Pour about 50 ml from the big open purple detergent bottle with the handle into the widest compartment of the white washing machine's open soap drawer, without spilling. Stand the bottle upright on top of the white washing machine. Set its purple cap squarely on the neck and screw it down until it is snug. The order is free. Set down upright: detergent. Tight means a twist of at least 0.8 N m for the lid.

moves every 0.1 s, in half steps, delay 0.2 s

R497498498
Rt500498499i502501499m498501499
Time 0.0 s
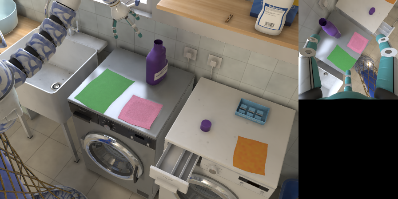C548 R483711554542591504464521409142t500418647i571541647m429541647e412673507

Rt500490495i509505495m491505495
Rt500481488i518510489m482510489
Rt500476483i521512484m479512484
Rt500481485i517510486m483510486
Rt500491491
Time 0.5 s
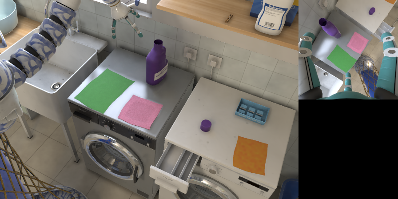C548 R483711554542591504464521409142t500400636i586549638m414549638e412673507

hold
hold
R500498500
R503502502499498494500e493504502
R507508508497496490500t500500501i499500500m501500500e486506505
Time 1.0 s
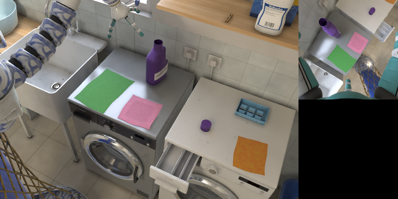C548 R483711554542591504464521409142t500392627i596555629m404555629e412673507

R511514516495492484500
R512522521492490477500
R518532526490486470500t500504502i497498503m503498503
R520544530488484463500t500503501i499499501m501499501
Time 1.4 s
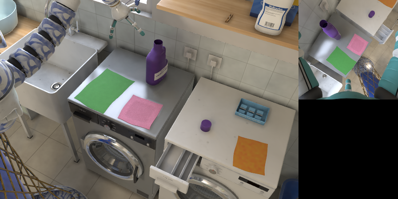C548 R485712556547588503467521408142t500391628i594555630m406555630e410676508

R520552530486482462500t500503502i494496505m506496505e474586501
R518562526486482462500i498499501m502499501e473592492
R514564521488482463500t500503502i498499502m502499502e468584486
R510572513488482466500t500501501i501501499m499501499e477592478
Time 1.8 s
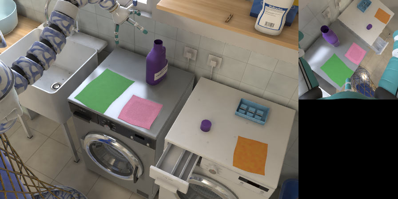C548 R489720561564577502480519404142t500395630i590552633m410552633e406690509

R506570509488482469500i500499500m500500499e482592471
R502558504492486474500t500504502i494496504m506496504e495588466
R501550498494488481500t500500501i501500499m500500499e514582465
R500544497496490485500t500506504i493496505m507496505e523576462
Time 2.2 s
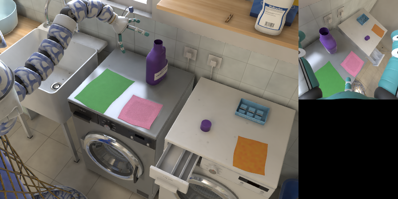C548 R491732564577563504494515401142t500396631i590552633m410552633e403705505

R500544497496490485500t500499500i502501498m498501498e528576463
R499546494495490486500m498501499e526568465
R502544494495490486500t500499500i502501499m498501499e528564463
R500542493497490488500i500501500e537564458
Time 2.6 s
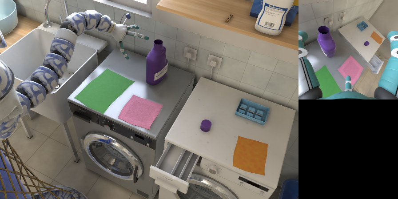C548 R492739564583555508501512401142t500399634i587550635m414550635e407718499

R500542493498488486500e545568454
R500546490498488489500i499500500e550568453
R499548492498488489500e546570455
R499548492498488489500t500502501i499499500m501499500e541570458
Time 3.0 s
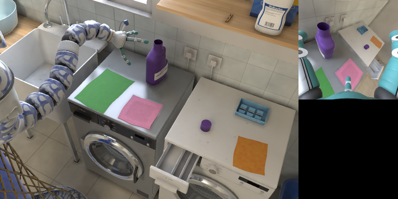C548 R492746563587549512508510401142t500399634i588551634m412551634e414730492

R500554490500484487500t500503502i498498501m502499501
R502566487499478484500t500501501i499499501m500500499
R502576484500472483500t500502502i496498503m503498502
R503586482502466481500t500501501i499500501m502499501
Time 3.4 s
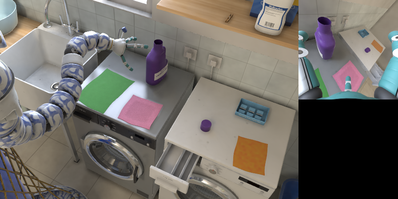C548 R492755562589542519517509402142t500401635i586550635m413550635e421742483

R503594482504460481500t500504502i495497503m506497504e541640396
R506598482505456484500t500501501i500500501m501500501e530650390
R509600484508452483500t500503502i496498503m502499502e521652386
R512602487509446484500t500500501i501500500m499500500e520642377
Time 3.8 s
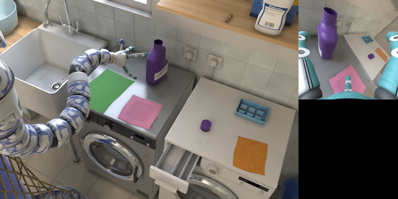C548 R493769560588533535535506406142t500403637i583548637m417548637e429758468

R517604488509444484500e517626380
R520596497509448484500e513602402
R524582508508452483500e512578434
R526570519506458485500e510558463
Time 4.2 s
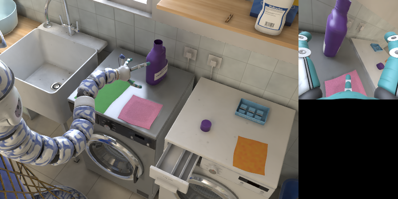C548 R495786559577525559560505420142t500404638i583548638m417548637e432780450

R529560524505464486500e510544487
R524548528504474488500e504532508
R520534527503482490500e498524519
R511524518e497514518
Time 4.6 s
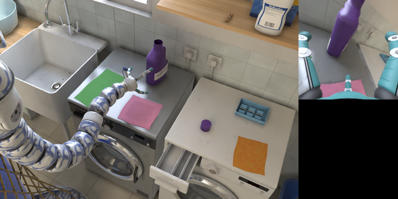C548 R500798562563517576576502435142t500404638i583548638m417548637e432788447

R506508512500492497500e499506512
Re502500504
R498498503500498500500
hold
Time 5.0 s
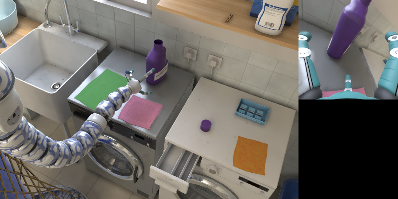C548 R502802565559514579580500440142t500404638i583548638m417548637e432790449

hold
hold
hold
R497500500
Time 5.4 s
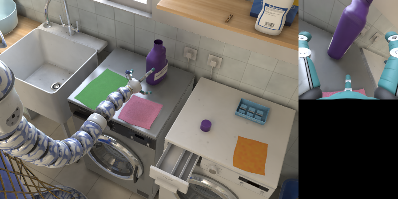C548 R502802565559514580580500441142t500404638i583548638m417548637e431791449

Re492504504
Re485506506
Re480506510
Re482504511
Re483502510
Re484502508
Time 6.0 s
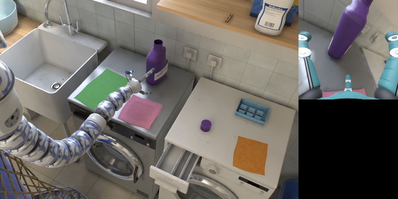C548 R502802565559514580580500441142t500404638i583548638m417548637e428792451

Re486500509
Re486500509
Re486498509
Re486498509
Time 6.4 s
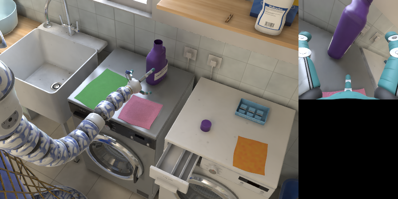C548 R502802565559514580580500441142t500404638i583548638m417548637e426792452

R500498500
Re490498507
Re490498507
hold
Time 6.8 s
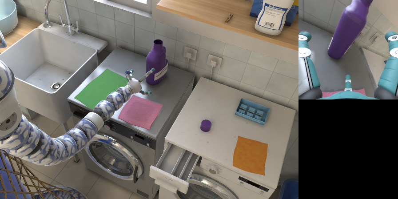C548 R502802565559514580580500441142t500404638i583548638m417548637e424791454

Re490496507
hold
Re490496507
hold
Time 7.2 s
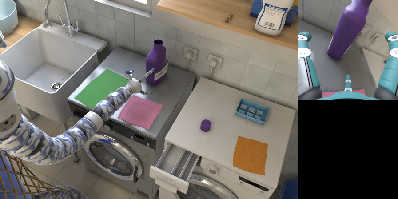C548 R502802565559514580580500441142t500404638i583548638m417548637e422791455

R498498499e490496507
Re491494506
hold
Re494494505
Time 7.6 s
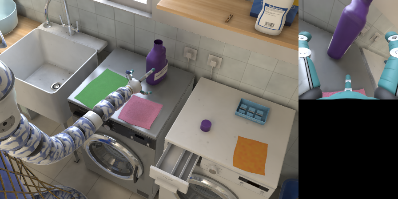C548 R502802565559514580580500441142t500404638i583548638m417548637e420790456

hold
Re492494507
R500498500
R504500508
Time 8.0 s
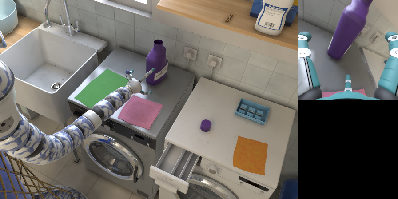C548 R502802565559514580580500441142t500404638i583548638m417548637e419789457

R511500518
R523504532
R535504544
R539510554
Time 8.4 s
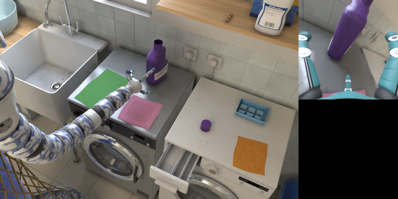C548 R503802567559514580580500441142t500404638i583548638m417548637e421788459

R542512561t500501500i499500501m501500501
R543506562
R542508561t500502501i498499501e584460548
R538508559t500503502i496498502m503498502e578468546
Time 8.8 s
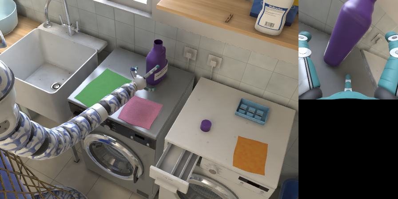C548 R510804576559513579580500440142t500404638i583548638m417548638e432780468

R534504555t500501501i498499501m501499501e568470549
R531496546t500503501i495497503m505497503
R521504528499500502500t500501501i501501500m500500501
R514500518t500504502i497498502m505498503
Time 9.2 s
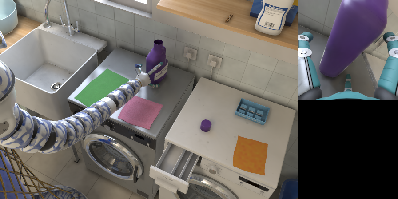C548 R516805586559513580581500441142t500406639i580546639m419547639e444774475

Rt500499500i501501500m499501500
hold
Rt500501501i500500501m501499502
Rt500505503i496497503m505497504
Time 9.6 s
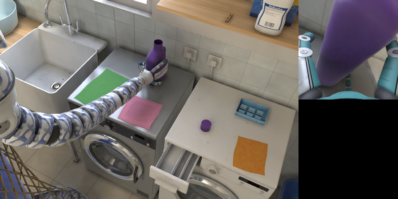C548 R518806589559514580581500441142t500408641i579546641m421546641e448770478

R498498499i495497503m507496504
Rt500504503i494497504m508495505
Rt500503502i496498503m507496503
Rt500503502i496498503
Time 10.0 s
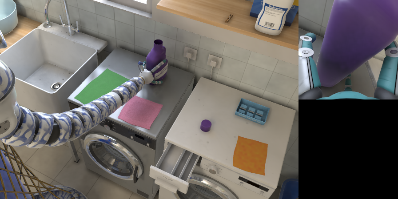C548 R518806589559514580581500441142t500412643i576544643m425543644e448770478

Rt500504502i495497502m505497500
Rt500504502i494497501m504498500
Rt500505501i495497500m504498499
Rt500505501i496497500m504498500
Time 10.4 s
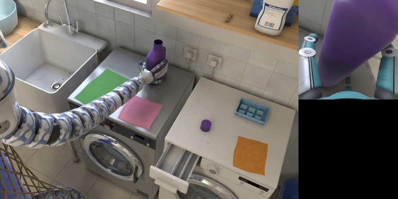C548 R518806589559514580581500441142t500416646i571541646m433539647e448770478

Rt500504500i496497500m504498500
Rt500504500i496497500m504497500
Rt500504500i496498500m504497500
Rt500504500i496498500m504497500
Rt500504500i496498500m504498500
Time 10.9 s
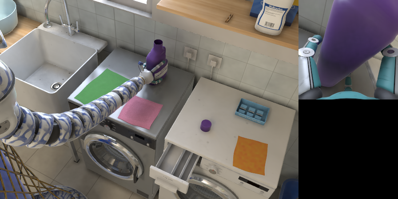C548 R518806589559514580581500441131t500424647i563536647m439535647e448770478

Rt500504500i496498500m505498500
Rt500504500i496498500m505497500
Rt500504500i496498500m505497500
Ri496498500m499500500
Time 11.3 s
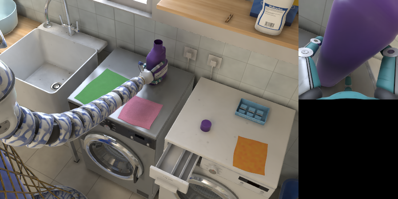C548 R518806589559514580581500441120t500429647i558534647m444533646e448770478

Rt500499500i496498500m499500500
Ri496497500
Ri496497500
Rt500513501i489493501m512492501
Rt500528500i473484498m530482498
Rt500541497i459475491m544474491
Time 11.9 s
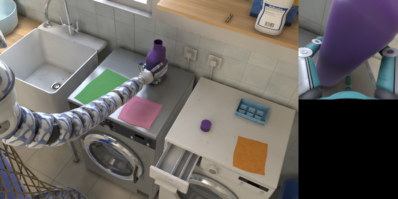C548 R518806589559514580581500441113t500430647i552531647m446532647e448770478

Rt500541496i461473489m538473490
Rt500542496i471471490m523474492
Rt500538496i484471492m511473494
Rt500538497i489470493m509472494
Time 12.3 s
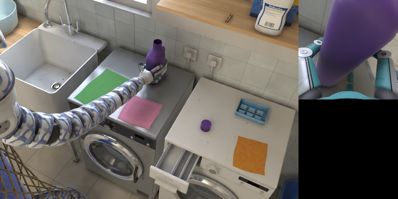C548 R518806589559514580581499441083t500433646i529529646m471529646e448771478

Ri490469493m508472494
Ri491469494m507472495
R500492500i492469494m506472495
R500484500i493469493m505471495
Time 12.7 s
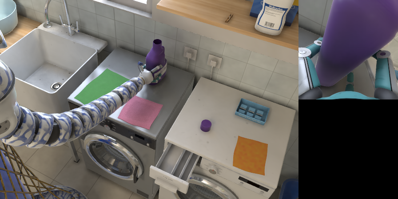C548 R518806589559514580581499441083t500432645i530528646m470527646e448771478

R500474500i495468493m504471495
R500462500i496467493m503471495
R500450500i498467493
R498446499i501466493m503472494
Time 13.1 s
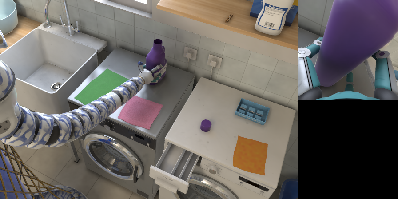C548 R518805589559515580581499441083t500431645i528527646m467525647e447771477

R498442496i481479490m525481490
R498450496
R495458496
R495472496i491472493m517479493
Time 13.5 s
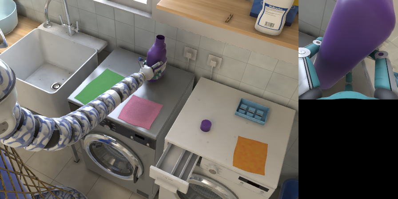C548 R519797589559515579581499441079t500432645i520530645m472525645e446768477

Ri492474494m517480493
hold
R496488499
hold
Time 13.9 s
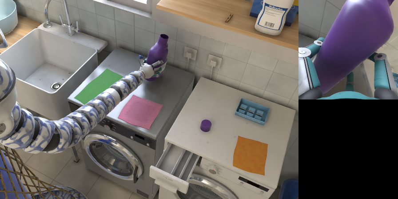C548 R519795589559515580581498441077t500433645i517531644m474525645e446767476

hold
R497490498
hold
Re500504503
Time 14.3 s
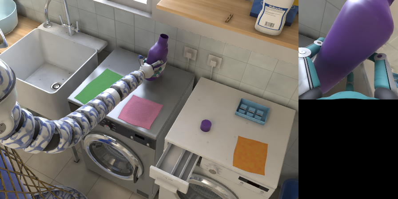C548 R518795589559515580581499441077t500433645i517531644m474525645e446767476

Re504498501
Re507496500
Re508494499
R494492498e508494499
Re514492501
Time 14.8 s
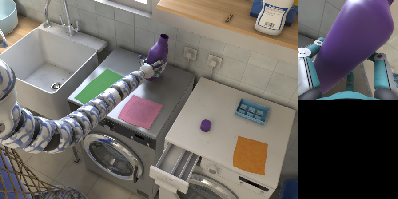C548 R519795589559515579580499441077t500433645i517531644m474525645e447765476

Re517488500
Re519486502
R496488499e522482501
R496490499e523482502
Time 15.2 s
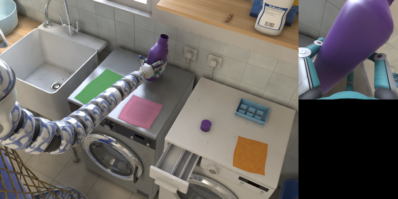C548 R519795589559515579580499441077t500433645i517531644m474525645e450762476

Re526478502
Re525478504
R493492500e524478508
Re522478507
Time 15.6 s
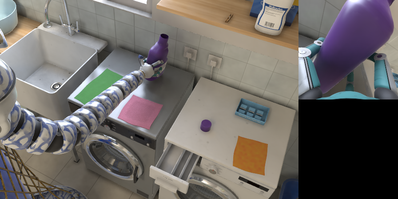C548 R519795589559515579580498441077t500433645i517531644m474525645e454757476

Re521478508
Re518480509
Re517480510
R500488497e516482509
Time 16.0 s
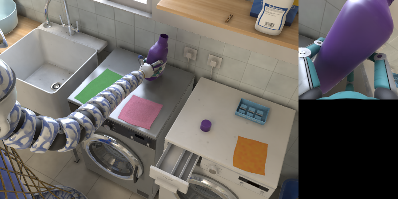C548 R518795589559515579580499441077t500433645i517531644m474525645e458752477

R500490493504496501500e518492499
R497496488504490501500e522504484
R502492481504484498500e534504471
R505490476505478496500e549496464
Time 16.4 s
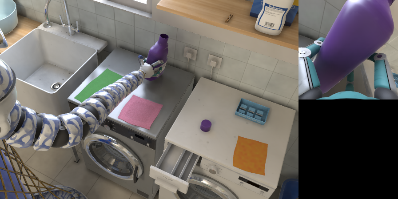C548 R518795589558515580581499442076t500433645i517531644m475525645e461749477

R506492472504470495500e568480466
R505496466502466497500e582458474
R505498464502462497500
R508498463502462497500
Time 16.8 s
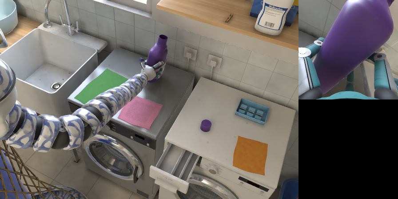C548 R519795585547513587588496453076t500433645i517531644m475525645e471745472

R508496463502460497500
R506496465502460497500
R506494465502460497500
R504494465502460497500
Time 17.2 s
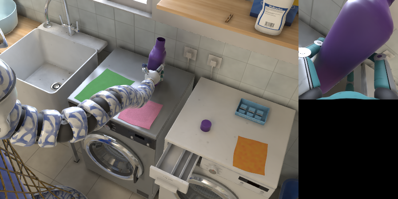C548 R520796579527513595596493474076t500433645i517531644m475525645e485738469

R506496465502462497500
R505498466502466497500
R506500469504472498500
R504506471502478497500
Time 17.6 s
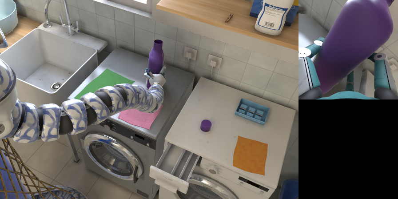C548 R521797574504513599600491497076t500433645i517531644m475525645e494738465

R500514470503486500500
R499516474
R500516477503498502500
R499512482
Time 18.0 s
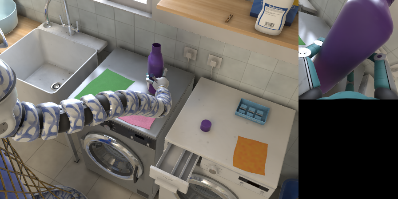C548 R521799569492513599599489509076t500433645i517531644m475525645e496744461

R498514483
R499514484
R498512489
hold
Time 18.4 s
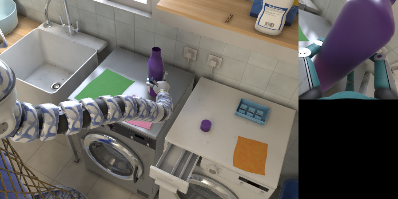C548 R522802566491512599599489510076t500433645i517531644m476525645e495750458

Rm513480493
hold
hold
R497492500502500501500
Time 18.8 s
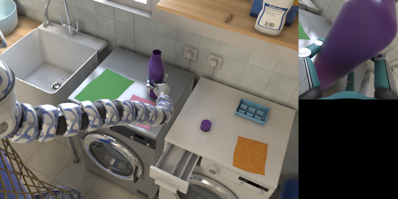C548 R522803565491511599599489510075t500433645i517531644m478526645e494752457

Rm511479493
hold
hold
hold
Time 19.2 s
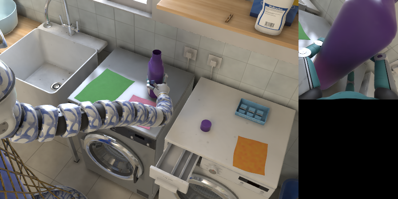C548 R522803565491509599599489510075t500433645i517531644m477525645e494753457

R496492499502500501500
hold
hold
hold
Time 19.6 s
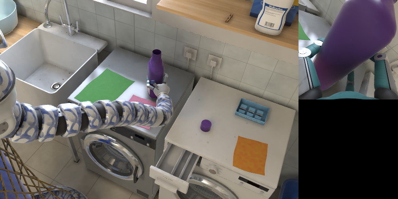C548 R522803564491509599599489510075t500433645i517531644m477526645e494753457

Rm511478493
R499500502497500500500t500522502i492488497m508488497
Rt500502500i500499500m501499500
Rt500498500i502501500m498501500
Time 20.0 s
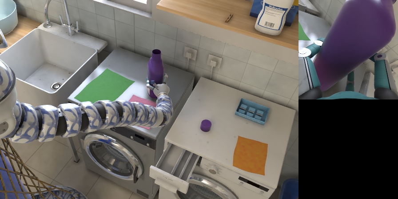C548 R522803564491509599599489510075t500433645i517531644m477525645e494753457

Rt500496500i505501501m497501500
Rt500495500i516502502m487504500
Rt500487499i541509501m466512499
Rt500478493i555516497m454516498
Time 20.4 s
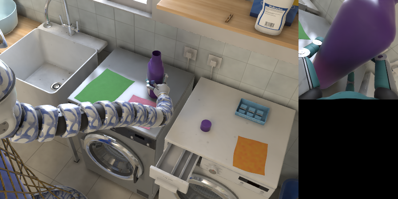C548 R522803565491509599599489510085t500426645i518534644m474528646e494753457

Rt500475488i551514492m458516494
Rt500479486i531508491m472511491
Rt500494495i512501494m487505493
Rt500501501i503500498
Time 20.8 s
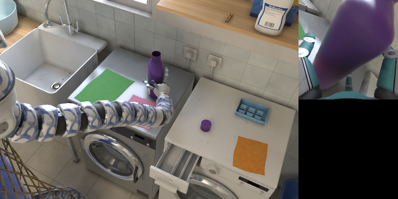C548 R522803565491510599599489510142t500402636i576548642m427544644e494753457

Rt500504503i501499500
Rt500506504
Rt500505503
hold
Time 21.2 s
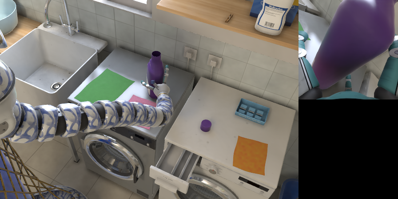C548 R522803565491510599599489510142t500401636i582548639m418548639e494753457

Rt500501501
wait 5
R499498492496502499500
R500500483
R504496465496502499500
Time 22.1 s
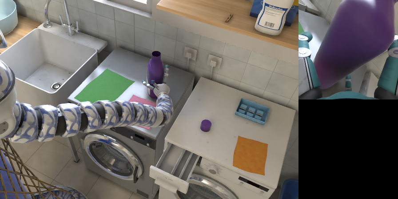C548 R522803565491510599599490510142t500405639i583547639m418548638e494752457

R503494450496502502500
R504486441499506504500
R498480439498510506500e534436468
R492484437498516509500e522442461
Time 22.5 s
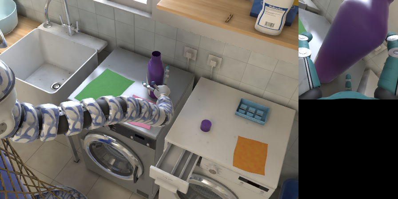C548 R523803559493512599599490508142t500405639i582547639m418548638e501742455

R489484444497516510500e512448467
R490490453497514510500e505464474
R491490466497512508500e496474475
R492490471498510506500
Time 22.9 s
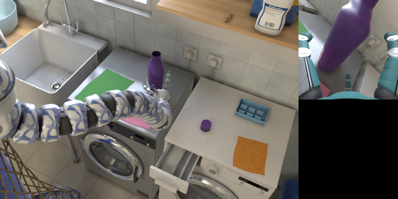C548 R523800549502512599600495499142t500405639i582547639m418548638e503733450

R492490474498510506500
R491494478499508504500e485498466
R492496487e490506470
hold
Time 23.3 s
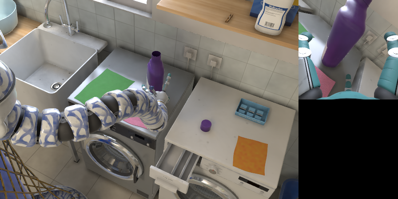C548 R522799543508514599600499492142t500405639i582547639m418548638e501730445

R496500499
R497500500
hold
hold
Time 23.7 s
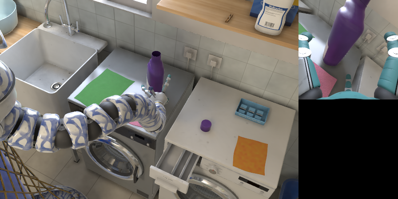C548 R522799542509514599600500491142t500405639i582547639m418548638e500731443

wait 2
R495498504
hold
R495498504
R496498502
hold
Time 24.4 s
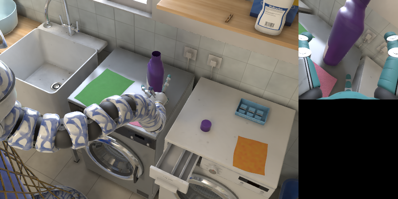C548 R521798542509514599600500491142t500405639i582547639m418548638e500730444

hold
R496498502
R496496502e498500499
Re497504498
Re495504494
Re492506491
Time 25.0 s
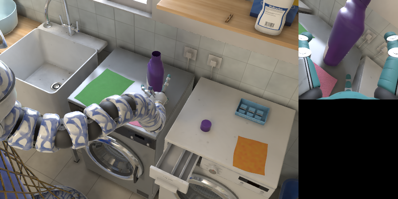C548 R521798542509514599600499491142t500405639i582547639m418548638e500730444

Re490508490
Re489508492
R500496500500500500500e489508494
Re488508496
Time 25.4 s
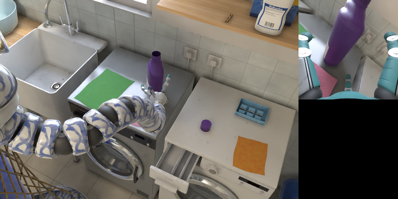C548 R521798543509514599600500491142t500405639i582547639m418548638e498731442

Re488508496
R494500501e490510497
Re493508500
R497500500
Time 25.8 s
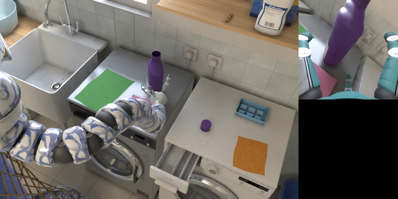C548 R521798542509514599600500491142t500405639i582547639m418548638e495732442

hold
hold
hold
hold
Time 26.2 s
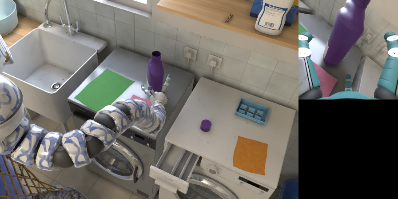C548 R521798542509514599600500491142t500405639i582547639m418548638e495732442

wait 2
Re507504498
R498500503e508504496
Re512504494
Re512504494
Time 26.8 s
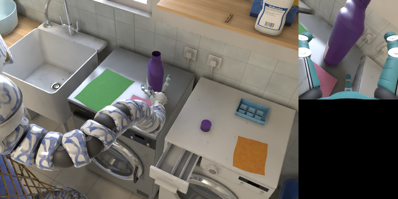C548 R521798542509514599600500491142t500405639i582547639m418548638e495733442

Re513502492
R497502500e512504494
Re512504491
Re510506493
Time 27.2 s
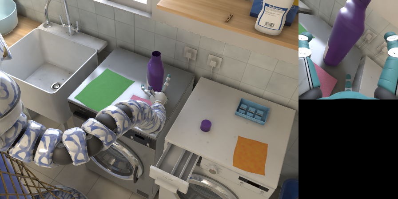C548 R521798542509514599600500491142t500405639i582547639m418548638e497733440

Re509504492
Re505506494
Re503508492
Re500506493
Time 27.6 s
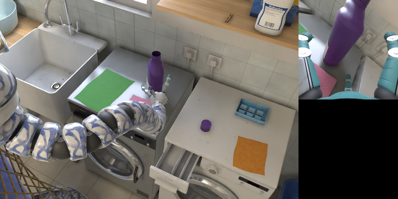C548 R521798543509514599600500491142t500405639i582547639m418548638e499733439

Re496508495
Re494506495
Re492506494
Re490506497
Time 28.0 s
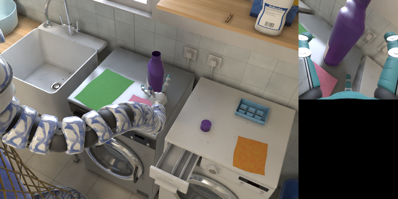C548 R521798543509514599600500491142t500405639i582547639m418548638e499734438

Re487506498
R499496502e487504500
Re486504499
Re486506499
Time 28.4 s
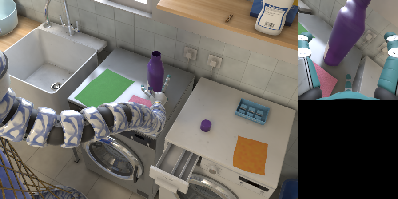C548 R521798543509514599600500491142t500405639i582547639m418548638e497735438

Re487506500
R500496500e490502500
Re493500502
hold
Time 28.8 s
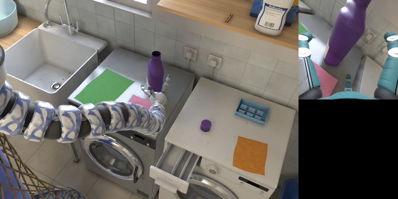C548 R521798542509514599600500491142t500405639i582547639m418548638e495736437

hold
hold
hold
hold
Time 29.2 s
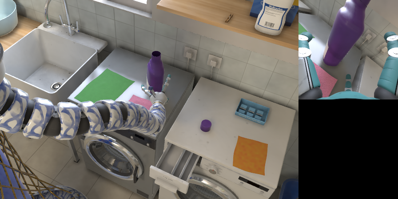C548 R521798542509514599600500491142t500405639i582547639m418548638e494736438

Re491512488
Re484522481
R496498499e481528476
Re478528476
Re480526480
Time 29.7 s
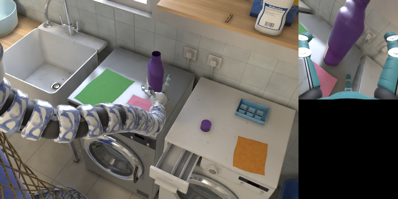C548 R521799542509514599600500491142t500405639i582547639m418548638e492738435

Re479526484
Re478524486
Re478526489
R499498502e476526492
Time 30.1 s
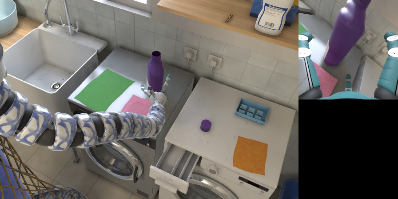C548 R521798542509514599600500491142t500405639i582547639m418548638e489742432

Re475526494
Re474526495
Re475526496
Re474526498
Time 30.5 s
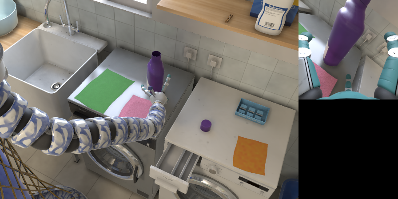C548 R521798543509514599600500491142t500405639i582547639m418548638e485746431

Re473526500
Re472526501
Re470526503
Re468526506
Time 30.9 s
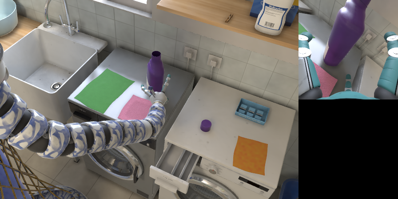C548 R521798543509514599600500491142t500405639i582547639m418548638e480750430

Re466528509
Re466526509
Re467528510
Re466530512
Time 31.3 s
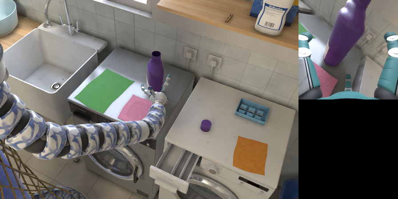C548 R521798543509514599600500491142t500405639i582547639m418548638e475754431

R498500499e466532512
Re472528511
Re477524508
hold
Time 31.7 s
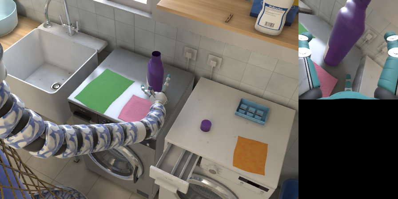C548 R521799542509514599600500491142t500405639i582547639m418548638e470759433

Re484520505
hold
Re485520504
hold
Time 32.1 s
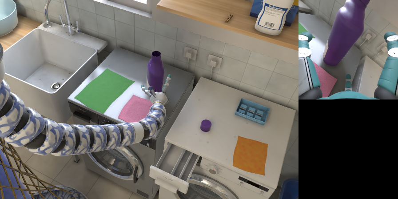C548 R521799542509514599600500491142t500405639i582547639m418548638e467762434

hold
hold
R496498502
hold
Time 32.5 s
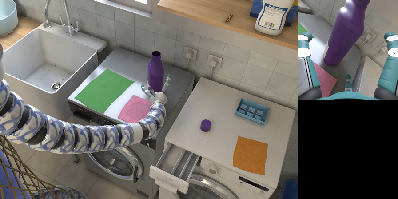C548 R521798542509514599600500491142t500405639i582547639m418548638e466764434

hold
hold
hold
R494500501500506500500
R490500503503510500500
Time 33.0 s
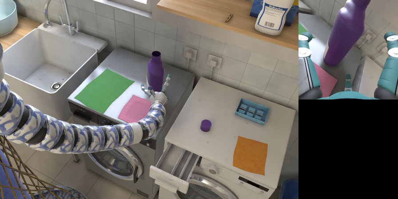C548 R521798543509514599600500491142t500405639i582547639m418548638e466764434

R483502502504518498500
R479500504505524496500
R476500505508534496500
R472500507508540496500
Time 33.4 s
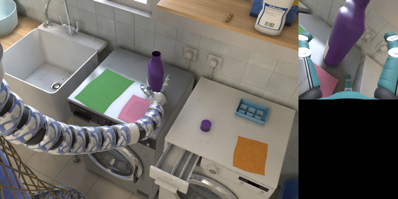C548 R520799543515513598599500485142t500405639i582547639m418548638e458768435

R466504505511546496500
R469502504509548494500
R469506504508546496500e393514540
R474504505508540496500
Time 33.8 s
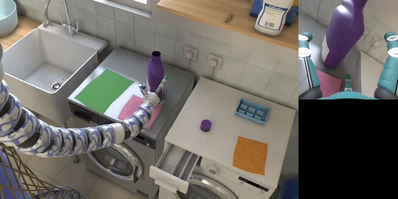C548 R516799543537507593593499463142t500405639i583547639m418548638e438772439

R474506505507538498500
R475502506506536499500
R477492510504536498500
R476488515503536500500
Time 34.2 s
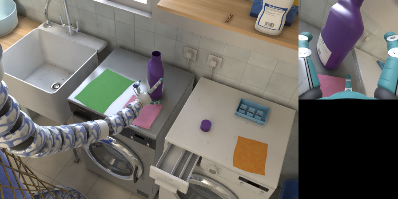C548 R512800544558502581581499442142t500405639i583547639m418548638e425772446

R478480516500538503500
R479474522498538506500e466456552
R483468522497536508500e477454550
R481468526494532508500e488454543
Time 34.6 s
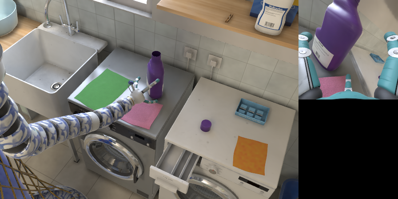C548 R509798545574501567567502426142t500405639i583547639m418548638e418765455

R485468524494530511500e508450539
R485468524496526509500e526452532
R488478516494522511500
R490480513494518508500e531460526
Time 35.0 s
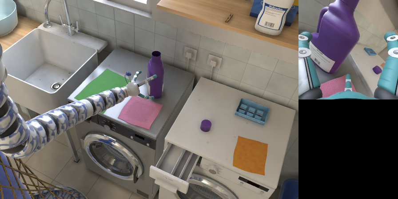C548 R507792549585507551551503414142t500405639i583547639m418548638e418757462

R490486510494518508500e520464530
R492482514495518506500e513466540
R490478517497518508500
R488474519497520508500
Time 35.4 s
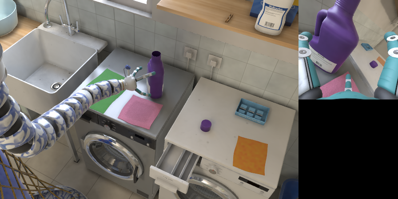C548 R506789551590512541541502409142t500405639i582547639m418548638e422751467

R488474516497522508500
R487474518496522509500
R486472519496522509500
R484472521496524509500
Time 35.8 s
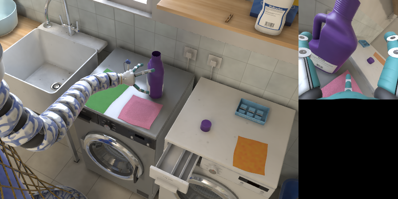C548 R504786554594517531531502405142t500405639i582547639m418548638e422744476

R487472518497522508500
R488478516497518508500
R494484508
R495490504
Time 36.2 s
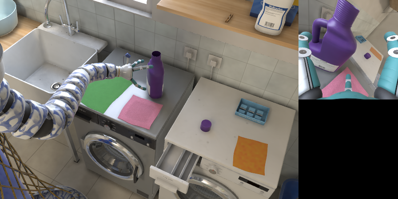C548 R503782557596523518519501402142t500405639i583547639m418548638e421737486

hold
hold
hold
hold
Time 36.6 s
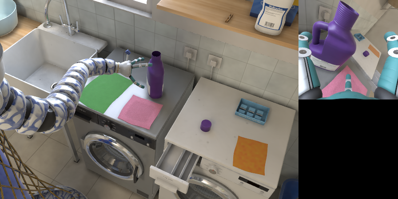C548 R502781557596524515515500401142t500405639i582547639m418548638e421735488

hold
hold
R501498496
hold
R501498496
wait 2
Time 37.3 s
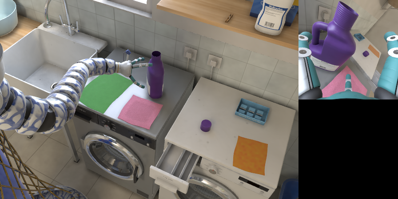C548 R503780557596524515515500401142t500405639i582547639m418548638e421735488

hold
R497508500e500508503
R498524499e500524503
R498542499e499540504
R498548499e499548504
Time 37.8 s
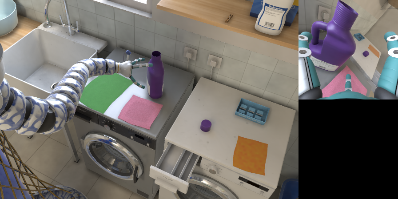C548 R502782557596524515515500401142t500405639i583547639m418548638e421736488

R498550499e499550504
R498544499e500546503
R498532499e503538500
R498516499e504524498
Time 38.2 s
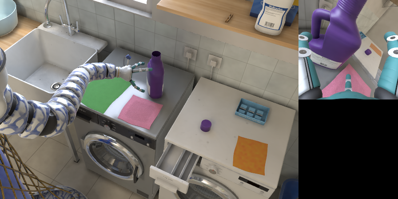C548 R502791557596524515515500401142t500405639i582547639m418548638e421745488

Re504512498
hold
hold
hold
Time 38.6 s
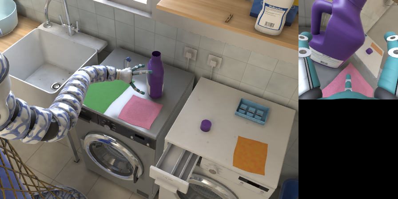C548 R503793557596524515515500401142t500405639i582547639m418548638e421748488

R509502502
R520504503i499500500
R534508505
R542510507m500499501
R545512506
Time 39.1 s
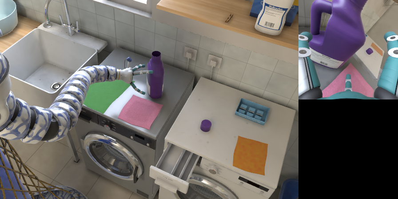C548 R505793557596524515515500401142t500405639i582547639m418548638e423748489

R544512508t500501500m499500500
R538508506t500501501m501500501
R531504506
R518502503
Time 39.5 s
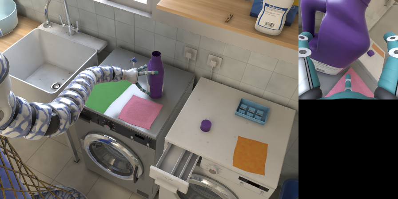C548 R512796559596524515515500401142t500406639i581547639m418547639e428748492

hold
hold
Rt500505503i496498503m506496504
hold
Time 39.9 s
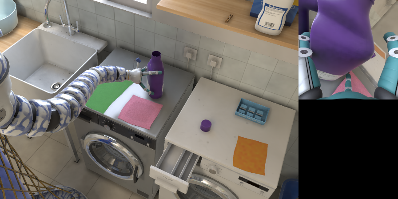C548 R516796559596524515515500401142t500407640i581547639m419547640e430747493

Rt500505503
Rt500498499i496498503m504497503
Ri497498503m504498503
Ri496498503m504498503
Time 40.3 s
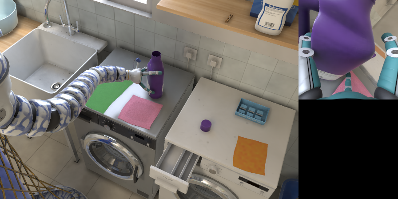C548 R516796560596524515515500401142t500411642i578545642m424544643e430747493

Ri495497503m505498502
Ri494496503m506497501
Ri495497502
Rm499500500
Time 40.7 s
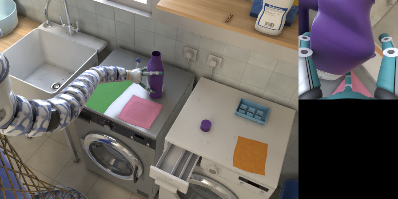C548 R516796559596524515515500401142t500408641i573543645m429541646e430747493

Ri495497500
hold
Ri496498500
Ri496498500
Ri496497500
Ri496498500
Ri496498500
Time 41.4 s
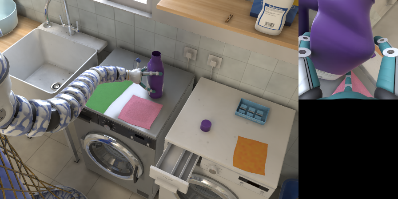C548 R516796559596524515515500401142t500408641i561535647m429542646e430747493

Ri496498500
Ri496498500
Ri496498500
Rt500516507i493496501m508495503
Rt500531510i475485500m527484506
Rt500542509i458476494m545474504
Rt500541506i451471489m548468500
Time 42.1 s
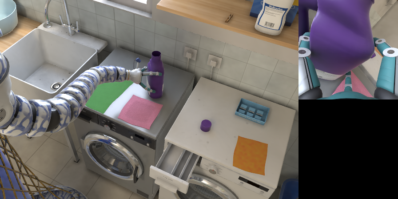C548 R516796560596524515515500401139t500414644i557533647m432541647e430747493

Ri450469488m539467499
Rt501534504m528467499
R500504497t501534503i454468488m523467498
Rt501534503i457469489m522467498
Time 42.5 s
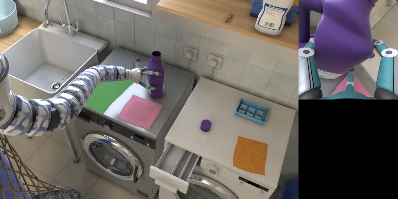C548 R516796560596525514515498401115t500426647i552534648m454540651e430746494

Rt501534503i457468489
Rt502534504i456466488m522467499
Rt502534504i455465487m521468499
R496502495t502534504i457466488
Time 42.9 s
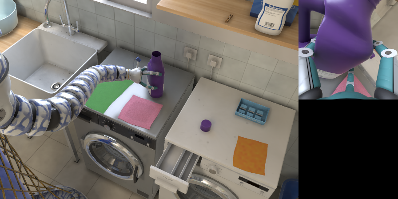C548 R516795560596524515515499401115t500426647i551535648m453539651e430746494

R496492495t502534504i459466489m521468499
R499476494t502534504i459465488m520469498
R499458494t502534504i458463487m519470499
R500442497t503534504i461462487
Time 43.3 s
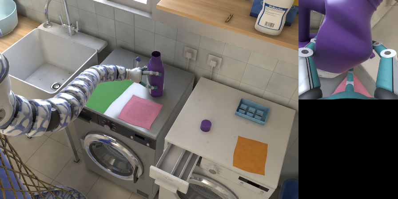C548 R516795560596524515515499401114t500425647i548535648m452537652e430746493

R496432502t503534504i467461487m518474499e507466488
R497434500t502534504i475463489m518474499e510464487
R498438499t502534504i485468492m519472499
R497454498507502500500t502534504i491475495m519470499
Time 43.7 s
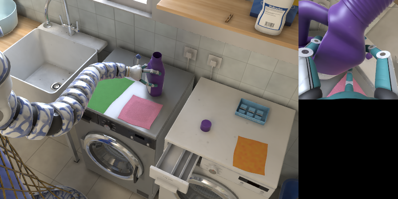C548 R516787560596525514515497401102t500425647i530527648m451535652e432740491

Rt502538502i494484496m520468498
Rt502539502i497495499m522464497
Rt501538502i498498500m524462497
Rt501536501i496498499m523460496
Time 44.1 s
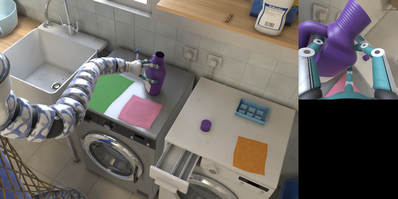C548 R516781559596525514515497401094t500428648i527512647m447537652e432737490

Rt501535501m523459496
R497496500t501535501i497497499m523458496
R492502507t501535500m522457495
R486506515t501535501i499498500m522456495
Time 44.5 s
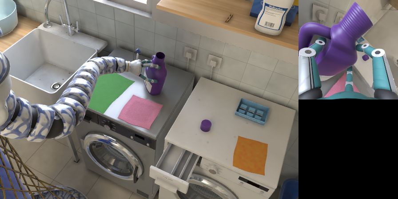C548 R516781559596525513515497401092t500431649i527515647m448536652e432737491

R480510520
R476512525t501531501i499500500m521454494
R475516526
R478514526
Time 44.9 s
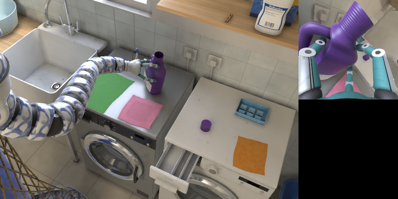C548 R513782562596524513515497401093t500431649i528515648m450537652e430738494

R479514524t501533501i495499499m514451494
R484520521t501525503i495499499m516462497
R486516515t500508502i498499500m504487501
Rt500499500i499500500m494500500
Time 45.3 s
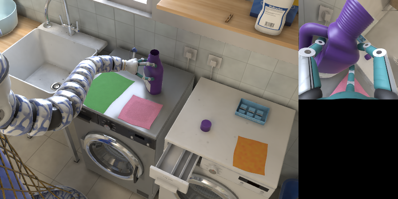C548 R510784566596524513514497401092t500431649i532517648m460540651e427738499

R496508499t500499500i501501500m489502501
Rt500498500i502501499m488504500
Rt500489498i522513497m469509491
Rt500480491i547527492m458513481
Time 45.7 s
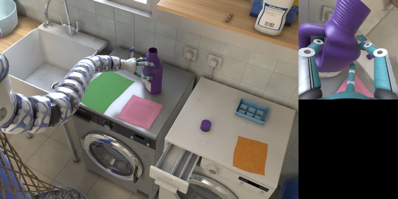C548 R509786568596524514515499401100t500425648i534519649m455540652e425740500

Rt500482490i544526491m465510483
Rt500493496i524515494m482504490
Rt500498499i504503498m497499498
Rt500499500m503496503
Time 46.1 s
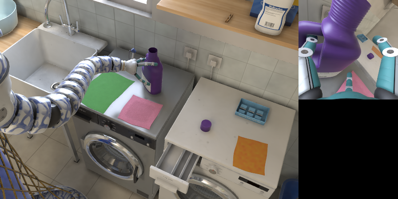C548 R509786567596525514514500401142t500410642i576544643m417551637e426740499

Rt500498498i498499501m506495505
Rm507495506
Rm506496505
Rt500498499
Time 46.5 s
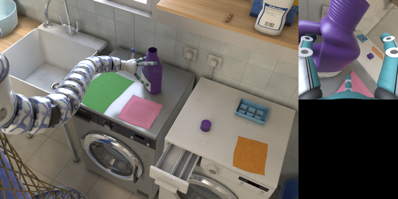C548 R509786567596525514515500401142t500411642i577544643m419547639e426740499

hold
hold
hold
R500506500503496500500t500497498i501501499m499501498
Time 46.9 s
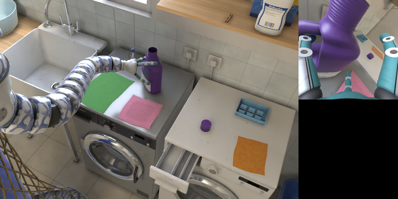C548 R509786567596525514515499401142t500411642i576544643m424544643e426740499

R504516498506492499500t500493496i505503497m495503497
R508530496508488499500t500492495m495503496
R511536496510484497500t500492495i505503496m495503496
R511542498511480496500
R511544498511478496500
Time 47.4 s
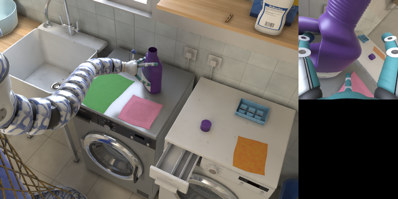C548 R510789567595524519519503402142t500407639i580546640m420546640e426746495

R512538501511478496500t500497497
R510534500511480496500t500498498
R509526502508484496500t500499499
R506518502507488498500t500500501
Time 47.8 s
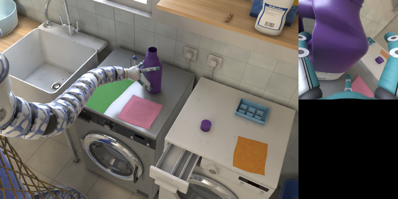C548 R512796568593520531530508405142t500404636i582548638m418548638e425757487

R503510500504492498500t500501502
Rt500501502
hold
Rt500505503i497498503m504498503
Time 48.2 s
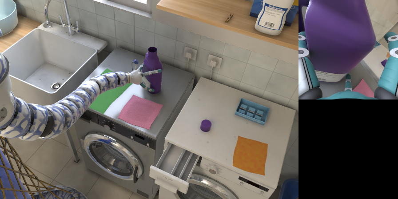C548 R514799568591518538537511408142t500404637i582548638m418548638e426762484

Rt500505504
Rt500501500i496498503
Rt500498499i495497504m503498503
Rm503498503
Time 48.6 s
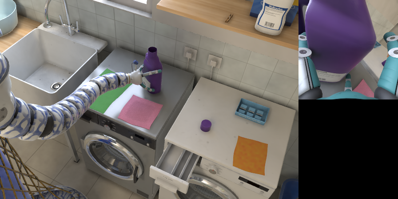C548 R514799568591517539537511408142t500407640i580546640m420546640e425762484

Ri496497503m504497503
Ri495497504m506496504
Ri495497503m506496504
Ri494497502
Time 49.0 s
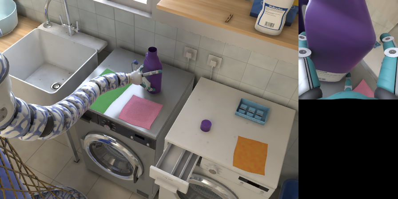C548 R514799568591517538537511408142t500404639i576544644m423545643e425762484

Ri493496501m506496503
Ri496498500m507495502
Ri496498500
Ri496498500m503496501
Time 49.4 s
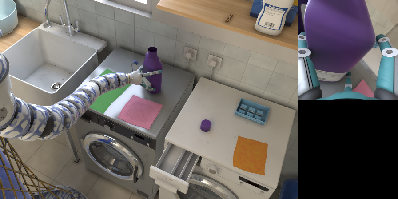C548 R514799568591518538537511408142t500404639i567539647m428544645e425762484

Ri496498500m506494501
Ri496498500
Ri496498500m506494502
Ri496498500m507494502
Ri496498500m507494502
Ri496498500
Ri496497500m506493501
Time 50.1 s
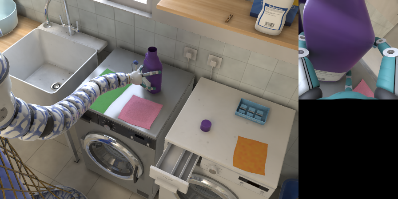C548 R514799568591517538537511408142t500404639i558534647m434541645e425762484

Ri496497500
Ri496497500m506493501
Ri496498500m507493502
Ri496498500m507493502
Ri496498500
Ri496498500
Ri496497500
Ri496497500m506493501
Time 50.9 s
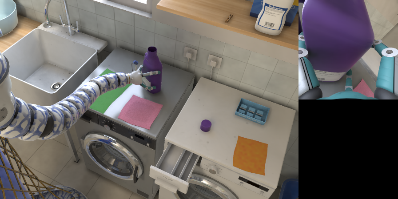C548 R514799568591517538537511408136t500404638i550529647m438540645e425762484

Rt500522510i493495500m510490503
Rt500537513i476486497m528480503
Rt500548511i461477489m544470497
Rt500542506i457471483m546465492
Rt500541504i464469484m534467492
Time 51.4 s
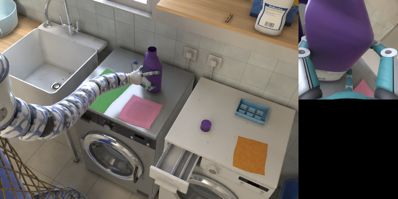C548 R513799568591517538537511408117t500418645i543530647m448539647e425762484

Ri476467487m518470494
Rt500541505i486467491m509472497
Ri487467491m507472497
R500500497i488465490
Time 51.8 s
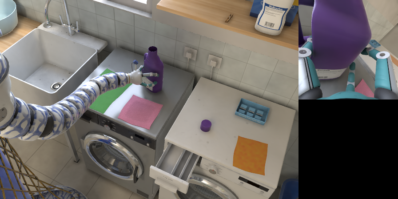C548 R514799568591517538537510408094t500418644i526529645m470533647e426761485

Rt501541506m505471497
Rt501541506i489464490m504472497
Rt501541506i490463490m503472497
Rt501541506i491463490m501472497
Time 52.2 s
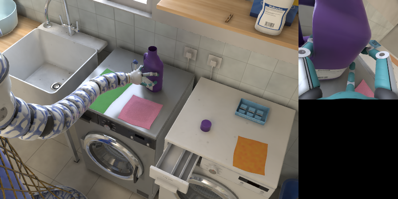C548 R513799569591517539537510408095t500417644i527528646m470533648e426761485

R498498499500500500500
Rt501541507i492462490m499472498
Rt501541507i493461490m498472498
hold
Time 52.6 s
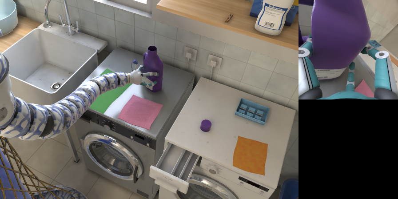C548 R513799569591517539538510408095t500416643i527527646m469532648e426761485

Rt501538508i492466491m499476498
Rt501516505i495485497m502493499
Rt500499500i501500500m500501500
Rt500498500i503501500m498501500
Rt500498500i504502500m495502500
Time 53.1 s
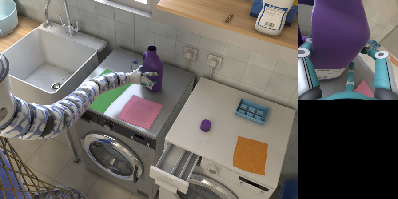C548 R513799569590517539538510408096t500414643i526527646m469532648e426761485

Rt500497501i521508500m480507499
Rt500497499i541518497m461514495
Rt500487488i544515495m458513493
Rt500481480i536512490m467510490
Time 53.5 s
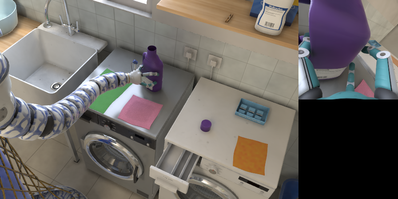C548 R513799569590517539538510408118t500406641i538533647m458537648e425762484

Rt500484484i519505493m483504493
Rt500486491m493501496
Rt500484490
Rt500499499
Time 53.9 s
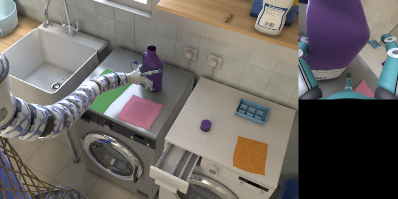C548 R514799569591517539537510408142t500403636i580547640m419548639e426761485

hold
Rt500502502i500499500
hold
hold
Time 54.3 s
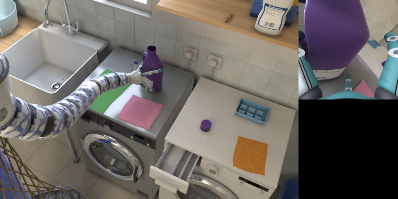C548 R514799569591517539537511408142t500397631i582548639m418548639e426761484

Rt500502502
Rt500505504
Rt500507506
hold
hold
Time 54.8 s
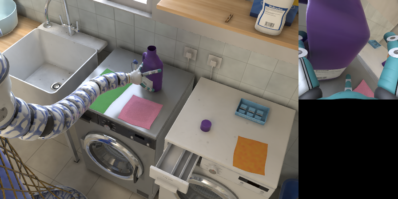C548 R513799569591517539537510408142t500402636i582547639m418548639e426761485

hold
hold
R503498502501500498500i501501499
R508500509502498497500t500499499m499500499
R512500514504498495500
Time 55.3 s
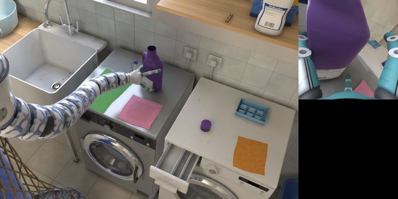C548 R514799569591517539537511408142t500405638i582547639m418548639e426761485

R514498515504498495500i501500499
R510496517504498495500i501500499
R511496516502498494500
R507498510
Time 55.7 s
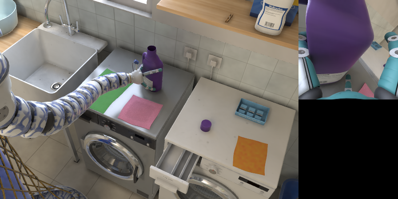C548 R515799572590514540539511409142t500403637i583548638m417548638e429760488

hold
hold
Ri497498503m503498503
hold
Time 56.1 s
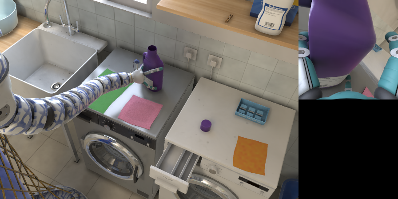C548 R517799573590512541540511409142t500404637i583548637m417548637e430759490

Ri496498503m504498503
Ri495498503m505497504
Ri496498503m505496504
Ri497498503m505496504
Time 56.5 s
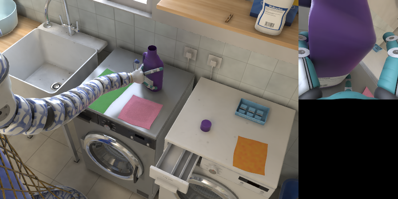C548 R517799573590512541540511409142t500404637i579546641m419548640e430759490

Ri497498502m506496504
Ri496497503m506495504
Ri495497503m506495504
hold
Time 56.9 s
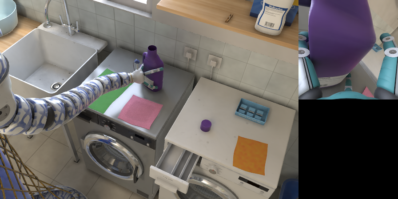C548 R517799573590512541540511409142t500403637i575544644m423546642e430758490

Ri496498502m505495504
Ri496498501m505495503
Rm506495503
Ri495497500m507494502
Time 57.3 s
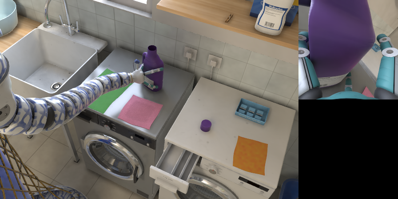C548 R517799573590512541540511409142t500403637i571541646m425545644e430758490

Ri496497500m505495502
Ri496498500m502497502
Ri496498500m505495502
Ri496498500m503496502
Ri496498500m502497502
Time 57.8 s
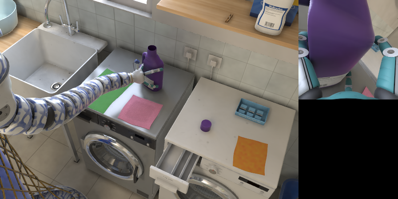C548 R517799573590512541540511409142t500404637i562536647m429543645e430758490

Ri496498500m506494502
Ri496498500m504495502
Ri496498500m503496501
Ri496498500m505494501
Ri496497500
Ri496497500m506494501
Ri496497500m506494501
Ri496498500m506494502
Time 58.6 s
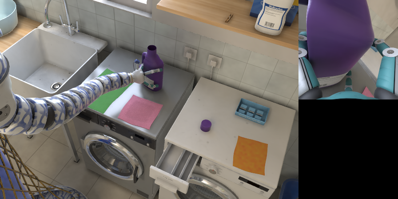C548 R517799573590512541540511409142t500404637i553530647m433542645e431758490

Ri496498500m506493502
Ri496498500m506493502
Ri499500500
Rm506494501
Ri501500500m506494501
Rm506494501
Rm506493501
hold
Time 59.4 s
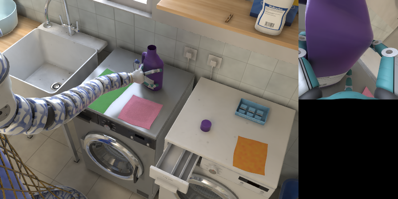C548 R517799573591512541540511409136t500404637i550529647m438539645e431758490

Rm506493501
Rm506493501
hold
Rm506493501
hold
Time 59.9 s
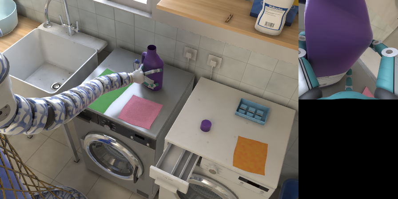C548 R517799573591512541540510409134t500404637i550529647m441538645e430758490

Rm506493501
Rm502495501
Rt500526511i491495500m510490502
hold
Rt500522508
R501498498502500501500i493494500m510487502
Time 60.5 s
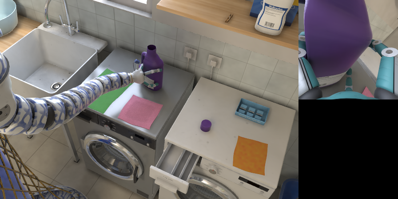C548 R516799573590512541540510409126t500411641i547528647m443538645e430758490

Rt500518506i492492500m511486502
Rt500519506i491492500m513485502
Rt500520506i490491499m513485502
Rt500521506i490491499m513484501
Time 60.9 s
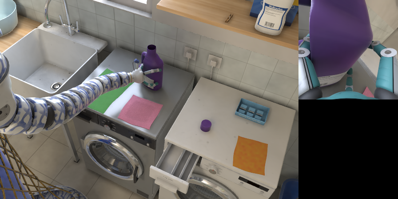C548 R516799574590512541540511409123t500413643i546528647m445538646e430758490

Rt500522506i489490499m513484501
Rt500523506i488489498m514483501
Rt500524506i487489498m515482501
Rt500525507i486488498m516481501
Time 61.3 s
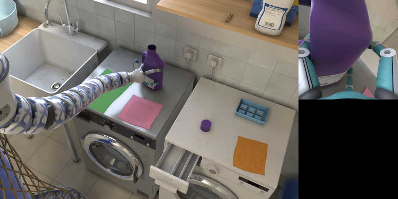C548 R516799573590512541540511409120t500413643i545528647m447538646e431758491

Rt500526507i485487498m516481500
Rt500527507i485486498m516480500
Rt500528507i484485497
Rt500530507i484484497m515479499
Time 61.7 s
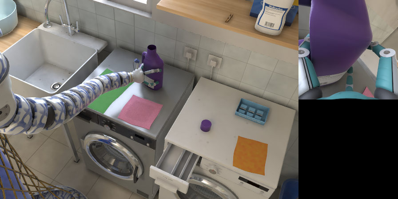C548 R516799573590512541540511409117t500413642i543528647m451536647e431758491

Rt500531507i483483496m516478499
R499500494t500532507i483482496m517477499
Ri482481495m518476498
Rt500534507i481480495m519476498
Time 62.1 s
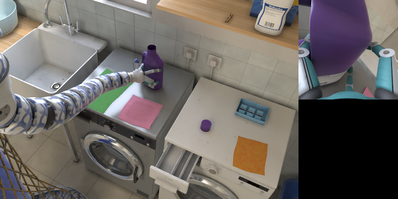C548 R516799573590512541540511409116t500413643i542527647m451536647e431758491

Rt500535507i480479495m519475498
Rt500536507i480478494
Ri479477494m519474497
hold
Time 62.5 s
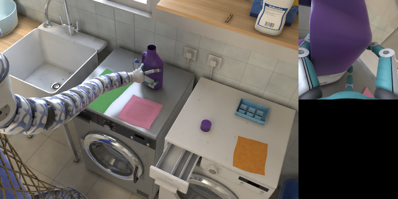C548 R516799573590512541540511409114t500413642i541527647m453535647e431758490

Rt500538507i478476493m520473496
Rt501539507i477475492m520473496
Rt501540507i476474492m520472496
Rt501541507i476473491m521472495
Rt501542507i475473490m521471495
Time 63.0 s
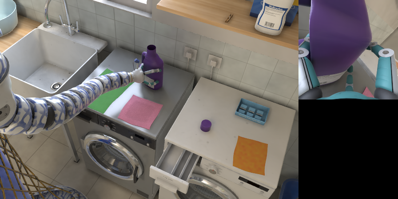C548 R516799573590512541540511409112t500413642i541526647m455534647e430758490

Rt501543507i475472490m521471495
Rt501544507i474471489
Rt501545507i473470489m521470494
Rt501546507i473470488m522469494
Rt501547506i472469487m522469493
R499496494t501548506
R499484494
R501472496t501548507i473468487m520469494
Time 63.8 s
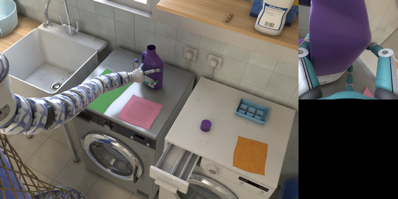C548 R516799573590512541540511409110t500412642i540526647m457532647e430758490

R501460496
R500450497t501547506i478465487m517470494
R500442497t500550506i470475486m533474490
R498442496
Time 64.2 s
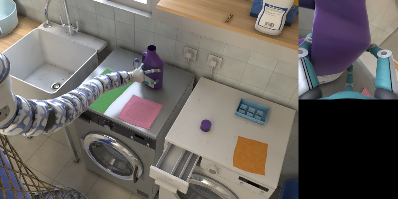C548 R517796573590513541540509409106t500413642i534528647m458530647e429759488

R498444499i472472486m531474490
R500456497
hold
hold
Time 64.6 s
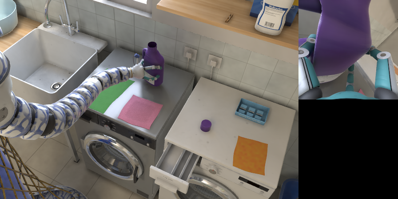C548 R517788573590513541540508409101t500417643i529533646m464533647e427758486

hold
R500488487509500502500
R502484474512500501500
R504482458516498499500
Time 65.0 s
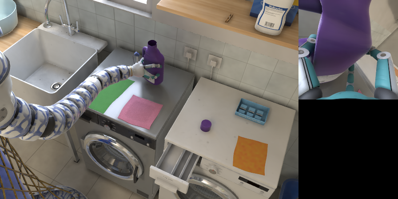C548 R517787573590513541540508409101t500417643i529533646m464533647e427758485

R502480447517498498500
R498484433517496498500
R494486425517494498500
R493482412515492496500
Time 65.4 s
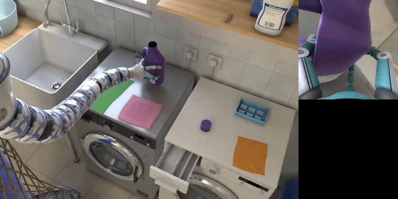C548 R517785567590510543541512410101t500417643i529533646m464533647e421765478

R493484402515492496500m527470490
R490482393514490498500
R491480388514490498500
R488482389513488500500
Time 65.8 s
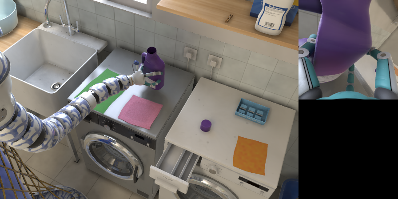C548 R517783552588505547546516413101t500417643i529533646m464533647e413774464

R487484388512486501500
R488486393512486504500
R488490396510486507500
R490490400508486509500t500545505m526469490
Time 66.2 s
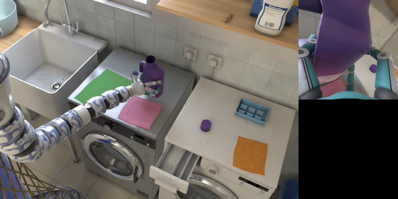C548 R515782533584503554553519417101t500417643i529533646m464533647e403777451

R490492397509486512500e468486463
R491494388510486517500
R489500384510486520500
R490502380509488524500
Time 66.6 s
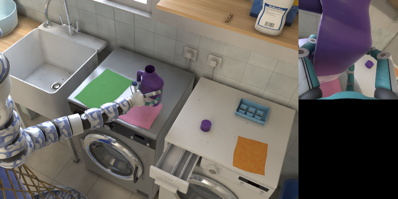C548 R513781516579506561559522422101t500417643i529533646m464534647e396774445

R489504382509488524500t500546505i476469488m527472491
R489506384510490527500
R492504387510492527500
R490508393511494528500e519484474
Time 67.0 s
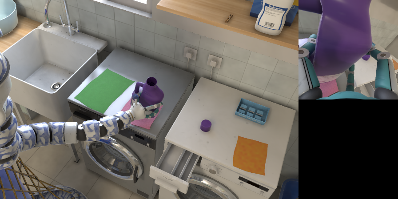C548 R512783495573514567562529427101t500418643i528534646m464534647e394769440

R494510398511496528500e526488475
R495516406513498530500e534492478
R495526416513500530500e535490486
R494538425513500532500
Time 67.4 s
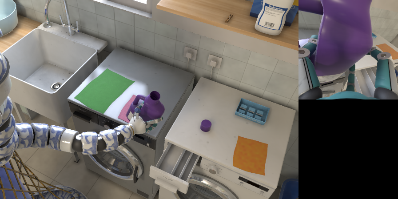C548 R511786476568522570560538430101t500419644i529535646m465536647e397768435

R489552444514498535500
R488562456514496538500
R488570473516494539500
R486574482516494539500
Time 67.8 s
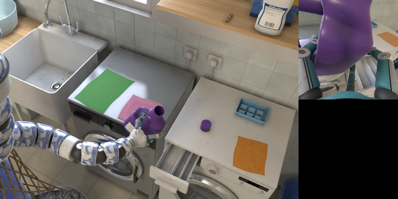C548 R510795463564530571553549431102t500420645i529536646m466537646e403768433

R487576490516494539500
R487576498516494539500
R486576505516494539500
R486570505517496538500
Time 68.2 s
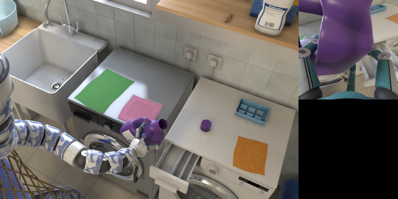C548 R508809460555538575545563436101t500421645i529536646m467538646e409772431

R485560506516498535500
R481554508516498532500
R481542506516500529500
R482534504514500528500
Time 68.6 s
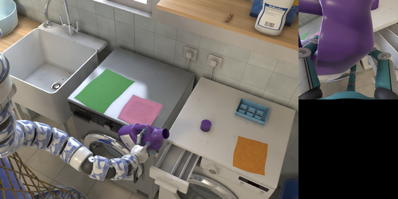C548 R506822462546542578534574441101t500422645i529537645m467539646e414776429

R484524505512500524500
R488516503510500517500
R493506500508500513500
R496498499
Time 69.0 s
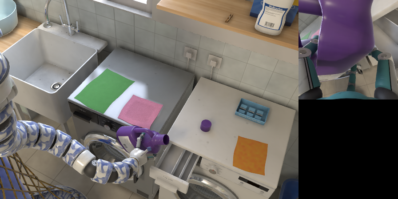C548 R504830463540543581524580445101t500422645i529537645m468539646e416777428

hold
hold
R494492501507498508500
R492492501510496510500
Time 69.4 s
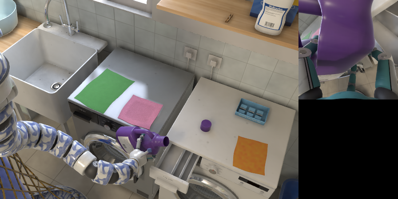C548 R503831463539544581522581446101t500423645i529537645m468539646e417778428

R490492503512494514500
R490492503514494515500
R489492504515492516500
R486494505515492516500
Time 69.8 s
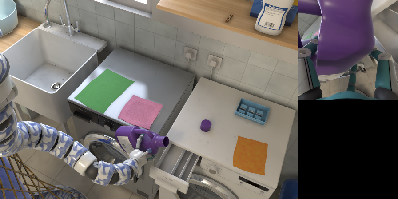C548 R502831463536543583521583448101t500423645i529537645m468540646e419778427

R488494503515492516500
R488498503514492518500
R489500504513494520500
R489504504513496520500
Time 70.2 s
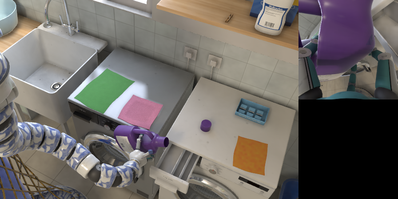C548 R501831464530540587518587454101t500423645i529538645m468540646e422779424

R490504503510498520500
R490504500510500520500
R492502501510500517500
R492500501510500517500
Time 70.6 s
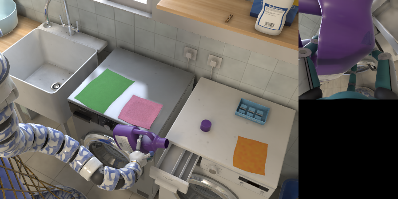C548 R499833465524538589511590459101t500423645i529538645m469540646e425780423

hold
hold
R497494500505500506500
R497494500505500506500
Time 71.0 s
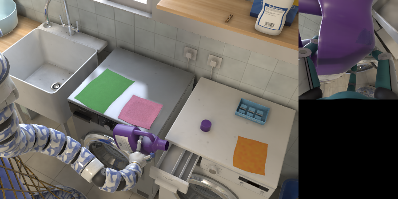C548 R498834465522537590505592461101t500423646i529538645m469540646e426781422

hold
R496492499505500506500
hold
hold
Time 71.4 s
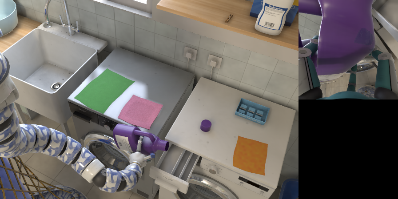C548 R498834465521537591504592462101t500423646i529538645m469540646e426781422

R493490502508500513500t500550498i466459479m531460482
R492490504512500521500t500554495
R493490502512500521500
R494490501t500553494m528457483
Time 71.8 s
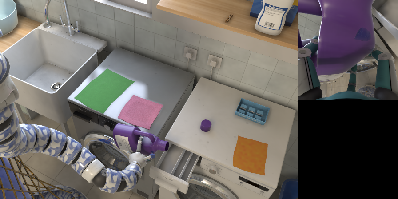C548 R498834465520536591501593463100t500425645i528538645m471541645e427781421

hold
hold
hold
hold
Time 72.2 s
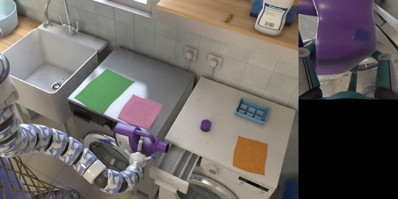C548 R497834466518534592495594466099t500426645i527539644m472543644e428781421

R498492499503500502500
hold
hold
hold
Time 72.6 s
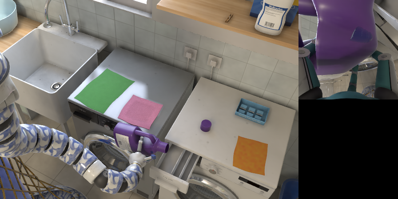C548 R497834466518534592495594466099t500426645i527539644m472543644e428781421

hold
hold
hold
hold
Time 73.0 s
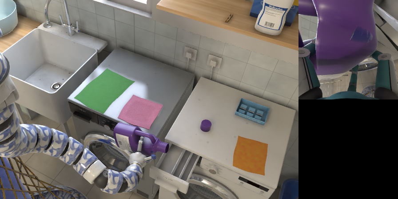C548 R497834466518534592495594466099t500426645i527539644m472543644e428781421

hold
hold
hold
hold
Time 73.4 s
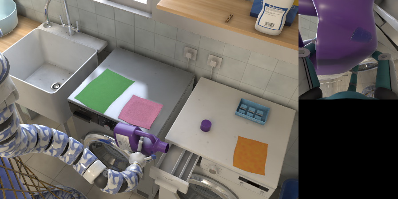C548 R497834466518534592495594466099t500426645i527539644m472543644e428781421

hold
hold
hold
hold
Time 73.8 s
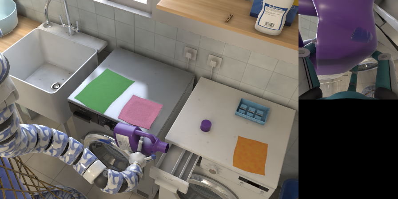C548 R497834466518534592495594466099t500426645i527539644m472543644e428781421

hold
hold
R496492499504500505500
R496490499
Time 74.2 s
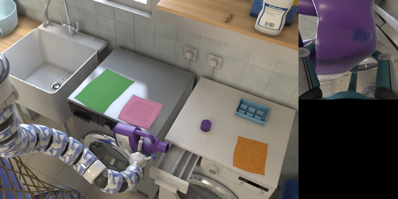C548 R497834466518534592495594466099t500426645i527539644m472543644e428781421

R497490500505500506500
R497490500
R497492500
hold
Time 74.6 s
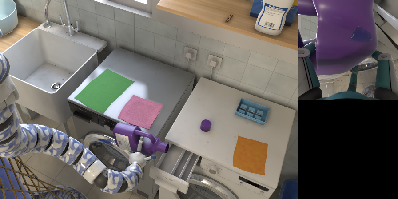C548 R497833466518534592494594467099t500426645i527539644m472543644e429781421

hold
hold
hold
R496492502
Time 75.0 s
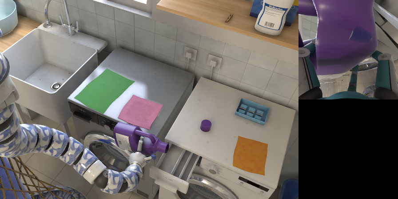C548 R497833466518534592494594467099t500426645i527539644m472543644e429781421

hold
hold
hold
hold
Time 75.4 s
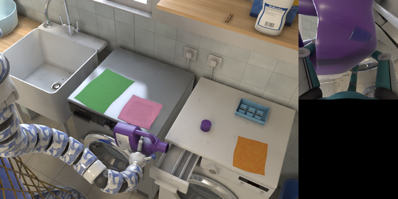C548 R497833466518534592494594467099t500426645i527539644m472543644e428781421

hold
hold
hold
hold
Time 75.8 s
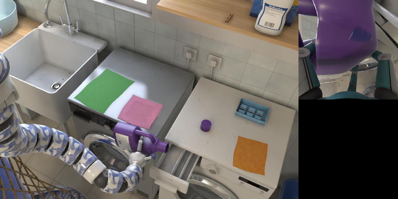C548 R497833466518534592494594467099t500426645i527539644m472543644e428781421

hold
hold
hold
hold
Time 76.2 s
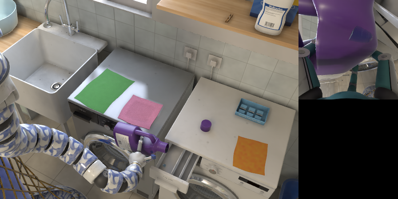C548 R497833466518534592494594467099t500426645i527539644m472543644e428781421

hold
hold
hold
hold
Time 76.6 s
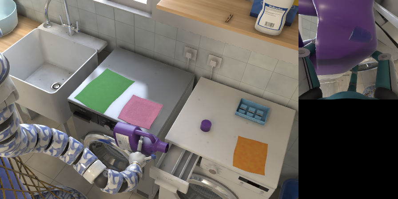C548 R497833466518534592494594467099t500426645i527539644m472543644e428781421

hold
hold
hold
hold
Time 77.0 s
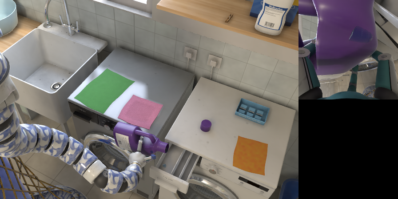C548 R497833466518534592494594467099t500426645i527539644m472543644e428781421

hold
hold
hold
R497490500504500505500
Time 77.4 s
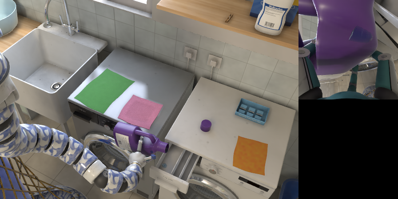C548 R497833466518534592494594467099t500426645i527539644m472543644e428781421

hold
R497490500504500505500
hold
hold
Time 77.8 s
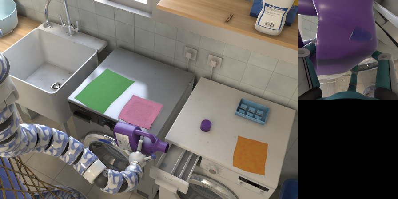C548 R497833466517534593493594467099t500426645i527539644m473542644e429780421

hold
hold
hold
hold
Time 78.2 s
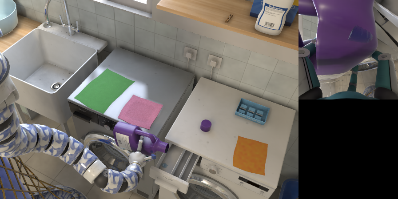C548 R497833466517534593492594467099t500426645i527539644m473543644e429780421

hold
hold
hold
hold
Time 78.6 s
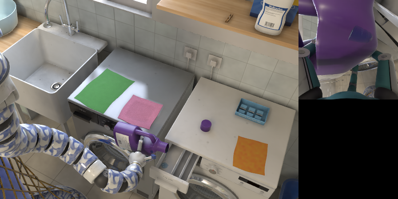C548 R497833466517534593492594467099t500426645i527539644m473543644e429780421

hold
hold
hold
hold
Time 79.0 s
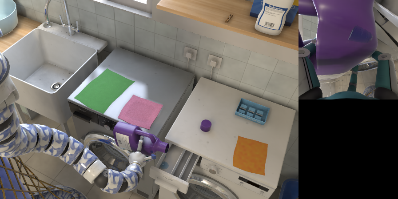C548 R497833466517534593492594467099t500426645i527539644m473543644e429780421

hold
hold
hold
hold
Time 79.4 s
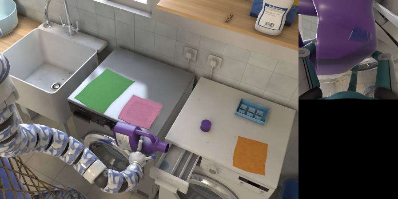C548 R497833466517534593492594467099t500426645i527539644m473542644e429780421

hold
hold
hold
hold
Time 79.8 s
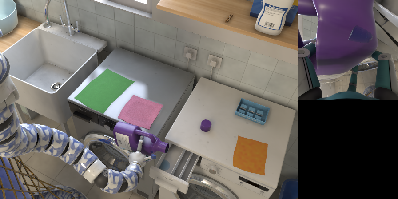C548 R497833466517534593492594467099t500426645i527539644m473542644e429780421

hold
hold
hold
R496490499504500505500
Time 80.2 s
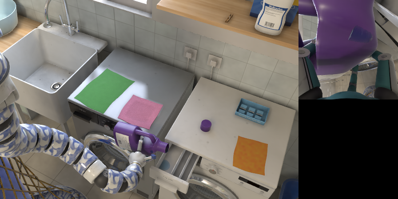C548 R497833466517534593492594467099t500426645i527539644m473542644e429780421

R496490499505500506500
hold
hold
hold
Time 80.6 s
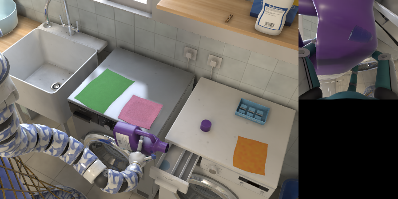C548 R497833466517533593491594468099t500426645i527539644m473542644e429780421

hold
hold
hold
hold
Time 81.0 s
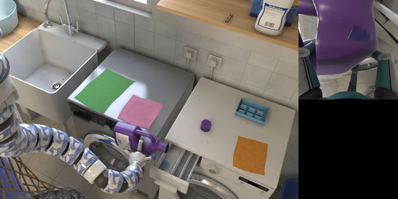C548 R497833466517533593491594468099t500426645i527539644m473542644e429780421

hold
hold
hold
hold
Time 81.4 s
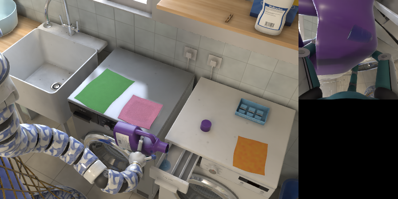C548 R497833466517533593491594468099t500426645i527539644m473542644e429780421

hold
hold
hold
hold
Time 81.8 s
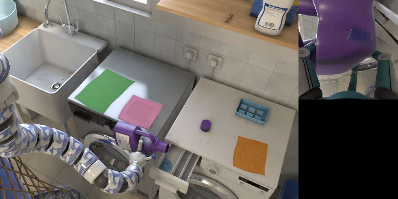C548 R497833466517533593491594468099t500426645i527539644m473542644e429780421

hold
hold
hold
hold
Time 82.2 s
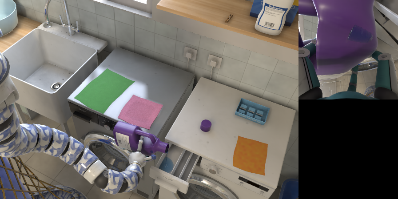C548 R497833466517533593491594468099t500426645i527539644m473542644e429780421

hold
hold
hold
hold
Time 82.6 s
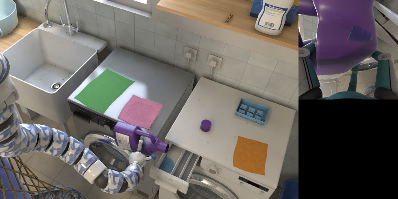C548 R497833466517533593491594468099t500426645i527539644m473542644e429780421

hold
hold
hold
hold
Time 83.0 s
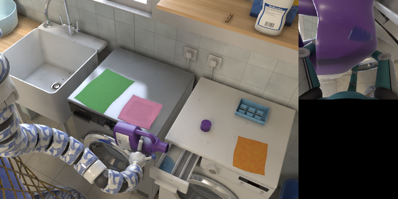C548 R497833466517533593491594468099t500426645i527539644m473542644e429780421

hold
hold
hold
hold
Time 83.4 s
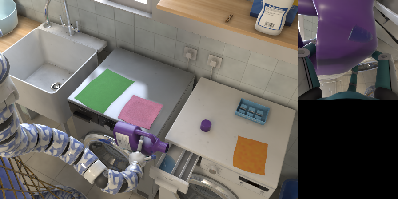C548 R497833466517533593491594468099t500426645i527539644m473542644e429780421

hold
hold
hold
hold
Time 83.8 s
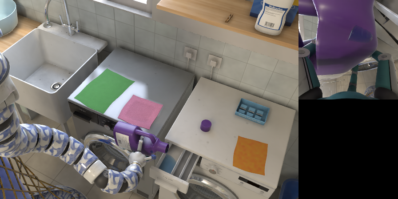C548 R497833466517533593491594468099t500426645i527539644m473542644e429780421

hold
hold
hold
hold
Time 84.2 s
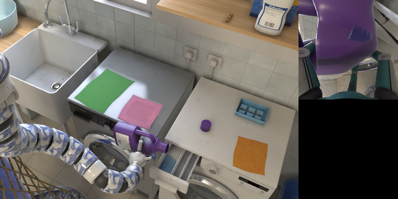C548 R497833466517533593491594468099t500426645i527539644m473542644e429780421

R497490500502500504500
R497490500504500505500
hold
hold
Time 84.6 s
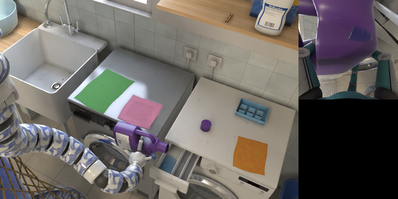C548 R497833466517533593491594468099t500426645i527539644m473542644e429780421

hold
hold
hold
hold
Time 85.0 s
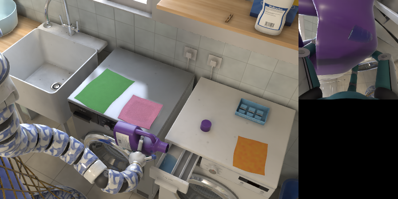C548 R497832466516533593490594468099t500426645i527539644m473542644e429780421

hold
hold
hold
hold
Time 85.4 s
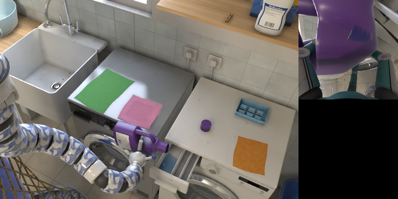C548 R497832466516533593490594468099t500426645i527539644m473542644e429780421

hold
hold
hold
hold
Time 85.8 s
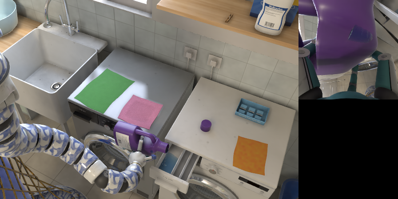C548 R497832466516533593490594468099t500426645i527539644m473542644e429780421

hold
R502498497497500488500
R506504495491500476500
R505504496491500476500
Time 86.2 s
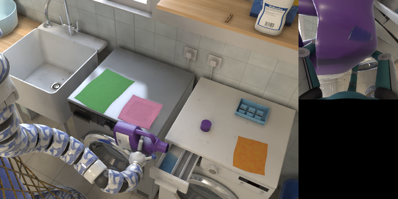C548 R497832466516533593490594468099t500426645i527539644m473542644e429780421

hold
hold
hold
hold
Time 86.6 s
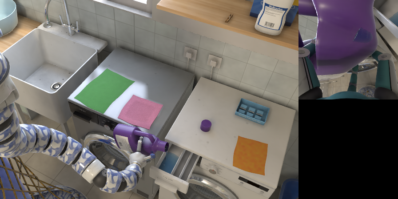C548 R498834465521536591503593463099t500426645i527539644m473542644e426781422

hold
hold
hold
hold
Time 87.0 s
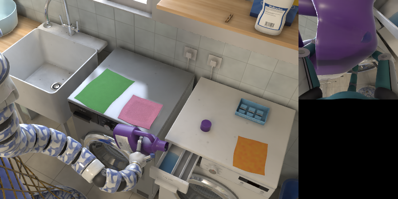C548 R498834466521536591503593463099t500426645i527539644m473542644e426781422

hold
hold
hold
hold
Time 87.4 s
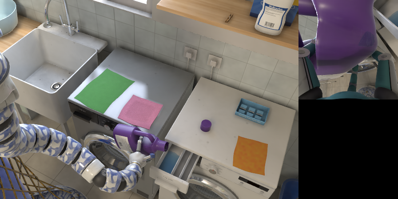C548 R498834466521536591503593463099t500426645i527539644m473542644e426781422

Re495506496
Re488514489
R497494500e481520478
Re479526472
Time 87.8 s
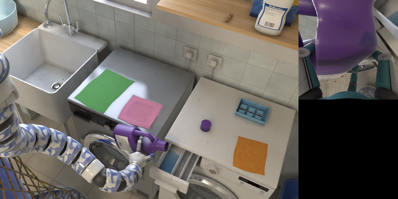C548 R498834466521536591503593463099t500426645i527539644m473542644e426781422

Re480528467
Re483524472
Re486522472
Re484524468
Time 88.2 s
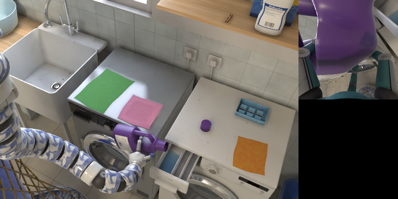C548 R498834466521536591503593463098t500426645i527539644m473542644e423786417

Re481528458
Re477534448
Re474540438
Re471546426
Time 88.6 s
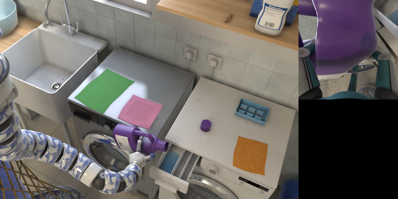C548 R498834466521536591503593463098t500426645i527539644m473542644e423786417

Re468552413
Re464554401
Re463554402
Re464554401
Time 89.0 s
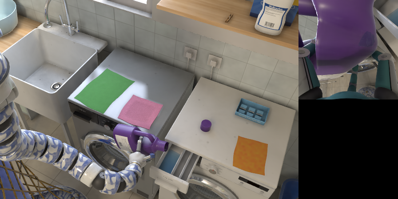C548 R498834466521536591503593463098t500426645i527539644m473542644e423786417

Re464556401
Re464556401
Re464556401
R497492500e464556401
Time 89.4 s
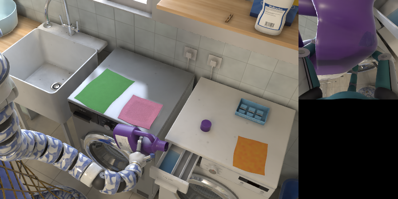C548 R498834466521536591503593463098t500426645i527539644m473542644e423786417

Re461578311
Re469574304
Re485554316
Re503536335
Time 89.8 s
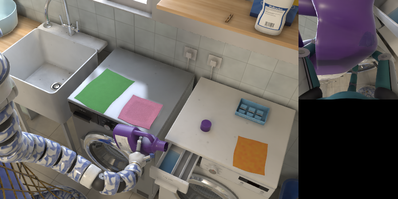C548 R497836466521537591503592461098t500426645i527539644m473542644e418792409

Re518518359
Re526506385
Re526498412
Re520494437
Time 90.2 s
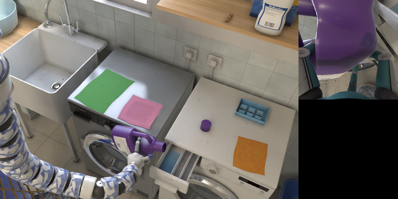C548 R496836466521537591503592462098t500426645i527539644m473542644e418796390

Re514494455
R498490499e513494462
Re514492465
Re515492466
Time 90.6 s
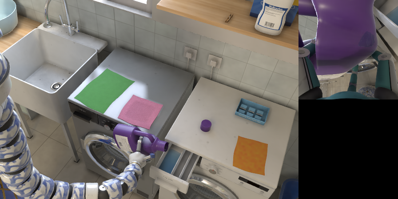C548 R498834466521536591503593463098t500426645i526539644m473542644e421795381

R497492500e515490466
R497492500e517490468
R497486500502500501500e514490475
R503480500499498494500e510490483
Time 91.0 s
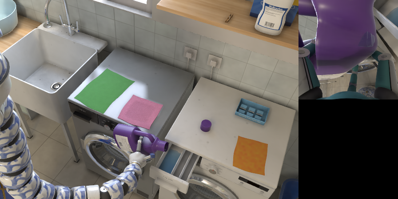C548 R498834466521536591503593463098t500426645i526539644m473542644e423794375

R504470498496496489500
R507462498493494482500
R511448496490494477500
R516436495489496472500
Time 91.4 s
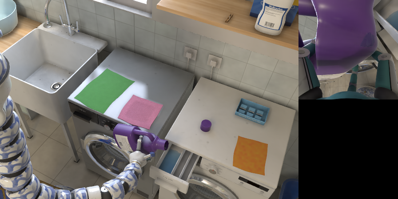C548 R499832465522537590509591460098t500426645i526539644m473542644e425792372

R523422490487498468500
R525410486486500465500
R528400486488498463500e519452462
R531400486488500463500
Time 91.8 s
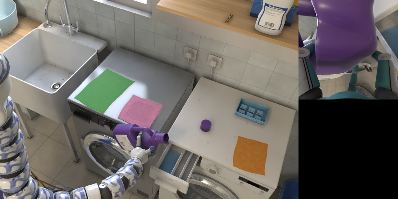C548 R502822464528541587527584452098t500426645i526539644m473542644e426786368

R538402486486502465500
R541410486485506466500
R548420486486510469500
R553430490486516472500
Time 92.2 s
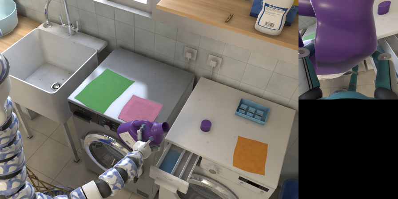C548 R509807461538542582546569444098t500426645i526538644m473542644e430777361

R560444490485522474500
R566450492485526476500
R566454492485528476500
R568456489484530478500
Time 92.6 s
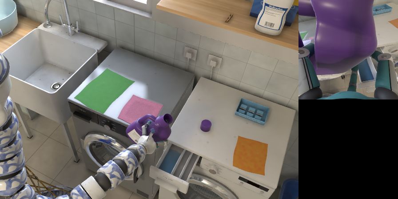C548 R519796459554542573552552432098t500425644i526538644m472542644e433773363

R568454489485530476500
R569456492484532478500
R564460498486532479500
R558466509486534482500
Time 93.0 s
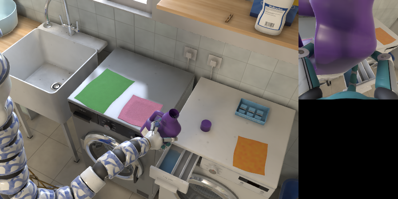C548 R532790457571540558547535419097t500425644i525538644m472541644e431778377

R548474519489534484500
R537484530491536488500
R526492542493536492500m526461485e473508657
R518498549495536496500e473498660
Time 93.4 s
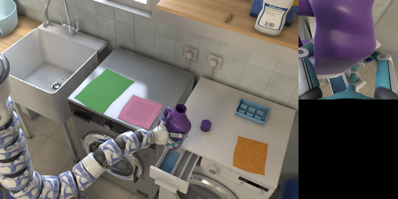C548 R543786458585535539533521408094t500423644i522537644m475538643e428782400

R511498556497534498500e480488647
R507504560497534500500e486482635
R505508566497534500500e498480619
R507504570498534499500e513478612
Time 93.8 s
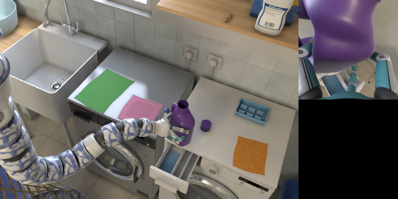C548 R548787465593533518514514402093t500423643i521537644m476537643e425781425

R504504568500534497500e520476603
R504500561500530497500e527478588
R503498550500526497500e527480570
R502496537501520498500e525484554
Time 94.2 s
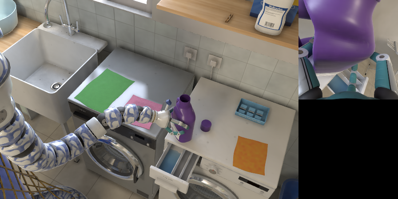C548 R549790476595532498494510401093t500423643i520536644m476536643e428778443

R500494523504514498500e517486538
R498494513e508492519
Re502494507
hold
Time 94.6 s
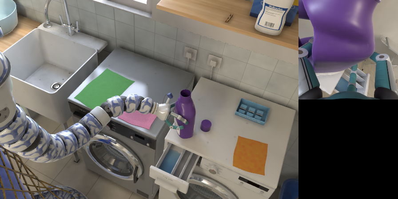C548 R550790481594531486483507402092t500422643i520536644m476536643e431776451

hold
hold
hold
hold
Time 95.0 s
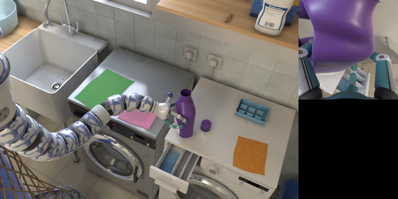C548 R550791482594532485482507402092t500423643i520536644m476536643e431776451

R497490500
R496488499
hold
R496490499
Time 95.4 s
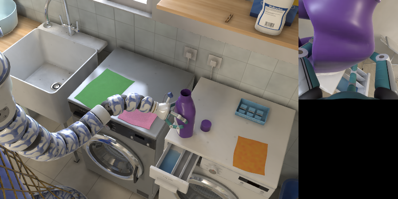C548 R550790482594532485482507402092t500423643i520536644m476536643e432775451

R497492500505502496500
R497492500
hold
hold
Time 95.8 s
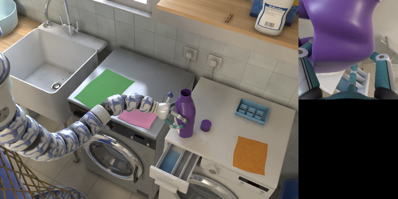C548 R550790482594531485482507402092t500423643i520536644m476536643e432776451

R496496499504498501500
R500502497505496504500
R501508496504496505500
R502512494501496506500
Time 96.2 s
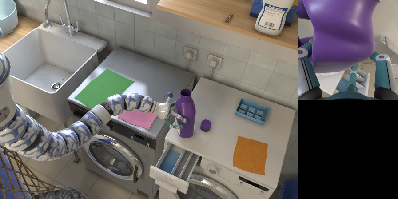C548 R550791482594531485482507402092t500422643i520536644m476536643e432776451

R502512494500496507500
R501510496500496507500
R500502497
hold
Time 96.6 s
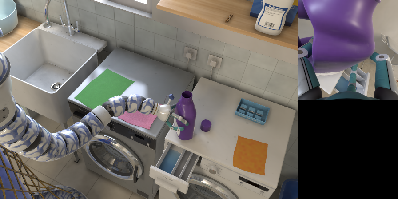C548 R551794480593535486484503401092t500422643i520536644m476536643e433776450

hold
hold
R496492499
R496496499
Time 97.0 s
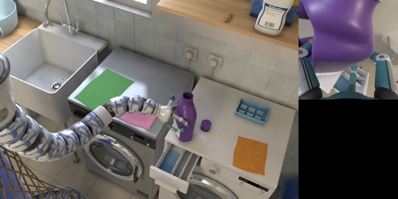C548 R552795480592537487485502401092t500422643i520536644m476536643e433776450

R497498500
R496500502
R496500502
R494500501
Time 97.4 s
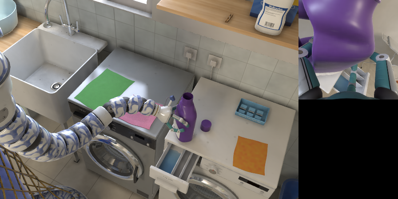C548 R552796480592537487485502401092t500422643i520536644m476536643e433776450

R494500501
R496500502
R497502500
R497504500
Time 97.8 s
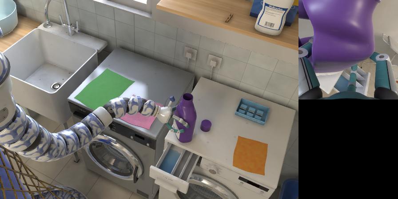C548 R552797480592537487485502401092t500422643i520536644m476536643e433776450

R496506499
R496492499506500499500
hold
R496492499
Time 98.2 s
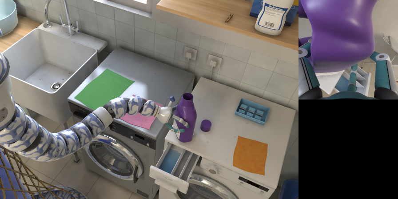C548 R552797480592536487485503401092t500421643i521535644m477535643e433776450

hold
hold
Ri473462480m522464486
hold
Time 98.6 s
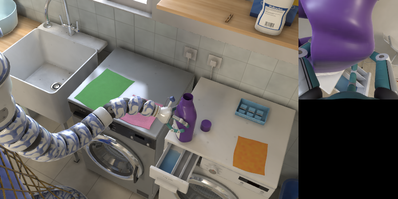C548 R552797480592537487485503401092t500422643i521535644m477535643e433776450

R496494499
R496496499
R496498499
R498506499497500500500t500541502i475474486m521475491
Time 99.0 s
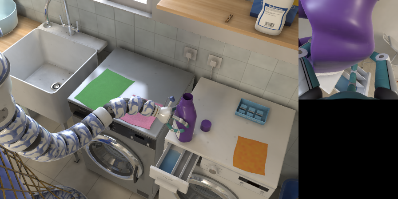C548 R552797480592537487485503401092t500421643i521535644m477535643e433776450

Rt500512503i493492498m505493499
Rt500499500i501501500m499500500
Rt500497499i503501500m497501500
Rt500497500i506501500m493501501
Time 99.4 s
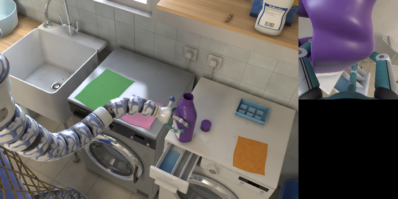C548 R552797480592536486485502401094t500420642i521537644m477537643e434776450

Rt500494502i534505501m467505503
R496502502t500490498i548511498m454510500
Rt500494499i542506498m459506499
Rt500502501i518499499m482498499
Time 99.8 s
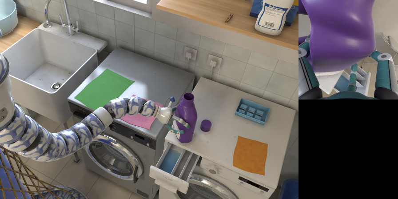C548 R552798480592537487485502401119t500412642i540540647m459540646e433777450

Rt500504503i502493501m498494501
Rt500506504
Rt500505503m503497501
Rt500499498i505502499m495502499
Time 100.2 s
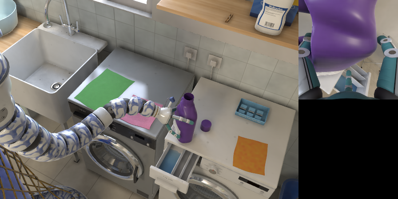C548 R552798480592537487485502401142t500411643i568541646m432541646e433777450

Rt500490491i511506495m489506495
Rt500488490
Rt500491494
Rt500497499
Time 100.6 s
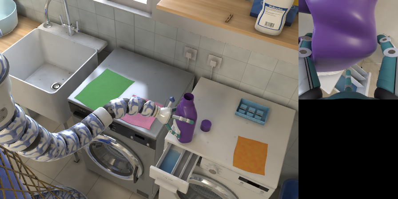C548 R552798480592537487485502401142t500406639i574543644m426543644e433777450

Rt500499500
Ri501500500
Rm499500500
hold
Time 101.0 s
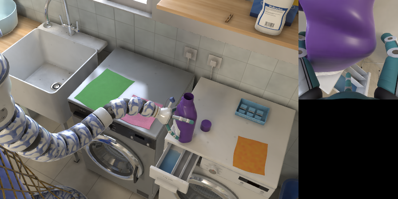C548 R552798480592537486485502401142t500404637i578545641m422545641e433777450

hold
hold
Rt500498499
hold
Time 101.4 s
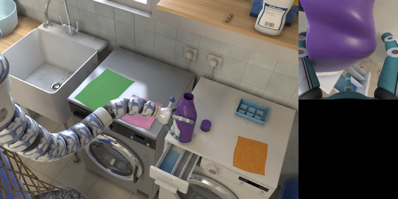C548 R552798480592537487485502401142t500405638i579545641m421545641e433777450

Rt500499499
Rt500499499
hold
Rt500499500
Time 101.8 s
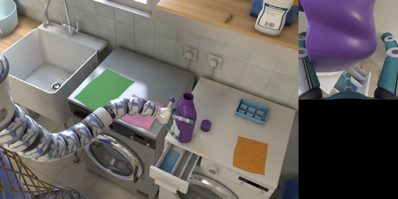C548 R552798480592537487485502401142t500405638i579545641m421545641e433777449

hold
hold
hold
hold
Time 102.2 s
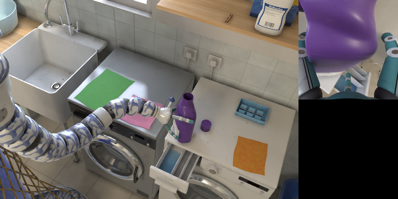C548 R552798480592537487485502401142t500406639i579545641m421545641e433777449

R487496498
R472492497t500499500
R453486492
R438482489t500501501
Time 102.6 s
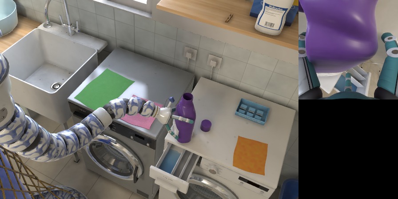C548 R551798480592537487485502401142t500405638i579545641m421545641e432777449

R425484486t500503502
R416484485498500499500t500502501
R411474486496498499500t500506503i494497503m507496504
R410468487489494502500t500505503i497499502m503498502
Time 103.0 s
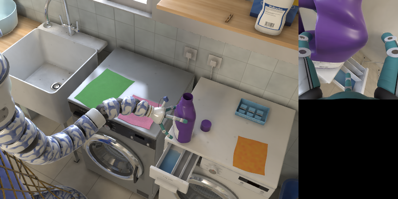C548 R540795478592537487485502401142t500407640i579545641m421545641e421778447

R432460491479486504500t500504503
R462454497467476508500t500503501i497498502m505497502
R489446502456468509500t500513505i481489507m520488507
R498442503449464512500t500503502i498498502m502499502
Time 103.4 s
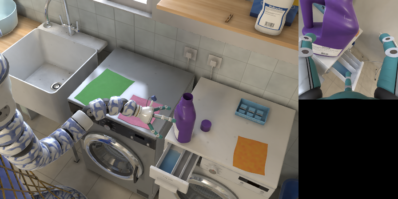C548 R527790476592538490491495401142t500412643i576544643m425543644e410778443

R498436503443458512500t500501502i499499501m499501501
R499428504439456514500t500503501i501500499m498501499
R499426504434450515500t500505501i488493503m512493502
R500418507431446516500t500501500i497499500m502499499
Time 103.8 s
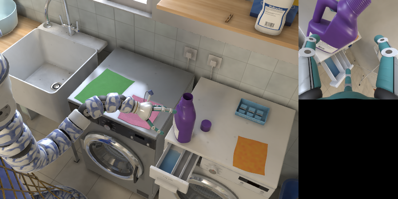C548 R527780476591542498514466407142t500417646i569540647m430540647e413774441

R505418506426442515500t500505500i498499499m502499499
R513416510426436512500i500500498m500500498
R527420510428430509500i498499499m503499499
R540424513431424506500t500505500i497498500m503498500
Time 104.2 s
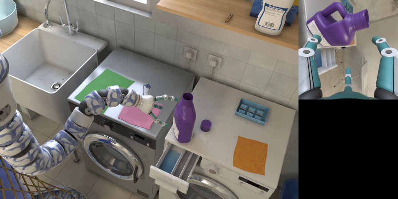C548 R527767477586551507543436437133t500423647i563537647m436537647e426767437

R548426513435422504500i496498500m504498500
R550434513436420502500t500508500i496498500m504497500
R550432513439420502500t500504500i496498500m504498500
R550432513440420503500t500505500i496498500m504498500
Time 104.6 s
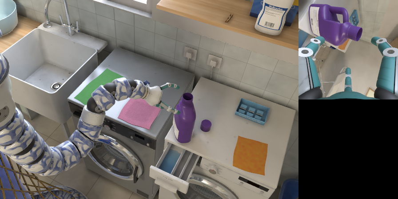C548 R534755480578559521562422490123t500430647i559534647m441534647e447757431

R549436512442424504500t500507500i496497500m504498500
R546436512446426502500t500502500i496497500m504498500
R545446514447426500500t500501500i496497500m504497500
R551454516450422497500t500501500i496498500m504498500
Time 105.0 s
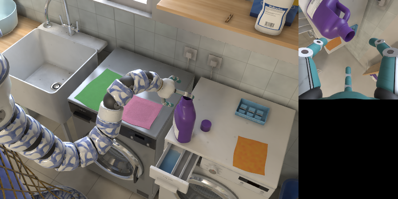C548 R543744482565570531555429545110t500437647i555532647m445532647e469741427

R558468519452416494500t500503500i496498500m504498500
R564492525456410492500t500504500
R567502528462408487500t500504500i498499500m502499500
R567516528467408488500t500503500
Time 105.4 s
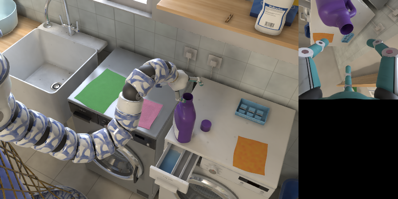C548 R552738485550579536523448582102t500439647i550529647m450529647e487726425

R567516528471410486500t500503500i498499500m502499500
R566516529471412486500t500501500i497498500m503498500
R563514530472414484500t500508500i488493500m512493500
R558516529474420485500t500504500i494496500m506496500
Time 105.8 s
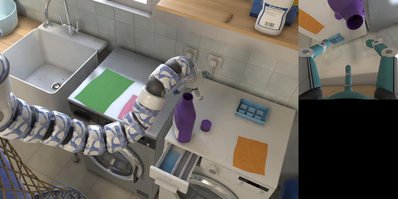C548 R563741490534584543472466590097t500443647i549528647m451528647e500717425

R556516529475424486500t500502500i501501500m499500500
R552518527475428486500i505503500
R549516524475432486500i504502500m496502500
R542514524477438488500i501501500e541426568
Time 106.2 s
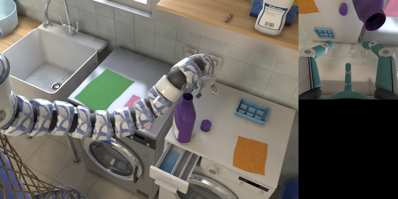C548 R574743494520588543431482570086t500447647i544525647m457525647e509705434

R536516522478444489500e543428560
R534522518480452490500e540430547
R528536516483460492500m501500500e537436538
R519548512488470493500t500501500e526458525
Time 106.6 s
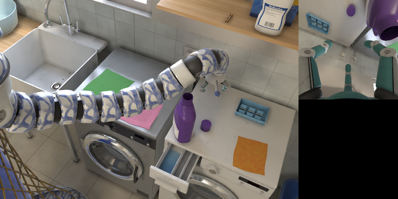C548 R581746498510592537409493542090t500447647i546527647m454526647e516693444

R510562507492480494500e515484516
R503560502e506506512
R496552502497496498500e502512507
R499530502
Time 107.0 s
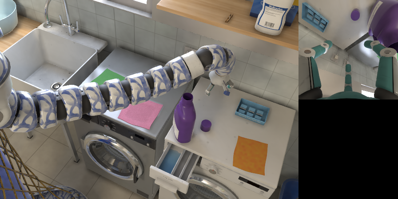C548 R585755499507594533403498525089t500447647i546527647m455526647e520687448

hold
R496504499
hold
hold
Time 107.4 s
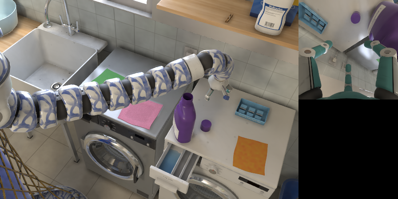C548 R585760499507594532403499525089t500447647i546527647m455526647e520689448

R496500502
hold
hold
R496500502
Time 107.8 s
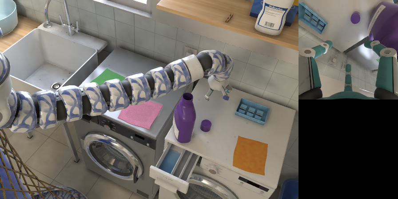C548 R585760499508594532403499525089t500447647i546527647m455526647e519690448

hold
hold
R498500503
hold
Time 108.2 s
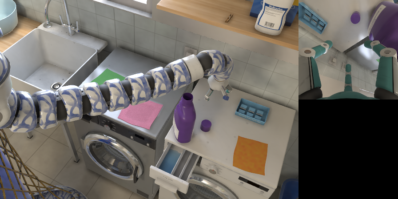C548 R585760499508594532403499525089t500447647i546527647m455526647e519690448

hold
hold
R497498500
R497506500e503502500
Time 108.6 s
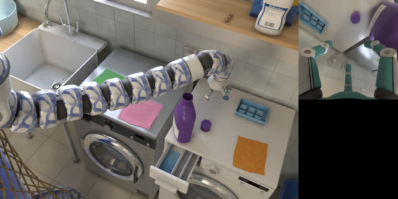C548 R585761500507594532403499525089t500447647i546527647m455526647e520689448

R497516500e503512500
R496530502e502526501
R496540502e502536501
R496552502e502546501
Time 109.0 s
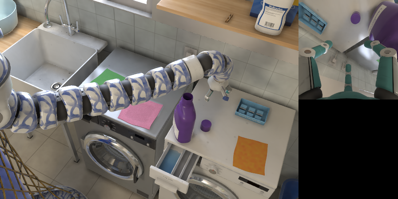C548 R585762500508594532403499525089t500447647i546527647m455526647e520692448

R497562500e502552501
R497572500e503556502
R496570502e503554502
R497562500e503552502
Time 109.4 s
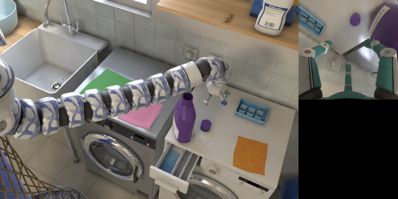C548 R585772500508594532403499525089t500447647i546527647m455526647e520702448

R497554500e503550500
R497552500e502548501
R497554500e504548501
R496554502e503548502
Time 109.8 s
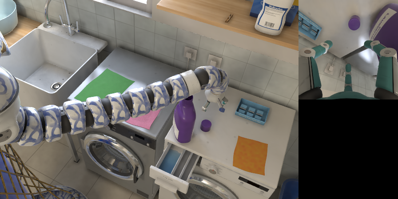C548 R585783500508594532403499525089t500447647i546527647m455526647e520712448

R497554500e504548501
R497556500e503548502
R497556500e504548501
R496554502e503548502
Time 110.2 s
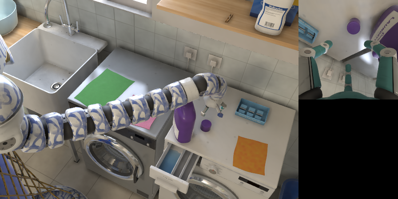C548 R585793500508594532403499525089t500447647i546527647m455526647e520722448

R499554502e504548501
R497554500e503548502
R497556500e504548501
R496554502e503548502
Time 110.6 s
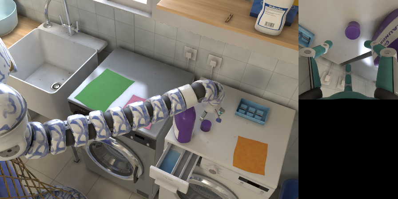C548 R585803500508594532403499525089t500447647i546527647m455526647e520732448

R497554500e504548501
R497550500e502546501
R497540500e502544501
R499528502e503528500
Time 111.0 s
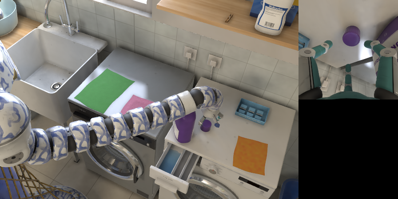C548 R585812500507594532403499525089t500447647i546527647m455526647e520741448

R497516500e504514501
R497506500
hold
hold
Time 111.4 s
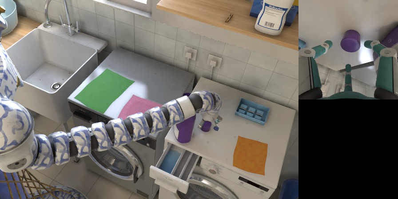C548 R585817499508594532403499525089t500447647i546527647m455526647e520746448

hold
R498510499t500502500i499499500m501499500
R497522498t500503500i496497500m504497500
R498532496501498498500i497498500m502499500
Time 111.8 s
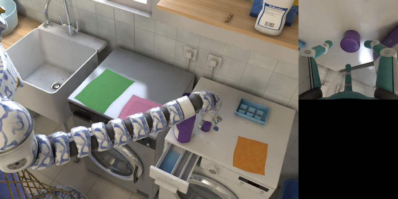C548 R585817500508594532403499525089t500447647i546527647m455526647e520746448

R498534496501496498500t500504500i494497500m506497500
R498532496t500500499i499500500m501500500
R498528496t500506499i493496499m507496499
R497518498501498498500t500501500i501500500m499501500
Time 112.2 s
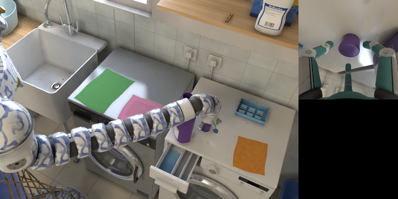C548 R585823499507594533403499523080t500451647i541524647m459524647e520749447

Rt500500501m498501500
Rt500498500
Rt500505500i496498500m504497500
Rt500505500m504497500
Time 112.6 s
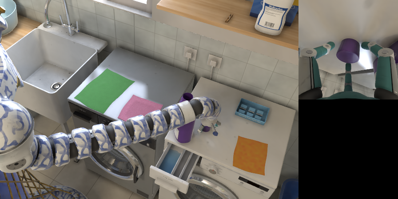C548 R585826498507594533403500522078t500452647i539523646m459524646e520751446

Rt500505500m504497500
Rt500505500i496497500m504498500
Rt500505500i496497500m504498500
Rt500505500i496497500m504498500
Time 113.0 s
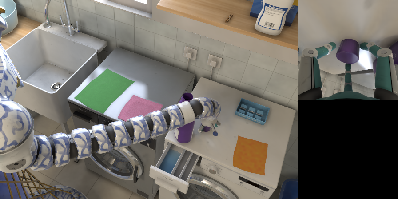C548 R585826498507594533403500522069t500457647i536521646m463521647e520751446

Rt500505500i496498500m504498500
Rt500506500i496498500m504498500
Rt500501500i500500501m504498500
Ri501500500m504497500
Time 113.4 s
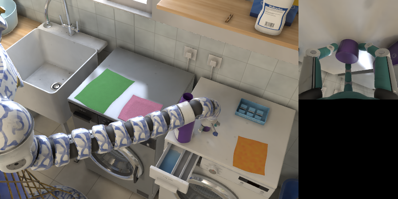C548 R585826498507594533403500522059t500463647i532519647m467519647e520751446

Rt500504499i497498499m502498499
Rt500510498i490494497m508496498
Rt500515496i483490495m514492496
Rt500515495i482489493m516491494
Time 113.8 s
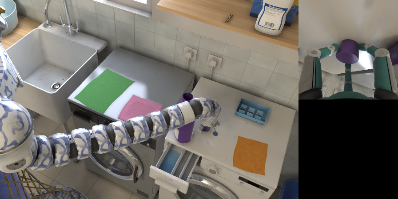C548 R585826498507594533403500522055t500465647i531519647m470518646e520751446

Rm516490494
Ri483488494
hold
hold
hold
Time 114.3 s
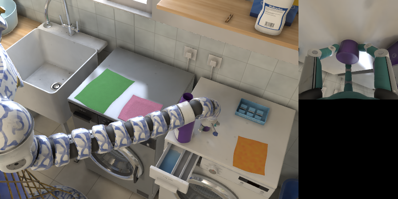C548 R585826498507594533403500522053t500466646i530518646m471517646e520751446

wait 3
R497496500
R497490500e506474505
R497480500e505466504
R497468500e506454505
R497460500e506450502
R497450500e507440500
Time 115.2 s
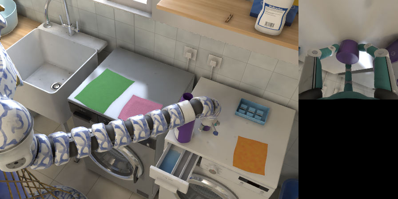C548 R585823498507594533402500522053t500466646i530518646m471517646e520748446

R497442500e507432500
R497432500e504428501
R497426500e504428501
R497430500e504430501
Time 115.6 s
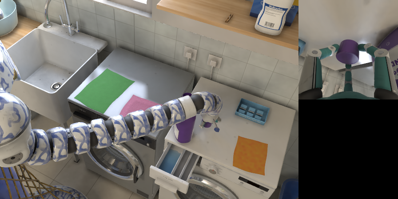C548 R585814498507594533402500522053t500466646i530518646m471517646e520739446

R497434500e504430501
R497440500e506430502
R496442502e506430502
R496438502i484488494m514490495e505430504
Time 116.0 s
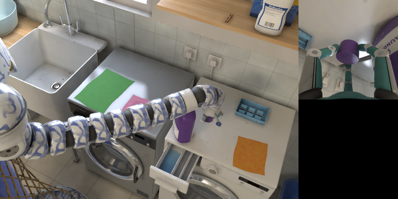C548 R585803498507594533402500522053t500466646i530518646m471517646e520729446

R496438502e503430502
R497438500e503430502
R497440500e504430501
R497440500e504430501
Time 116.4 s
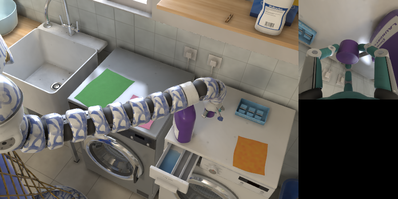C548 R585793498507594533402500522053t500466646i530518646m471517646e520719446

R497440500e504430501
R497440500e504430501
R496440502e506430502
R496442502e506430502
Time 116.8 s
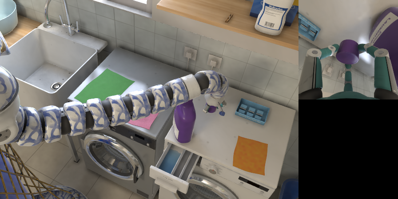C548 R585783498507594533402500522053t500466646i530518646m471517646e520709446

R496440502e506430502
R497438500e504430501
R497438500e504428501
R497442500e506428502
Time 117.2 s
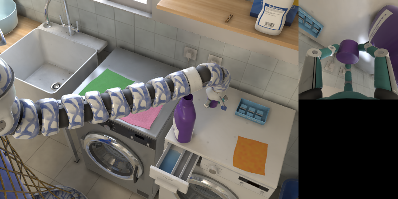C548 R585773498507594533402500522053t500466646i530518646m471517646e520699446

R496440502e505428504
R494440501e503430502
R494440501e503430502
R496446502e506430502
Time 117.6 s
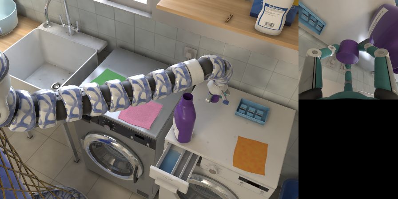C548 R585763498507594533402500522053t500466646i530518646m471517646e520689446

R497454500i484487494e509428502
R497462500e509442502
R496474499e505460504
R494484501500500500500e504476505
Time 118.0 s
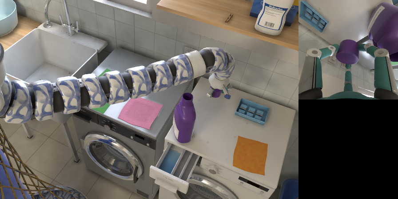C548 R585755498507594533403500522053t500466646i531518646m471517646e520679446

R496492502e506482502
hold
hold
hold
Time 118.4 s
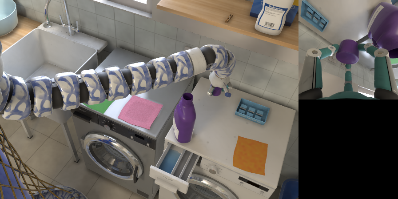C548 R585754498507594533403500522053t500466646i531518646m471517646e520678446

R484494501e488514509
R476492499
R462490497499500502500
R453486492497500500500e461546498
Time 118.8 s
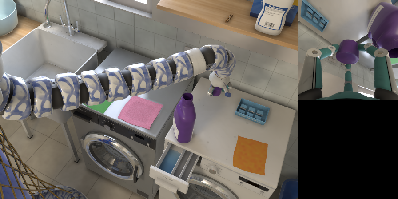C548 R584753498507594533402499522053t500466646i531518646m471517646e518681447

R438488489496500502500e454544498
R422486491496500502500e442538497
R411488488493500502500e438536486
R407494488e441534476
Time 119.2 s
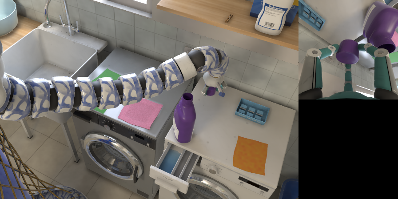C548 R575751496507594532403499523053t500466646i531518646m471517646e510691445

R410498487493500502500e450536467
R414506488e456530465
R421512488495500504500e461524466
R439512494e469514474
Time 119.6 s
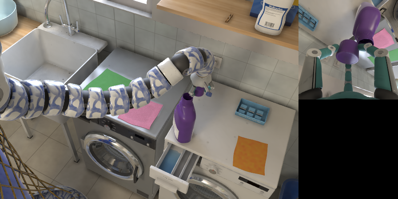C548 R560751493506596529403500523053t500466646i531518646m471517646e500698439

R456516495e476508482
Re490506493
R490504500m513489495
hold
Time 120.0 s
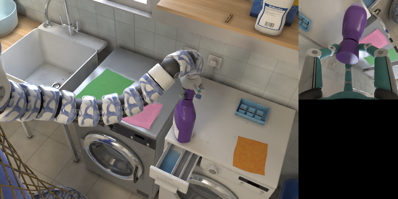C548 R551754492506596528403499523053t500466646i531518646m471517646e495700435

hold
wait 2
R497500500
R499504502
R499508502
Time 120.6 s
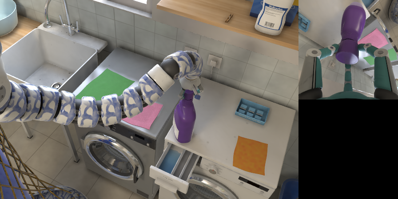C548 R551754492505596528403499523053t500465646i530517646m470516646e496700434

R499510502
R497512500
R497514500
R497516500
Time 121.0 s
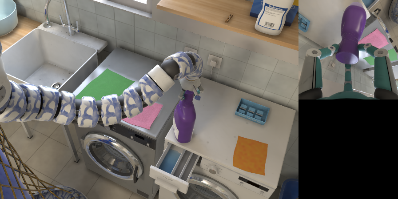C548 R552756492505596528403499523053t500465646i530517646m470516646e495701435

R497498500
hold
hold
hold
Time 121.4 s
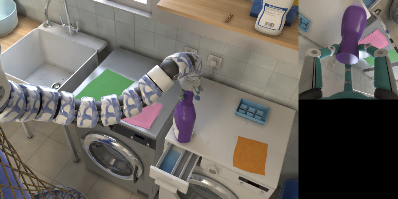C548 R552756492506596528403499523053t500466646i530518646m470517646e495701435

hold
Rt501514496i484487493m514491495
hold
R498498499
hold
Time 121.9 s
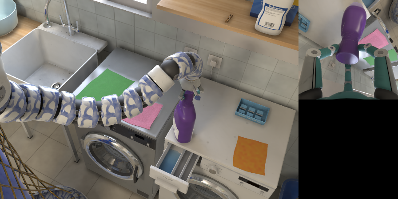C548 R552756492505596528403499523053t500466646i530518646m470517646e496701435

R498502499
R497506500
R497510500
R497512500
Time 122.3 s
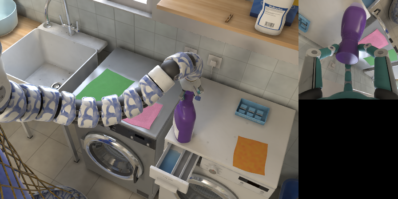C548 R552756492505596528403499523053t500465646i530518646m470517646e496702434

R497512500
R497512500
R497514500
R497514500
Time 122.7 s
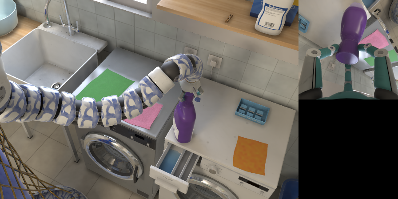C548 R552758492505596528403499523053t500465646i530518646m470517646e495703434

R497514500
R497512500
R497512500
R497512500
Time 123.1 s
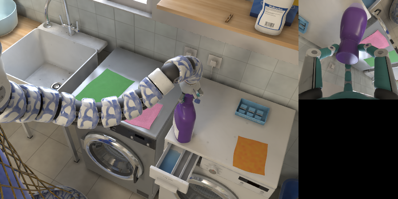C548 R552761492505596528403499523053t500465646i530517646m470517646e495704434

R497510500
R497510500
R496510502
R496510502
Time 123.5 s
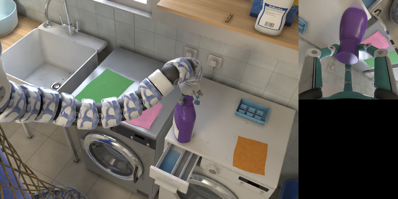C548 R552763492505596528403499523053t500465646i530517646m470517646e495706434

R498508503
R498510503t501514496i484487493m512491496
R499498502
R498498503
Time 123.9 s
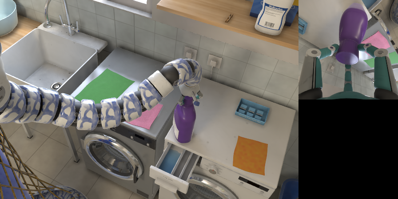C548 R552764492506596528403499523053t500465646i530517646m471516646e495706434

hold
hold
hold
hold
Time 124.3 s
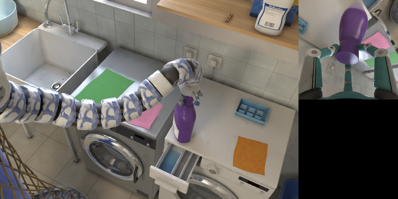C548 R552764492505596528403499523054t500465646i531518646m470517646e495706434

Ri485488494m511492497
Rt500507499i493494498m505496499
Rt500499500i501500500m500500501
Rt500498500i502501500m498501500
Rt500496500i503502500m496502500
Rt500489500i509505500m489506500
Rt500489500i510506500
Rt500493500i507504500
Rm497502500
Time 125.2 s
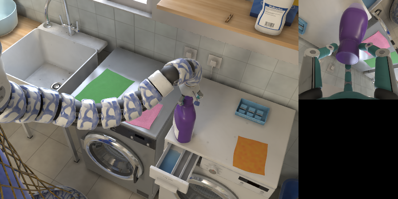C548 R552764492505596528403499523069t500457647i537521647m464520646e495706435

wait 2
R497498500497498500500
R499498502493496500500
R498498503487492500500
R498498506482488501500
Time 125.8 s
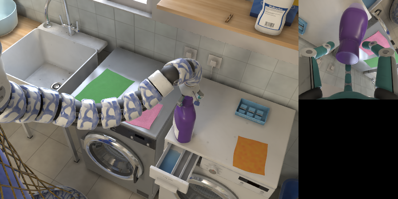C548 R552764492505596527403499522079t500453647i541524647m459523646e495706436

R498496506478486503500
R498496509473482502500
R498496506472482504500
R499496504473484502500e496454589
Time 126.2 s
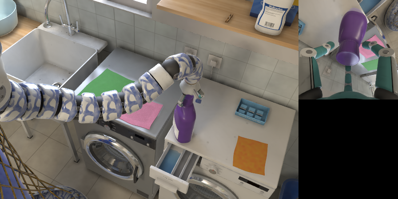C548 R552764492502598517401500516079t500453647i541524647m459523646e495701447

R498494506479488502500e493452580
R496498502483490500500
R499496502488494499500e495472544
hold
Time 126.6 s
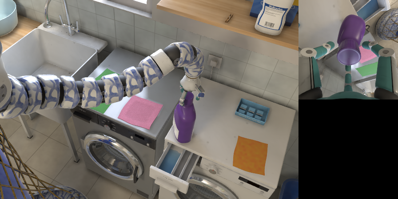C548 R552764493499600503400499507079t500453647i541524647m459523646e494694460

hold
Rt500501500i499500500m501500500
Rt500505500i496498500m504498500
hold
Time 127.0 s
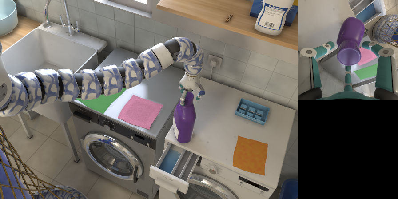C548 R552764493500600500400500505079t500453647i541524647m459523646e494692462

Rt500505500i496497500m504498500
Rt500505500i496497500m504498500
Rt500505500i496498500m504498500
Rt500505500i496498500m504498500
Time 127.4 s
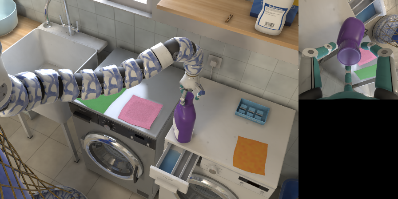C548 R552764493500600499400500505069t500458647i538521647m463521647e494692462

Rt500505500i496498500m504498500
Rt500505500i496498500m504497500
Rt500505500i496498500m504497500
Rt500501500i500500499m504497500
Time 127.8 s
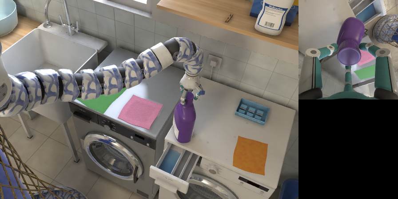C548 R552764493500600499400500505059t500464647i533519647m467519647e494692462

Rm504498500
Rt500499500m504498500
Rt500509498i490494498m509495497
Rt500521493i475485491m523487490
Rt500532485i463479480m535480478
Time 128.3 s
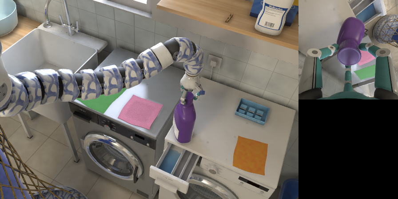C548 R552764493500600500400500505054t500466647i533519646m472516647e494692462

Rt500533484i461478478m537479476
hold
Rt500531485
Ri462477478
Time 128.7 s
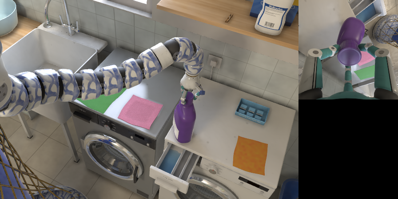C548 R552764493500600499400500505050t500468646i531519646m473515646e494692462

hold
R496496499500500500500
hold
R496498499500504500500
R497504500500516500500
R497508500500534500500
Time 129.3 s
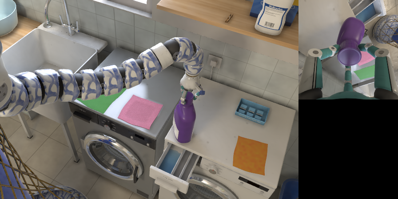C548 R552764493500600499400500505050t500468646i531518646m473515646e494692462

R497512500500556500500
R496516499500570500500
R496516499500580500500
R497518498500584500500
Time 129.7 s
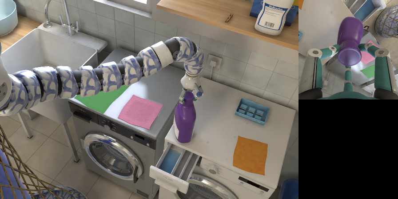C548 R553765493500600500405500531050t500469646i531518645m473515646e493689465

R492518497499586502500
R492518497499586502500
R491518496499586502500
R491518496499586502500
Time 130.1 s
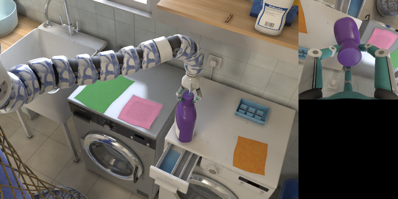C548 R553765493500600500431500572050t500469645i531519645m473515645e492681469

R492518497499586502500
R494518495499586502500
R492518494499586502500
R492518494499586502500
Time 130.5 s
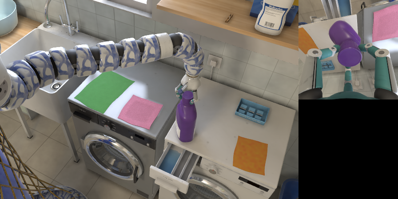C548 R553765492501600500474500596050t500469645i530520645m473515645e493676471

R492518494499586502500
R492518494499586502500
R490518493499586504500
R489518492499586504500
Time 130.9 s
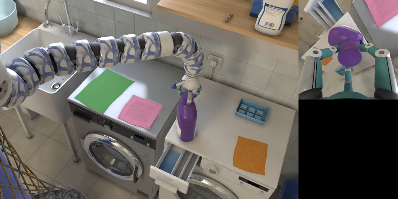C548 R553765493501600500523499597050t500470645i531520645m473516644e493673472

R490520490498586503500
R490520493498586503500
R492520494498586503500m535479480
R492518494498586503500
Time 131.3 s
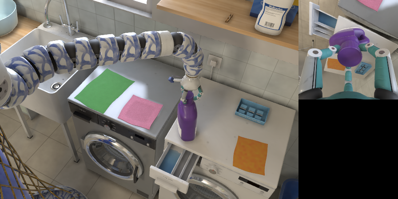C548 R553765492501600501567499575050t500469645i532519645m474516644e493671472

R492518494498586503500
R494518495496586505500
R492518494496586505500
R492516494496586505500
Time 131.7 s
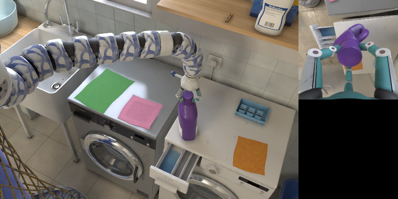C548 R552765492502600502594498534050t500469645i534518644m476517643e492671471

R492516494496586505500
R492516494496586505500
R493518492495586506500
R492518491495588506500i459480481
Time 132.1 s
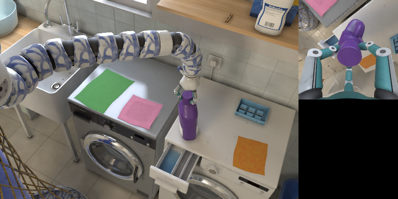C548 R552765493502600502599498485050t500469646i534516644m476517644e492670472

R493518492495588506500
R493518492496588505500
R493518492496586505500
R493518492498584506500
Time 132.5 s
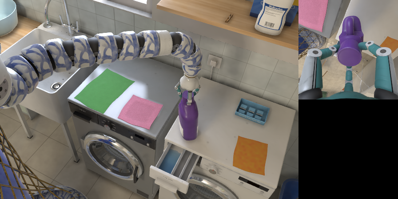C548 R552765493502600501579499439050t500469646i535516644m477517644e492671472

R493518492498582506500
R494518491497578508500
R494518491495572506500
R494518491495566506500
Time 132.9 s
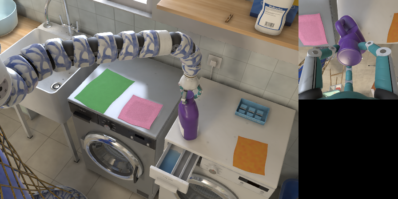C548 R552765493502600502543500410050t500468646i535515644m477517645e491671472

R495518494496564505500
R494518495498562506500m533478477
R495518496498552506500
R494518495498538506500
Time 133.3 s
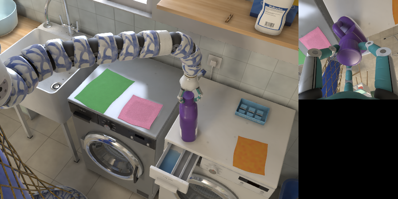C548 R552765493502600501507500400050t500468645i535516644m477517645e491671472

R492518497498528506500
R492518497498522506500
R494518498498520506500
R494518498500520507500
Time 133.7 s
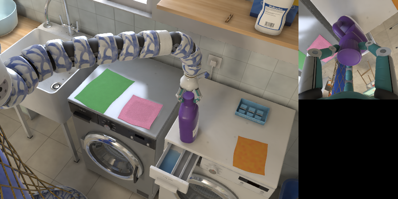C548 R552765493502600500488500401050t500468645i535515643m477517645e491671473

R492518497500516507500
hold
hold
hold
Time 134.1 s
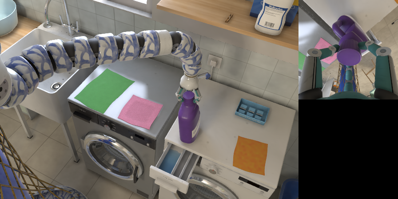C548 R552765493503600500479500402050t500468646i536514643m477517645e491671473

R492512494
R494508495t500524490i468485488m525482484
R500504497t500509497i488495498m509494496
R507500500t500499500i500500501m499501500
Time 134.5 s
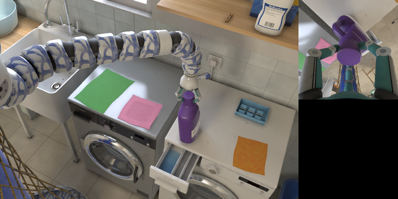C548 R552765493502600499479500402050t500468646i535514643m477517645e491671473

R509500502t500497500i502501501m498502500
R511500498t500496500i503502501m496502500
R511498496t500494500i503506501m489505500
R514496495i503507502m490503501
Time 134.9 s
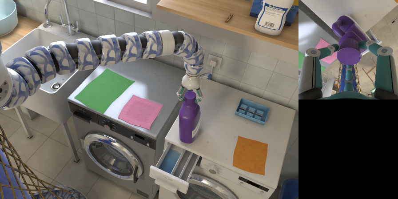C548 R554765493500600499479499402057t500464646i539515644m475518646e494672472

R518496493t500496501i502507502m492502501
R523498492i499506502
R526498492i496505501m498500500
R528500493i494503500
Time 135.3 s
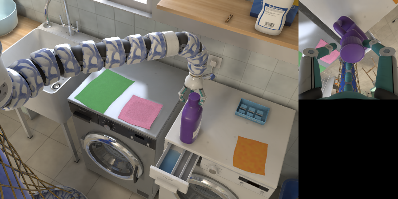C548 R558765492499600499479499402074t500458646i546524647m465521647e498673470

R524500495i495501500
R519500494i496497500
R514500495i495494500
R508500499501500498500t500494500i502498499m494503500
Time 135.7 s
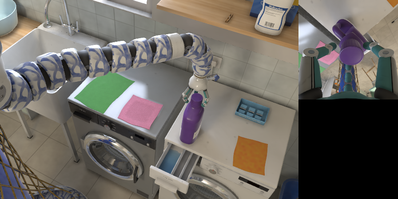C548 R562765491499600499479499402072t500458647i540526647m464521647e503675468

hold
hold
Rt500498500
R497498500500496500500
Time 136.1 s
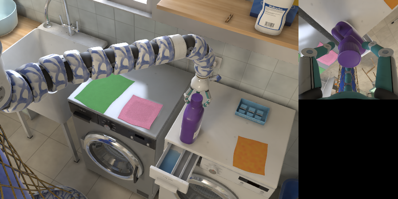C548 R564765491500600500478499402079t500453647i541524646m459524647e504675467

R497498500500472500500
R497498500500442500500
R496498499500408500500e498548486
R496498499500388500500
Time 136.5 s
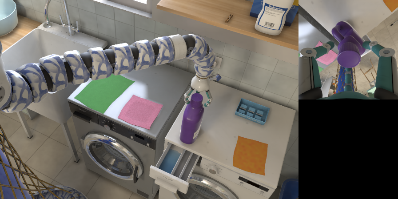C548 R564765491500600500492500400080t500452647i542524646m458524647e504676467

R496500499500374500500
R494502501502376501500
R496502499502408501500
hold
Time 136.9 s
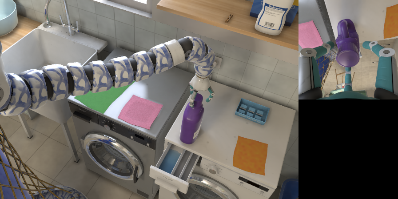C548 R564765491500600499557499418081t500452647i542524646m458524647e504688462

R499498502500482500500
hold
R497500500
hold
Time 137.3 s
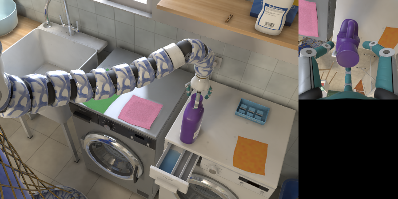C548 R563765491500600499574500433081t500452647i542524646m458524647e504689461

R497496500t500502500i497498500m503498500
R494498498t500507499i491495499m508495499e498496503
R492498497t500505500i496497500m504498500e495496504
Rt500505500i496498500m504498500
Rt500504501i497498501m504498501
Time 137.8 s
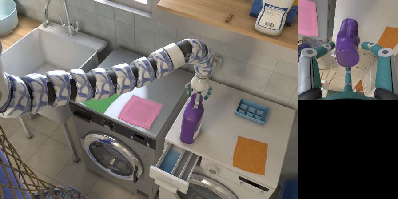C548 R563765490500600500574500432069t500457646i536521646m464521646e504690461

Rt500505500
Rt500505500i496498500m504498500
R497498500t500505500i496498500m505497500
Rt500505500i496497500m505497500
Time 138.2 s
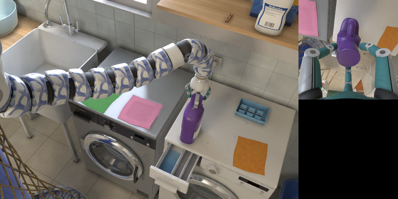C548 R563765490500600500574500432061t500462647i534519647m467519647e504690461

Rt500505500i496498500m501499500
Rt500501500i496498500
R497498500t500506498i493496498m508495497
Rt500518493i479487491m525486490
Rt500530487i466480481m537479480
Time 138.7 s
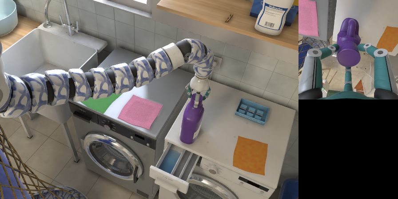C548 R563765490500600499574500432054t500466647i530518647m469518647e503690461

Rt500533484i462478476m540477475
Rt500532485
Rm538478476
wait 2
R499482502e501476508
R499466502e498456516
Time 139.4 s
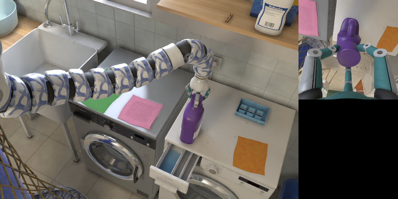C548 R563765490500600499574500432050t500468646i529517646m471517646e503690461

R499444502e496432525
R499424502e496410529
R494414501e494404528
R493428500e498408529
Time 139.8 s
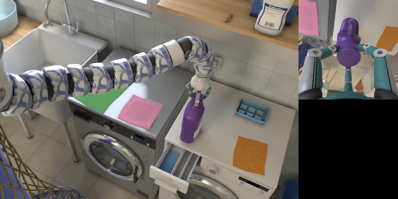C548 R563760490500600500574500432050t500468646i529517646m471517646e502682464

R494450501e503434520
Re508462513
R497484500e508484506
Re508490503
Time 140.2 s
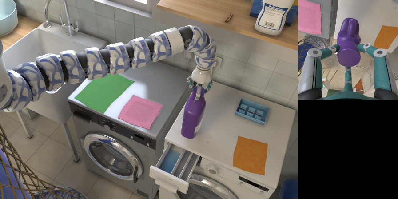C548 R563752490499600500574500432050t500468646i529517646m471517646e501671467

hold
hold
hold
hold
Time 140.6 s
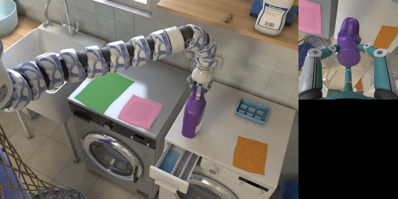C548 R563752490500600499574500432050t500468646i529517646m471517646e501671467

R496488499
hold
hold
hold
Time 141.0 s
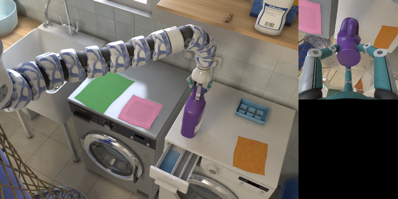C548 R563752490500600499574500432050t500468646i529517646m471517646e501671467

hold
hold
hold
hold
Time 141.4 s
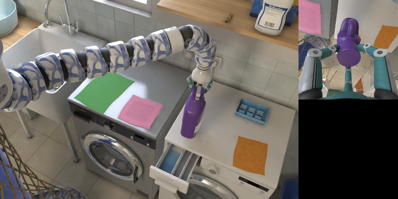C548 R563752490500600499574500432050t500468646i529517646m471517646e501671467

hold
hold
hold
hold
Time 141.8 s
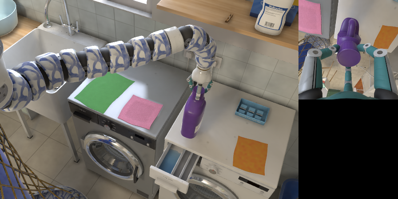C548 R563752490500600499574500432050t500468646i529517646m471517646e501671467

hold
hold
hold
hold
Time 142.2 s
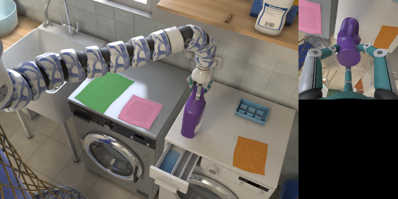C548 R563752490500600499574500432050t500468646i529517646m471517646e501671467

hold
R488486509500498500500
R480486520500496500500e495496516
R468488536500494500500e484494525
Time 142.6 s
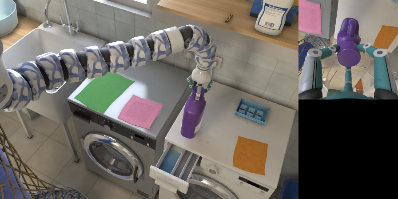C548 R563752490500600499574500433050t500468646i529517646m471517646e501671467

R457488550500492500500e476498535
R446488565500488500500e466500539
R438488576500486500500e461504548
R427488588500484500500e452504554
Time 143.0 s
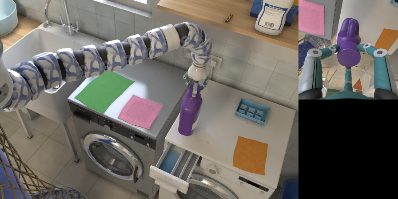C548 R557752498500600499577500436050t500468646i529517646m471517646e496672472

R419488594500484500500e447506558
R410488600500482500500e440506560
R403488600500480500500e436506562
R397490600502480501500e436508559
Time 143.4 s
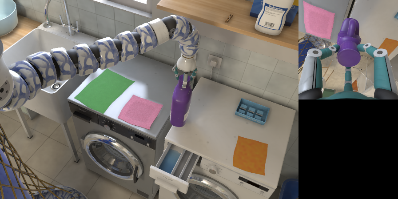C548 R544752513500600499583499444050t500468646i529517646m471517646e486674482

R394488598502480501500e433504560
R394488595500480500500
R392486594500480500500
R390486590500480500500
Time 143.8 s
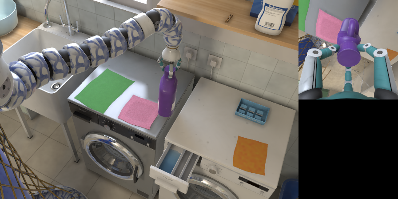C548 R527752530500600499589500454050t500468646i529517646m471517646e473677491

R388488586500480500500
R384490581500480500500
R381490578499480502500
R381488576499480502500
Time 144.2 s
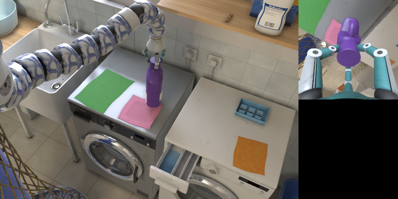C548 R508752545500600499594500465050t500468646i529517646m471517646e460680499

R379486574502480501500
R380486570502480501500
R375488566502480501500
R373488562500480500500
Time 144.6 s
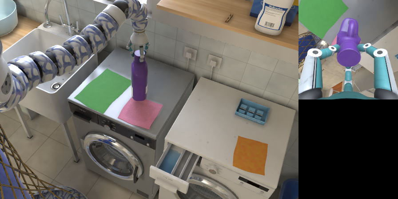C548 R488752558500600499597500476050t500468646i529517646m471517646e448683505

R370488560500480500500
R371488556500480500500
R370488553500480500500
R369488552500480500500e420498533
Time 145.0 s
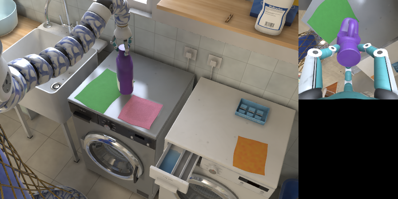C548 R466752569500600499599500488050t500468646i529517646m471517646e435686511

R368486546502482501500e419494532
R364486545502480501500e418496529
R363486540502480501500e418498529
R364486538500480500500
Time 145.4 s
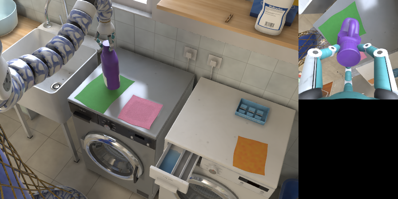C548 R444753577500600499600500499050t500468646i529517646m471517646e421687516

R365486534500480500500
R360486530500480500500
R362486524502480501500
R357486520500480503500
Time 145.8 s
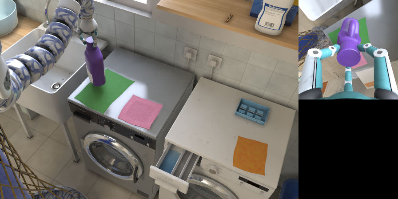C548 R421752584500600499599500511050t500468646i529517646m471517646e407688520

R360486517499480502500
R359488514500480500500
R360488510500480500500
R358488506502480501500
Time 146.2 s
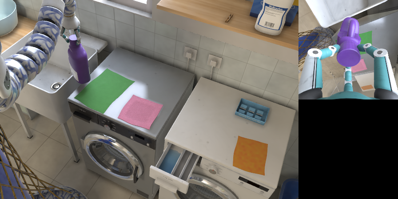C548 R397752587500600499597501523050t500468646i529517646m471517646e392687522

R358488503500482500500
R360488500500482500500
R368486496500482500500
R379486494502484501500
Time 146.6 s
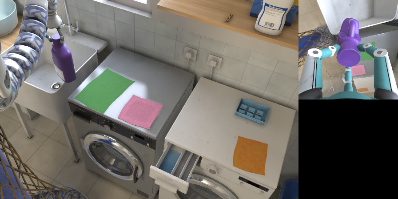C548 R373752588500600499594500534050t500468646i529517646m471517646e376687523

R395486494502486501500
R410488493502488501500e433478500
R426486495500490500500e446476499
R442486494500492500500e457478500
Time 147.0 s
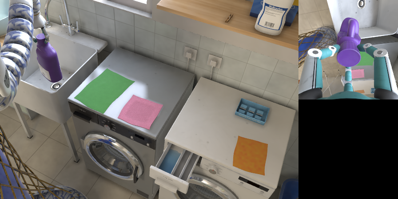C548 R354752588499600499591501542050t500468646i529517646m471517646e364686523

R459486494500494500500
R475486496
hold
hold
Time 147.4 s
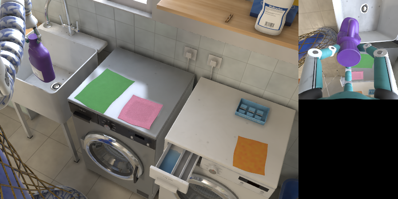C548 R346752587499600499589501546050t500468646i529517646m471517646e359684523

hold
hold
hold
hold
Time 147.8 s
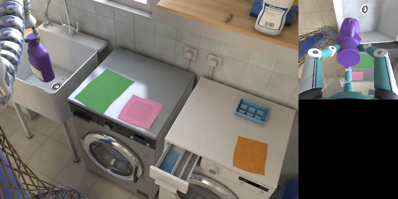C548 R346752587499600499589501546050t500468646i529517646m471517646e358684523

R501486496
R504486495
hold
hold
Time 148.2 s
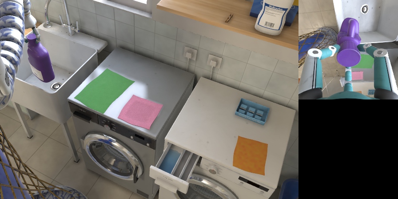C548 R346752587499600499589501546050t500468646i529517646m471517646e358684523

hold
hold
R496500495501500498500
R496514492504500498500
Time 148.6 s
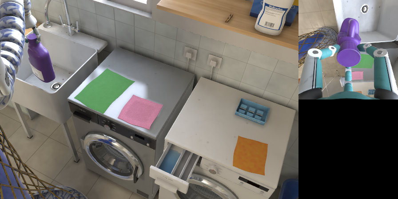C548 R346752587499600499589501546050t500468646i529517646m471517646e359684523

R493532490507500498500
R494540488508500496500
R494540488508500496500
R494530491
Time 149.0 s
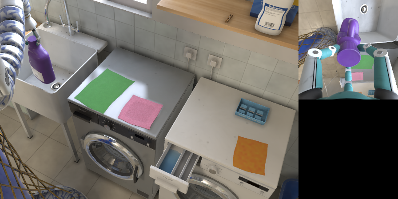C548 R345758586501600502589498546050t500468646i529517646m471517646e358690520

R496510495504500498500
hold
hold
R501488498503500500500
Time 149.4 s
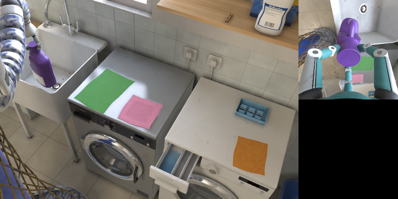C548 R345763585502600504589496546050t500468646i529517646m471517646e357695518

hold
hold
hold
R500490497
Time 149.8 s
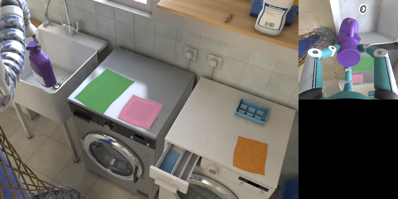C548 R345763585502600505589496546050t500468646i529517646m471517646e357696517

R500496497e497504500
R500506497e497512500
R500516497e497524500
R498526496e497534500
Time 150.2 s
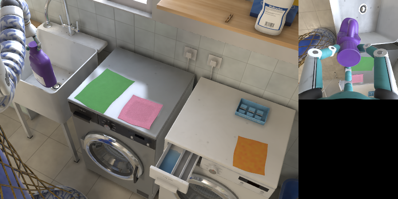C548 R345765585502600504589496546050t500468646i529517646m471517646e357697518

R498536496e497544500
R498546496e497550500
R500550497e497552500
R500548497e497552500
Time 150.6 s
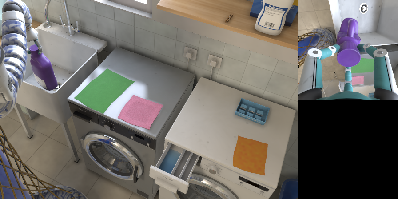C548 R345772585502600504589496546050t500468646i529517646m471517646e357705517

R500544497e497552500
R500544497e500554500
R501542498e500550500
R501542498e499550502
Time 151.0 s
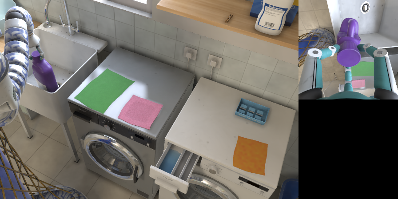C548 R345783585502600504589496546050t500468646i529517646m471517646e357714517

R498542499e497550500
R500542497e497552500
R500544497e500554500
R500542497e500552500
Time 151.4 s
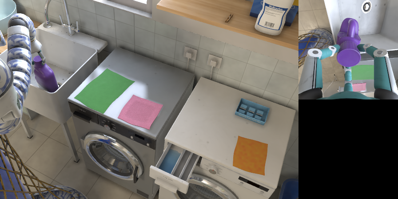C548 R345792585502600504589496546050t500468646i529517646m471517646e357724517

R501542498e500552500
R500544497e497552500
R498546496e497554500
R497542498e497552500
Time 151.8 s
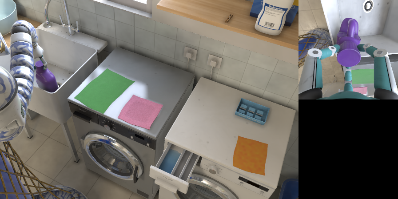C548 R345802585502600504589496546050t500468646i529517646m471517646e357733517

R500540497e499550502
R500540497e499550502
R500542497e497550500
R498544499e497552500
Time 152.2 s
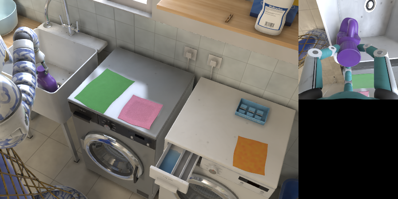C548 R345811585502600504589496546050t500468646i529517646m471517646e357743517

R498544499e497552500
R500544497e500552500
R501538498e500548500
R501540498e500548500
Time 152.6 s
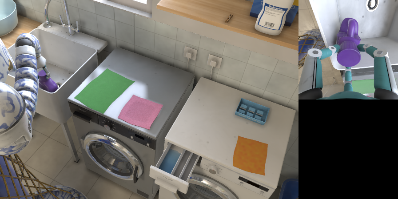C548 R345821585502600504589496546050t500468646i529517646m471517646e357752517

R500540497e497548500
R500540497e497548500
R500534497e497546500
R500524497e499542502
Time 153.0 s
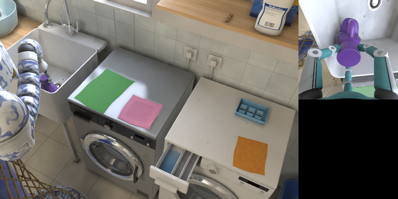C548 R345830585502600504589496546050t500468646i529517646m471517646e357761517

R501514498e500530503
hold
R501496498501500498500
hold
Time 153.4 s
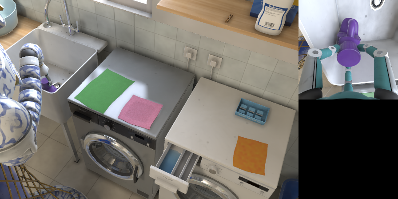C548 R345835585502600505589496546050t500468646i529517646m471517646e357767517

R497490498
hold
hold
hold
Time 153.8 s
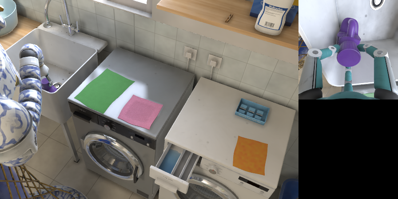C548 R345835585503600504589496546050t500468646i529517646m471517646e357767517

hold
hold
R500490497503500500500
R499492494
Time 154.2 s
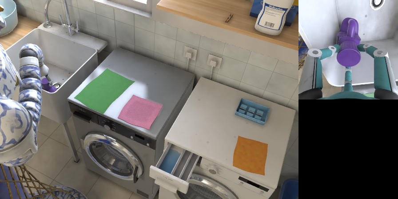C548 R345835585503600505589496546050t500468646i529517646m471517646e356767517

R496494492504500498500
R496496489504500498500
R494500488504500498500
R496500489
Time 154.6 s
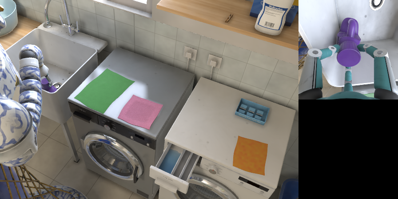C548 R344836585503600506589495546050t500468646i529517646m471517646e356769516

R496496489
R496490492
R496488492
R494488491
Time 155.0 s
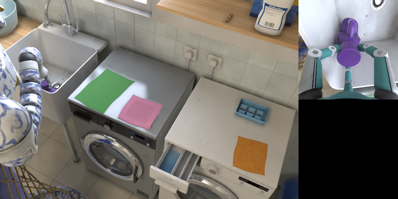C548 R344837583503600507589494546050t500468646i529517646m471517646e356772514

R494488488
R500488497
hold
hold
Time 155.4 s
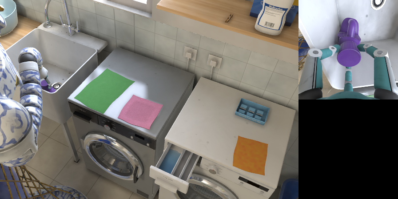C548 R344837583503600507589494545050t500469646i529517646m471517646e356773514

hold
hold
hold
R498488499
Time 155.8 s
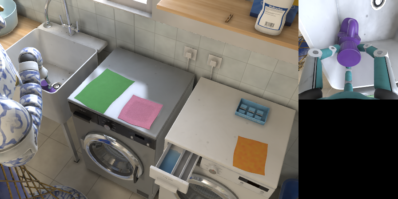C548 R344837583503600507589494546050t500468646i529517646m471517646e356772514

R498492499
R498496499
R500500497
R500502497
R498504496
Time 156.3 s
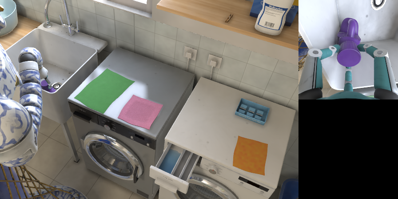C548 R344838583503600506589494546050t500468646i529517646m471517646e356772514

R498506496
R498508496
R496510495
R496510495
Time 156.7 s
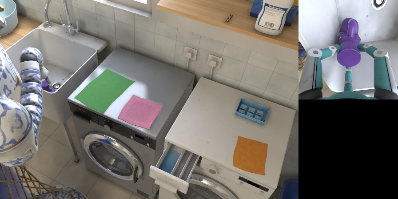C548 R344839584502600506589496545050t500468646i529517646m471517646e357772515

R496512492
R496514492
R500488497501500498500
hold
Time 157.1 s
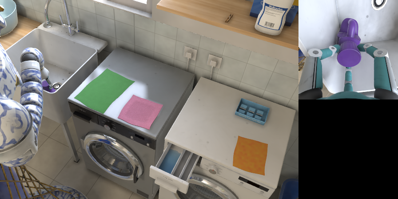C548 R344840584502600506589496545050t500469646i529517646m471518646e357772516

hold
hold
hold
hold
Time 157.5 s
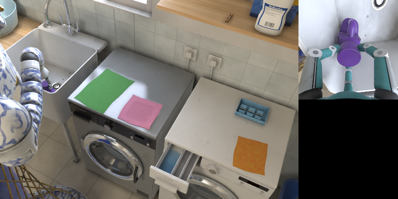C548 R344840584502600505589496545050t500469646i529517646m471517646e357772516

R500490497
R500494497503506500500
R500500497504514501500
R500504497506520499500
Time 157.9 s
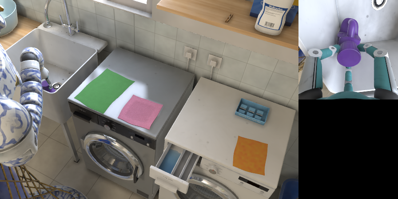C548 R344840584502600505590496544050t500469646i529517646m471517646e357772516

R502506497506526499500
R502508497503528500500
R502508497502530501500i460479476m536476477
R501508496502530501500
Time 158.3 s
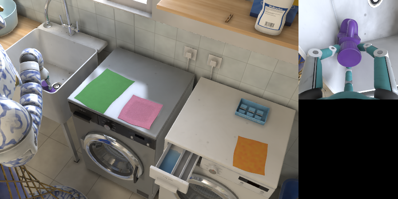C548 R344840585502600508595495532050t500469646i530516646m473518646e357773515

R499508494502530501500
R500508493500530503500
R500508493500530503500i459481476m534474478
R500510493500530503500
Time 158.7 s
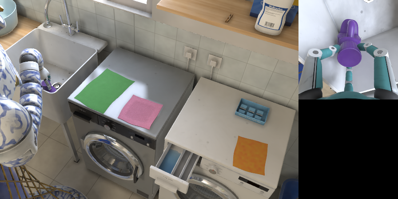C548 R344840585503600509599496515050t500469646i532516646m474519645e356773515

R499510492500528503500
R499510492499526504500i457482476m532473479
R497510490498524503500
R497510490498518503500
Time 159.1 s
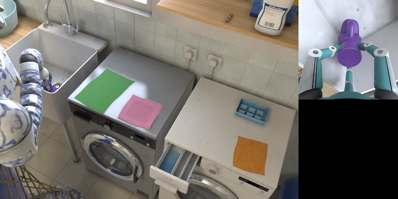C548 R344840585503599509600497499050t500469646i532516646m474519645e356773514

Ri457483475m531472479
R497510490498506503500
Ri457484476
R497512490
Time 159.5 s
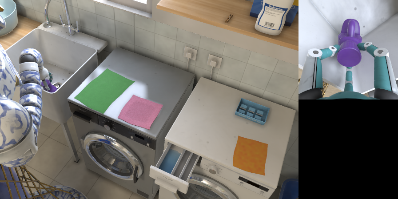C548 R344840585504599510600497492049t500469646i532515646m474518645e356773514

hold
R497510490i457485477
R497504490
R497500490496500502500
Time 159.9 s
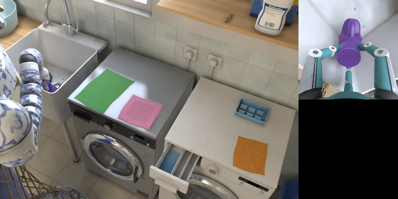C548 R344840585504599510600497491049t500469646i531516645m473517645e356773514

R497498490495496504500
R496496492495490504500
R496496492494482505500
R495498494495478506500
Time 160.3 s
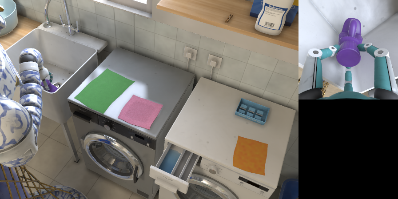C548 R345839585504600509600497494049t500469646i529517645m472516646e356773515

R496498495495474506500t501530485m536475477
R498500496495474506500
R498500496494474505500t501530485i462481478m537476476
R500500497494476505500
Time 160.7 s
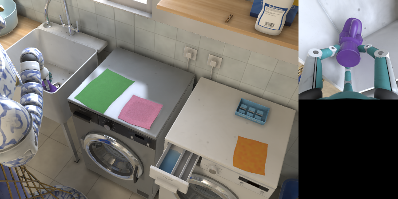C548 R344839585501600508600498508050t500469646i527519645m470515646e358772515

R498500496494480505500t501530485i464479479m539477476
R501500496496486505500
R499504494
R499508494i464478479m540478476
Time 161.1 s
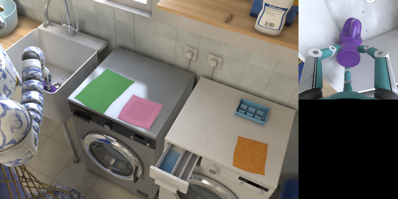C548 R344839586499600505598500520050t500469646i527519645m469515646e359770517

R499510494
R499514494
R499518492
R499520492i464478479m540479476
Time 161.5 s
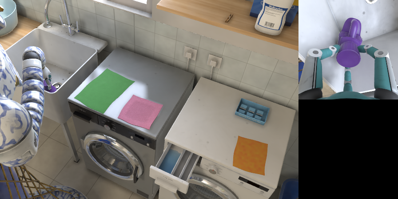C548 R344840586498600506598500521050t500469646i527519645m470515646e359770518

hold
hold
Ri464476479
hold
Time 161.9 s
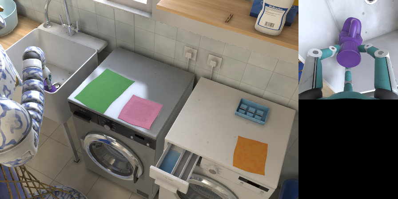C548 R344840586498600506598500521050t500469645i528519645m471517646e359770518

hold
R498512489
R500504487
R498496489
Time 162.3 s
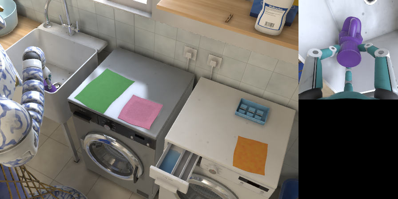C548 R344839586498600507598500521050t500469645i530517645m472518646e359771517

R500490490
R499488492493498500500
R501486496493494500500
R500488500493492500500i460478477
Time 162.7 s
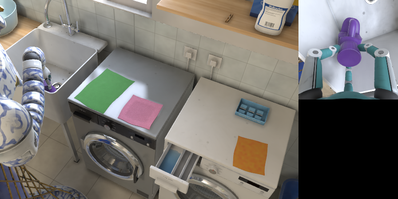C548 R344840585498600505598500522050t500469645i531517646m473518646e359771517

R500490500493492500500
R500490500491492498500
R501490498494492498500
R500494500
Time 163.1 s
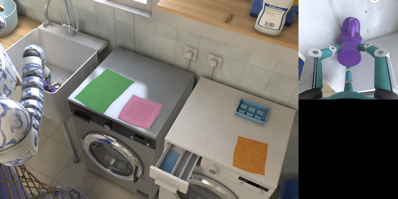C548 R344840585499600501597501526050t500469645i531517646m473518646e358766520

R500500497497498500500
R500502497
R501504496
R502508494
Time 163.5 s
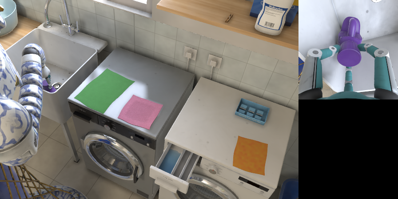C548 R344840586500600500596500529050t500469645i531517646m473518646e358764521

R502512494
R503516492496500499500
R503518490
R504520488
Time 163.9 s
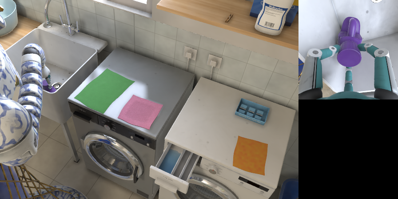C548 R344840586500600500596500529050t500469645i531517646m473518646e358764522

R504522488
R506524489
hold
hold
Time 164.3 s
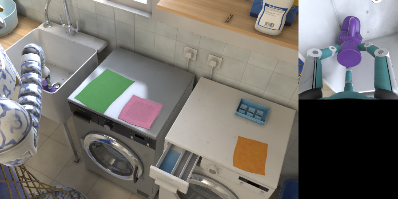C548 R344840586500600500596500529050t500469645i531516645m473518646e358764522

R505524486493504500500
R502524484493508500500
R500526483493510500500
R499526484494512498500
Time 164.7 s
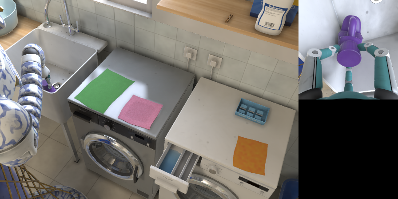C548 R344840586500600500596500527050t500468645i531516645m474518646e358764521

R499526484494512498500
R499526484493512500500
R498526483493512500500
R496526485493512500500t500530486i460480479
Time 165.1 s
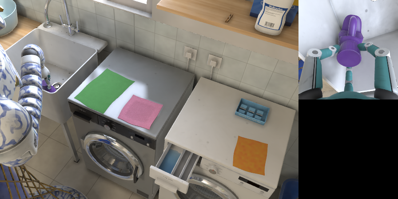C548 R343840585500600501598500521050t500469645i532516644m474518646e357766520

R496526485493512500500
R498526486493512500500
R499526484492514501500
R498526483492516501500
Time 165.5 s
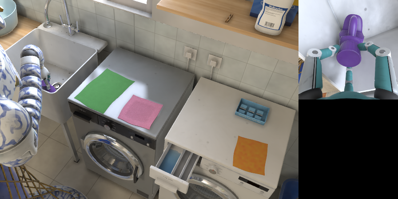C548 R343840585500600501599500515050t500469645i533515643m475519646e357767519

R498526483492518501500
R496528485490518500500i459481482
R496528485490520500500
R496528485490520500500
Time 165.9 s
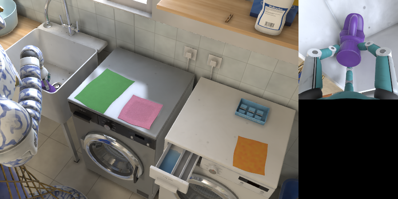C548 R342840584500600502600500505050t500468645i533514642m476519646e356768519

R496528482492520501500
R496528482492518501500
R496528482490518503500
R495528484489518502500
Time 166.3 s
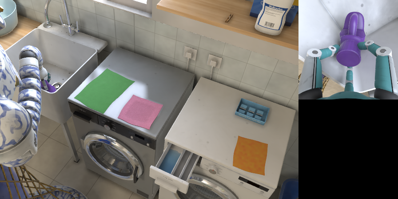C548 R342840583501600502600499495050t500468646i536513642m478520646e356769518

R495528484489520502500
R495528484489520502500
R496528485489516502500
R498526486488512503500
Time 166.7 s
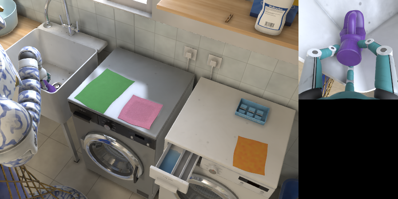C548 R341840583501600503599499485051t500468646i539510642m482521645e355770517

hold
hold
hold
R505522496490502503500
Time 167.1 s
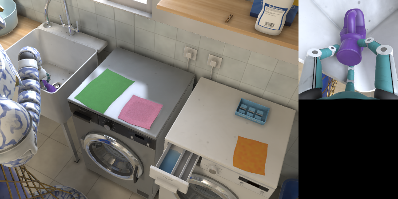C548 R340840582501600502598499481051t500468646i540508642m483521645e355770517

R508516506492500501500
R514510515
R516504519492502501500
R519498522494502501500
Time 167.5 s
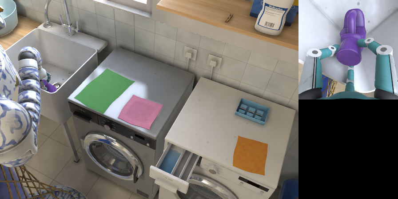C548 R341840584501600503598499481051t500468646i540509643m483521645e355768518

R518492526497500500500i453486480
R518488526498496499500
R518482526500492497500i454483477m529474477
R517478528502484497500i454483476m529474478e509428534
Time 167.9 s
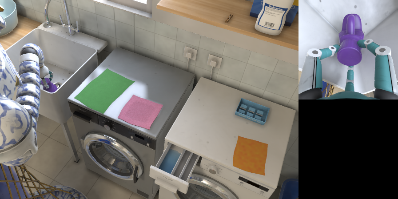C548 R344840589502600502598499482050t500468646i537512646m480520645e355761523

R516478522505478496500e514436531
R517480520508474496500e514454521
R513486512505480496500e509476512
R506490505504488498500m534476476
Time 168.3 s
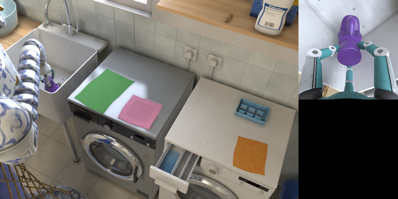C548 R347839593503600503600497492050t500468646i533515647m476518646e358748528

Re499502504
hold
Re497514498
hold
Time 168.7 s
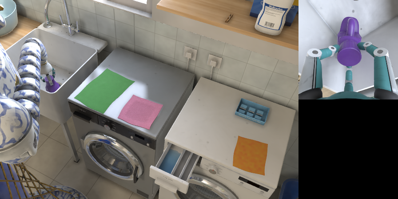C548 R348838594503600504600497498050t500468646i533515647m475518646e358745529

hold
hold
Re496512499
Re494484505
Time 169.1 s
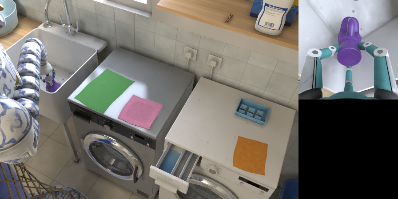C548 R348839594503600504600497498050t500468646i533515647m475518646e358744530

Re495480506
R498486499
hold
hold
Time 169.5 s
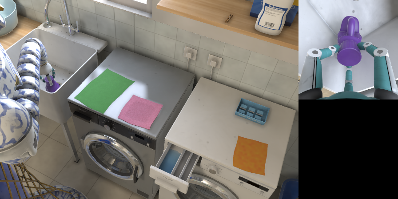C548 R348839594503600504600497498050t500468646i533515647m475518646e358744530

hold
hold
hold
hold
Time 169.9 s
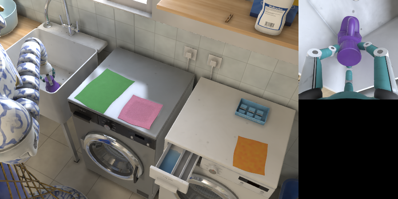C548 R348838594503600504600497498050t500468646i533515647m475518646e358743530

hold
hold
hold
hold
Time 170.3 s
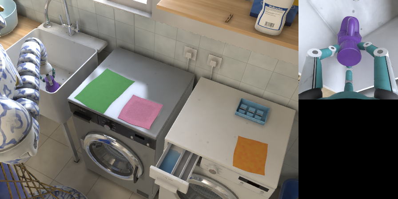C548 R348838594503600504600497498050t500468646i533515647m475518646e358743530

hold
hold
hold
hold
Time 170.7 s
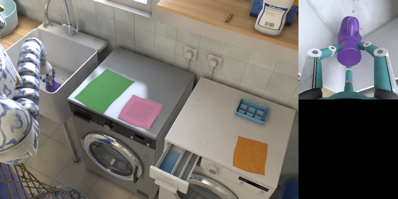C548 R348838594503600504600497498050t500468646i533515647m475518646e358743530

R501488498503496500500
R503486500504492498500
R504486501505486496500
R505486504506482495500
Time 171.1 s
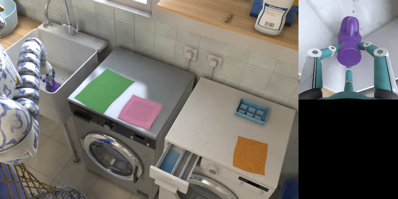C548 R348838594503600504600497500050t500468646i533515647m475518646e358742530

R508484506509478494500
R510484507510474493500
R513484510512468491500
R512484514511464488500
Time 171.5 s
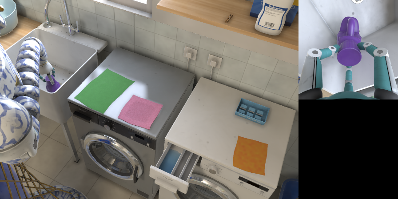C548 R349838595505600508599494511050t500468646i533515647m475518647e358738531

R514482515510462487500
R514486515511462486500
R514488518511462486500
R511486518511462486500
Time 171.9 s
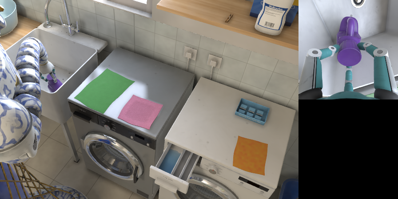C548 R352837598509599514594487532050t500468646i532515647m474517647e359736531

R512488517510464487500
R512488514508468489500
R509488512510474490500
R506486509509478492500
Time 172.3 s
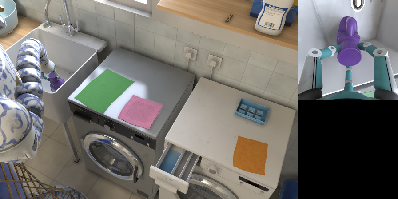C548 R354837601511597520584480551050t500468646i532515647m474517647e360736530

R504486508509484492500
R504486505508488493500
hold
R500488500
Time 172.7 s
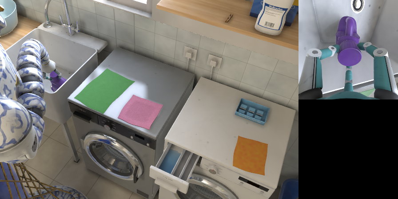C548 R355837603513596523577476559050t500468645i532516648m474517647e360736530

Ri459478474m536477475
hold
hold
hold
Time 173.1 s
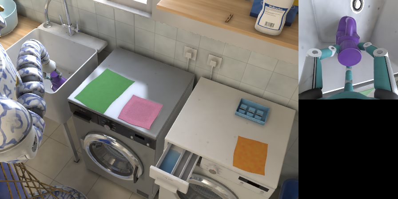C548 R355837604513596524576475560050t500468645i532516648m474517647e360736530

hold
R498488499507500498500
hold
hold
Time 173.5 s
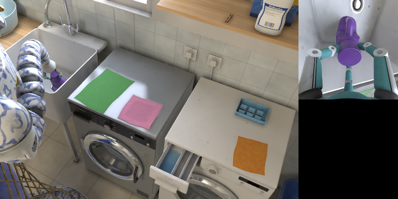C548 R355837604513596524576475560050t500468645i532516648m474517647e360736530

R497486498
hold
hold
hold
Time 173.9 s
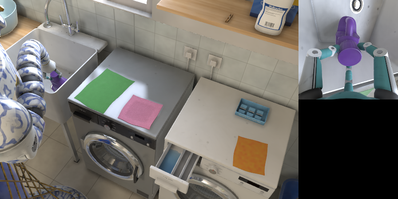C548 R355837604513596525576474560050t500468645i532516648m474517647e360735530

hold
Rm537478475
R498486499
hold
hold
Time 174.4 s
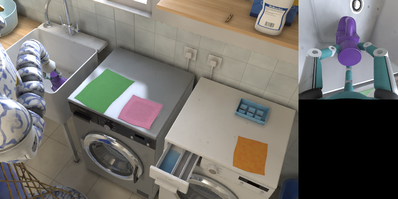C548 R355837604513596524576475560050t500469645i532516648m474518647e360735530

hold
hold
hold
hold
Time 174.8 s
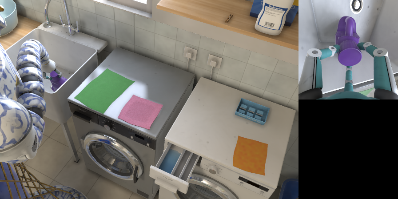C548 R355837604513596525576475560050t500469645i532516648m474518647e360735530

hold
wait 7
R500476500
R505464504
R507448510507500498500i458479474m535476475
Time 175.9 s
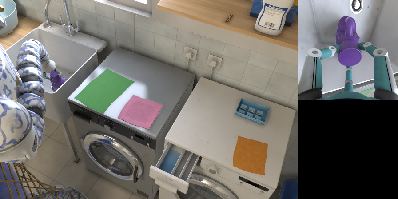C548 R355837604513596525576475560050t500469645i532516648m474518647e360735530

R511434516508500496500
R512420521
R514410525508500496500
R515404526508500496500
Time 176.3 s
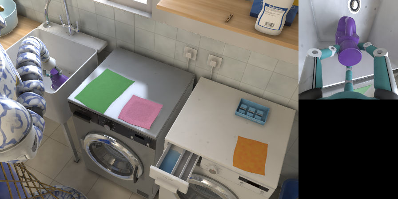C548 R357830606513596525576474560050t500469645i532516648m474518647e361729531

R515404526511500496500
R515412524
R512426517i460478474m537478475
R510442513505500496500
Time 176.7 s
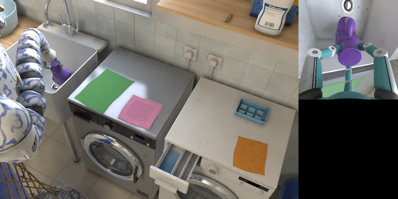C548 R359816611514595528575471559050t500469645i531516648m473517647e363721531

R506454509505500496500
hold
R499478502
hold
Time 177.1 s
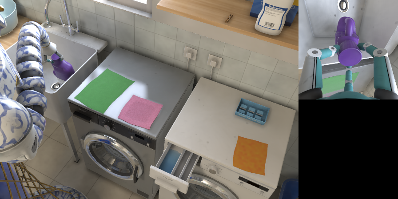C548 R361808614515595528575471559050t500469645i532516648m474518647e364719532

hold
hold
R498490496
R497500498
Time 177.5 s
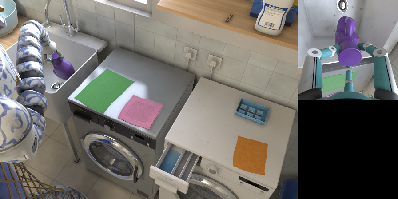C548 R361807614515595529575470559050t500469645i532516648m474518647e364719532

R497516498
R497514498
hold
hold
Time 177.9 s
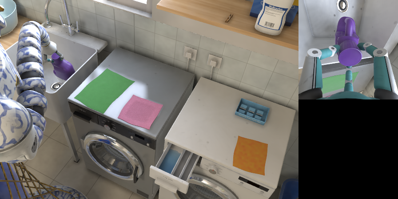C548 R361810614515595528575470559050t500469645i532516648m474518647e364722532

hold
hold
hold
hold
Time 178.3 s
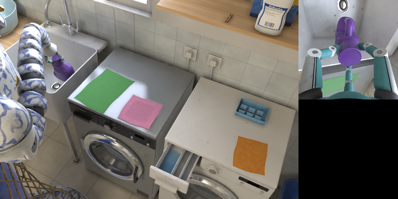C548 R361811614515595528575471559050t500469645i532516648m474518647e364723532

hold
hold
hold
hold
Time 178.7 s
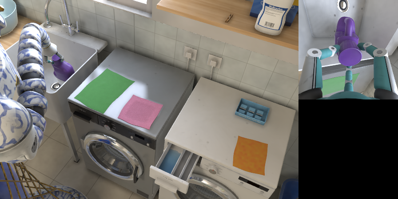C548 R361811614515595528575471559050t500469645i532516648m474518647e364722532

hold
hold
hold
R500498497
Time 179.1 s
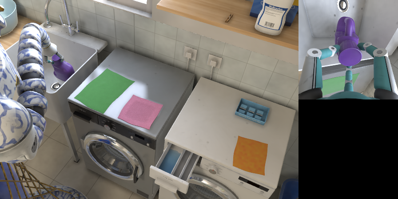C548 R361811614515595528575470559050t500469645i532516648m474518647e364722532

R501512498508500496500
R503530502509500494500
R505544506512500494500
R507558510512500494500
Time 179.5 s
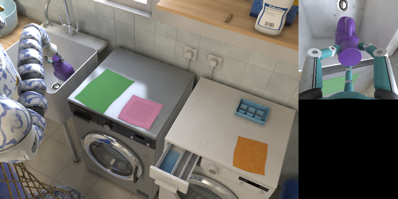C548 R362814614515594529575470559050t500469645i532516648m474518647e364725532

R507570510512500494500
R506568512512500494500
R503554512515500494500
R502548507
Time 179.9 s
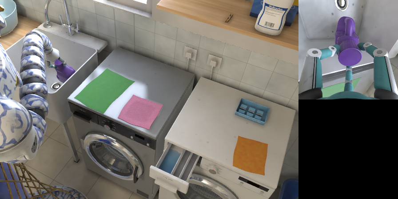C548 R363825616517593532575467557050t500469645i532516648m474518647e365740531

R502540504515500494500
R500542500
R496536499512500494500
R494528495512500494500e454590471
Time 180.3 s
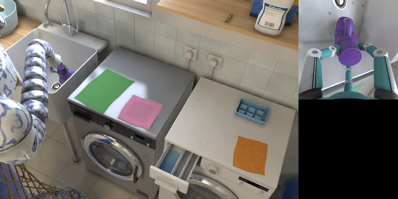C548 R364835617519591536574463556050t500469645i532516648m474518647e364751529

R488516489512500494500e446606459
R486512479513500492500e444620445
R492516467513498490500e455650426
R493516460514498488500i458479474m536476475e468674413
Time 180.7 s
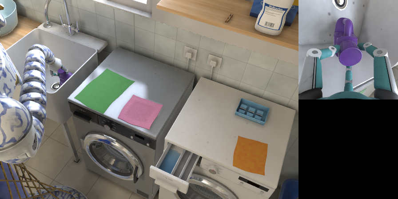C548 R362840616518591538575462555050t500469645i532516648m474518647e359754527

R492518454517498488500e474646421
R490522460516500489500e481610436
R491524468514500491500e484582451
R494528481514500491500e489568464
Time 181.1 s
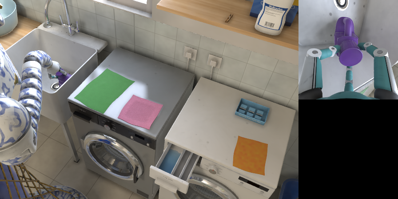C548 R361842611522588543572456553050t500470644i532517648m474519647e356778514

R504530491514502491500e491552476
R510532497514502491500e494540485
R510530503e496530492
R512528504506500495500e497520500
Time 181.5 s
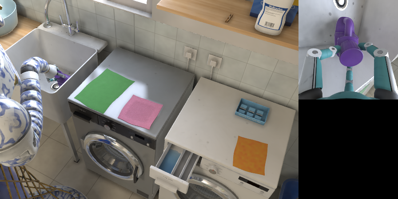C548 R359844609525583549570449550050t500472643i533518648m475521646e354786508

Re496516502
Rt500525490m533472476
hold
hold
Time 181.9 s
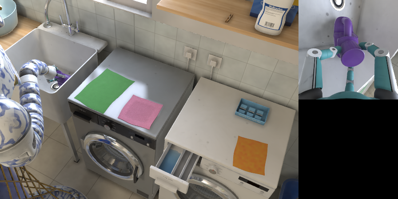C548 R358844609526581553569446548050t500473642i535518648m477523646e354787507

hold
R508526493
R502528487
R500530483498502499500
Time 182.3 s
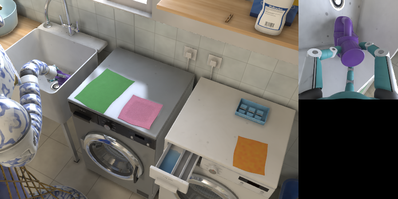C548 R359844610526581553569446548050t500473643i535518648m477523646e354788507

R500530480
R500530480
R497530480
R497528480497504498500
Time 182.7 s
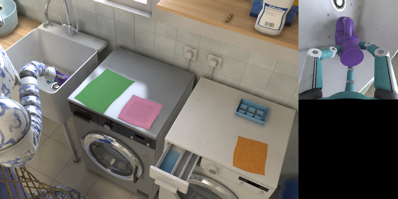C548 R357845607526581553569446548050t500472644i535516647m477522646e353791505

R498526483496504499500
hold
hold
Rt500530486i456481476m532475477
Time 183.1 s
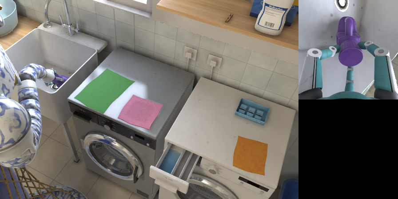C548 R355847604526581553569446548050t500470645i535514646m478521646e352793502

hold
hold
R507514498
R510514503498502499500t500530486i456482478m531475478
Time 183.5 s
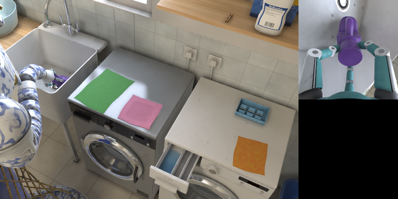C548 R355848604526581553569446548050t500469645i535514646m478520645e352793502

R514518511500502497500
R520520517502504497500
R523524522504504495500
R528530526504504495500
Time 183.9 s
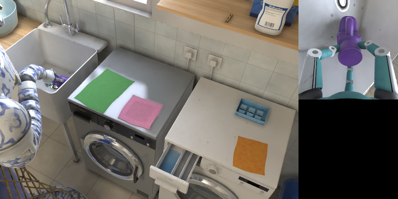C548 R356848605526580554568445548050t500469645i535514646m478520645e352793502

R530532527505504494500t500529487i456481477m531474477
R530536527506504495500
R531542528508504493500
R536546529508504493500
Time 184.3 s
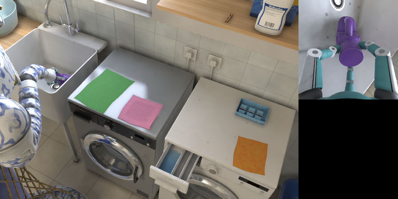C548 R358848609528577557568442545050t500472643i536516646m478522645e352792504

R536552529506502492500
R536556529506502492500
R498496496503500500500t500522491i453476476
hold
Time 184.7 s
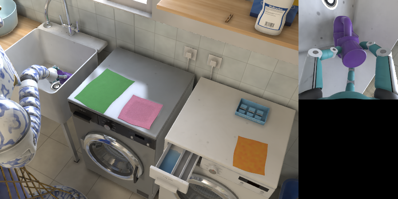C548 R361848614530572562566437541051t500476641i538520646m480526644e353792506

hold
hold
Rt500527488i454479477m530475480
R499498494498502499500
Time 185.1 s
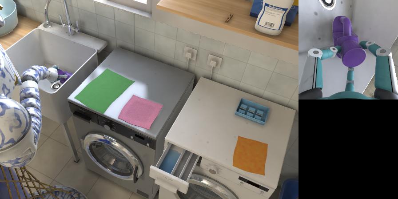C548 R360847614530572563566437541050t500472644i538517647m479521645e353793504

R499496492496502502500
R498496489490502503500t500528486i456479477m531477479
R498494486486504505500
R496492482480504507500t500530485m531478479
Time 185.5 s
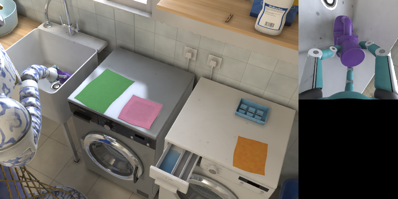C548 R360847613530574561567439542050t500471645i537516647m478520645e353792505

R494488478476504509500
R492480474473504512500
R488472473472502514500i456481479
R484464471471502516500
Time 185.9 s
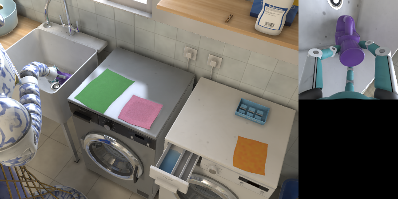C548 R359847610527581552569446548050t500470645i537514646m479520645e354787509

R483460472468502516500
R485462474468498513500t500531483m532480479
R487462478471488508500i459479479m533481479
R490466480475478504500
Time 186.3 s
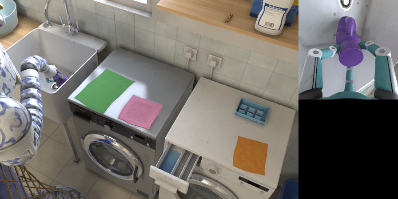C548 R357843606521590538573460555050t500470645i536516646m477518645e356777514

R492466484480468497500i460477479m535482478
R497466488479462494500t500527487i455478474m532475476
R497466490482460491500
R499468494486460489500
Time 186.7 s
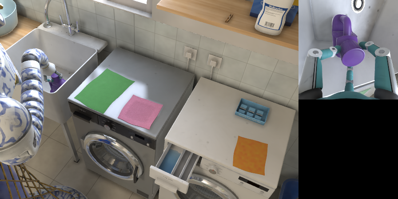C548 R355840602515595526566471570050t500473643i536518648m477521646e358769519

R496474492488458489500
R496480492490458487500
R499484494492458487500t500530486i459477476m536480476
R501486498492458487500
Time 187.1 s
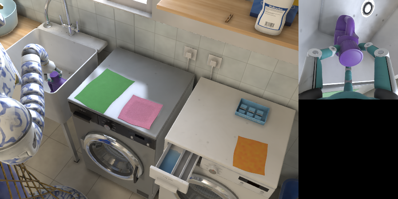C548 R355837601515597520545475586050t500469645i532518647m473515647e358763521

R501486498494458485500
R502486497492458484500
R502488494492458484500
R501488496492458484500
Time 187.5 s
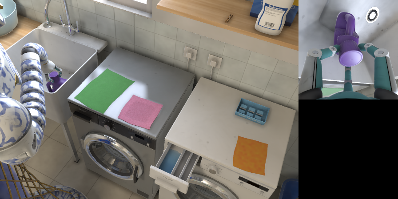C548 R355836601517597519521478595050t500469645i531519647m473515647e358761522

R501490496492458484500m538480474
R502488497493458482500
R501488496493458482500
R501486496493462482500
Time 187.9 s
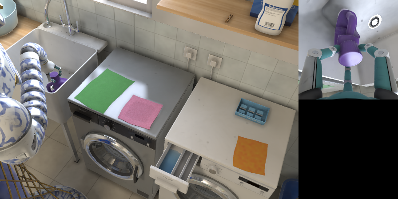C548 R356836600519596519495482598050t500469645i530519646m471514648e358760523

R502488497495466484500i463475478m540482474
R501488496495470486500
R501490496495474486500i462476478m539481474
R502490497497480488500
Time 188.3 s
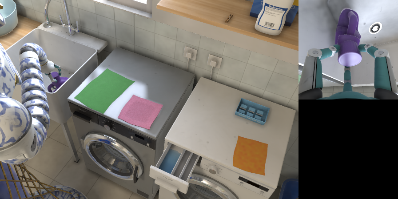C548 R356836600521596520472487595050t500469646i530519645m471513647e358759522

R498488496498484489500
R498490496499490492500
hold
hold
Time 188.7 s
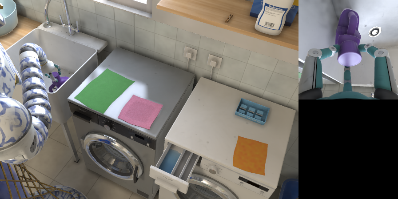C548 R356836600522595520460490591050t500468646i529519645m471513647e359758522

hold
hold
hold
hold
R499488494
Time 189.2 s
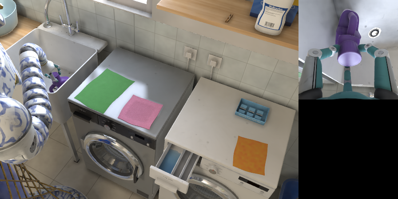C548 R356836600522595520459490590050t500468646i530519645m471513647e359758522

hold
hold
hold
R502498497e490488513
R502506497499502494500e489486512
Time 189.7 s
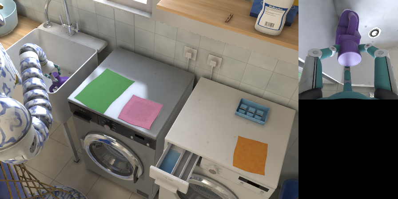C548 R356836600522595520459490590050t500468646i530519645m471513647e359758522

R504512495499504494500e488488513
R502510491e488496509
R498506486501504496500e489508502
R493506480e488516496
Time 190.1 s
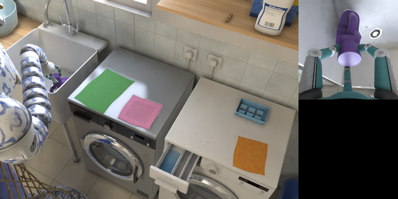C548 R357839600522595520460491591050t500468646i529518645m471513647e359758523

R490508477498504496500e483518492
R488512476e482518494
R486514475e482516494
R485516474495502496500e482514494
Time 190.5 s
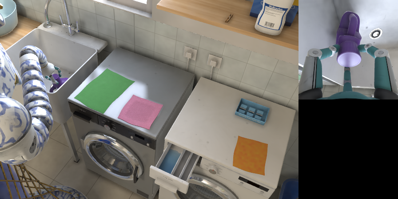C548 R356839597522595520461490591050t500468646i529518644m470513647e359762520

R486518475i464477480e481516496
R488522473494504498500e486514499
Rt500531485m540483476e489508502
Re493500510
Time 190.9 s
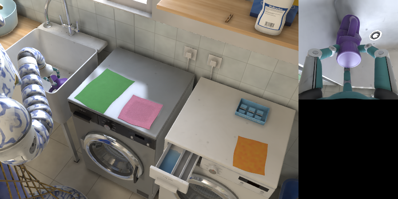C548 R354839594523595520461491592049t500468646i528518644m470512645e357766517

Re496494515
R499520492i464477480m539482478e496494515
Re498494516
hold
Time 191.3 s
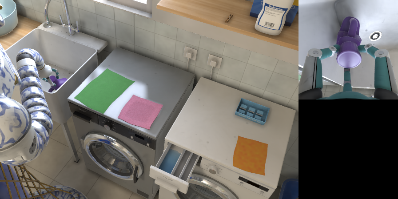C548 R354839593523595520461490592049t500469646i528519644m470513645e356767516

R502520491496506499500
R500520493497512500500
R500520493499522502500
R499520492499530504500
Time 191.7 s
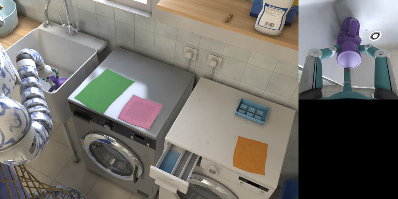C548 R354839594523595520463489592049t500469646i528519644m470513645e356767516

R500520490501534506500
R500520490501536506500
R500520490501536506500
R502520491502538504500
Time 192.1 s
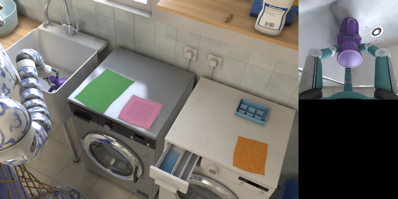C548 R353839594523595520479484596049t500469646i533517644m474516644e355769515

R502520491502538504500i458480479m533478481
R500522490504538505500
R500522490502538507500
R502520491502540507500
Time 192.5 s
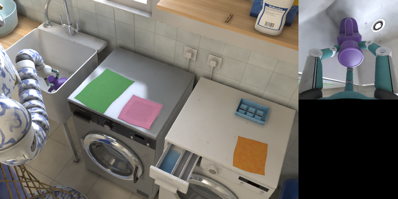C548 R353839594523595520498480598050t500470646i538513644m480520643e354770515

R500520493501540506500
R500520493502540504500
R500520493502532504500i449485478m523473483
R502520491499522502500
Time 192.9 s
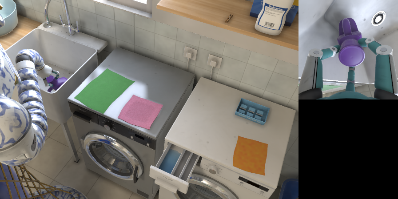C548 R353839593523595520519476595051t500471645i543509644m486523641e353770515

hold
hold
hold
R503520492497514500500i446489478m519472485
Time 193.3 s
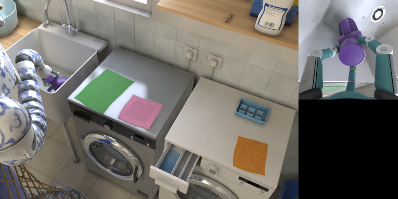C548 R353839593523595520526474593051t500471645i545507644m488523641e353771515

R503520490499520502500
R504522488500530503500
R504522488502534504500
R504522488502538504500i445491478m516470486
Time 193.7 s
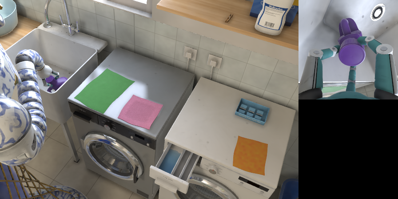C548 R353840593523595520533473590051t500471645i546506644m490524640e353772514

R501522488501540506500t500527486i445490479m517471486
R500522490502540507500
R500522493504538505500
R502520494500530503500
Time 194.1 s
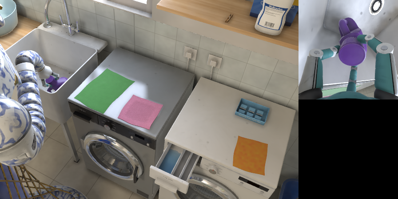C548 R354840592523595520550471581053t500472645i549502643m494526639e353773514

hold
hold
hold
hold
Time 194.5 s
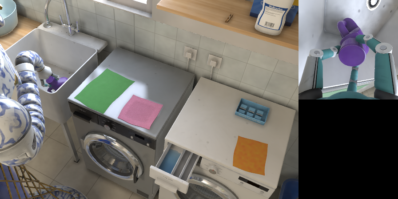C548 R354840592523595520559470575053t500473645i546500643m494529639e352773513

R500522493499518502500
R499526492502532504500
R499528492504544508500
R500528490504550508500
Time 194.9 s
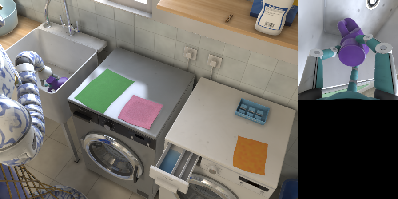C548 R353840591523595521564469571053t500473645i546500643m494529639e352774513

R500528490506554509500
R499490502500490497500
hold
Rm516465484
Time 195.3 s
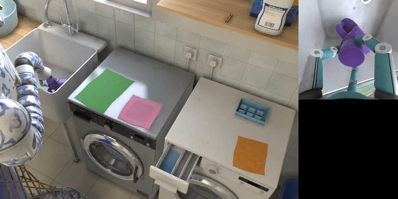C548 R353841591523595521577469556052t500472645i544499642m493530641e351776511

Ri451492480m521467480
Ri453490480m525469478
R496502495
R500508497i454489480m526470478
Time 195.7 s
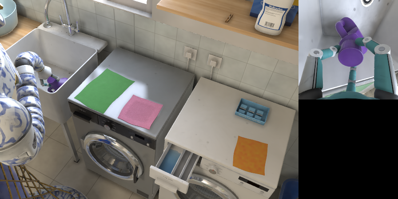C548 R354840592524595523569467565051t500471645i540504644m486527644e351776511

R503516500
R506524502497502500500i455487480m527471478
R507528500499510502500t500527487m526472479
R504530498504524505500m527471478
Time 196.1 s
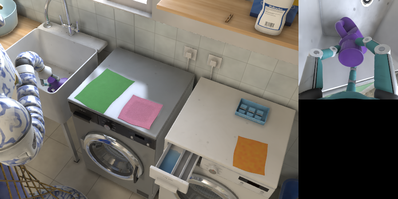C548 R354840593523595523569467564051t500472645i541504644m487529643e352775512

R500530493507536508500t500526487i451492480m521465481
R499530492507544508500
R498528489506548509500
R498530489507550510500
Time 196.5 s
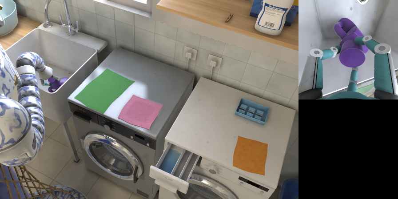C548 R355841592523594524580468551052t500474644i543500642m491531641e353777511

R499528492507548510500
R499526492504536505500
R499522494500526503500
R498520496499520502500
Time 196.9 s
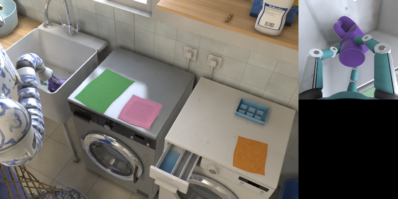C548 R354842591522595524592471528052t500473644i543499642m491531642e353779510

R498520496499518502500
R498520496497516500500
R499518494497514500500
R501518496
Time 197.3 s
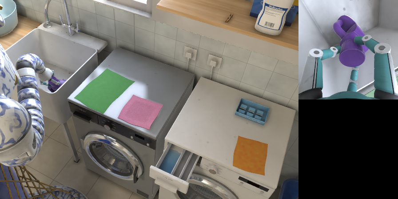C548 R354842591522595524594473521052t500473644i543499642m491531642e352779510

R501518496497508498500
hold
hold
Rt500525488i450495481m519464480
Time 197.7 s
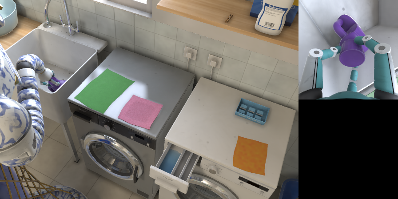C548 R354843591522594524595473518052t500473644i542500642m490531642e352780509

R500514500
R502506504493502500500
R503496510493498500500
R505486514493494500500i452493481m522466479
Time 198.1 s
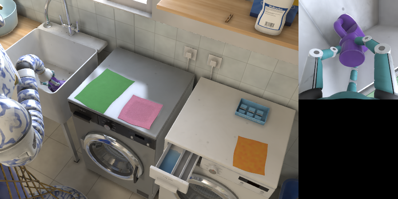C548 R354843591522594524595473517051t500473644i541501642m488530643e352779510

R504478515493490500500
R504468515493488500500i455490481m527469477
R504462515493486500500i456488480m530471475
R505462514494482498500i458485479m533473474
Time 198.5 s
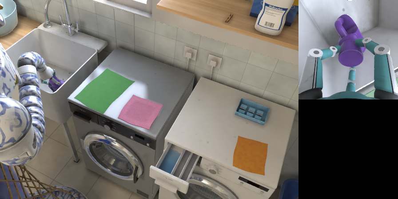C548 R355841594520595522594475523050t500471645i538505644m482527645e354775513

R504468511494478495500i453489477m528468477
R505478506494472491500
R505486504494466488500
R503488502495460486500t500527487i457486476m533470474
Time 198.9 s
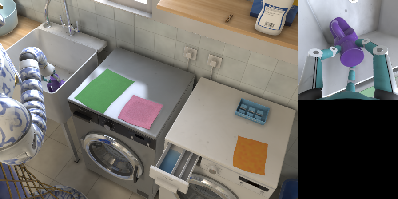C548 R356838596518597519590476536050t500471645i535508647m477525647e357769517

R506486502495456486500i459484477m537473474
R508484503494456485500
R510484503492456487500i461483477m538475473
R508486503492456487500i461482476m539474471
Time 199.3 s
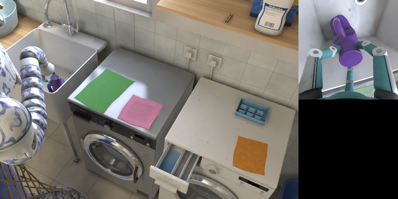C548 R357838597519596519577473558050t500471644i533510647m474523648e358768518

R506486502494454485500i458485475m536471473
R506488502494454485500e497490508
R506488502492456484500e495486506
R506488502494460485500e497484510
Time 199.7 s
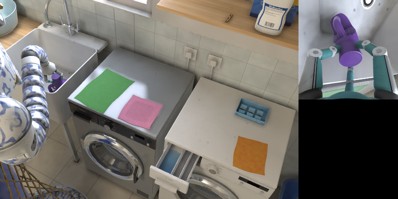C548 R358837598519596519557473578049t500471645i533510646m473522648e359766519

R504488501494462485500e494486508
R503486500497468488500e495492504
R503488500497472488500e495492504
R503488500499480492500e496494505
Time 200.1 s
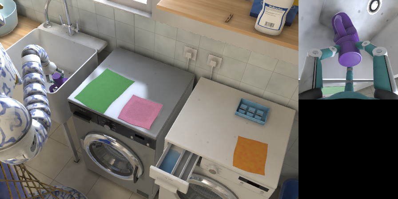C548 R359837598520596519536475590049t500470645i532510646m473522648e360763520

R501488498499484492500e491496506
Re492494504
Re490498503
Ri459486477e490500503
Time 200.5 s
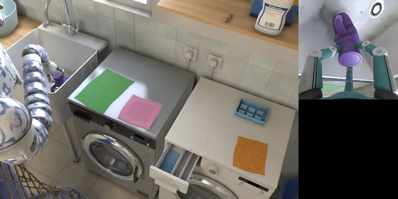C548 R360837599521596519526476594049t500470645i532509646m473522648e361763521

Re490502503
Re490500503
Re490500503
Re492498504
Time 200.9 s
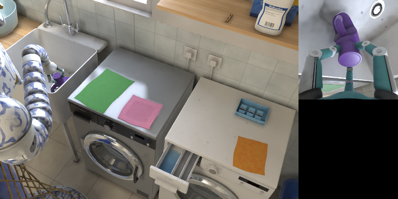C548 R360837599521596519525476594049t500470645i532510646m473522648e361763520

Re492498504
R500490497501498496500e492496504
R500490497501494496500e493500502
R500490497500488493500e493498502
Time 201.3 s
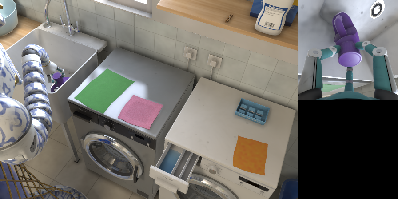C548 R360837599521596519525476594049t500470645i532510646m473522648e361763520

R501490496499482492500e494500501
R502492494497476490500e497498500
R502494494496470489500e496500502
R504496495494468488500
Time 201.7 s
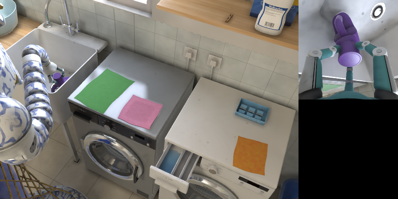C548 R360837598521596520515477596049t500470645i532510646m473522648e361763520

R502498494495468486500
R500500493497472488500
R496502492498478489500
R496502489499486492500
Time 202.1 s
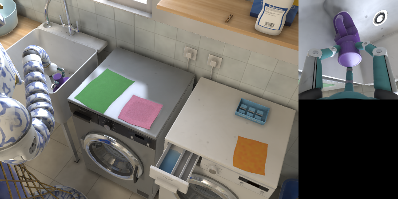C548 R360839598522596520496480598049t500470645i532510646m472521648e362763520

R489504484500492493500i461485478
R484508478
R482512474e477530478
R482514471i463483480m541475473e477530478
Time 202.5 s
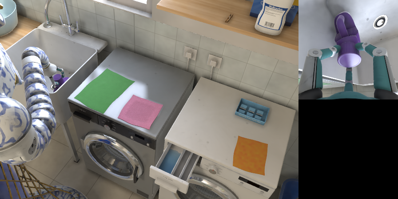C548 R360839596523595521489481598049t500470645i530511645m470520648e361765518

R483518472498500496500e477530480
R482520471e477530480
R482524471i465482479e478528483
R483526472i463483479m540473474e482522484
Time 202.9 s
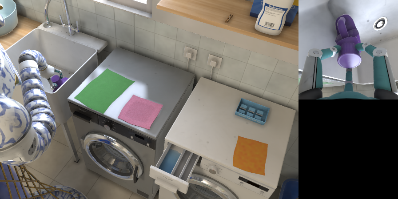C548 R357839593524594522489480597049t500471645i529512645m470521647e358769514

R488526479497502498500
hold
hold
R499524494
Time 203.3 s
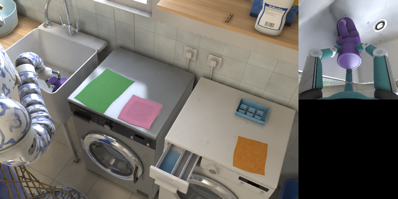C548 R355839590525594523489479597049t500471645i529512644m470521646e355772510

hold
hold
R499526494498514503500
R499528494501528508500
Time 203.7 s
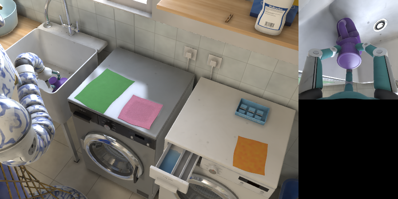C548 R355839590526594523488479597049t500471645i529512644m470522645e354772510

R499528494504540511500
R502528494506546512500m537472478
R502528494507550510500
R502528494509552512500
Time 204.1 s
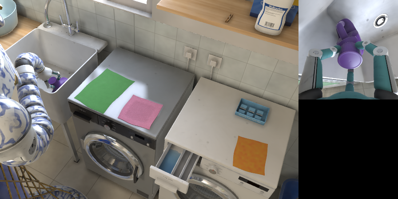C548 R355840590525594523507474596050t500472644i534507644m477526643e354774510

R502528494509552512500
R502528494509550512500
R504528495507542510500i453493480m523464483
R504526495505534506500
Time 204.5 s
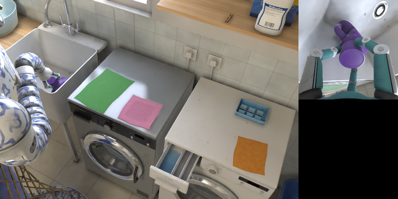C548 R355840590525594523534470589051t500474644i540500643m489532640e353775510

R502526494504526505500
R500492500501496496500
hold
hold
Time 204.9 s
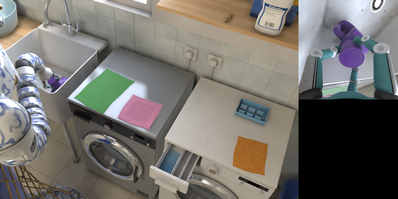C548 R356840590525594523544468584052t500473644i541498643m490531641e353776509

R497496498i452494480m522466481
Ri453493480m525467479
R495496496499502502500
R496492502498502506500i455491480m527469477
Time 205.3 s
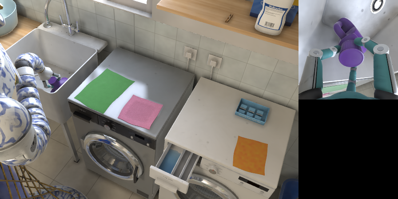C548 R356839590526594524539467586051t500472645i539502644m485529644e352776509

R497486508497500510500
R496478515498500516500i456489480m529470476
R494466518497500520500
R492450521495500524500i457488479m531472475
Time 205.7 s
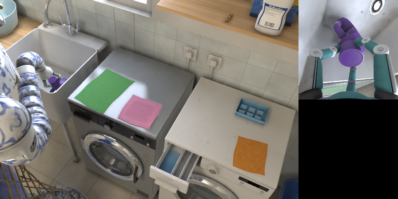C548 R356839591521595522541471586051t500471645i539503644m484528645e355774511

R489434522495502524500i453492478m526467477
R485426516494502521500
R481430508494504518500
R484434505496504515500
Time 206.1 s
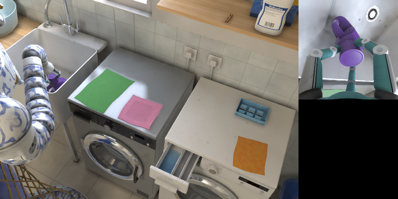C548 R353832595508598516545482587050t500471645i536505645m479526646e364763518

R486448499496502512500
hold
R498480499i459486477m535472475
hold
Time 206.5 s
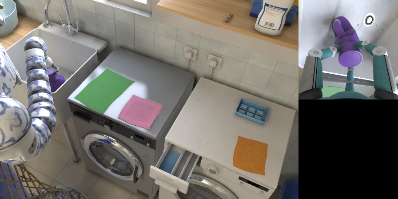C548 R351825595501599513548488587050t500471645i533508646m475524647e367755522

hold
R498486496502500501500
Ri459485477m536473475
R500484497500500503500
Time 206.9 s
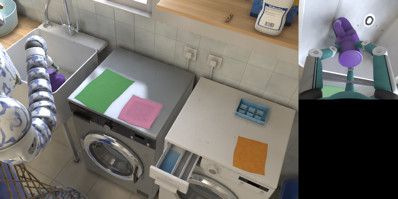C548 R351825595501599513548488587050t500471645i533508646m475524647e367755522

R500480497e505484504
R501470498e504476505
R500458497i457488476m534470475e502464501
R500448497e502458501
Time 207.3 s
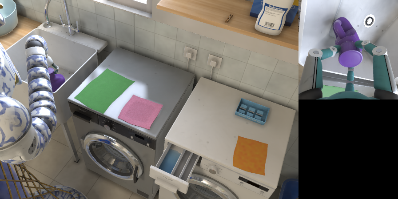C548 R351823595500599512548489587050t500471645i534507646m476525646e368753522

R498438499e500448500
R498430499e500442500
R498420499e500436500
R498422496e500438500
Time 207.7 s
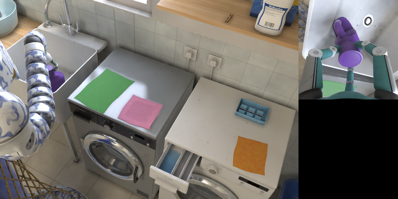C548 R351815596500599512548489587050t500471645i533508646m475524647e368745522

R500424497e500438500
R501428496e500440500
R500430497502500501500i458486476e500440500
R500430497e500440500
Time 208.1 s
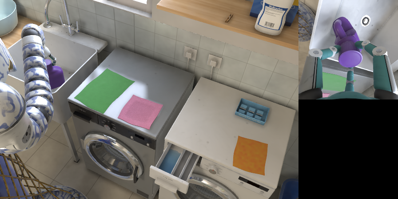C548 R351804596500599513548489587050t500471645i533508646m475524647e368735522

R498432496e500440500
R498430496e500440500
R498430496e500440500
R500430497e500440500
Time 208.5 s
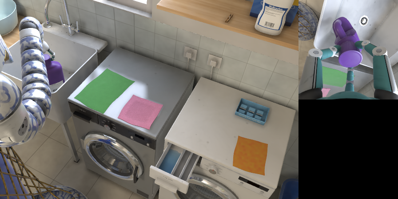C548 R351794595500599512548489587050t500471645i533508646m475524647e368725522

R500430497e499438502
R500430497e499438502
R500430497e500438500
R500426497e500438500
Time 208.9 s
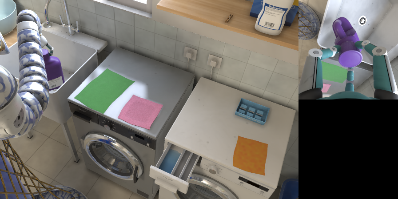C548 R351784596500599512548489587050t500471645i533508646m475524647e368715522

R500428497i459486476m536472475e500438500
R498426496e500438500
R498432496e500440500
R498428496e500440500
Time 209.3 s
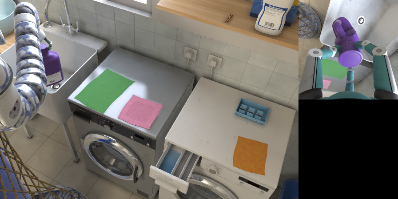C548 R351774596500599512548489587050t500471645i533508646m475524647e368705522

R501430496e500440500
R500430497e499440502
R500428497e499438502
R498430496e499438502
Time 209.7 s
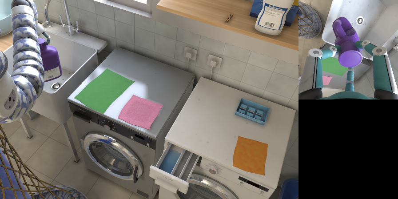C548 R351764595500599512548489587050t500471645i533508646m475524647e368695522

R498434496e500442500
R499444494e500446500
R501454496e500462500
R500464497
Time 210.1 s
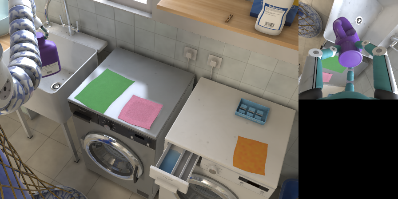C548 R351755595500599512548489587050t500471645i533508646m475524647e368685522

R500474497
hold
hold
hold
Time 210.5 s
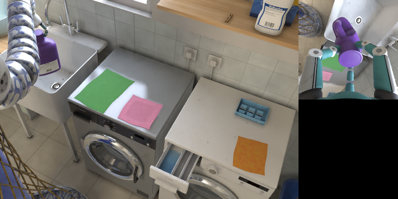C548 R351752596500599513548489587050t500471645i533508646m475524647e368683522

hold
R512486497502502501500
R530486497502504501500
R552486497502506501500
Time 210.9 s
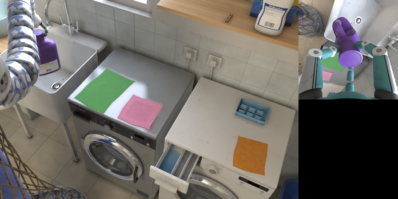C548 R351752595500599513548489587050t500471645i533508646m475524647e368683522

R572488497502508501500
R595488496503512500500
R611488496503514500500
R626488495501516498500
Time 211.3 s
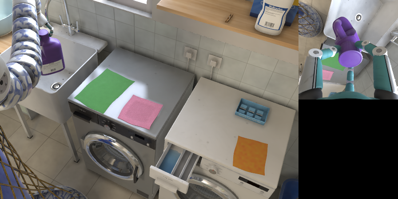C548 R362752596500599513552489585050t500471645i533508646m475524647e375686521

R635486494500516500500
R640484490500516500500
R640486483500516500500
R638488479501516498500i459485476m536473475
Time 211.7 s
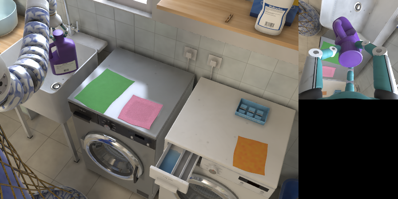C548 R385752595501599512559490580050t500471645i533508646m475524647e388689521

R638490476503518500500
R639488474503518500500
R638488469502518501500
R636488465500516500500
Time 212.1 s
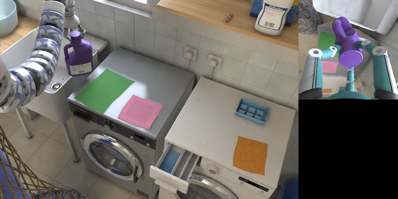C548 R409752593502599513567489573050t500471645i534507646m475525646e401692518

R634488461500516500500
R634486458501516498500
R634484455501518498500
R635484454501518498500
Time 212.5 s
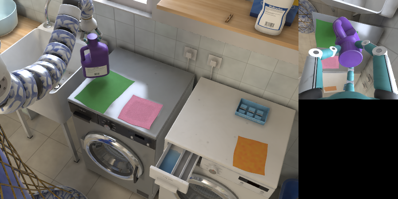C548 R432753587503599512574490567050t500471645i534507646m475525646e416694515

R634486451503518500500
R632486447503516500500
R629488442501516498500
R625488436500516500500
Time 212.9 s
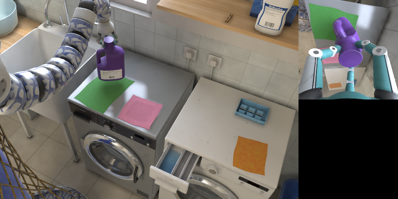C548 R456752580505599512580489558050t500471645i534507646m475525646e431696510

R625490434500518500500
R624488431500518500500
R621488428501518498500
R622488424501518498500
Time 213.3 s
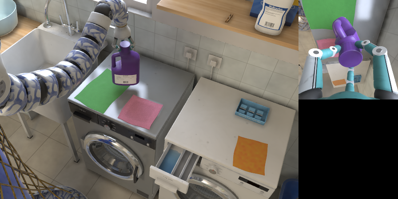C548 R478752570506599511586489550050t500471645i534507646m476525646e445696504

R619488422501518498500
R616488419501516498500
R615486416501516498500
R612486414501516498500
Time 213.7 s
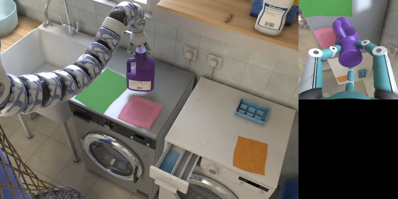C548 R499752557508599510591489541050t500471645i534507646m475525646e458697497

R612486411501518498500
R608488409501518498500
R605488406501518498500
R603488402501518498500
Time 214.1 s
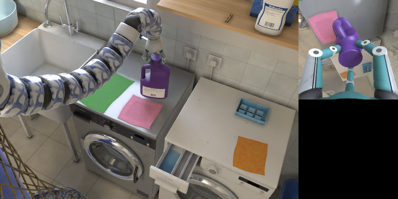C548 R519752543509599509594489532050t500471645i534507646m476525646e471697487

R600486400501518498500
R598486399500516500500
R596488395500516500500i458487476m535471475
R592490394501516498500
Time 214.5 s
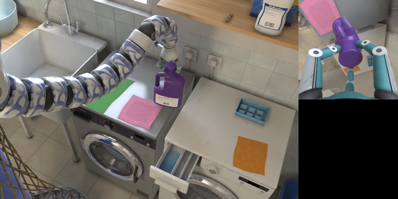C548 R537752527510599507597489522050t500471645i534507646m475525646e483697477

R589492392501518498500
R586492389501518498500
R583492390501518498500
R575492396501516498500e551480436
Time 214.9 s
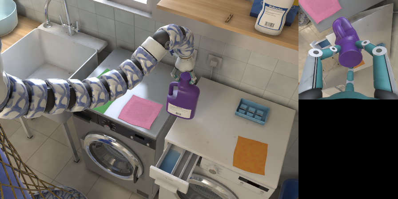C548 R553753508510599506599489512050t500471645i533508646m475524647e493696465

R566496409501514498500
R548508433m535470475
R528524456501506498500
R511532478
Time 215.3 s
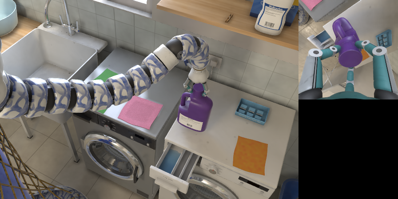C548 R566755492511599505599489504050t500471645i533508646m475524646e501694455

R502526494
R499510502
hold
hold
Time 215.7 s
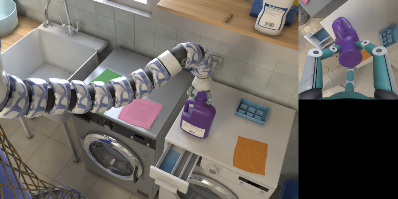C548 R568762489511599505599489503050t500471645i533508646m475524647e502697454

hold
hold
R494488501
R493486502
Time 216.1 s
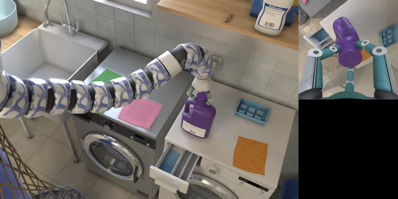C548 R568762489511599505599489503050t500471645i533508646m475524647e502697454

R492486504
R492486504
hold
hold
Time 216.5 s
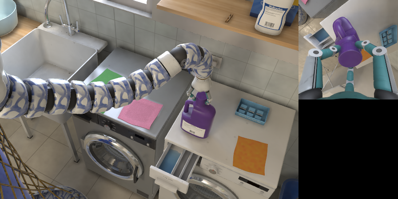C548 R567762490511599505599489503050t500471645i533508646m475524647e501698454

hold
hold
R497494500
R496502502
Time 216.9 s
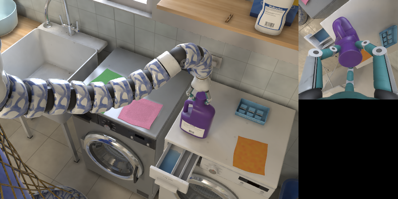C548 R567762490511599505599489503050t500471645i533508646m475524647e501698454

R496508502
R497506500
R497504500
R496500499
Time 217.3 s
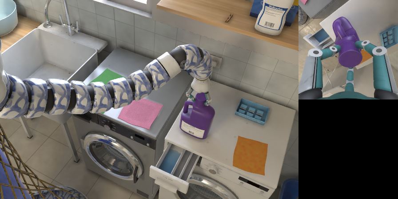C548 R567765490511599505599489503050t500471645i533508646m475524647e501699454

R496498499
hold
hold
R498500499
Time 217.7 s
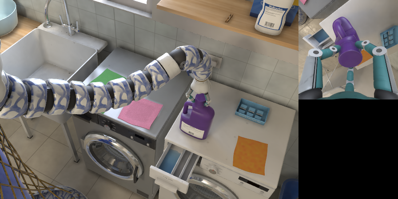C548 R567766490511599505599489503050t500471645i533508646m475524647e501699454

R498512499t500522491i468487485m529479484
Rt500508498i488496497m510491497
R498512499t500499500i501501500m499500500
Rt500497500i501502500m496500500
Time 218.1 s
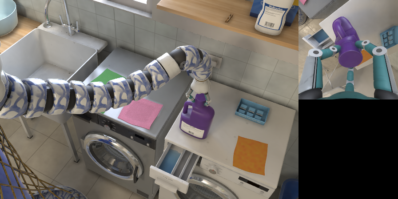C548 R567766490511599506599488503051t500471645i535507646m476525646e501699454

Rt500495500i502503500m494501500
Rt500481501i509513500m482504500
Rt500478501i513517500m481504500
Rt500484501i511517499m485502500
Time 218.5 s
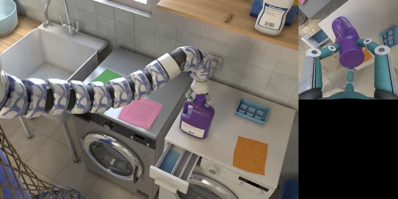C548 R567767491512599506599488503066t500463646i543511646m469526647e501700454

Ri506513499m493500500
R496500499i498506500m497499500
R496498499t500499500i495501501m498499500
R496488499t500499500i495498501
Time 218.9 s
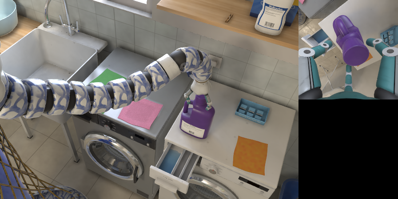C548 R567767490512599506599488502095t500447647i552529646m454528647e501700454

R497474500t500497500i498499500m498501500
R497456500m498501500
R496442502t500495500i503501500m496502500
R493426500
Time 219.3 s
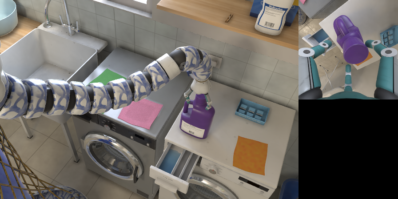C548 R567764490512599506599488503095t500445647i548528646m452528647e501699453

R488418496502500497500t500495500i505503500m495503500
R478420489506502492500t500494500i506503500m494503500
R468430483508500486500
R458438476510500483500t500494500i506503500m494503500
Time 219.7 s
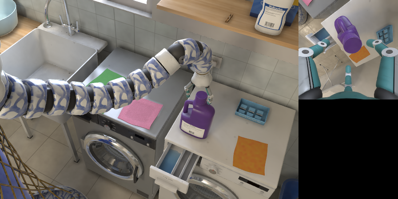C548 R566751489514599507599486502106t500439647i553530647m447530647e501696451

R449440474513500480500t500494500i505503500m495503500
R446442472514500478500t500496500
R445446474511498478500t500495500i505503500m495503500e476504389
R452456477510498483500t500496500i504503500e478498403
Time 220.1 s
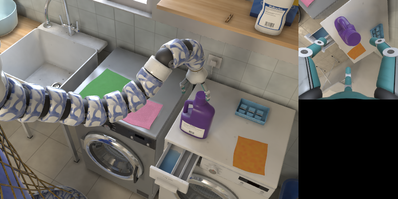C548 R559741485525596514597474500120t500432647i559534647m441534647e495701437

R462466484508498486500t500495500i504503500m496503500e484490428
R472474491507500490500e488494446
R481488496504500495500t500499500
hold
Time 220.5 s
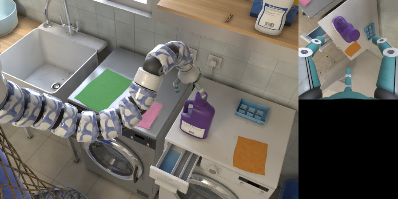C548 R553734481535592520594465499131t500426647i563537647m437537647e492700423

hold
R497498500
hold
hold
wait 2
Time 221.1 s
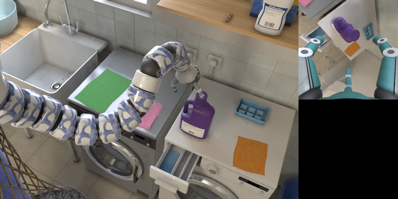C548 R552734481535591520593464499132t500426647i564537647m436537647e492700421

R499498502
hold
hold
hold
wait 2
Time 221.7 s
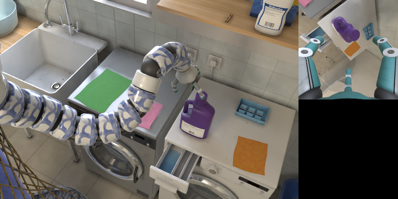C548 R552734481535591520593464499132t500426647i564537647m436537647e492700421

hold
hold
hold
hold
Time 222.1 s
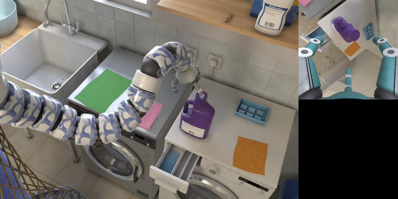C548 R552734481535591520593464499132t500426647i564537647m436537647e492700421

hold
hold
hold
hold
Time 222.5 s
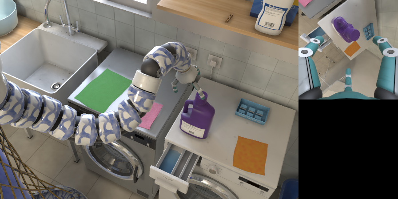C548 R552734481535591520593464499132t500426647i564537647m436537647e492700421

done
